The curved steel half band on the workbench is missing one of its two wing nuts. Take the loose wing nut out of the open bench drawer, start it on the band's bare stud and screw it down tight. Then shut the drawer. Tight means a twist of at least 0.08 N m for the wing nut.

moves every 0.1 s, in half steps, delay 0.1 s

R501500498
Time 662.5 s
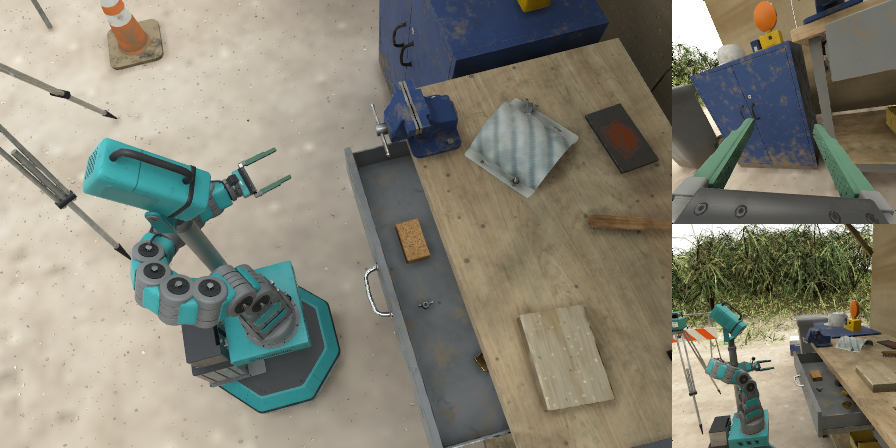C566 R438843448585507552547536419080e361810360

R501492498
R503480500e500480500
R504468498e497468503
R503466497e496466502
R501474498e499476502
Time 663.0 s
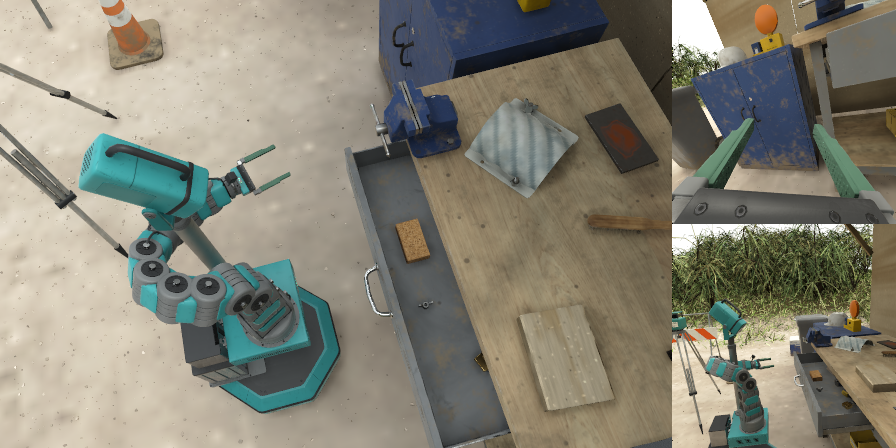C566 R438838448585507552547536419080e361806360

hold
hold
R495488503500498500476
R485474509501498498500
R475456515503496497500
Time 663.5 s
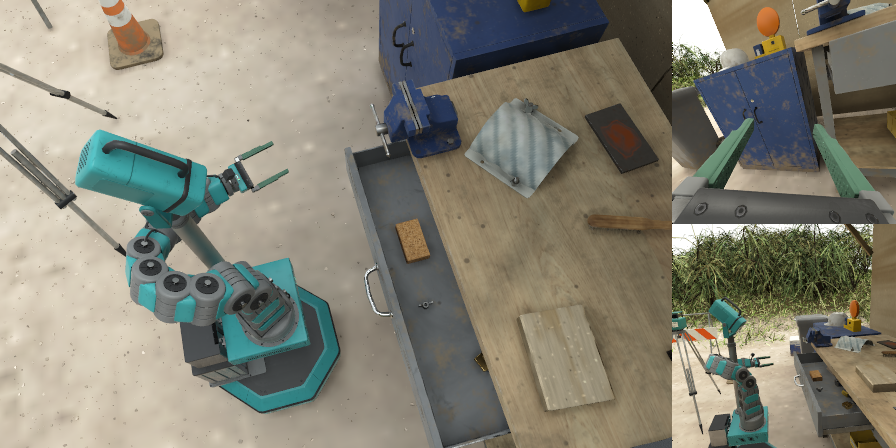C566 R436834449585507553547536419080e361803360

R463440524503492497500
R450424527505488497500
R446410526507488495500
R443402523508488493500
R444400519509488495500
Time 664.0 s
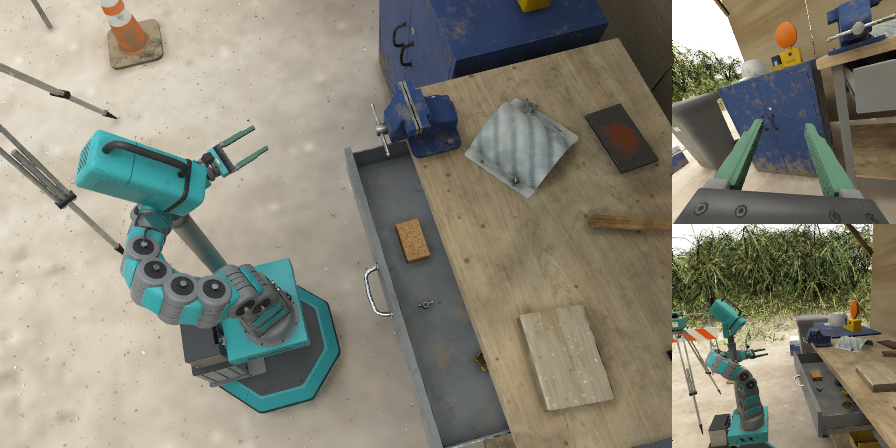C566 R424815455581503559554537424056e363793357

R442400515511488496500
R444400509511488496500
R445398504512488494500
R446398500514488496500
R444398496513488497500
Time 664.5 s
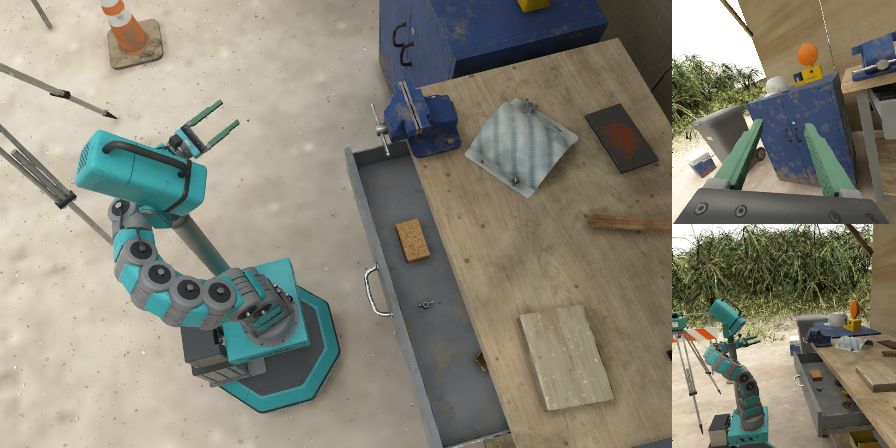C566 R409787458574494567562542434056e366784352

R448396491513490497500e507470485
R449396487514488499500e507470485
R450398485514488499500e504474485
R450394480516488500500
R452398477514488501500
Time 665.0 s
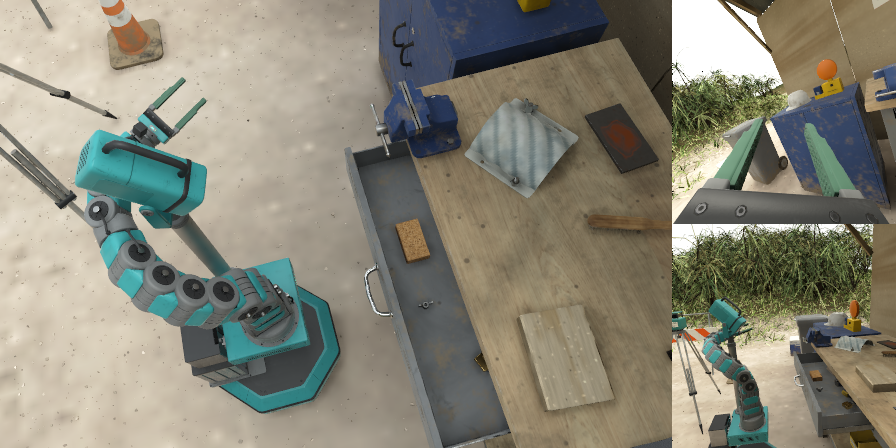C566 R394759455568487572568549445056e368775347

R454396471514488501500
R454398468514488501500
R454398465516486503500
R455398463516486503500
R460400460515486504500
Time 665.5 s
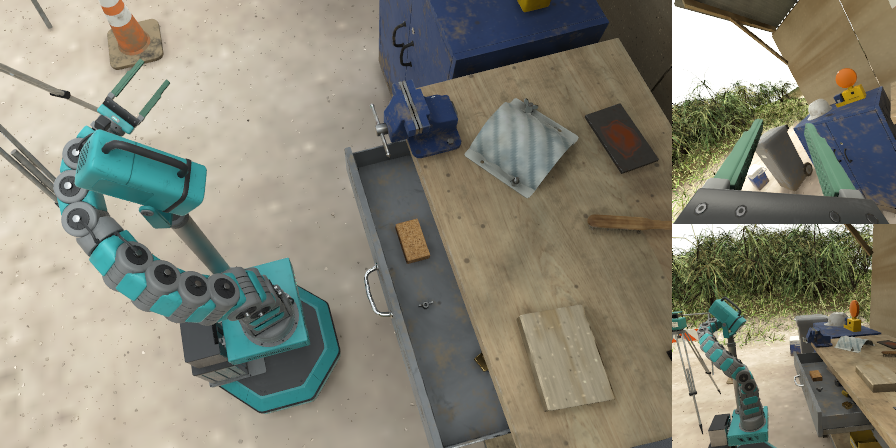C566 R382732446560479577572557460056e369768343

R463400457515484504500
R465400454516482505500
R467402452516482505500
R469402449515480507500
R474400446517478508500
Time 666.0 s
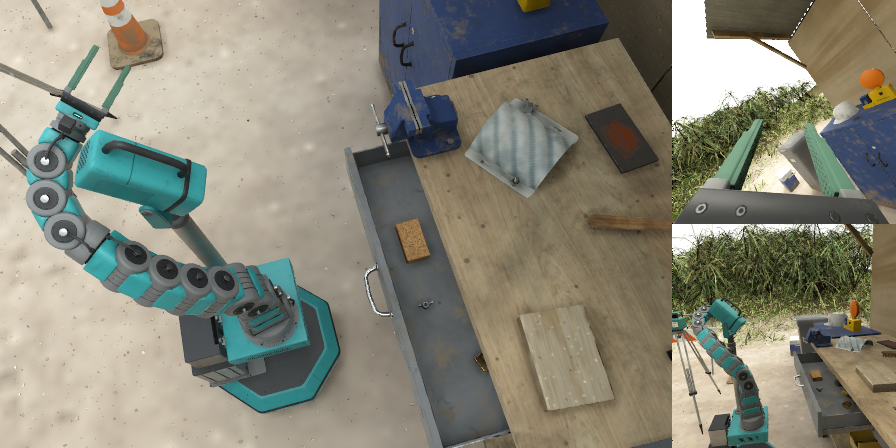C566 R372705434550473582572566478056e371762341

R485400442518478509500
R494402438518476509500
R508406437517476511500
R523414434516476513500
R541428430516480513500
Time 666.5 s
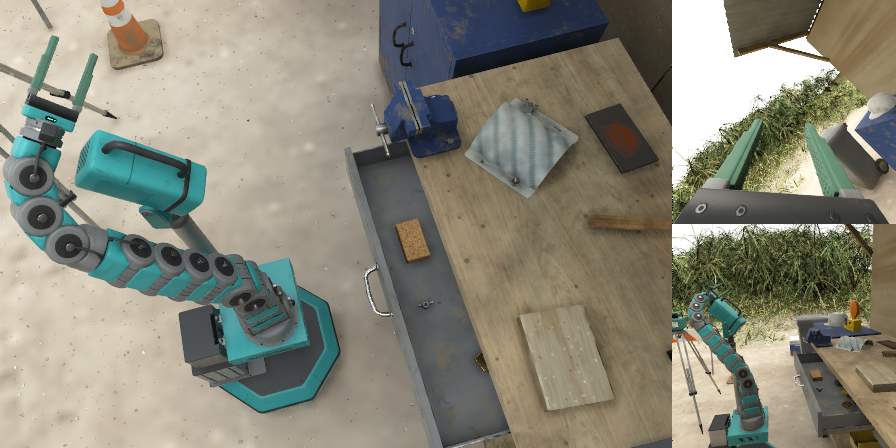C566 R370681419536466587568574500056e375755342

R560440425513486513500
R576458425507492511500
R581476429501498511500
R592496431496506512500
R595514443491512511500
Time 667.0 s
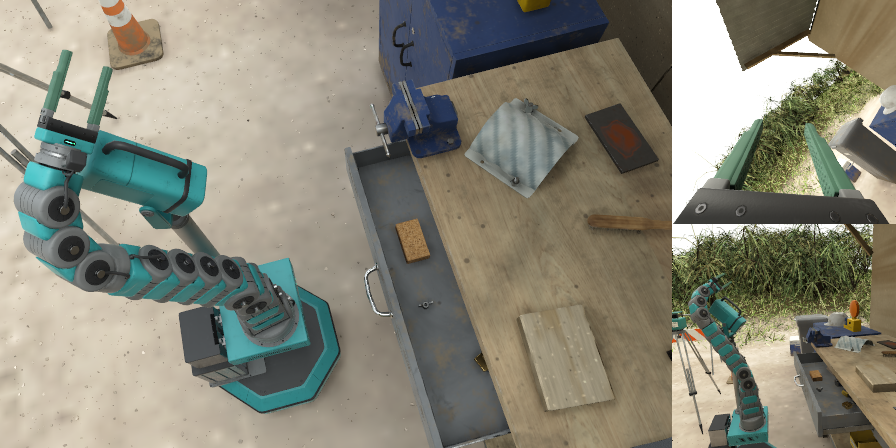C566 R389668398531464588557581513056e386750334

R603526442488516511500
R604538448483518512500e527500463
R601546455480518512500e526500475
R598554461480520512500e528500471
R600562463479522514500
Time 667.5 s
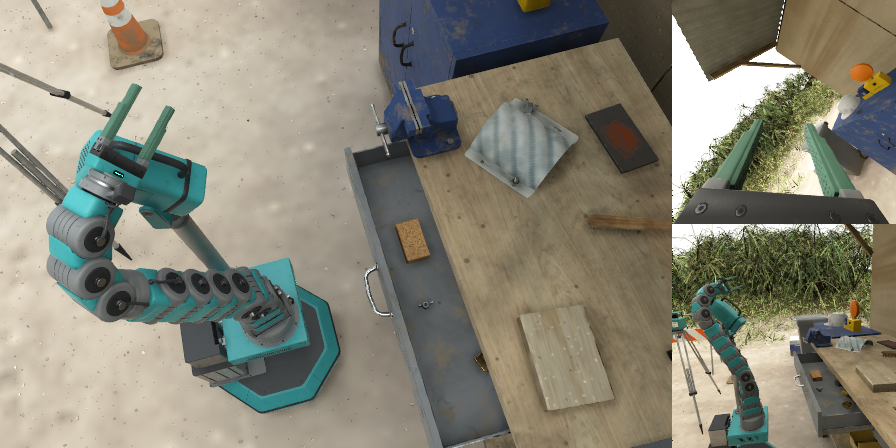C566 R413675385546478586550587496056e396749322

R597564466479522514500
R585560471480520512500
R571552475483518512500
R549538483487512510500
R533526491491508505500
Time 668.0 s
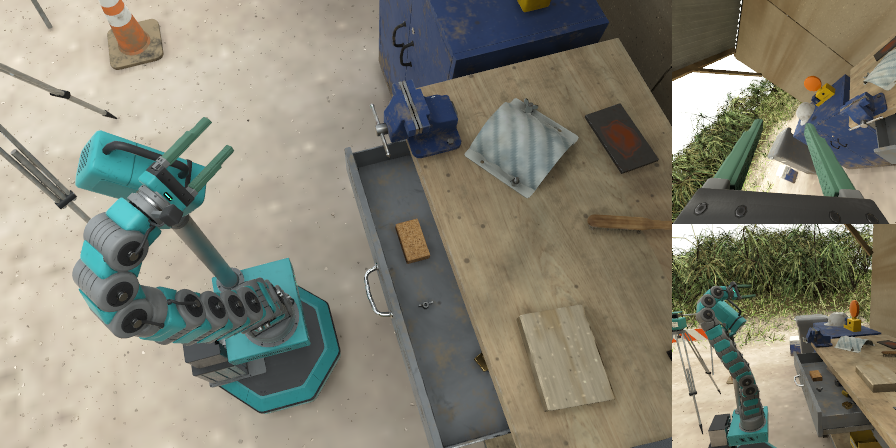C566 R437691377562498578537588472056e405750312

R518512497
R507504498499502502500
R503500500
hold
hold
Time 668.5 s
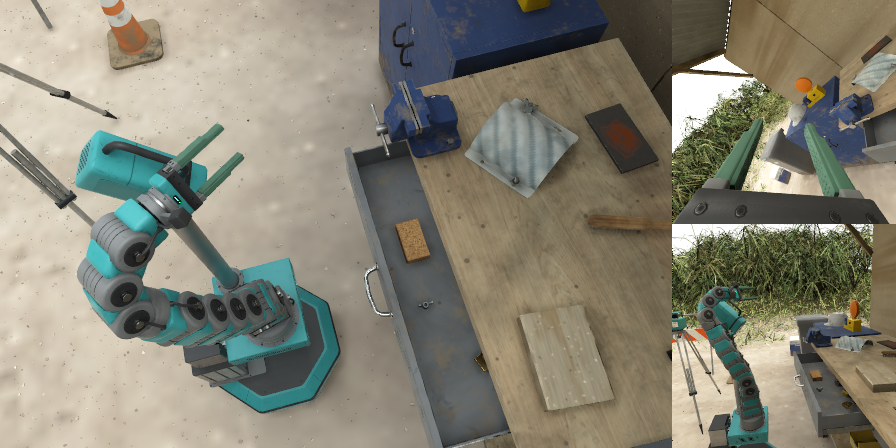C566 R441695375565503576534588467056e406751311

hold
hold
R506498499
hold
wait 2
R513508497496502502500
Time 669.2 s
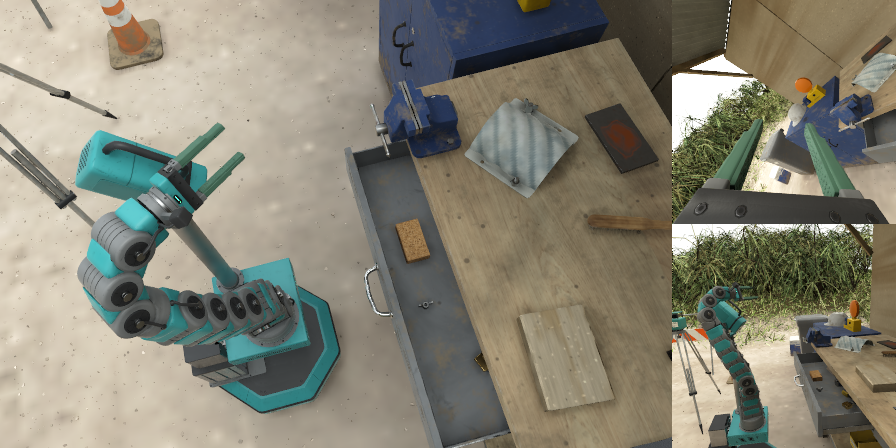C566 R441695375565503576534588467056e406750311

R523520493495504503500
R541534487491508505500
R558548480487514507500
R569560479483518512500
R578570473479520514500e514506480
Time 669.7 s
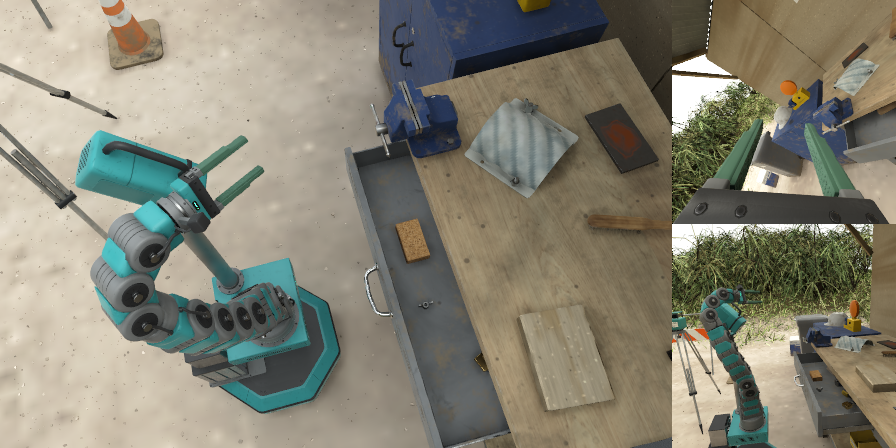C566 R451704372571512570527586457056e410751307

R580576472476520514500e502506481
R578582473476520514500e491504485
R576582476476522517500e487502497
R572582478476524517500e487498513
R568582486475524515500e498496522
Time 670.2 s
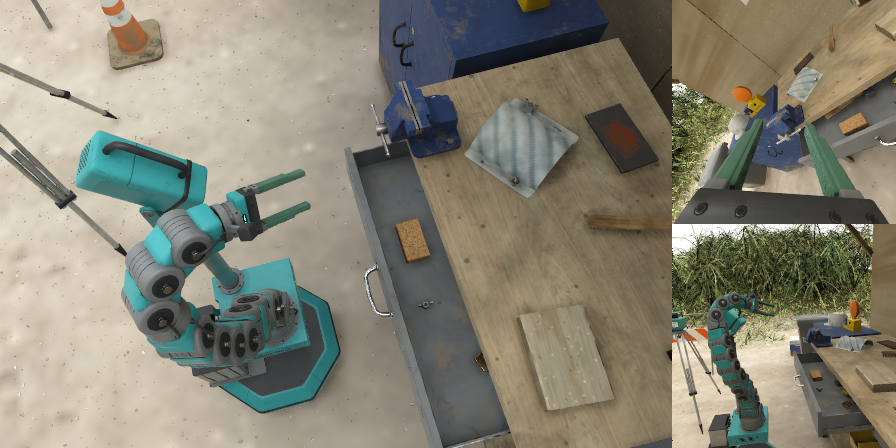C566 R472725365579536549505577437056e410753303

R565580486476524517500
R563578486478524518500
R558574488478526518500
R556570491478526518500e513488554
R555568493479526516500e505488563
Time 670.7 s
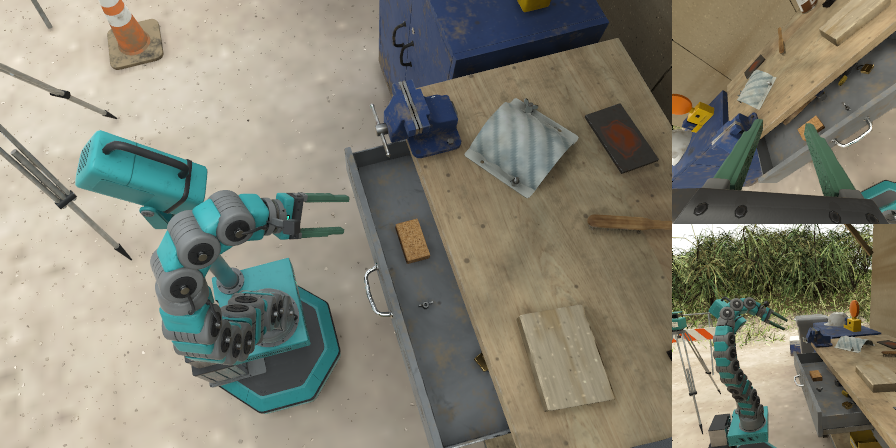C566 R489747361580556521478561424056e413752310

R553568492481528518500e502488571
R549564491482528516500e507486578
R547560489482530516500e510490583
R547560489483530515500e515490589
R547558489483530515500e525494587
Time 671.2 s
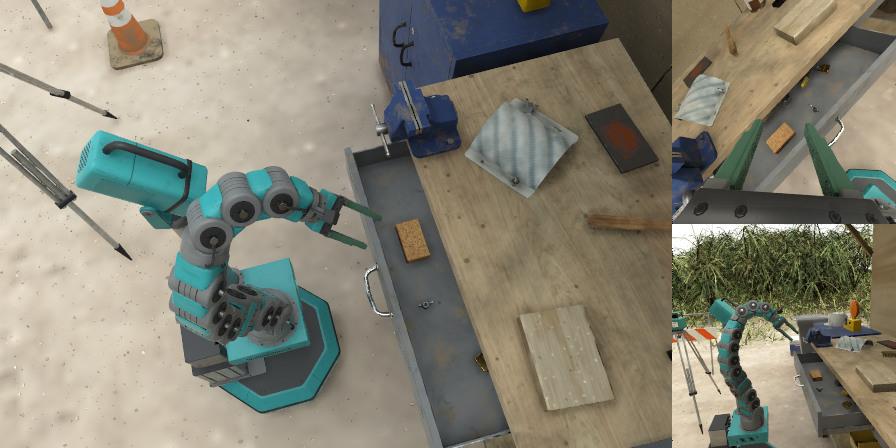C566 R503765359572569489449541424056e415749329

R544556487483530515500e537498581
R543556488484530513500e542500585
R540554486486530511500e546504583
R539554487483530512500e558508578
R539552487481532510500e563514574
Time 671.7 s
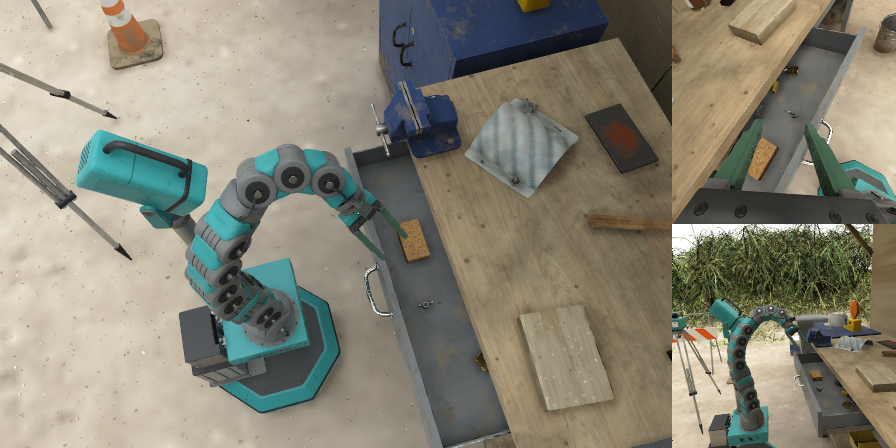C566 R515780355555573460425522438056e426748352

R537552489482532509500e564518583
R537552489484530507500e564524583
R537552489482530506500e572528576
R534552489481530505500
R530554491482526506500
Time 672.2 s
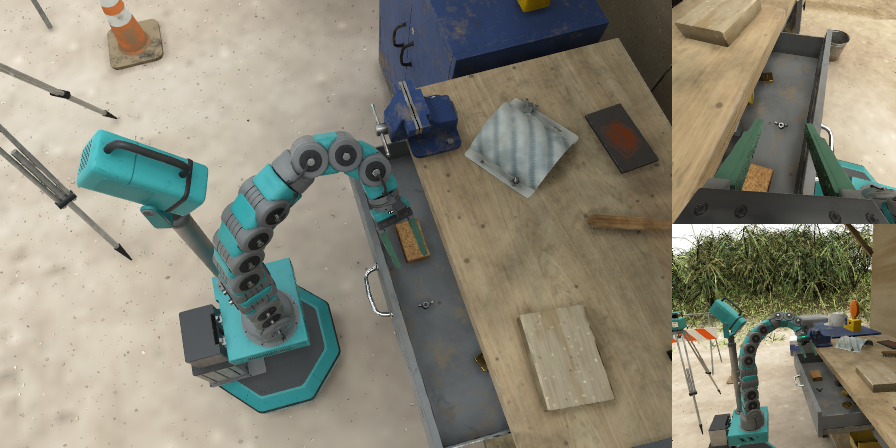C566 R525795353533567434408507461056e444754374

R525556492486522504500
R518558491490516502500
R512562492493510502500
R508562491497504500500
R505564491
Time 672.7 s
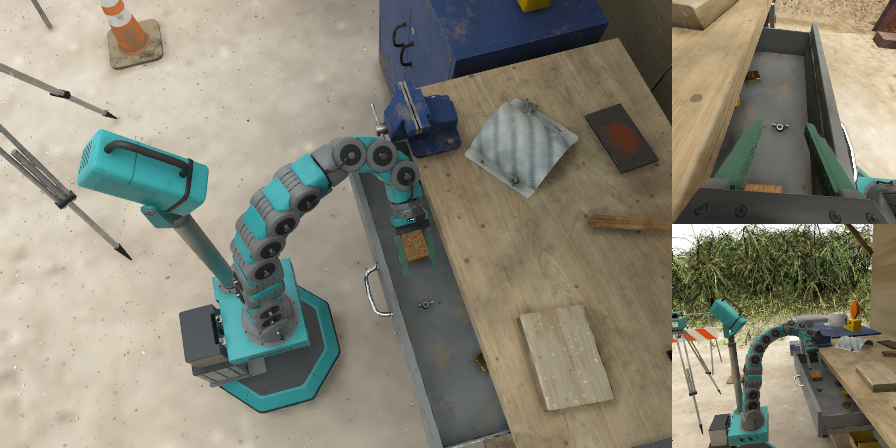C566 R531812351519560423403500476056e460762385

R500558490
R501548493
R501534496
R501520496
R500508497
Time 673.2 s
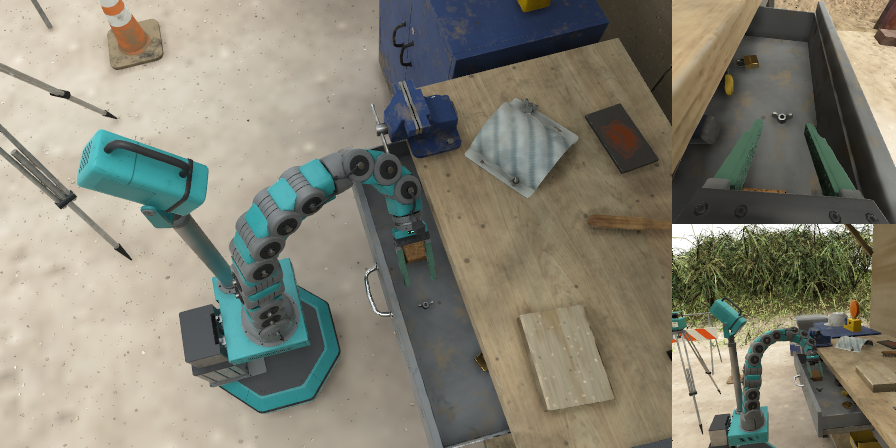C566 R531825349520560422403500475056e462766385

hold
hold
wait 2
R497498497
hold
R497498497
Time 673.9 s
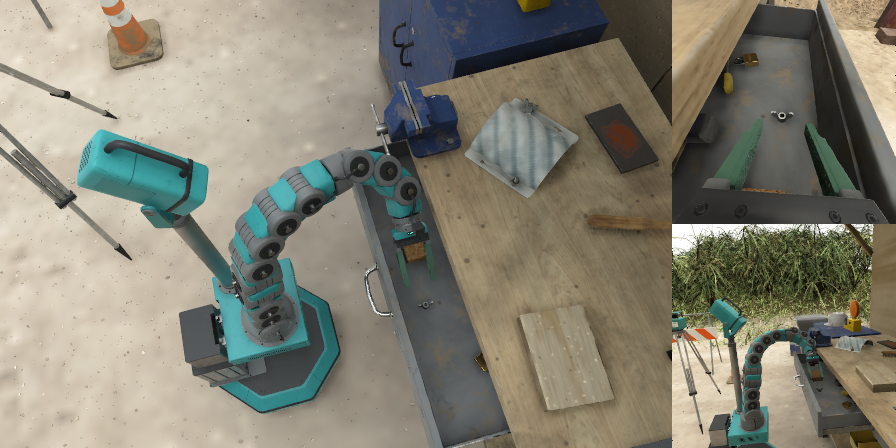C566 R531826349520560423403500475056e462767385

hold
hold
hold
R502502491
R504508485
R507516475
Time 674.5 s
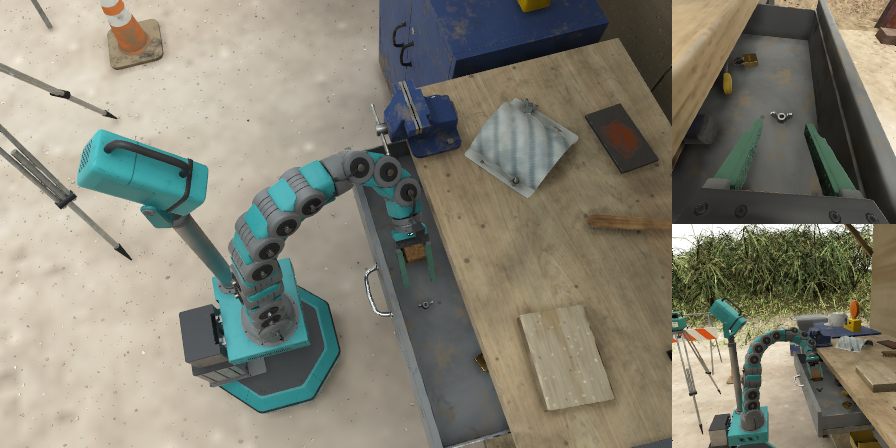C566 R531826348520560423403500475056e462767385

R509522466
R510526462
R509524464
R508518471
R507510482
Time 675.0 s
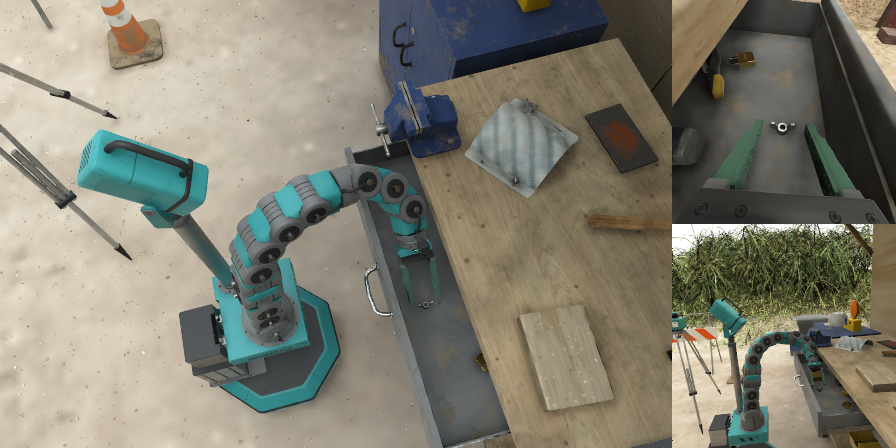C566 R534832339519560423403500476056e465768381

R502504491
R499500494
hold
hold
R498502499500500500494
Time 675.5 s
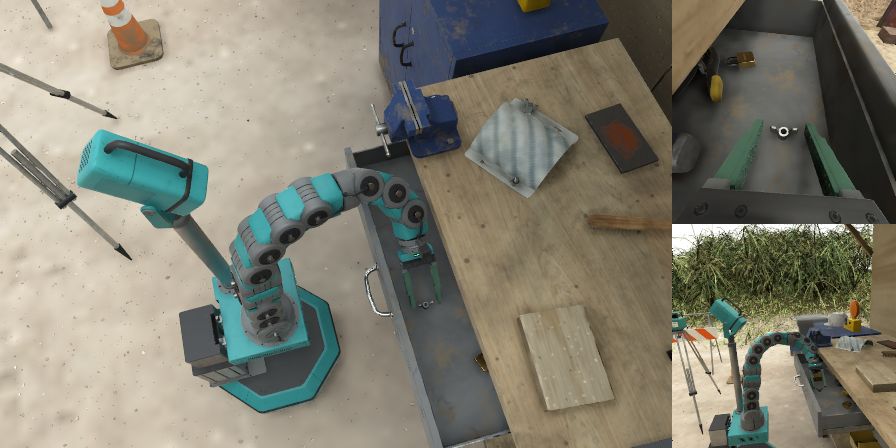C566 R535834338520560423403500475056e466769379

R498504496
R499508494
R501512493
R501514493
R501512493
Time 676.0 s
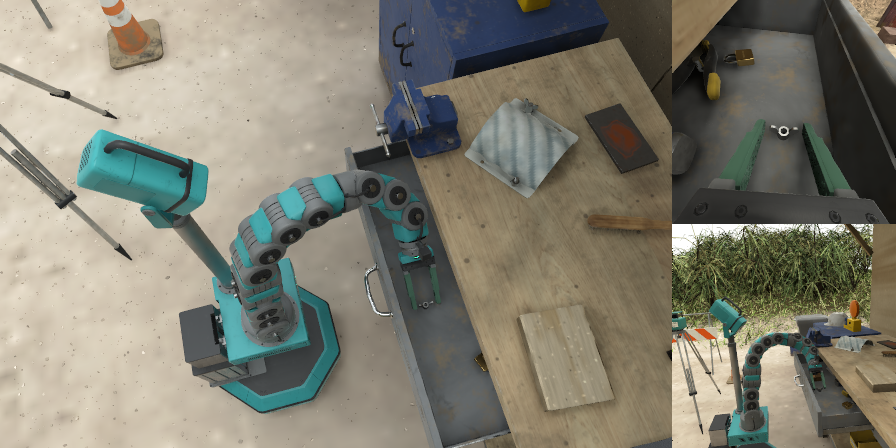C566 R535836337520560423403500475050e467769379

R499510494
R501506496
hold
hold
hold
R498502499
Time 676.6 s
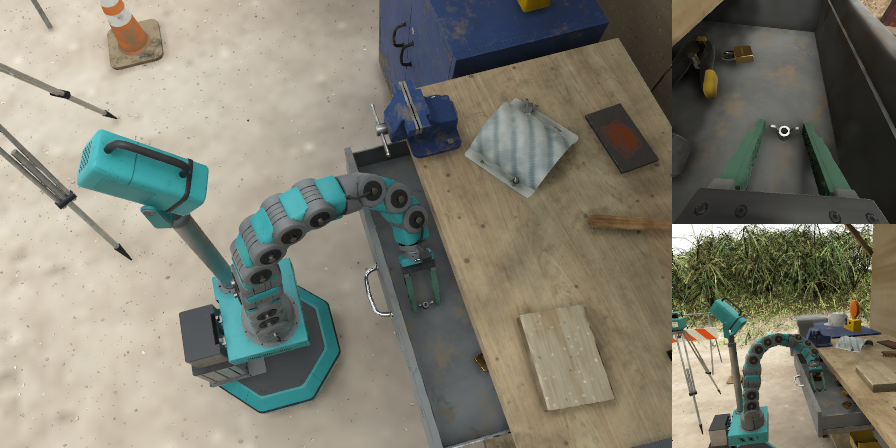C566 R535838336520560423403500475050e467770379

R498506499
hold
hold
R500500497500500500492
R500496497
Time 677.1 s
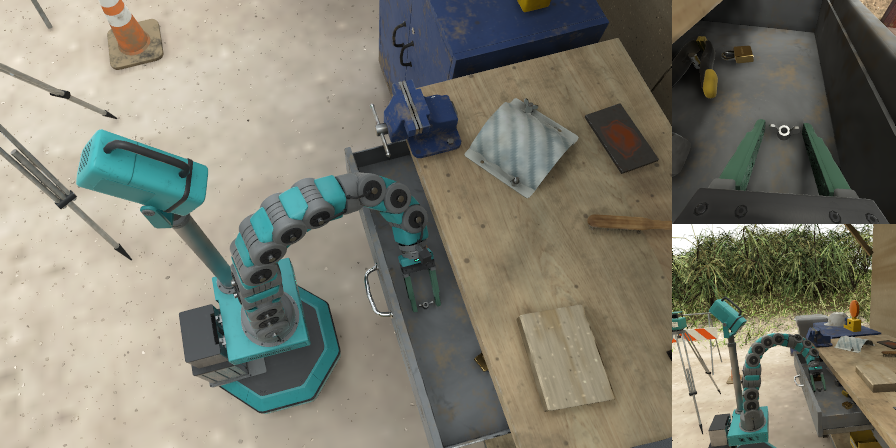C566 R535838336520560422403500475050e468770380

hold
hold
R500498497503500500492
R500498497501500498492
R498498499500500500500
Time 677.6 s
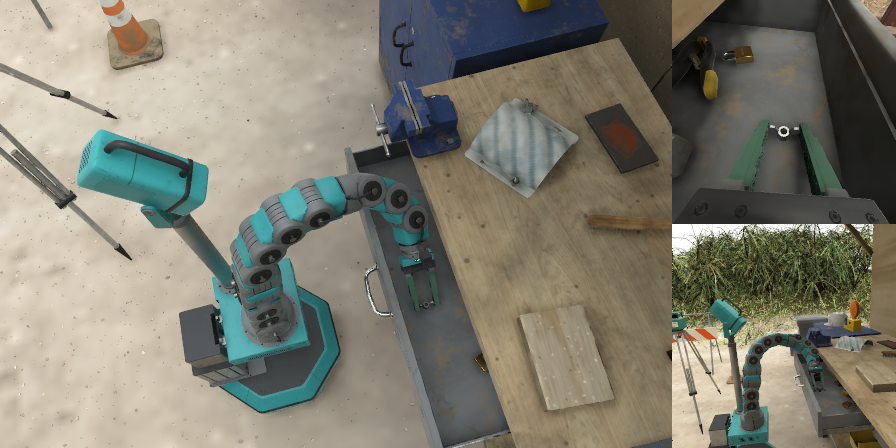C566 R536838336520561423403500475039e467770379

hold
R500498497500500500492
hold
hold
R497488500
R497472503
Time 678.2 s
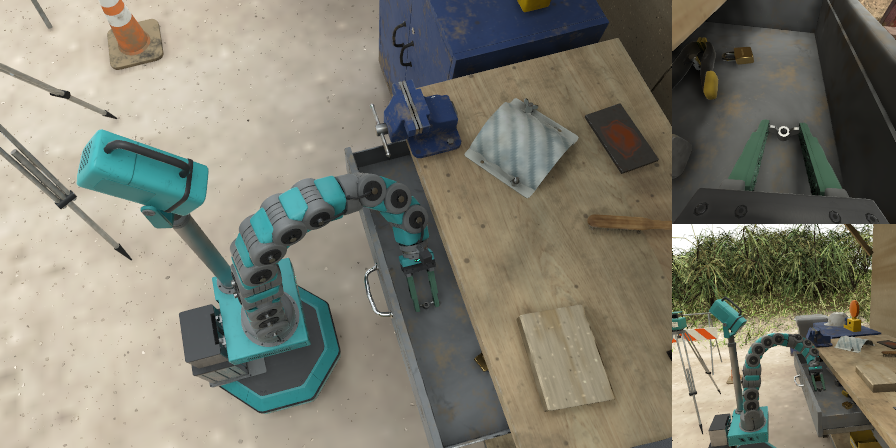C566 R536837336520560423403500475039e467770379

R497450507
R496430512
R494412513501504496500
R494406513504506488500
R491412511510514475500
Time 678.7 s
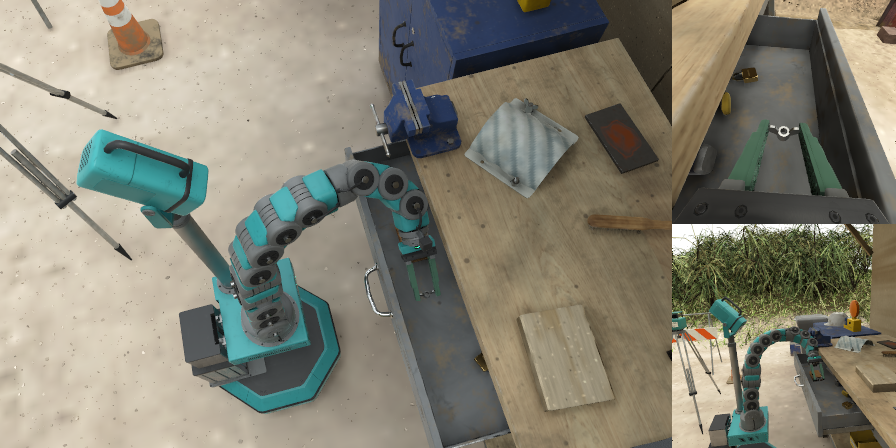C566 R535820339520561423403503477039e464765378

R490422510520522460500
R489436507529532441500
R489446504536540427500
R487452503540544419500
R487452503542546416500
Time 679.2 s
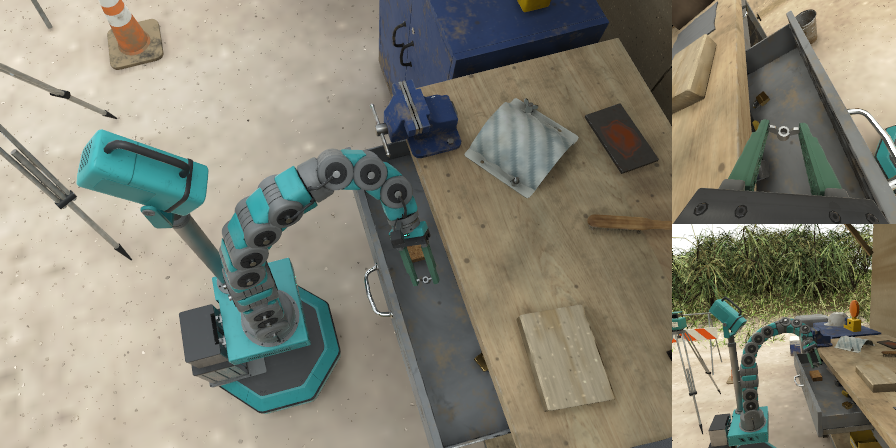C566 R532803342531566431412547505039e452758375

R489458501547548420500
R490464502552548423500
R493474502558550431500e456490472
R497482503563550435500e466486457
R499490502569550437500e467488452
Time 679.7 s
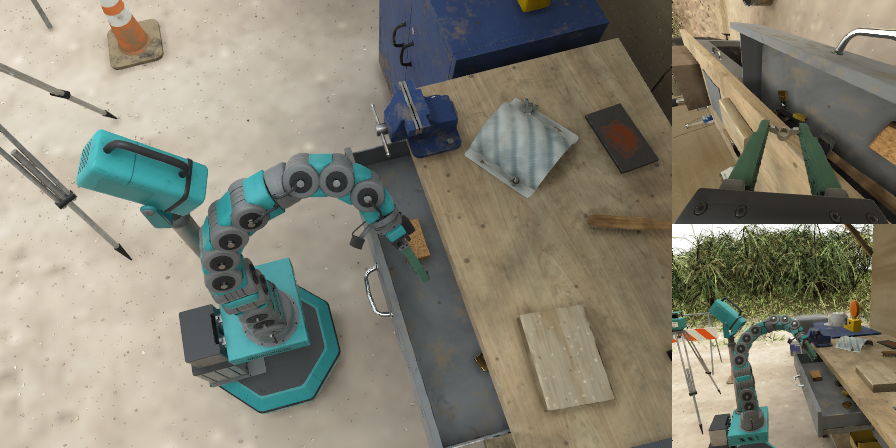C566 R530792343551565444485571568039e436755372

R499492502572550440500e463492460
R499494502572550443500e462496461
R500492500572550443500e458502469
R499490502573552445500e462504474
R498490499574554450500e470502476
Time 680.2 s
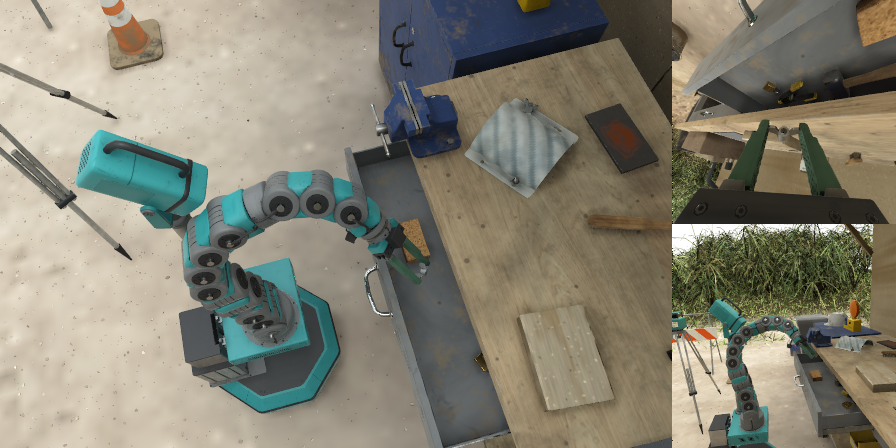C566 R529790344566564460549504587039e425753362

R500492500576556456500e478500480
R497494500580556462500e484498485
R497494500580556465500e486498486
R497494497582558466500e487500487
R498494499583558467500e487500484
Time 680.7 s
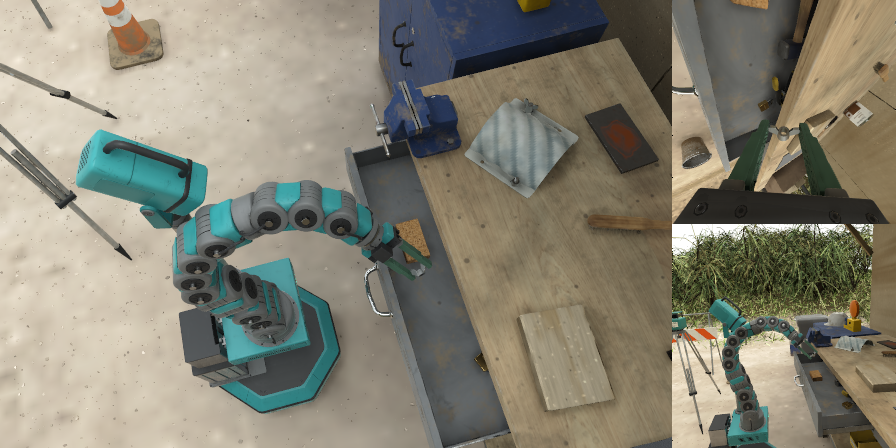C566 R529788344572563470570433526039e420753357

R500492500580556467500e484500485
R499492502572550471500e485502490
R498494499560542477500e486504491
R500496497545530482500
R500496500530518488500e492500494
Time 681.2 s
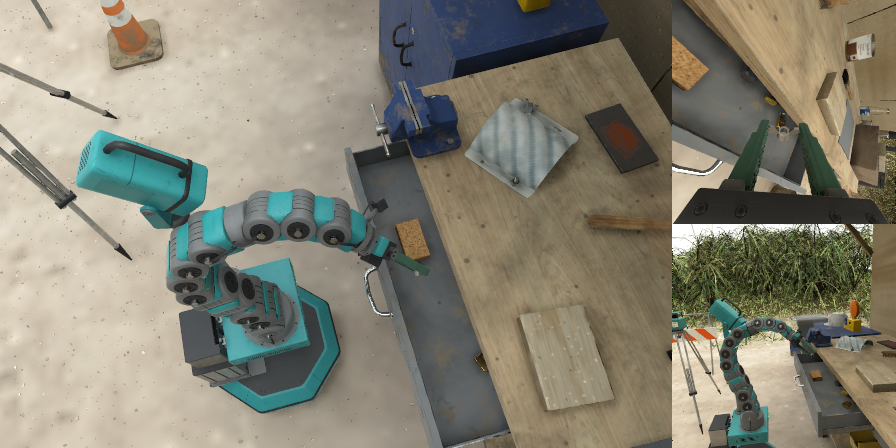C566 R528786345576561477544426449039e416754354

R500496500515510494500
hold
hold
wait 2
R503502497
hold
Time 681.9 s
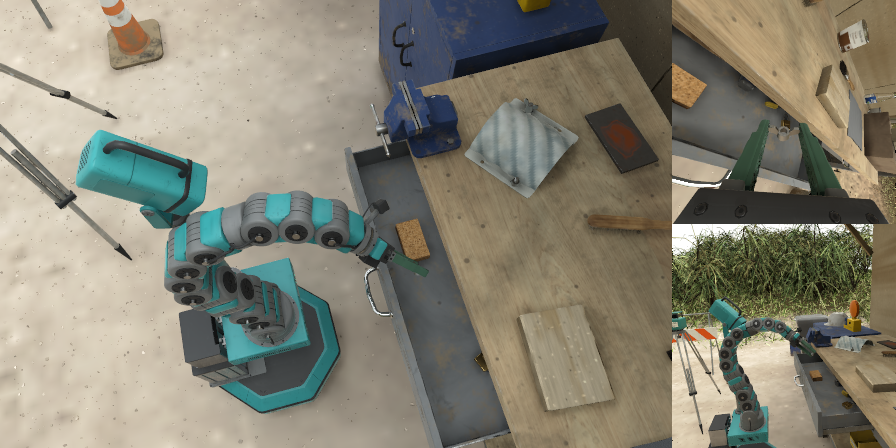C566 R528786345577560479538430439039e415754353

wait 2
R503500500
R506500505
R514500511504498501500
R522500520510498500500
R530500530513498500500
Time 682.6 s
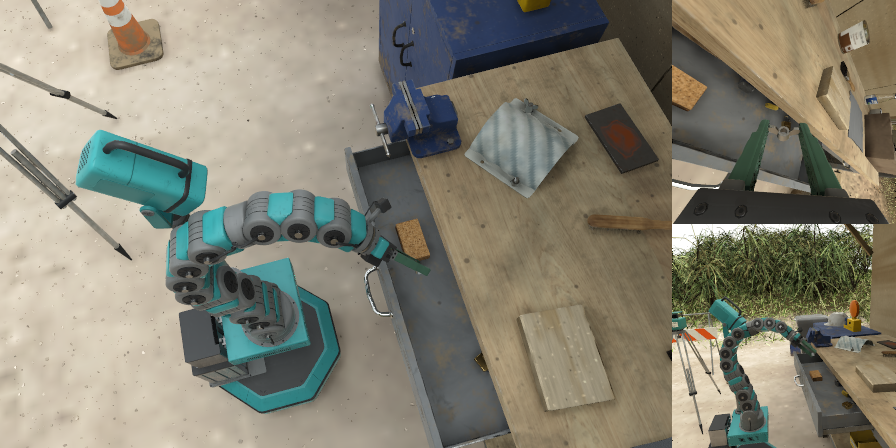C566 R530786346577561479538431438039e416754354

R538502539514496501500
R546504545519496502500
R552504550522496502500e553494504
R556500555524494502500e559496507
R559500561526494503500e565498506
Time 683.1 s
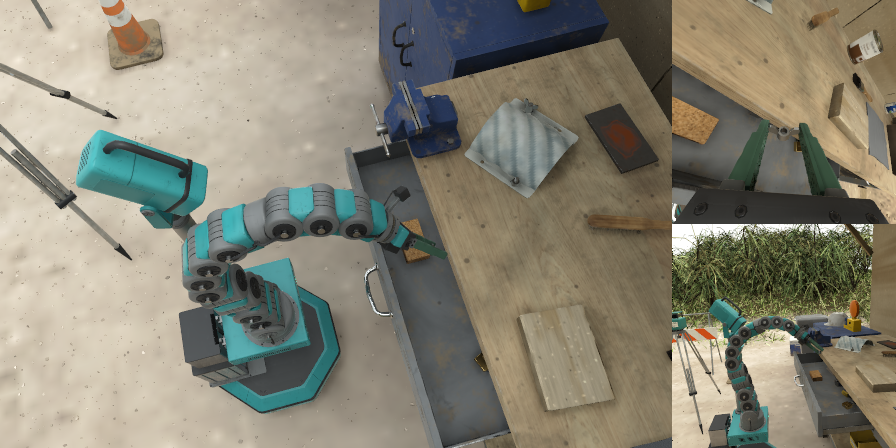C566 R539786356576564490541441430039e428752354

R562502563527494501500e569500504
R565502566529494503500e571500501
R565500566530494504500e574502501
R562500563530494504500e574508501
R562498560529494503500e571512498
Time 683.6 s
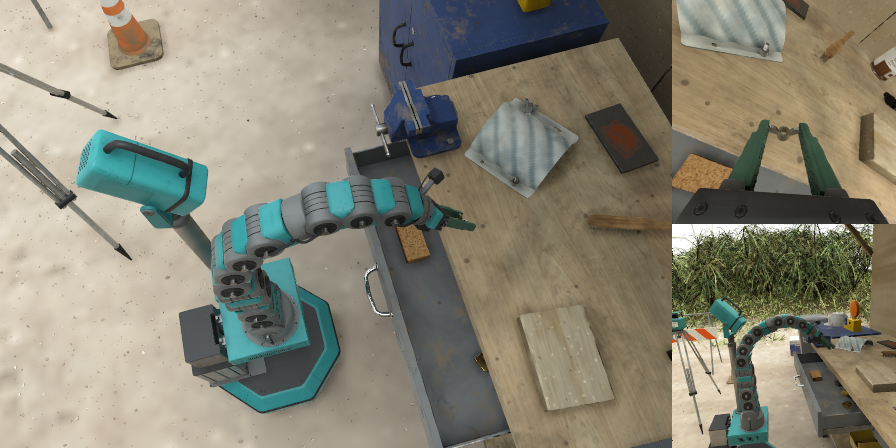C566 R558787376573567512547464419039e448752356

R557498557529494503500e568512499
R555498553527494501500
R549494545524496502500
R544498541522496502500
R536494535520496501500
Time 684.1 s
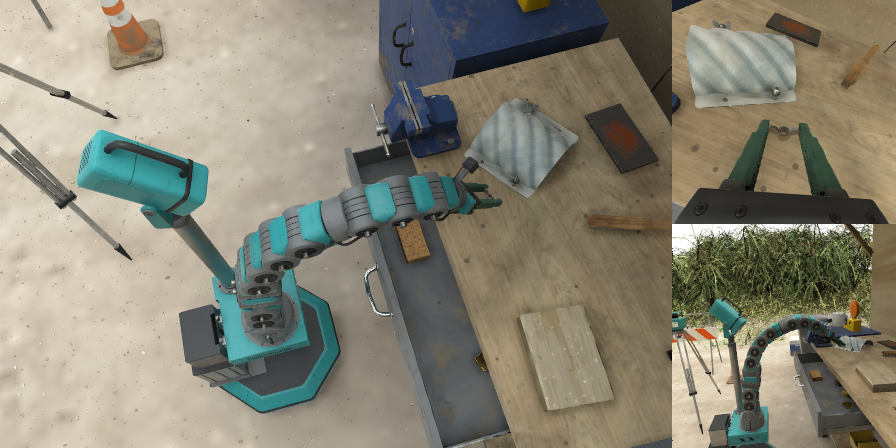C566 R574787391569565532551486415039e467755356

R530494527517496501500
R525498520513498503500
R517498514510498500500
R508494509
R502496501503500500500
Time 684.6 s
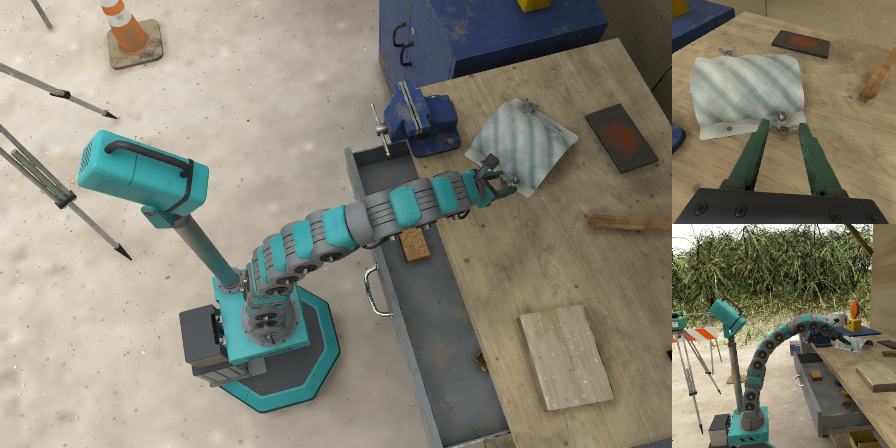C566 R582786399567561542554499416039e477759355

hold
hold
R498498499
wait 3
R497496497
hold
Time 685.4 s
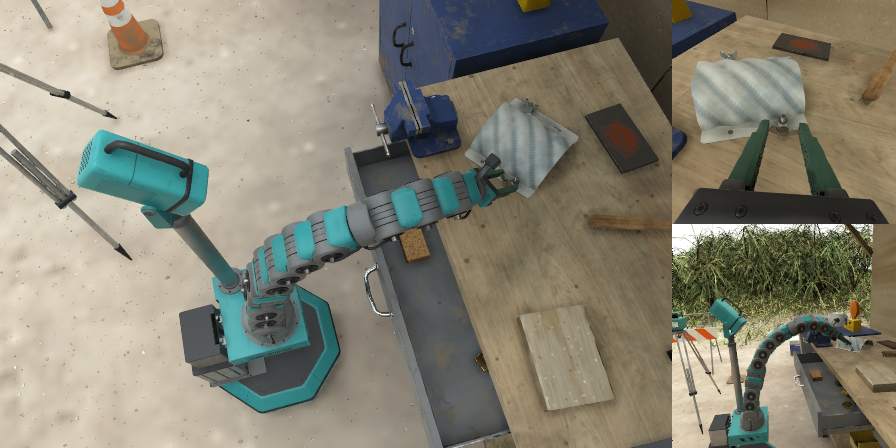C566 R583786399567560543554500416039e478759355

R497496497
hold
hold
R504500501
R511504506
R520508514
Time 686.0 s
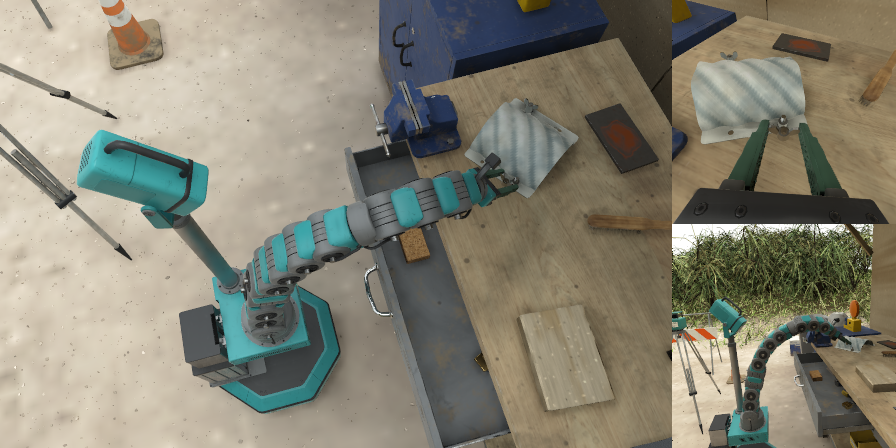C566 R583786400567560543554500416039e478759355

R527510517
R532512518
R527510517
R520506514
R514504509
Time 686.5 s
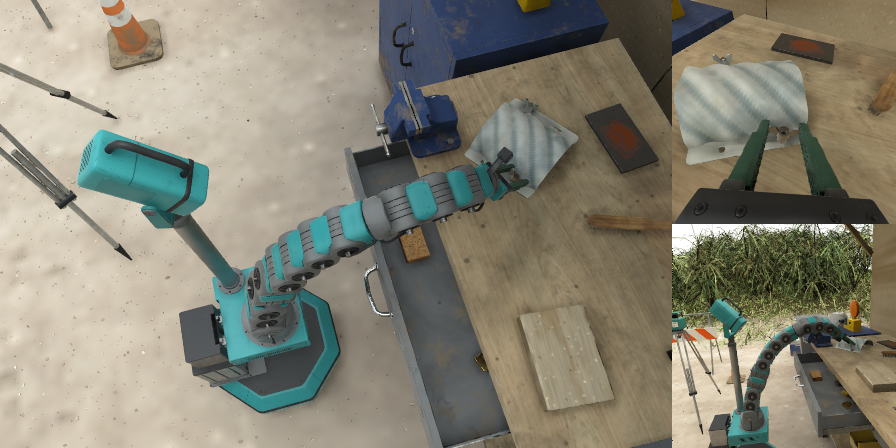C566 R590789404567561543554500416039e486762359

R507504501
R501506498
R498506499
R498508499
R498506496500504500500
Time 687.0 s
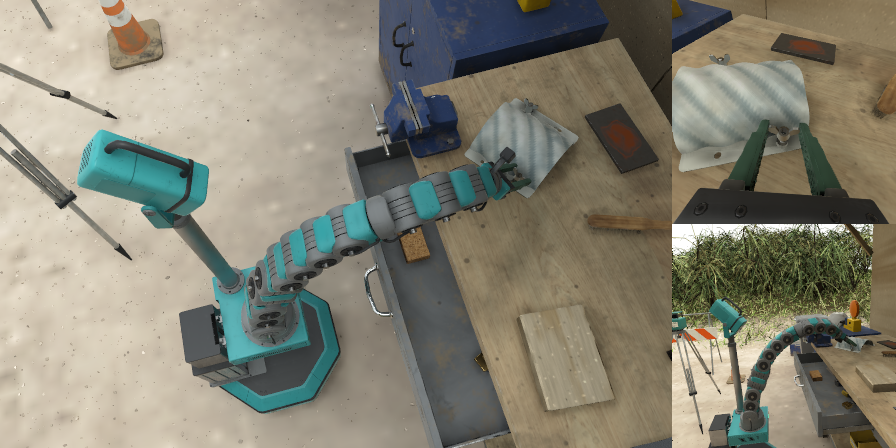C566 R592791406567560543554500416039e487763360

R498502496500508500500
R498498496500512500500
R500498497500514500500
R500498497500516500500
R500498497500516500500
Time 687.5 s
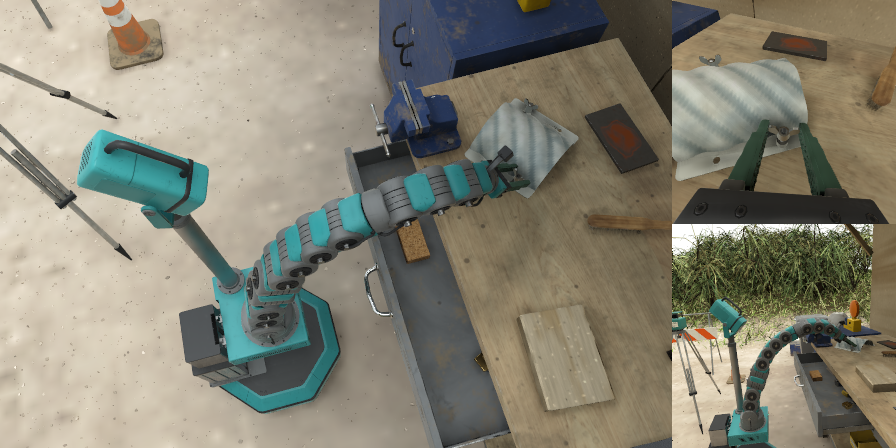C566 R592792405571560536545500411039e485763363

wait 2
R500498497500500500500
hold
R500500497500500500510
R498500499500500500507
hold
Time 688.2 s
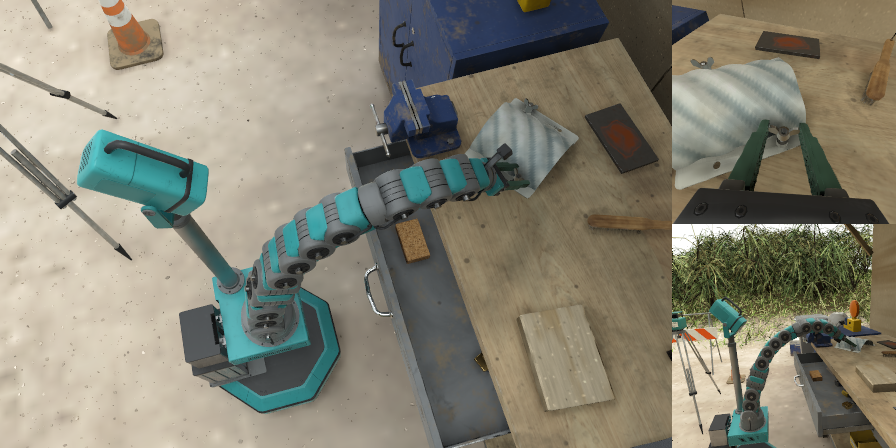C566 R592792405573560532540500409039e484763366

hold
R497494497500498500500
R497480497500486500500
R497472497500472500500
R498480499501464498500
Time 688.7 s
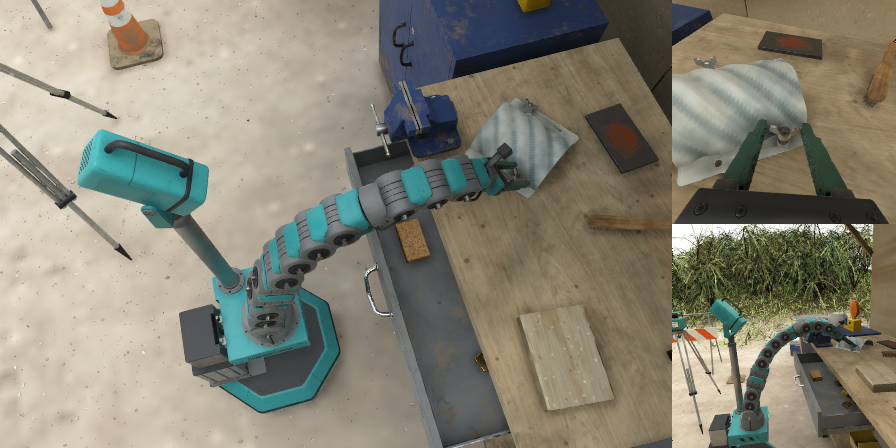C566 R592790405571560535544500410046e485763364

R499492502500462500500
R500498503500464500500
R499498502501466498500
R492500504502478501500
R487498503
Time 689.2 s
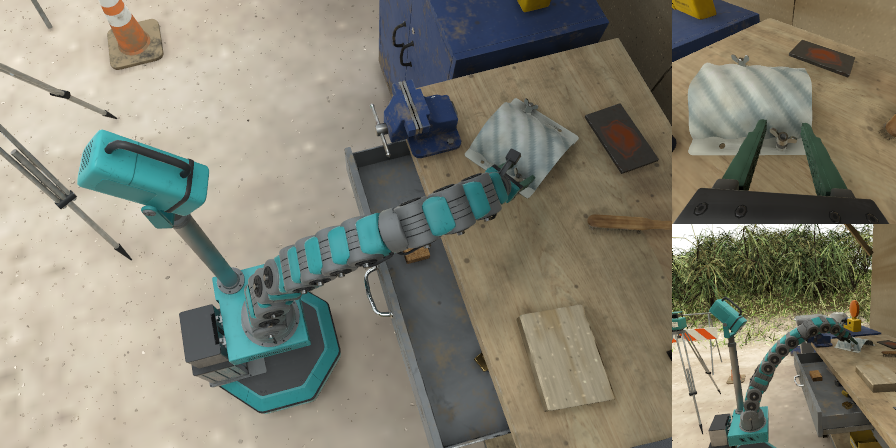C566 R592788406556560557571499430046e496767354

R481496495
R477496484
R471498482500500500500
R466500491
R463498514
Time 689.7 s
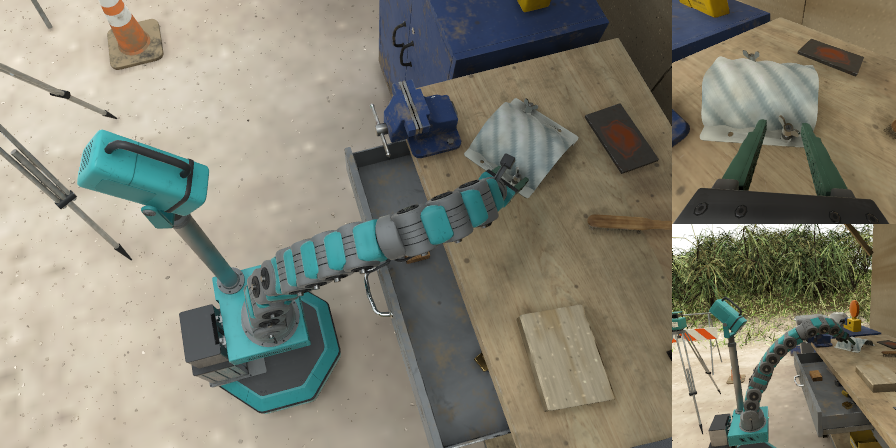C566 R587788404554560559574500432046e492765351

R465498534
R477502528
hold
hold
hold
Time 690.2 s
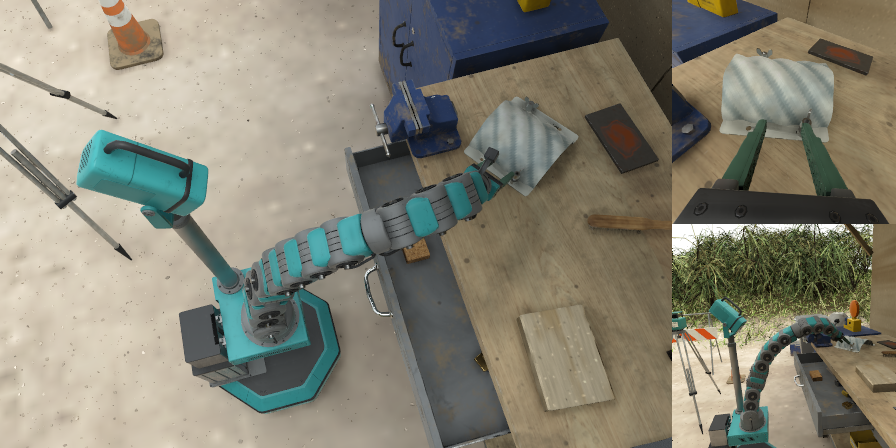C566 R580788409554560559573500432046e485762353

R500486500
R501474498
R514476489
R526494480
R523514485
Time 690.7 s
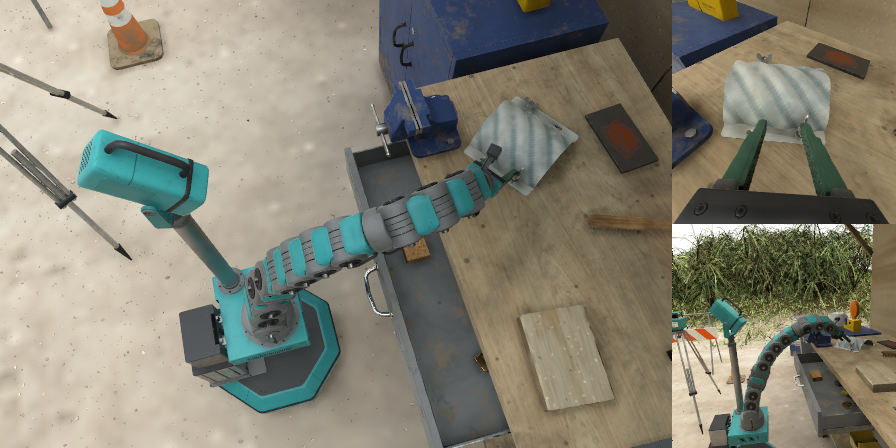C566 R581785409554560559574500432046e488762353

R504522495
R483512502
R474502507
R476502517
R487498526
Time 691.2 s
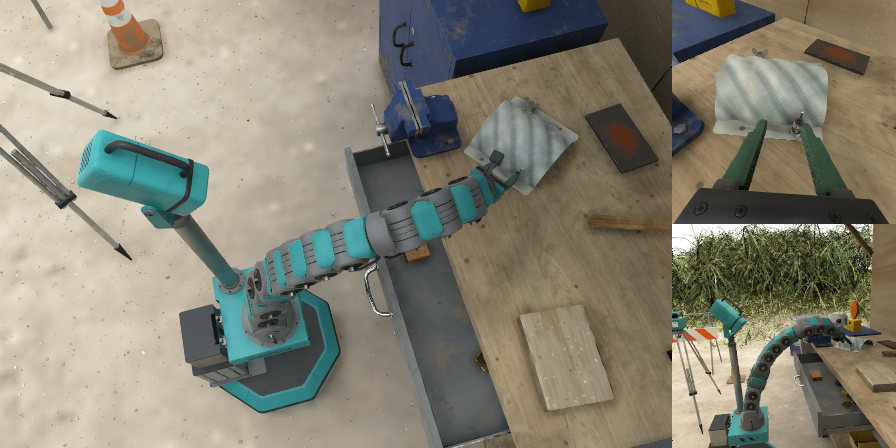C566 R582788407554560559574500432046e487763352

R494496536
R503498541
R526498534
R550500520
R552504490
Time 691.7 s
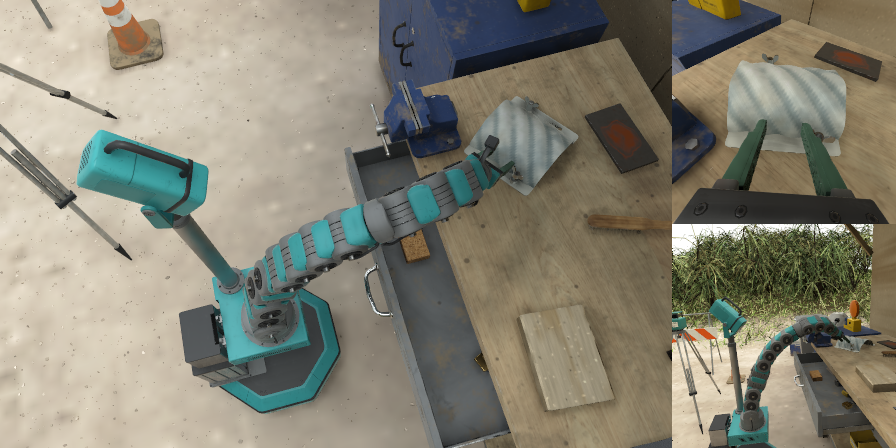C566 R582788417554560559574500432046e488763358

R538500466
R519496467
hold
hold
R498498499
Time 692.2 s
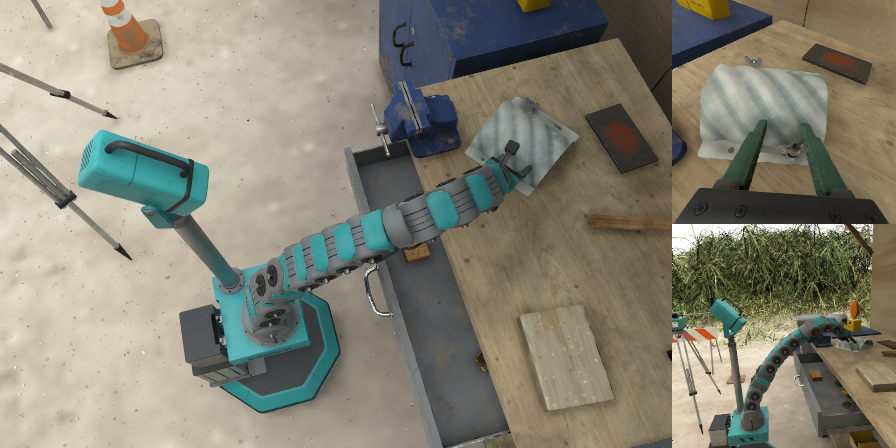C566 R591788413554560559574500432046e498768357

R499498494
R500498477
R497498459
R473500460
R449500477
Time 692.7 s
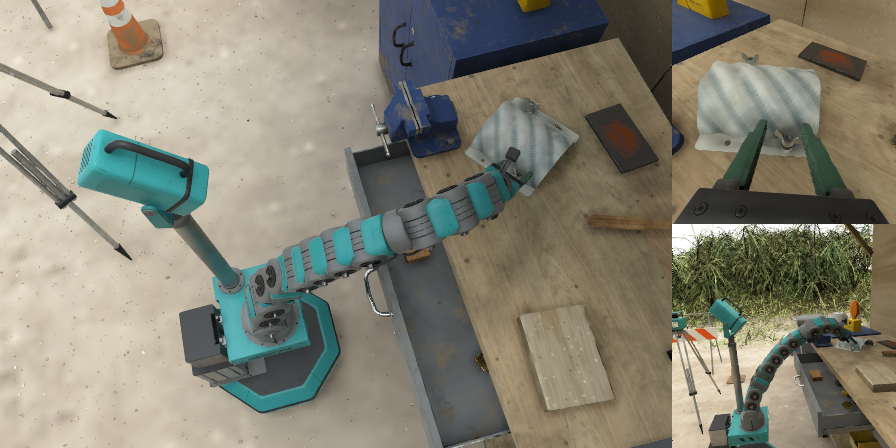C566 R590788408554560559574500432046e497768355

R448498507
R460498530
R479504526
hold
hold
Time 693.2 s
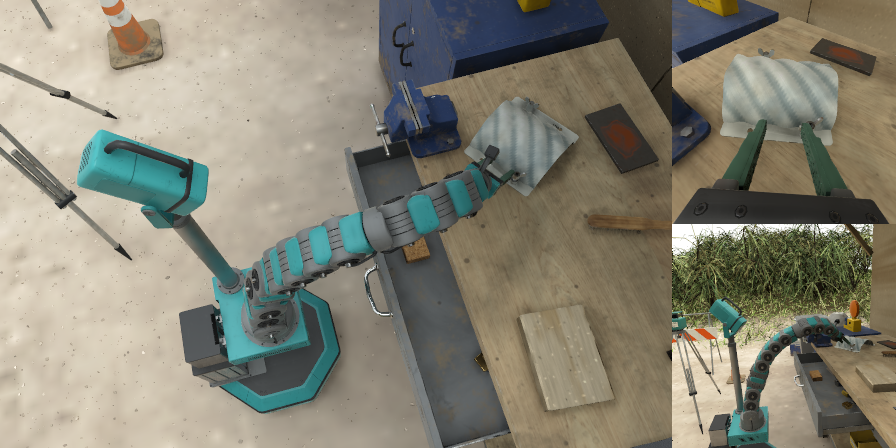C566 R581789411554560559574500432046e486762354

R500496497
hold
hold
R498496519
R500498538
R524500537
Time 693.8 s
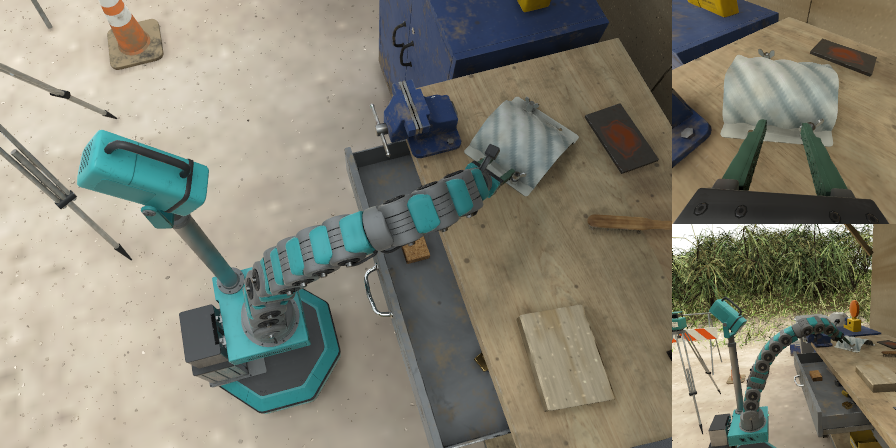C566 R581789412554560559574500432046e486762355

R548500521
R552502490
R538498466
R521498468
hold
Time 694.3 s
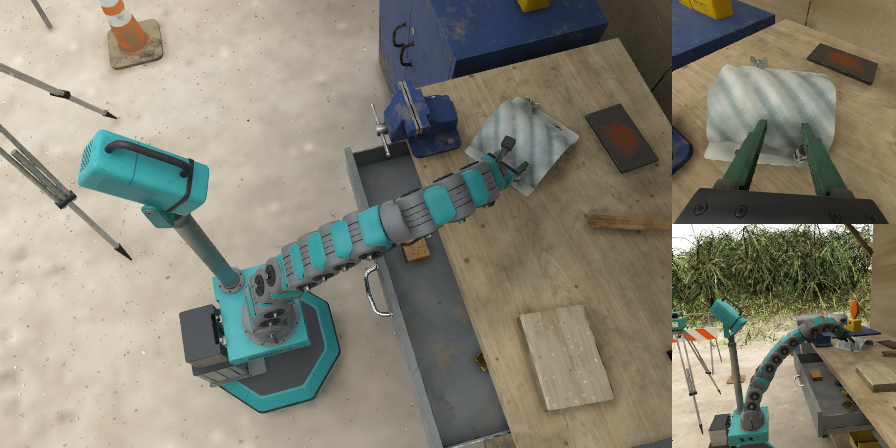C566 R590789414554561559574500432046e497768358

hold
hold
hold
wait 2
R496498499
hold
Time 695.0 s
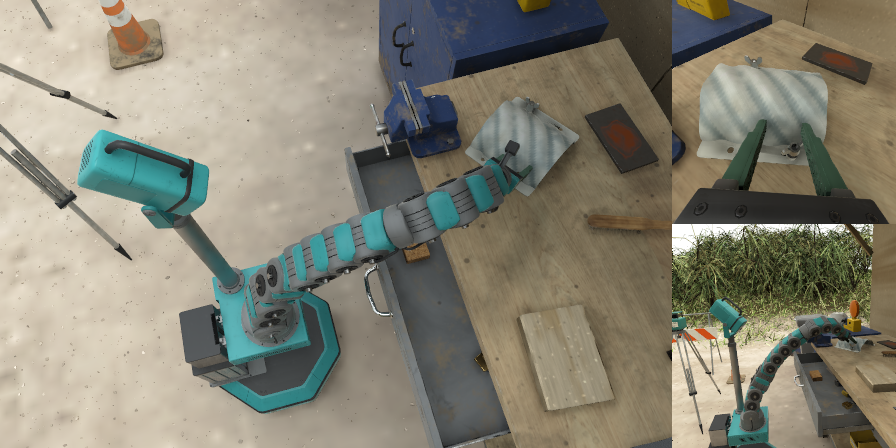C566 R591789413554560559574500432046e498768357

hold
hold
R499498479
R496498461
R474500459
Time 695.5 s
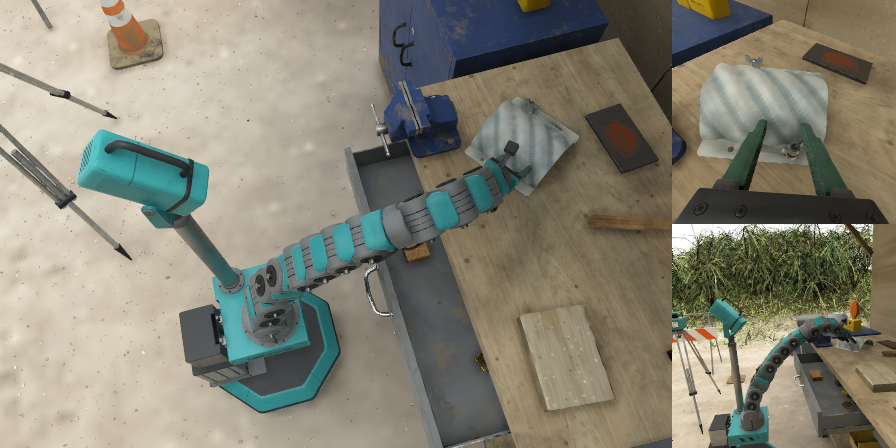C566 R591789412554560559574500433046e497768356

R450500475
R447500506
R459498528
R480502525
R492498509
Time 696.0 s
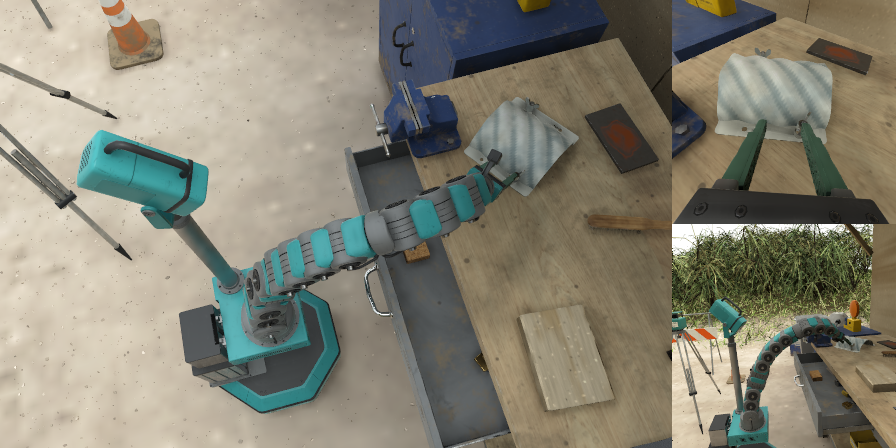C566 R581789409554560559574500432046e486763353

hold
hold
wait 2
R500496497
hold
hold
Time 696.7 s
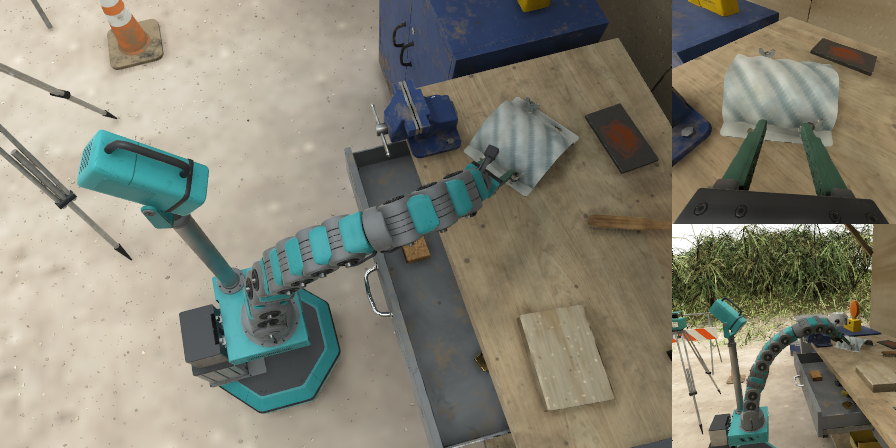C566 R580789411554560559574500432046e485762354

R500498497
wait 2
R495498519
R497498539
R521498538
R548500521
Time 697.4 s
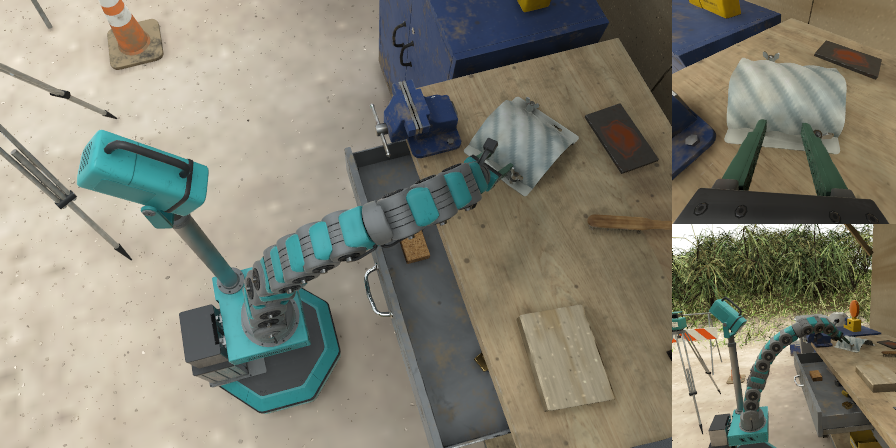C566 R581789416554560559574500432046e486762357

R552502490
R539500465
R521498468
hold
hold
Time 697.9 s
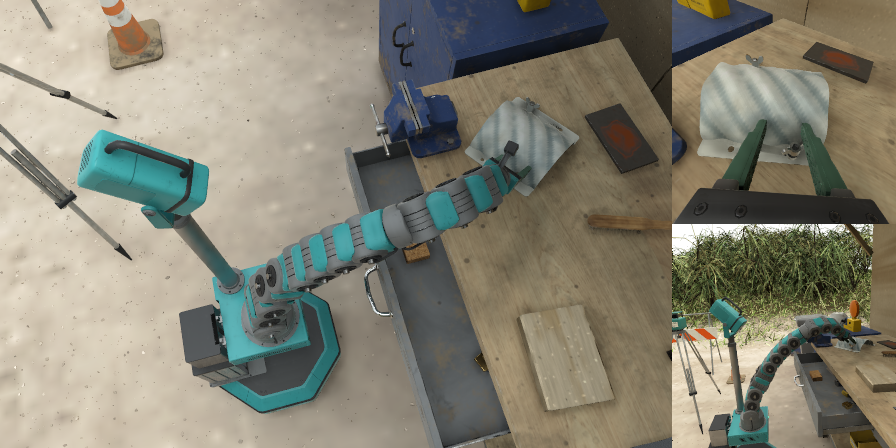C566 R591789413554560559574500432046e497768357

hold
hold
hold
R499498476
R497498456
R474498459
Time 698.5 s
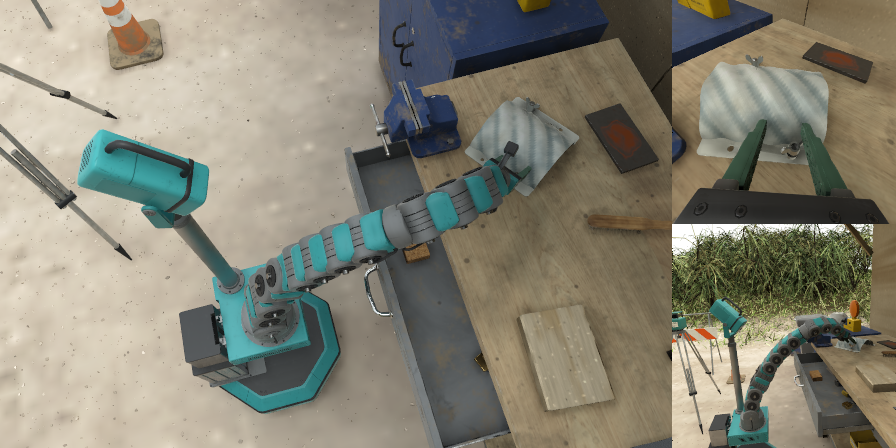C566 R591789411554560559574500432046e497768356

R451500478
R448500507
R459500528
R479502526
hold
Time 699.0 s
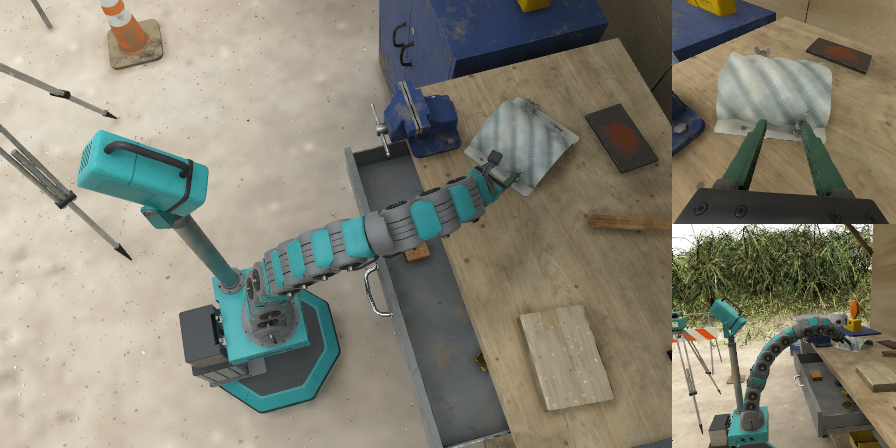C566 R581789409554560559574500432046e486763353

hold
R500498497
R499498502
R496498517
R499498536
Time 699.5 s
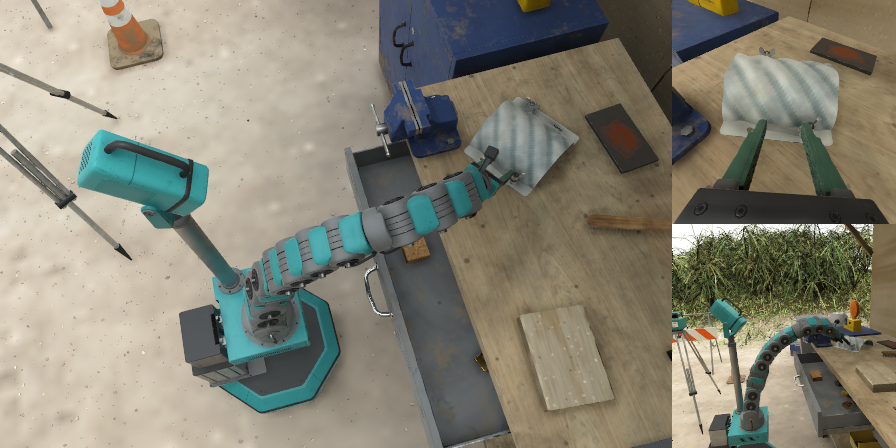C566 R580789410554560559574500432046e485762354

R522500536
R546500522
R550502492
R539500465
R521496468
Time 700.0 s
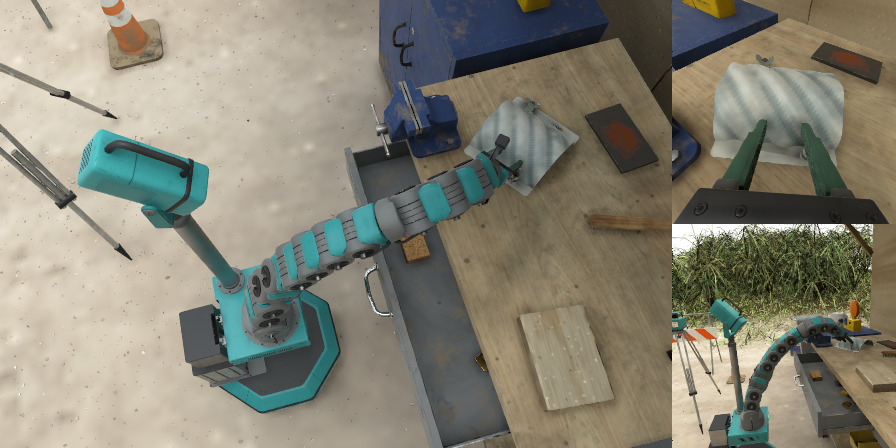C566 R588790416554561559574500432046e494766359

hold
hold
hold
R500498477
R498498458
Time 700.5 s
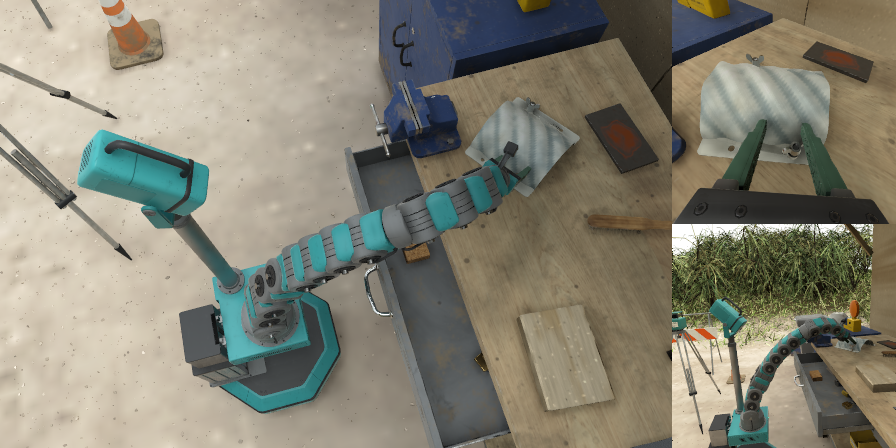C566 R591790413554560559574500432046e497768357

R476498457
R450500475
R445500507
R458498530
R481500526
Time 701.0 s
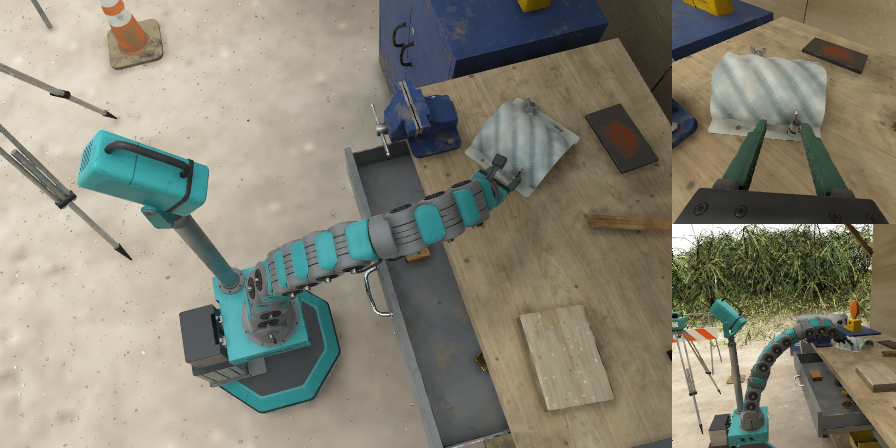C566 R583789406554560559574500432046e487763351

hold
hold
hold
R495498519
R497498539
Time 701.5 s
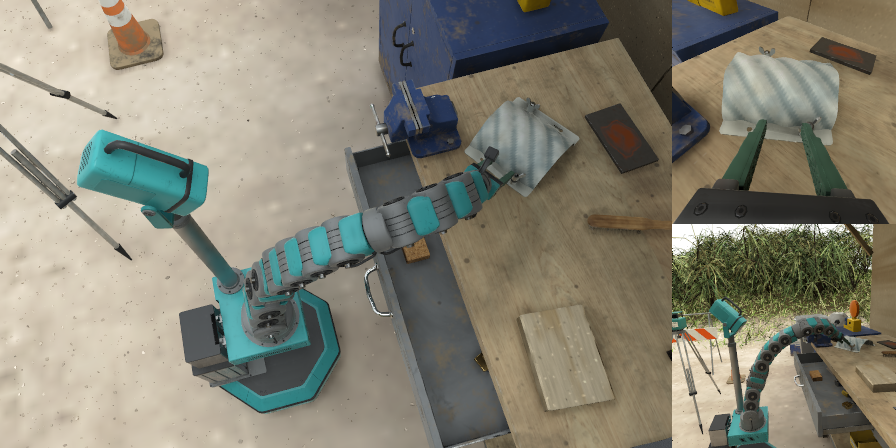C566 R581790410554560559574500432046e485762353

R521500538
R548500521
R553500492
R541500466
R519496467
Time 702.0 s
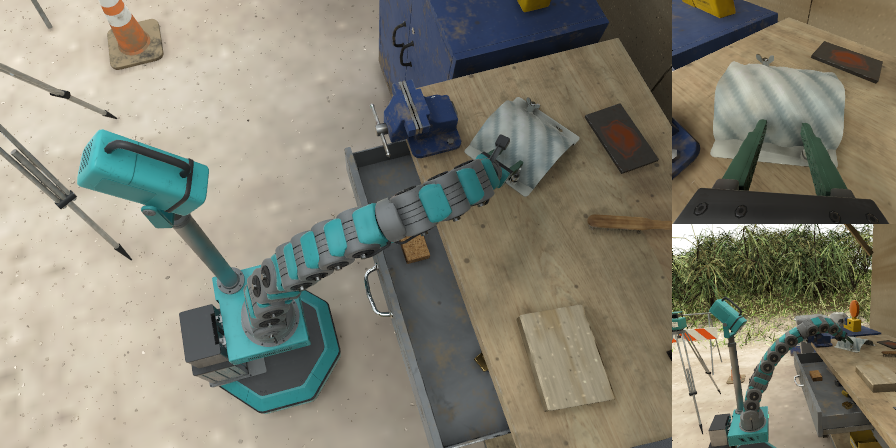C566 R588790416554561559574500432046e494766359

hold
hold
hold
R503498477
R500498456
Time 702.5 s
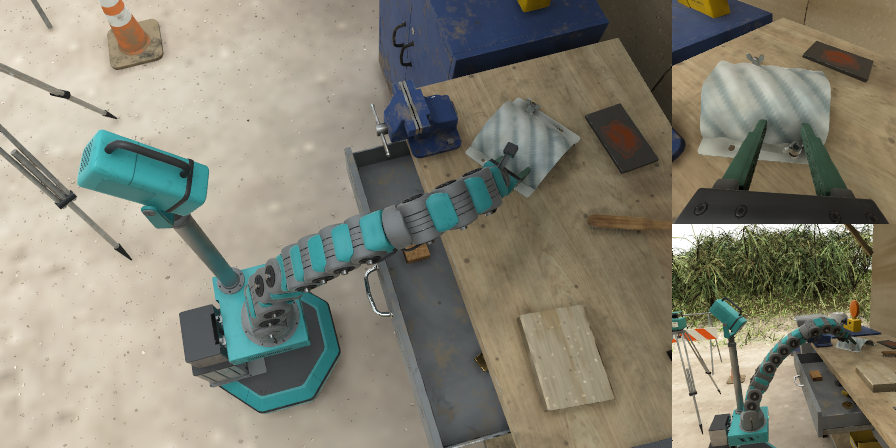C566 R591790412554560559574500432046e497768357

R476500457
R451500478
R448498507
R459498528
R480500525
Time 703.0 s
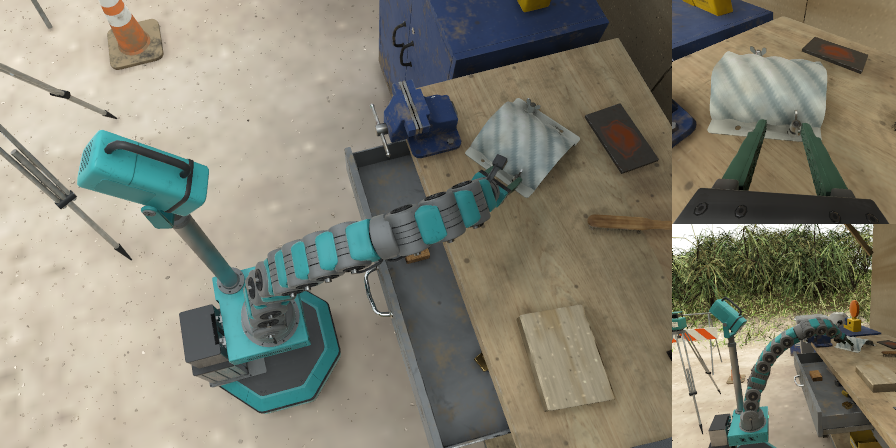C566 R583790406554560559574500432046e488763351

hold
hold
hold
R494498521
R496500540
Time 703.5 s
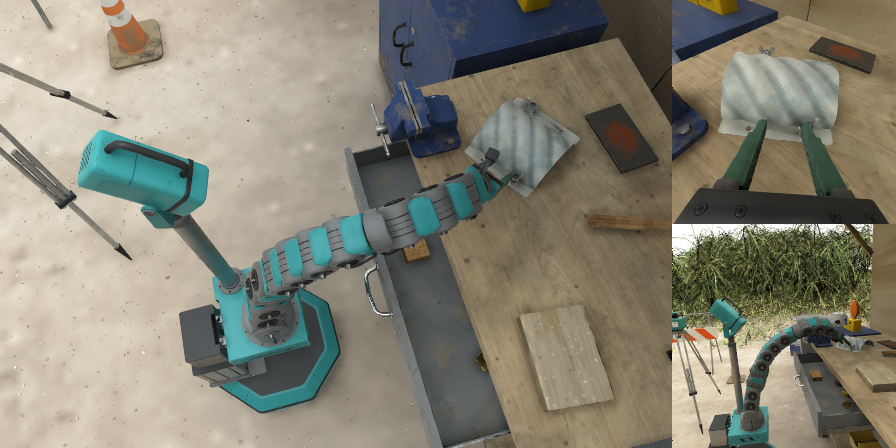C566 R581790410554560559574500432046e486762353

R521500538
R548500521
R553500492
R538500466
R518496468
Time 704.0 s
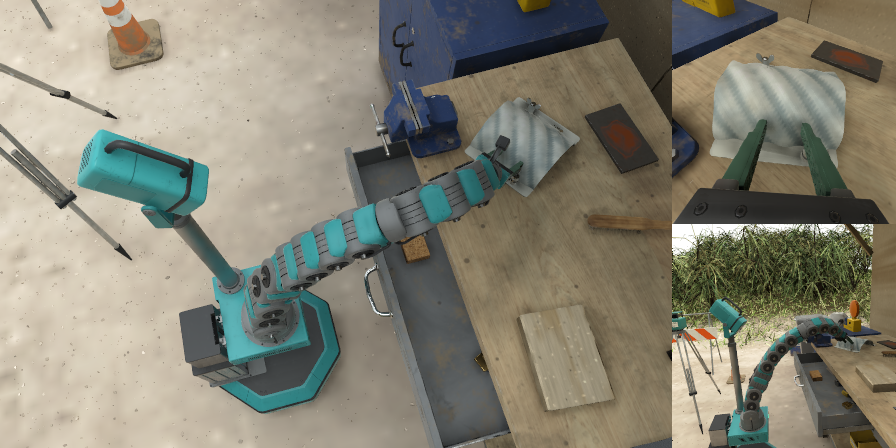C566 R588791416554561559574500432046e494767359

hold
R503500497
hold
R501498493
R503498474
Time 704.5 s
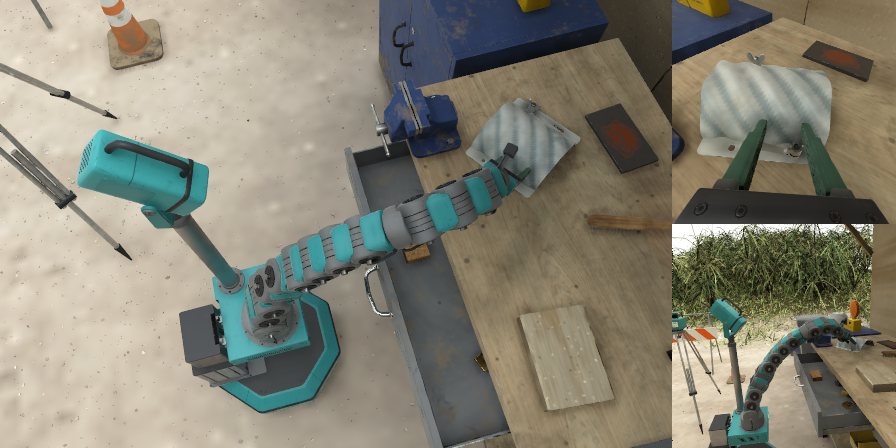C566 R591790412554560559574500432046e497768357

R500498456
R476500460
R452500477
R448498507
R459498528
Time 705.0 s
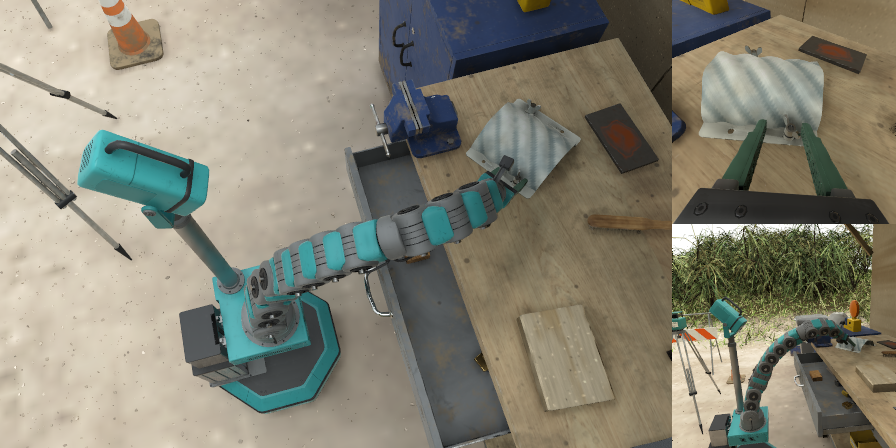C566 R586791405554560559574500432046e491765351

R480500525
hold
R497498500
hold
hold
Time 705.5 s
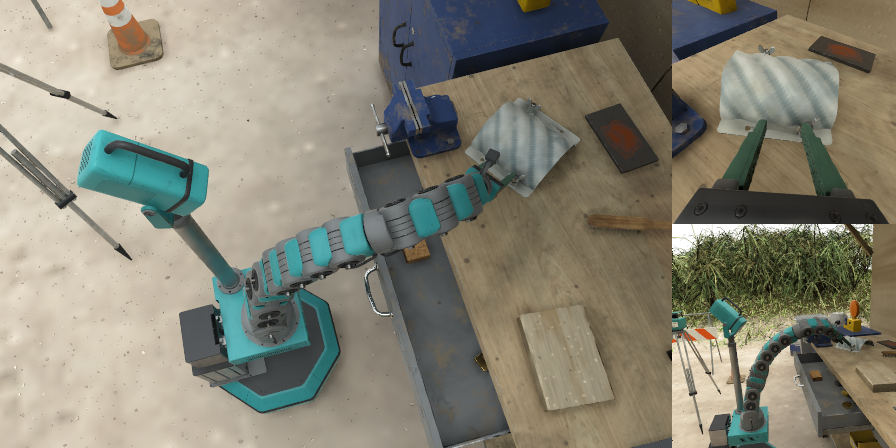C566 R581791409554560559574500432046e486763353

hold
R494498521
R493498541
R518500541
R546500522
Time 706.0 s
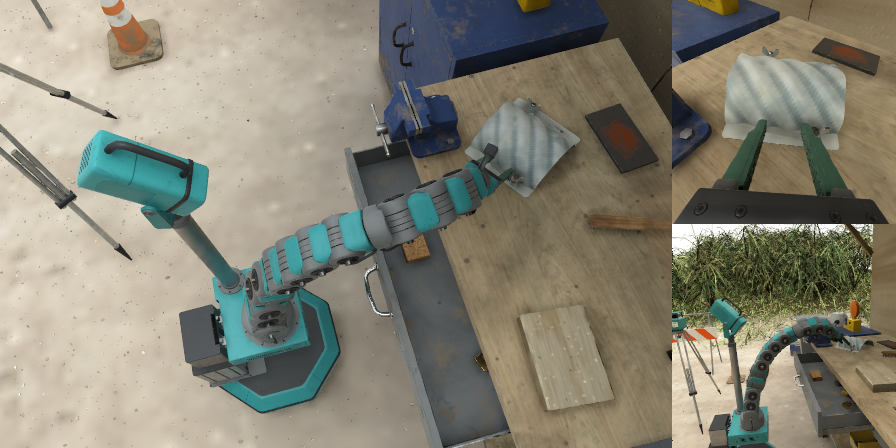C566 R580790414554560559574500432046e485762356

R552502490
R539498465
R521494468
hold
R500500497
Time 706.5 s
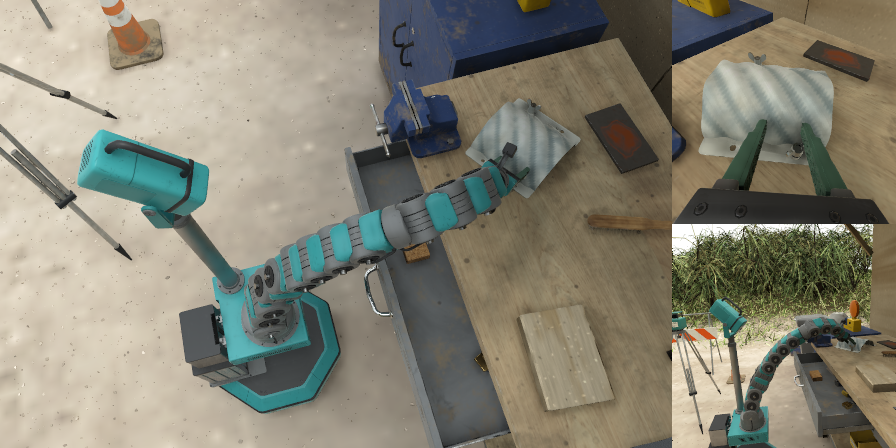C566 R590790413554560559574500432046e497768357

hold
hold
hold
R502498476
R498500455
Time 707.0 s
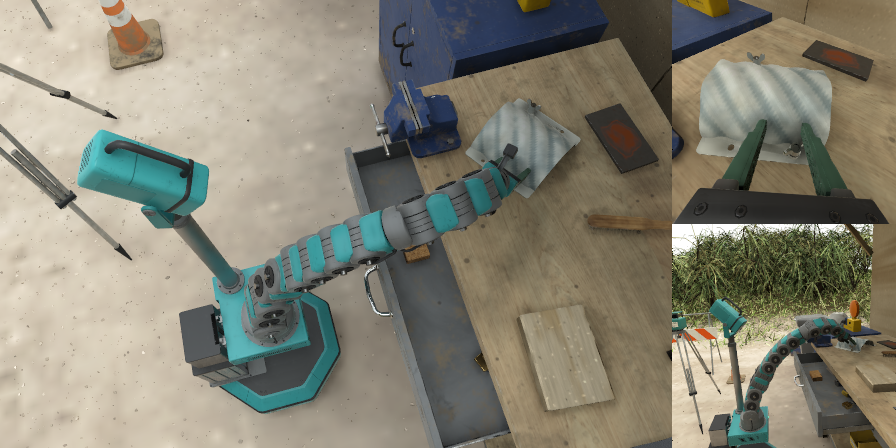C566 R591791412554560559574500433046e497768356

R476500457
R450500475
R447496506
R459498528
R480500525
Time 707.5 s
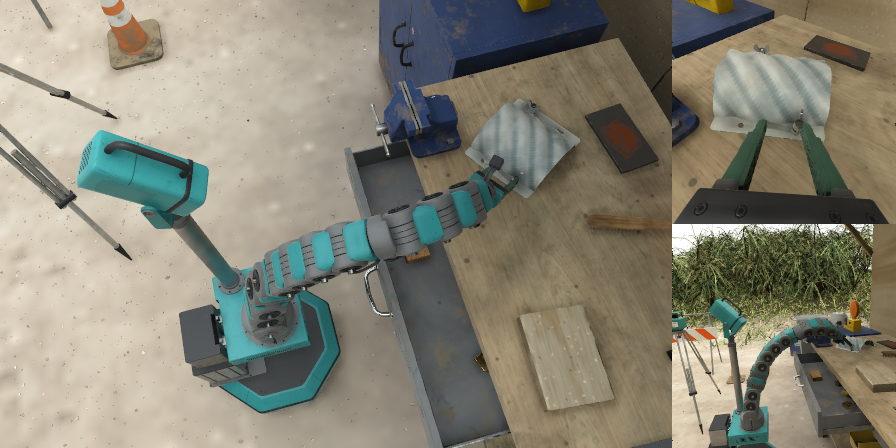C566 R582791407554560559574500432046e487763351

hold
hold
hold
R496498520
R498498540
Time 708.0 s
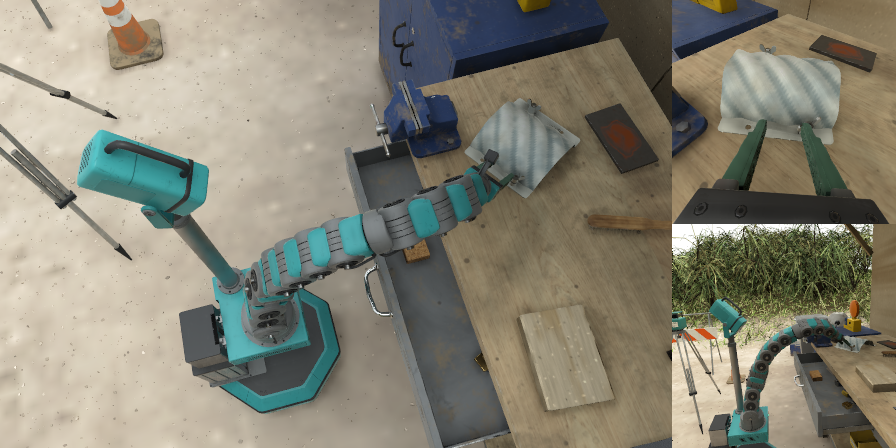C566 R581791409554560559574500432046e485762353

R521498540
R546500522
R552502490
R541498466
R520494470
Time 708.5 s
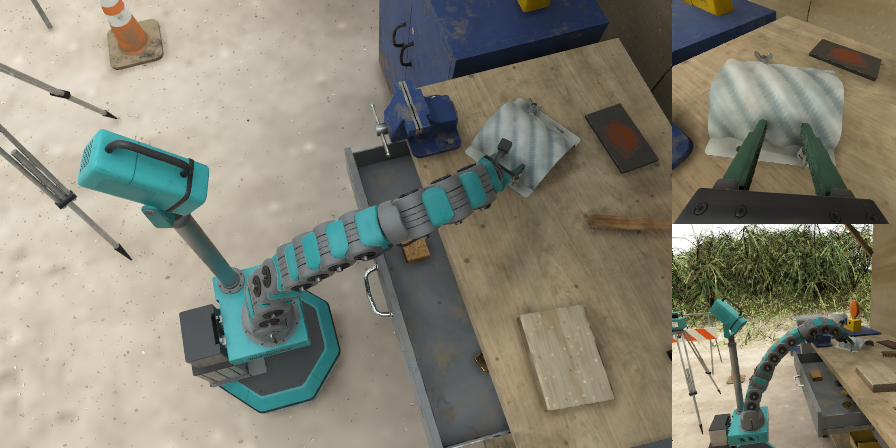C566 R589791414554561559574500432046e494766358

R506500487
hold
hold
R500500477
R498500458
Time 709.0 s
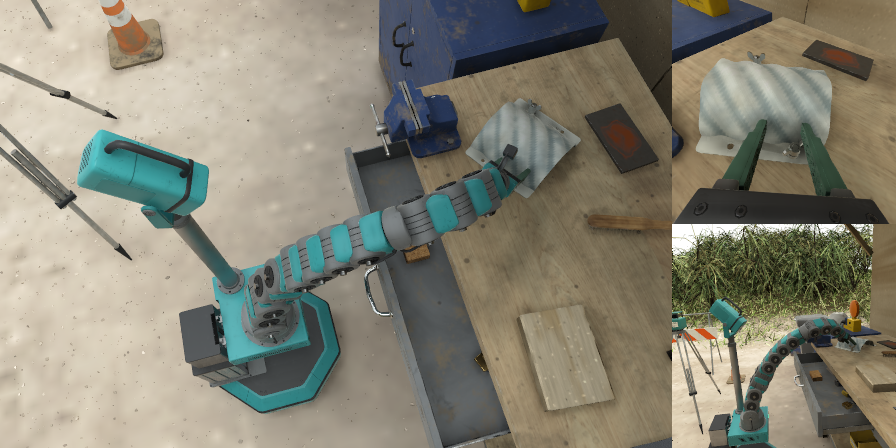C566 R591791412554560559574500433046e496768356

R474500459
R450502475
R447496506
R459496528
R479500526
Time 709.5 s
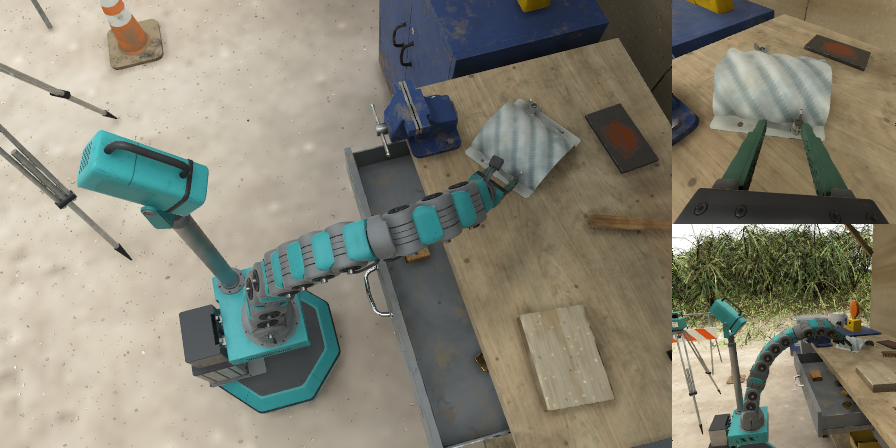C566 R582791407554560559574500432046e487763351

hold
hold
hold
R495496519
R497496539
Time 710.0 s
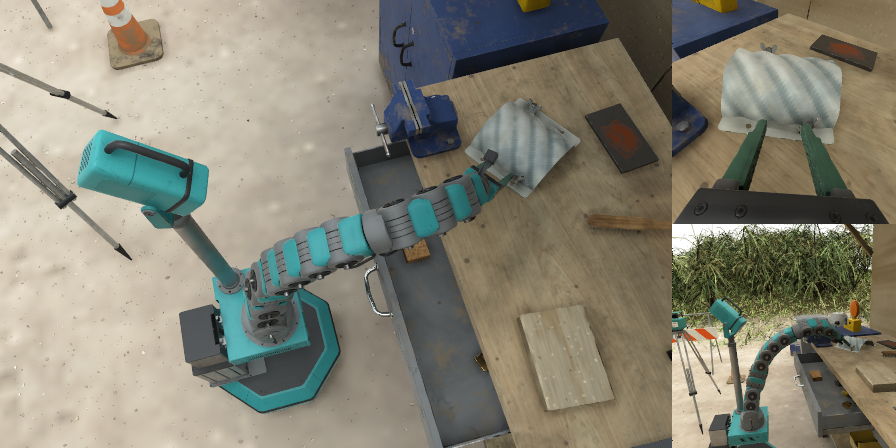C566 R580791410554560559574500432046e485762353

R521498538
R546500522
R550504492
R541500466
R521496468
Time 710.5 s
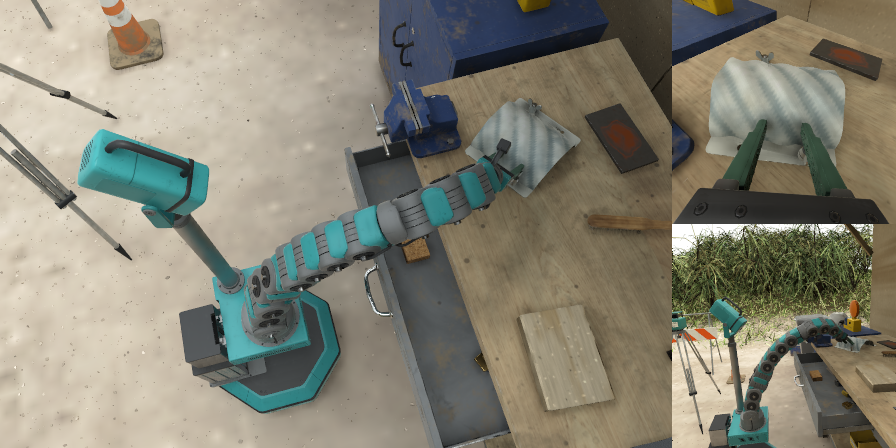C566 R589792415554561559574500432046e493766358

hold
hold
R498500499
R499500494
R502500478
R500500459
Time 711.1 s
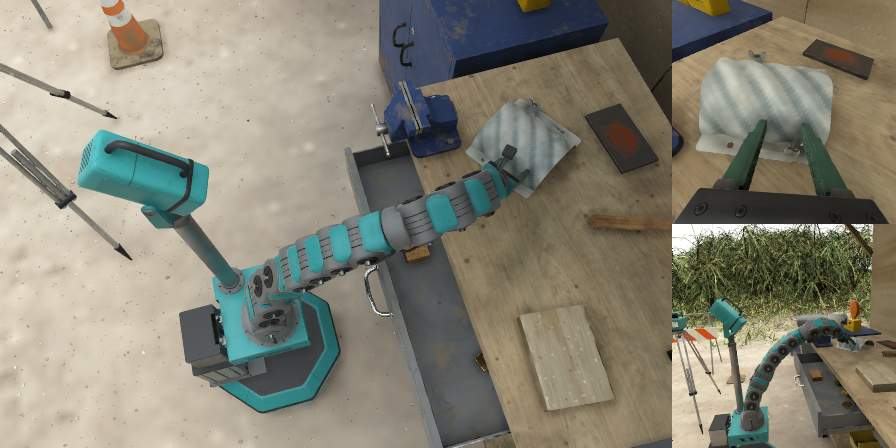C566 R590791412554560559574500432046e496767356

R476500460
R452500477
R447496506
R459496528
R479500526
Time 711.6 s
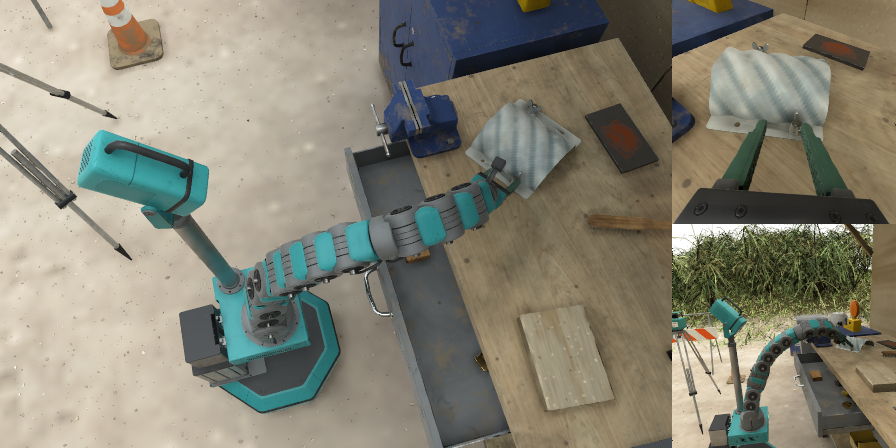C566 R583791406554560559574500432046e487763351

hold
hold
hold
R498496519
R500496538
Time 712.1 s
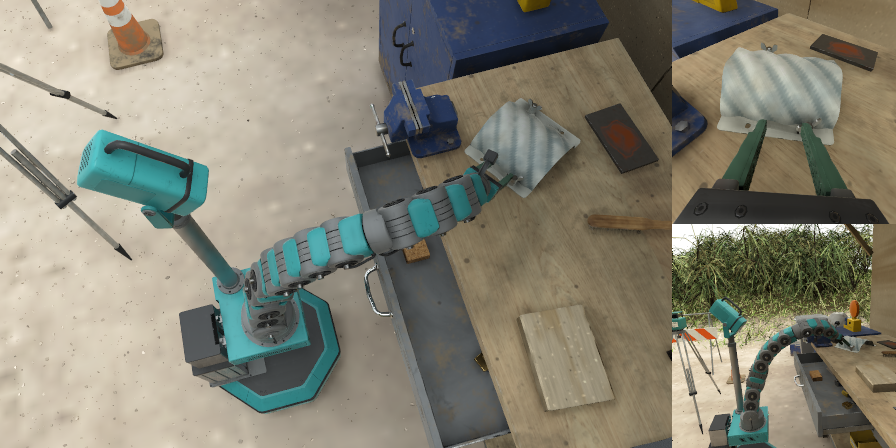C566 R580792409554560559574500432046e485762353

R523500539
R546500522
R550504492
R541500466
R521496468
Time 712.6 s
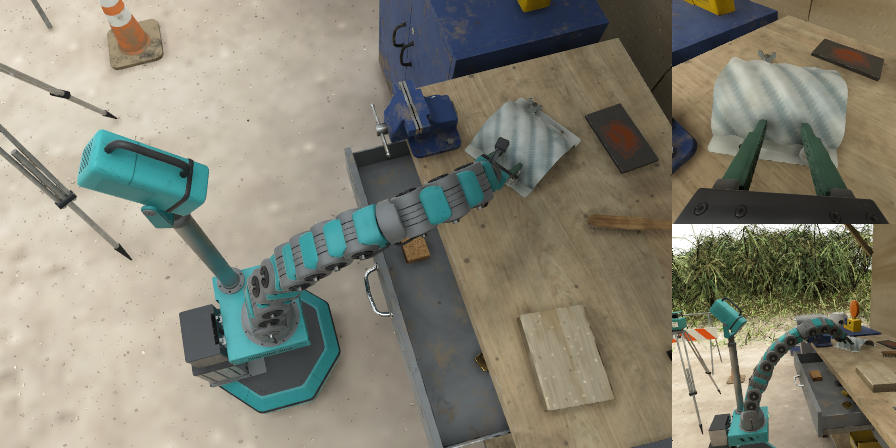C566 R587792417554561559574500432046e494766358

hold
hold
hold
R496500486
R492500475
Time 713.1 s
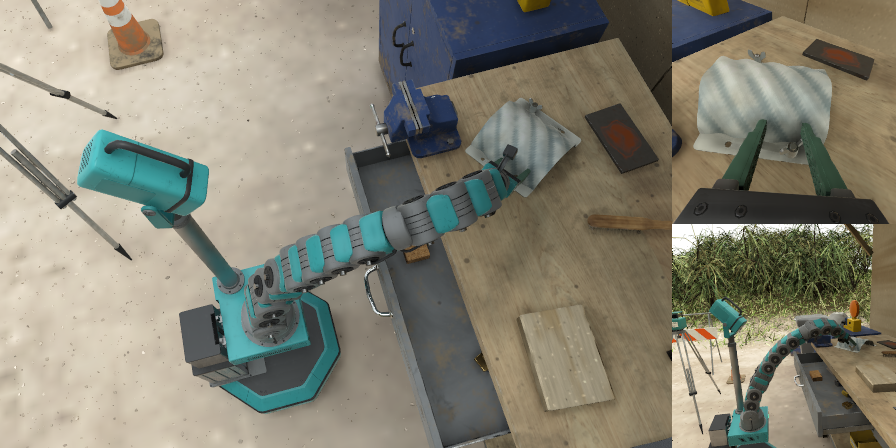C566 R591792412554560559574500432046e496768356

R494500479
hold
hold
R508500491500496500500
R511500483500492500500
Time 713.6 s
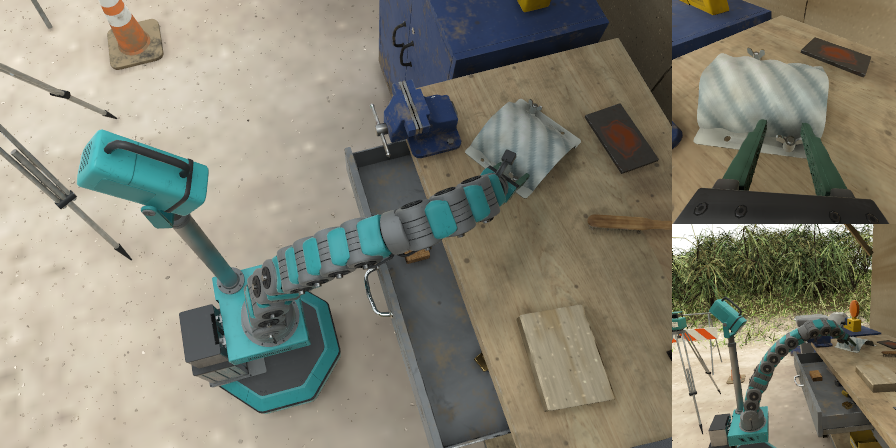C566 R590792409554560559574500433046e495767354

R505504481500490500500
R493504484500490500500
R488500490
R493498497
hold
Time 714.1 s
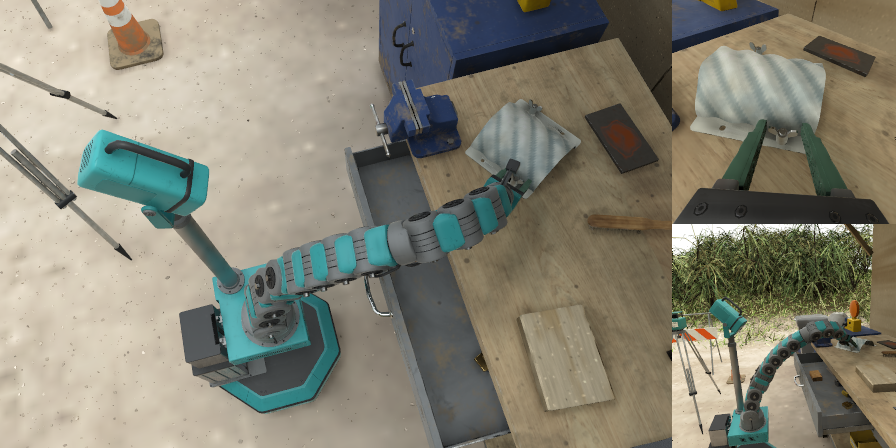C566 R591793405550560563578500438046e498769350

R500498500500500500460
R498498499500500500460
R498498499500500500460
hold
hold
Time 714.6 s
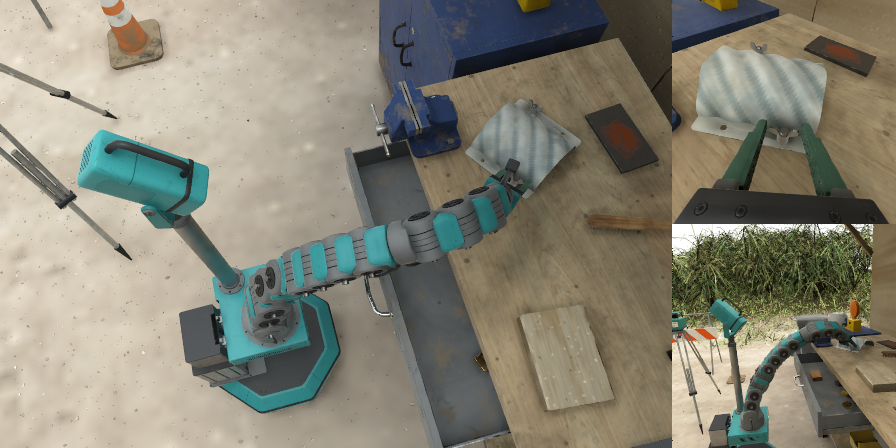C566 R590793405550560563579500438043e498769350

R498498499500500500460
hold
R498500499500510500500
R498502499500518500500
R498504496500522500500
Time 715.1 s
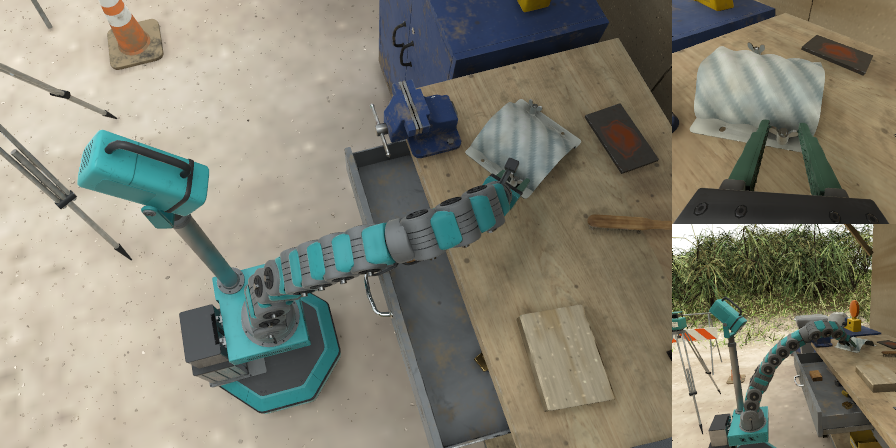C566 R590793406552560560576500435039e497768351

R501504496500524500500
R501504496499524502500
R501504496499524502500
R501504496499524502500
R500504497499524502500
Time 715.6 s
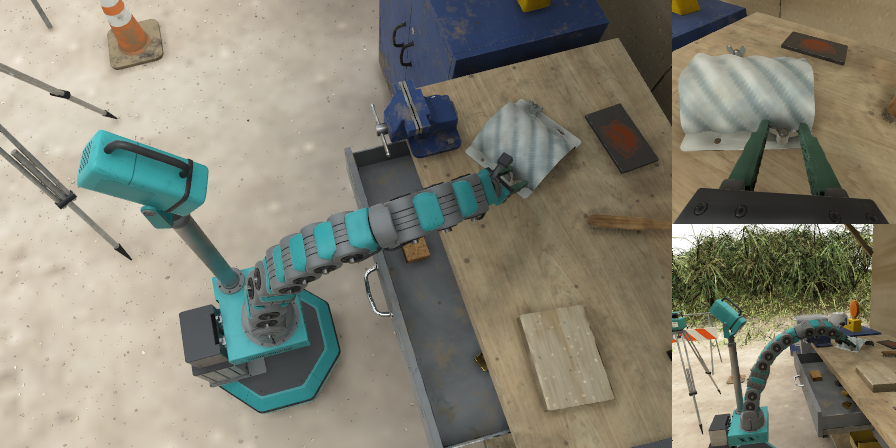C566 R590793405564560548560500420039e488764356

R500502497500524500500
R501502496502522501500
R500502497500514503500
hold
hold
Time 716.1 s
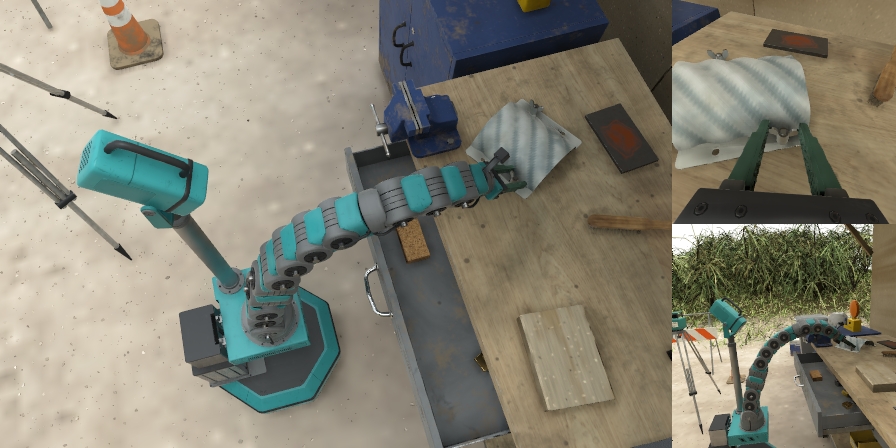C566 R591793405571560537546500411039e483763364

R500502497500508500500e493502518
R500502497500512500500e489502527
R499502494500514500500
R501502496500514500500
R500502497500510500500
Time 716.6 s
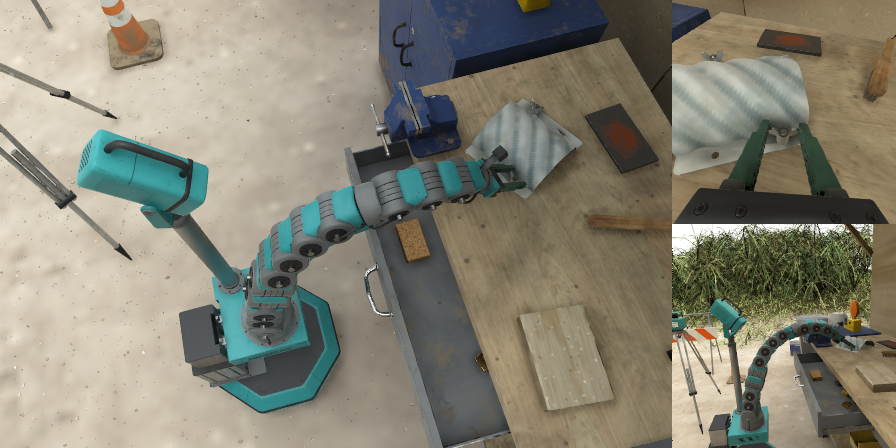C566 R590793405574560532540499408039e481763367

hold
hold
R501500496502502501513
hold
hold
R500500497500502500500
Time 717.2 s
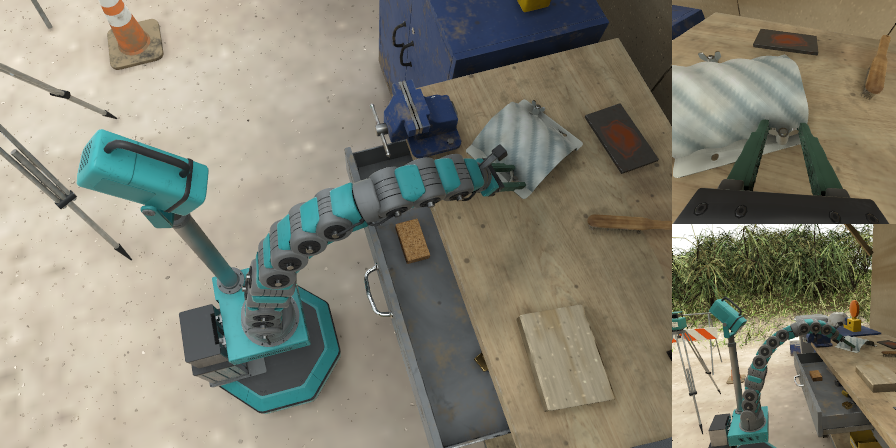C566 R591793405574560530537500407045e480763369

R497498497
R495492496
R489488494
R482482491
R472478487500500503500
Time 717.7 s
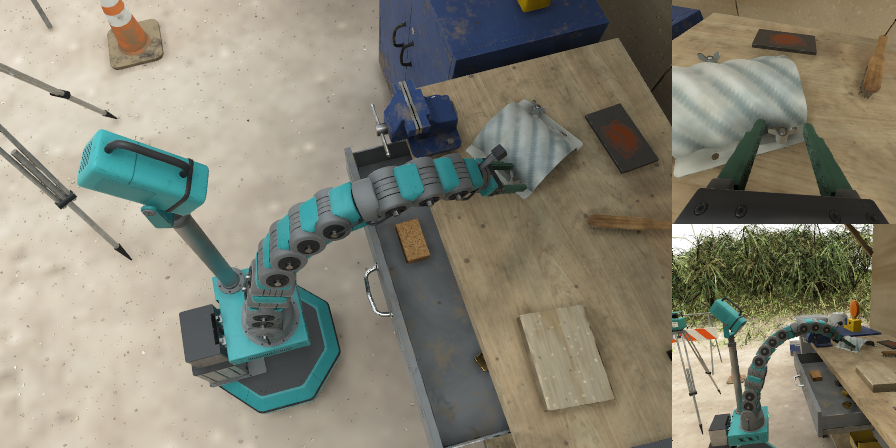C566 R590793404575560529537500407052e479762369

R458480476499500504500
R442484466498502506460
R429492458497502507460
R422504450497502510460
R414508444496502512500
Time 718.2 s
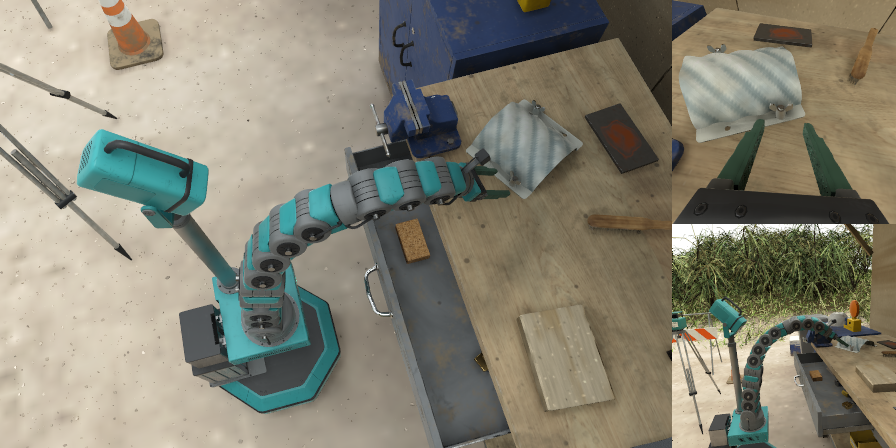C566 R577789398572563528536500407052e467757366

R409514441494504513460
R409514441496504515462
R409518441495504516500
R410514440495504516500
R409514441495502516500
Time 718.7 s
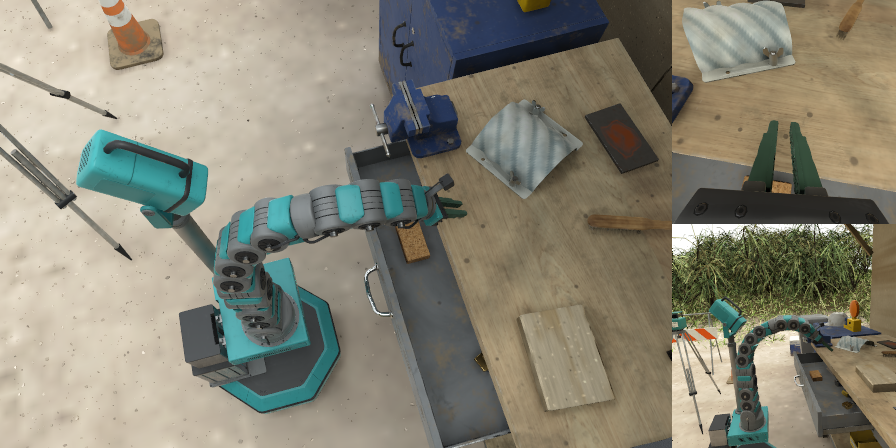C566 R555793384567571524534501406015e447753359

R408518438495502516500
R410520440494504513500e433498474
R411524441494504513500e434500464
R411528441494502513500e435502460
R414530441496502512500
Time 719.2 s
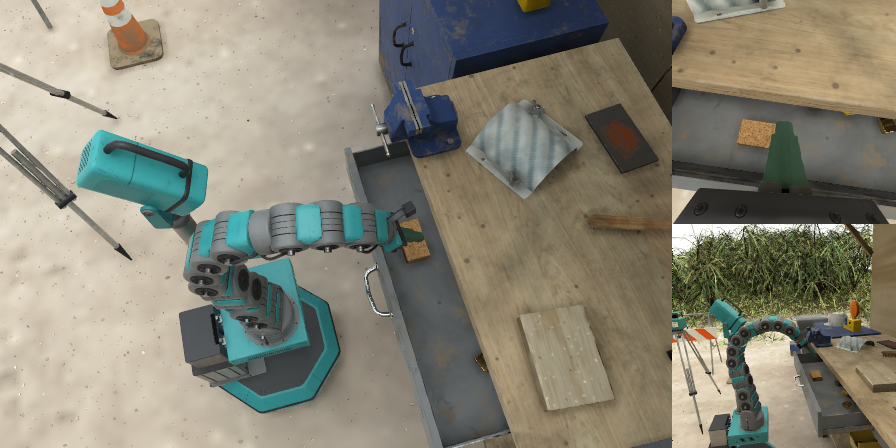C566 R528798367558579519531500405000e427752351

R413530442496502512500
R414532441496502512500
R417530440496504512500
R422536444496504512500
R432544450496502512500
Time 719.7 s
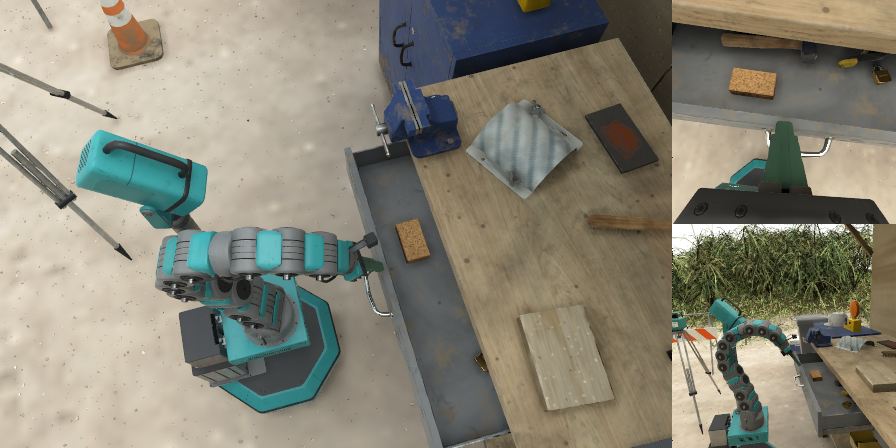C566 R504807352551585515529500404000e408755344

R453550459e470518496
R474558469498500506500e486518501
R491562480498502506500e500516497
R503554487e508512493
R508542493e509510495
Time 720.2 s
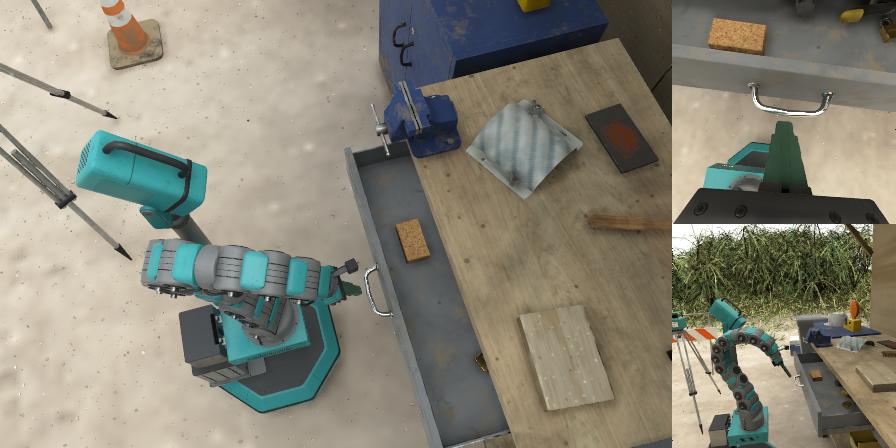C566 R492821342546588513528500404000e401760341

R507526495e505506497
R504512495500500500500e503504500
hold
hold
hold
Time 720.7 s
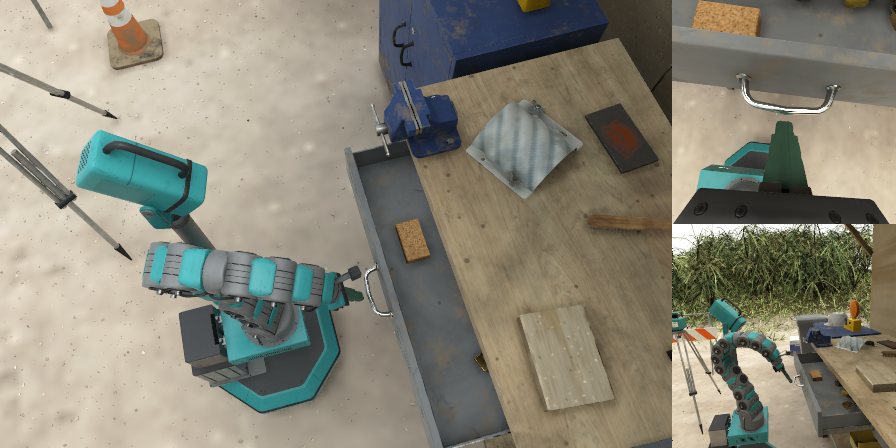C566 R493828341545588513527500404000e402762341

hold
hold
R503502500
R504504501
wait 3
R508500499501498498500
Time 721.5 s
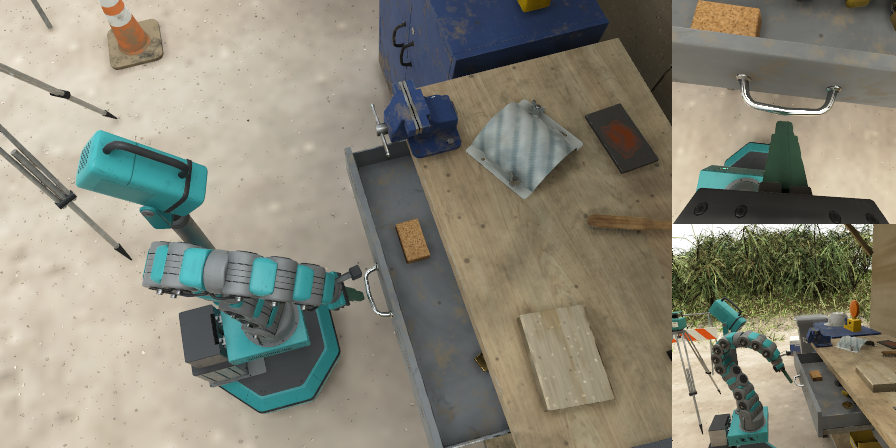C566 R494828341545588513527500404000e402762341

R514500501
R516500503501498498500
R517500504500498497500
R520500504501498496500
R528500507
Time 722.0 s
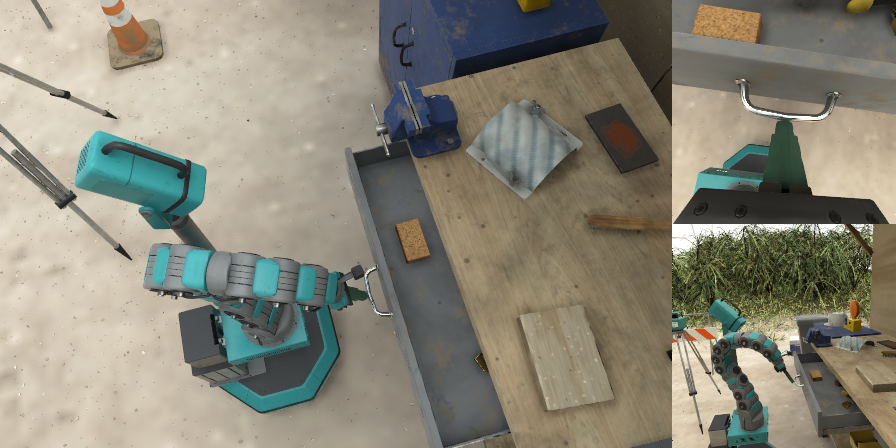C566 R496828342546588514529499404000e404762340

R531500507502498494500
R532500508503496493500
R536498509503496493500
R545498511502496491500
R556498514503496490500
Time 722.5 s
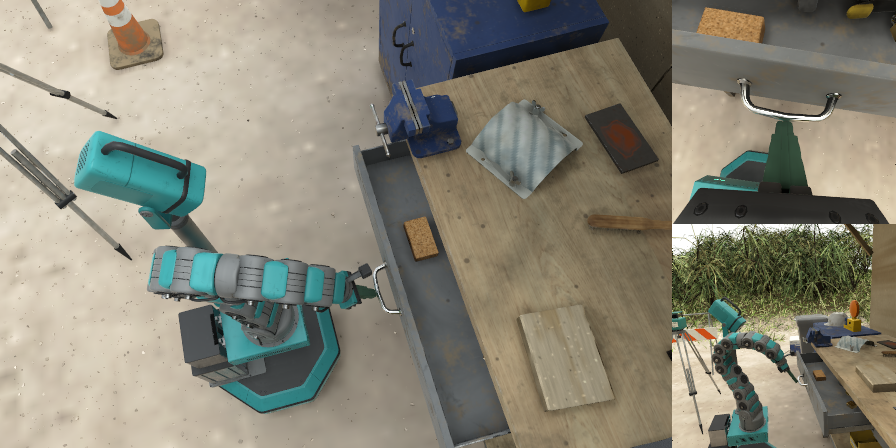C566 R502828343549586516531500405000e408762338

R561498516506496487500
R570498518507494485500
R577496519505494484500e545506470
R583496521505494484500e551506469
R583496521508494483500
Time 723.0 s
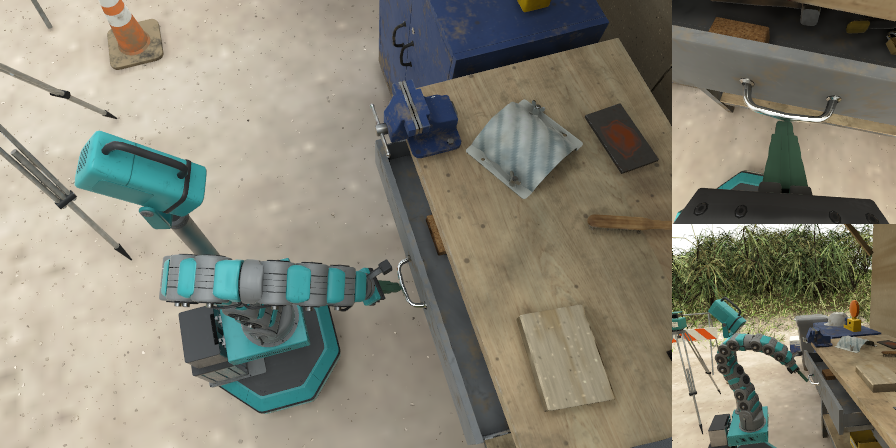C566 R519829348557580521536499407000e418762334

R580496521508494483500
R579494520507496482500
R572494520505496484500
R564494516506496487500
R553492514506498489500
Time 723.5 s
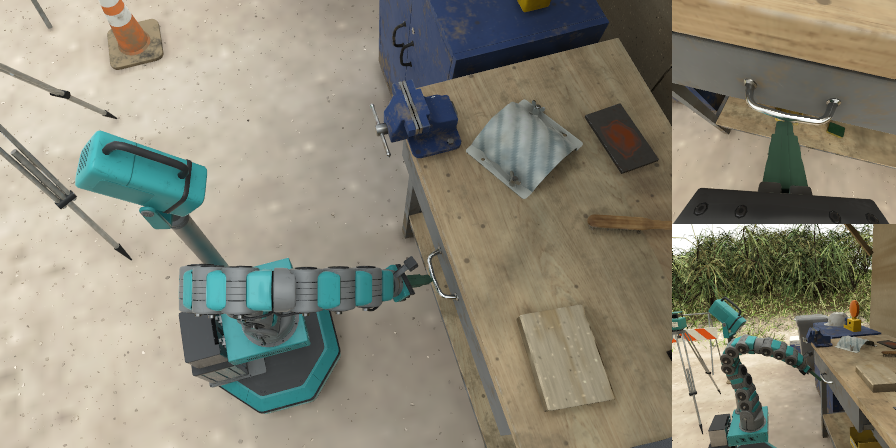C566 R538829352565571528540500408000e433764328

R545492511505498491500
R538492510503498490500
R534492509503500490500
R529492508503500493500
R525492507
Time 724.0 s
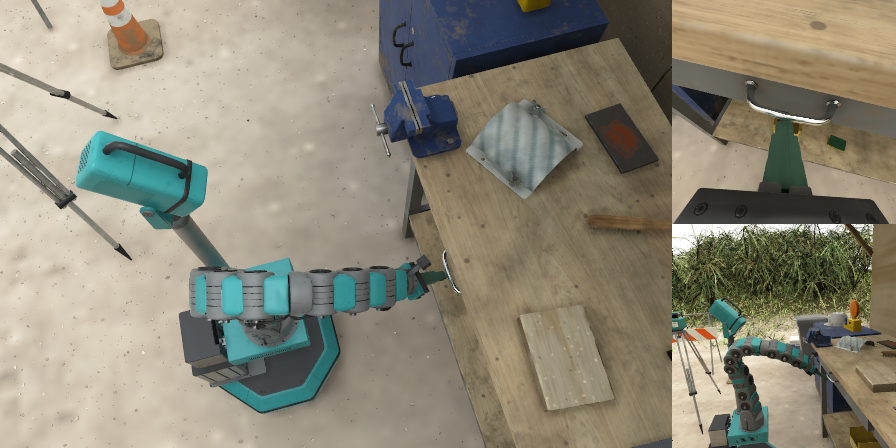C566 R547829355568567531541500409000e441765326

R521490506502500494500
R519490505
R517492504502498494500
R521490506
hold
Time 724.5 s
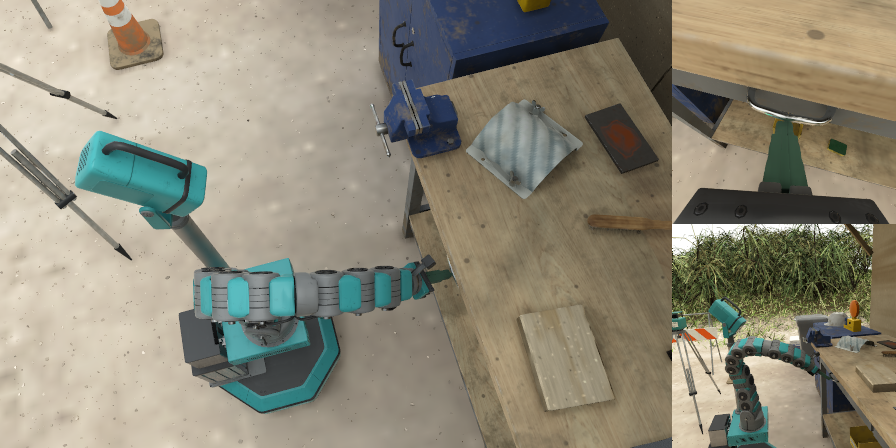C566 R549829355568566532542500409000e444766326

R503502503500500500510
R503502503500500500505
hold
hold
hold
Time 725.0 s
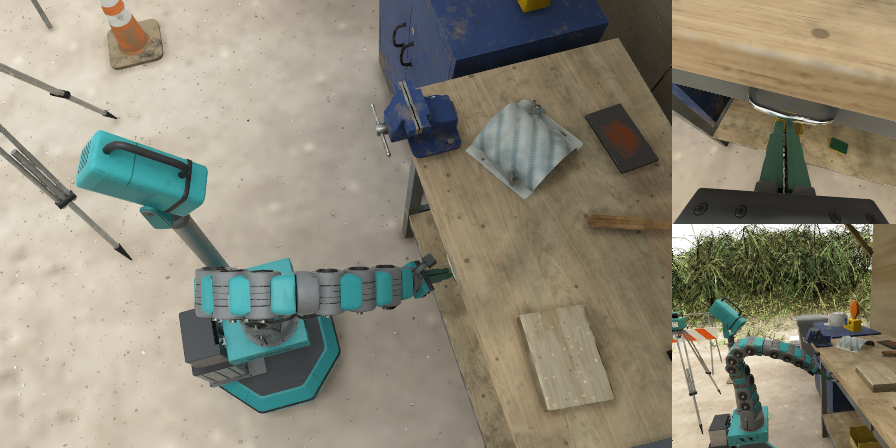C566 R549829356567567532542501409006e444765326

hold
hold
R500498497
hold
R497498497
R490498497
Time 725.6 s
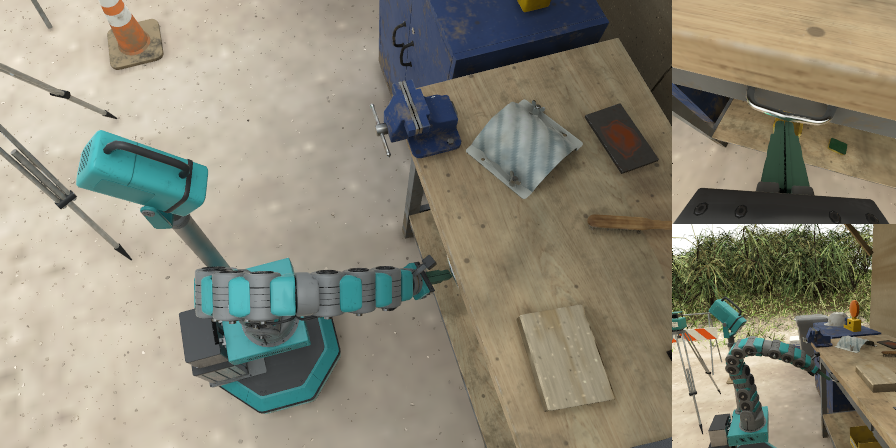C566 R549829355568567532542500409000e444766326

R479494494500500500540
R466490491500500500540
R456488488500500500540
R444488486500500500540
R439488484500500500540
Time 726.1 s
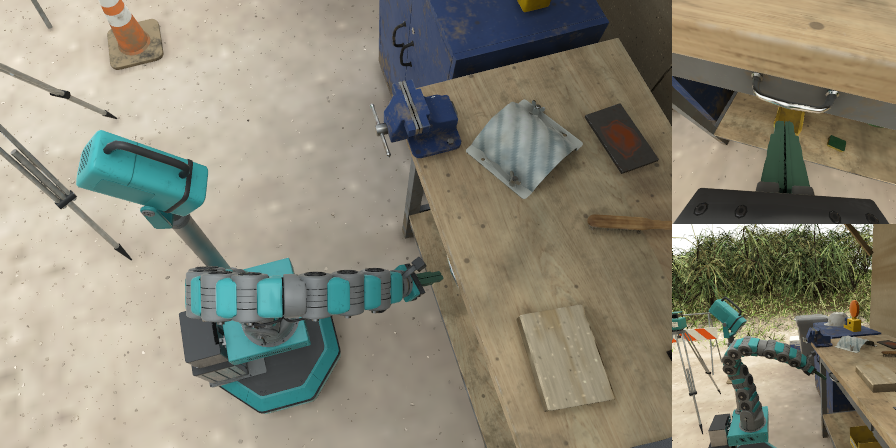C566 R542827353568566531542500409004e436766325

R440486485500500500537
R452488487
R469492490
R482494493500498503500
R493498497
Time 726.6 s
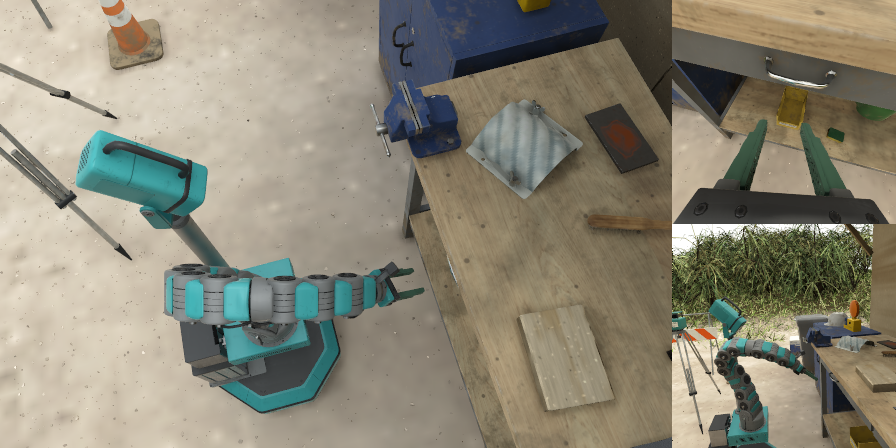C566 R528824350569566531542500409049e421766324

R498500499
hold
hold
hold
hold
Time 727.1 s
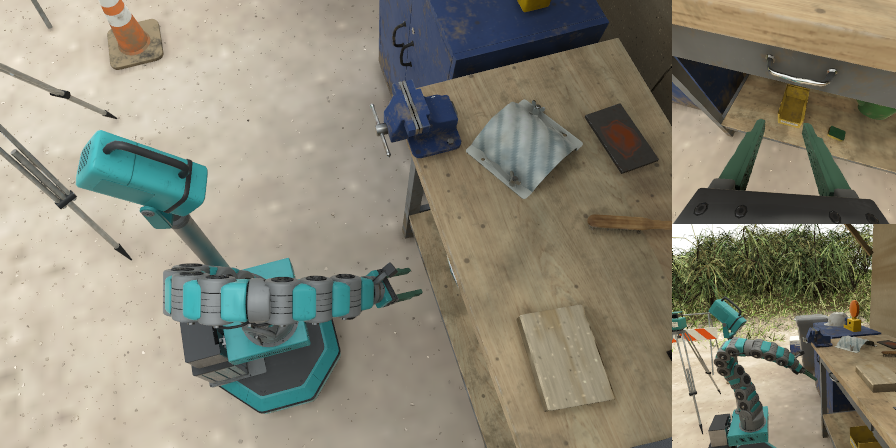C566 R527824350568566532542500409050e420766324

hold
hold
hold
hold
hold
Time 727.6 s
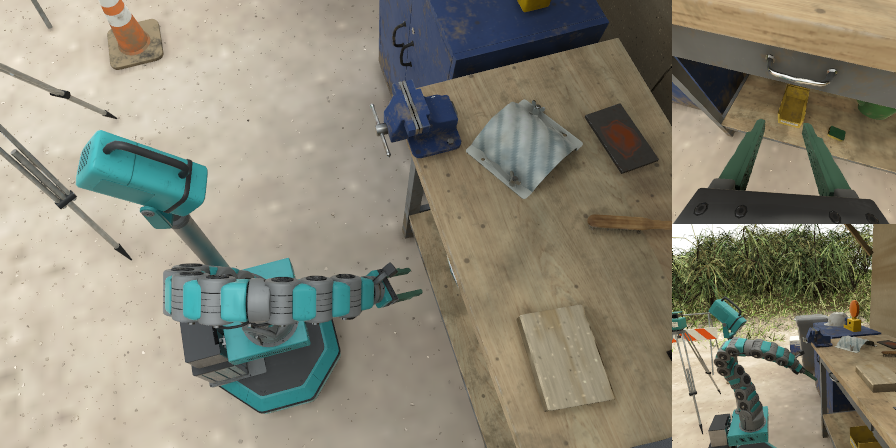C566 R527824350568566532542500409050e420766324

done
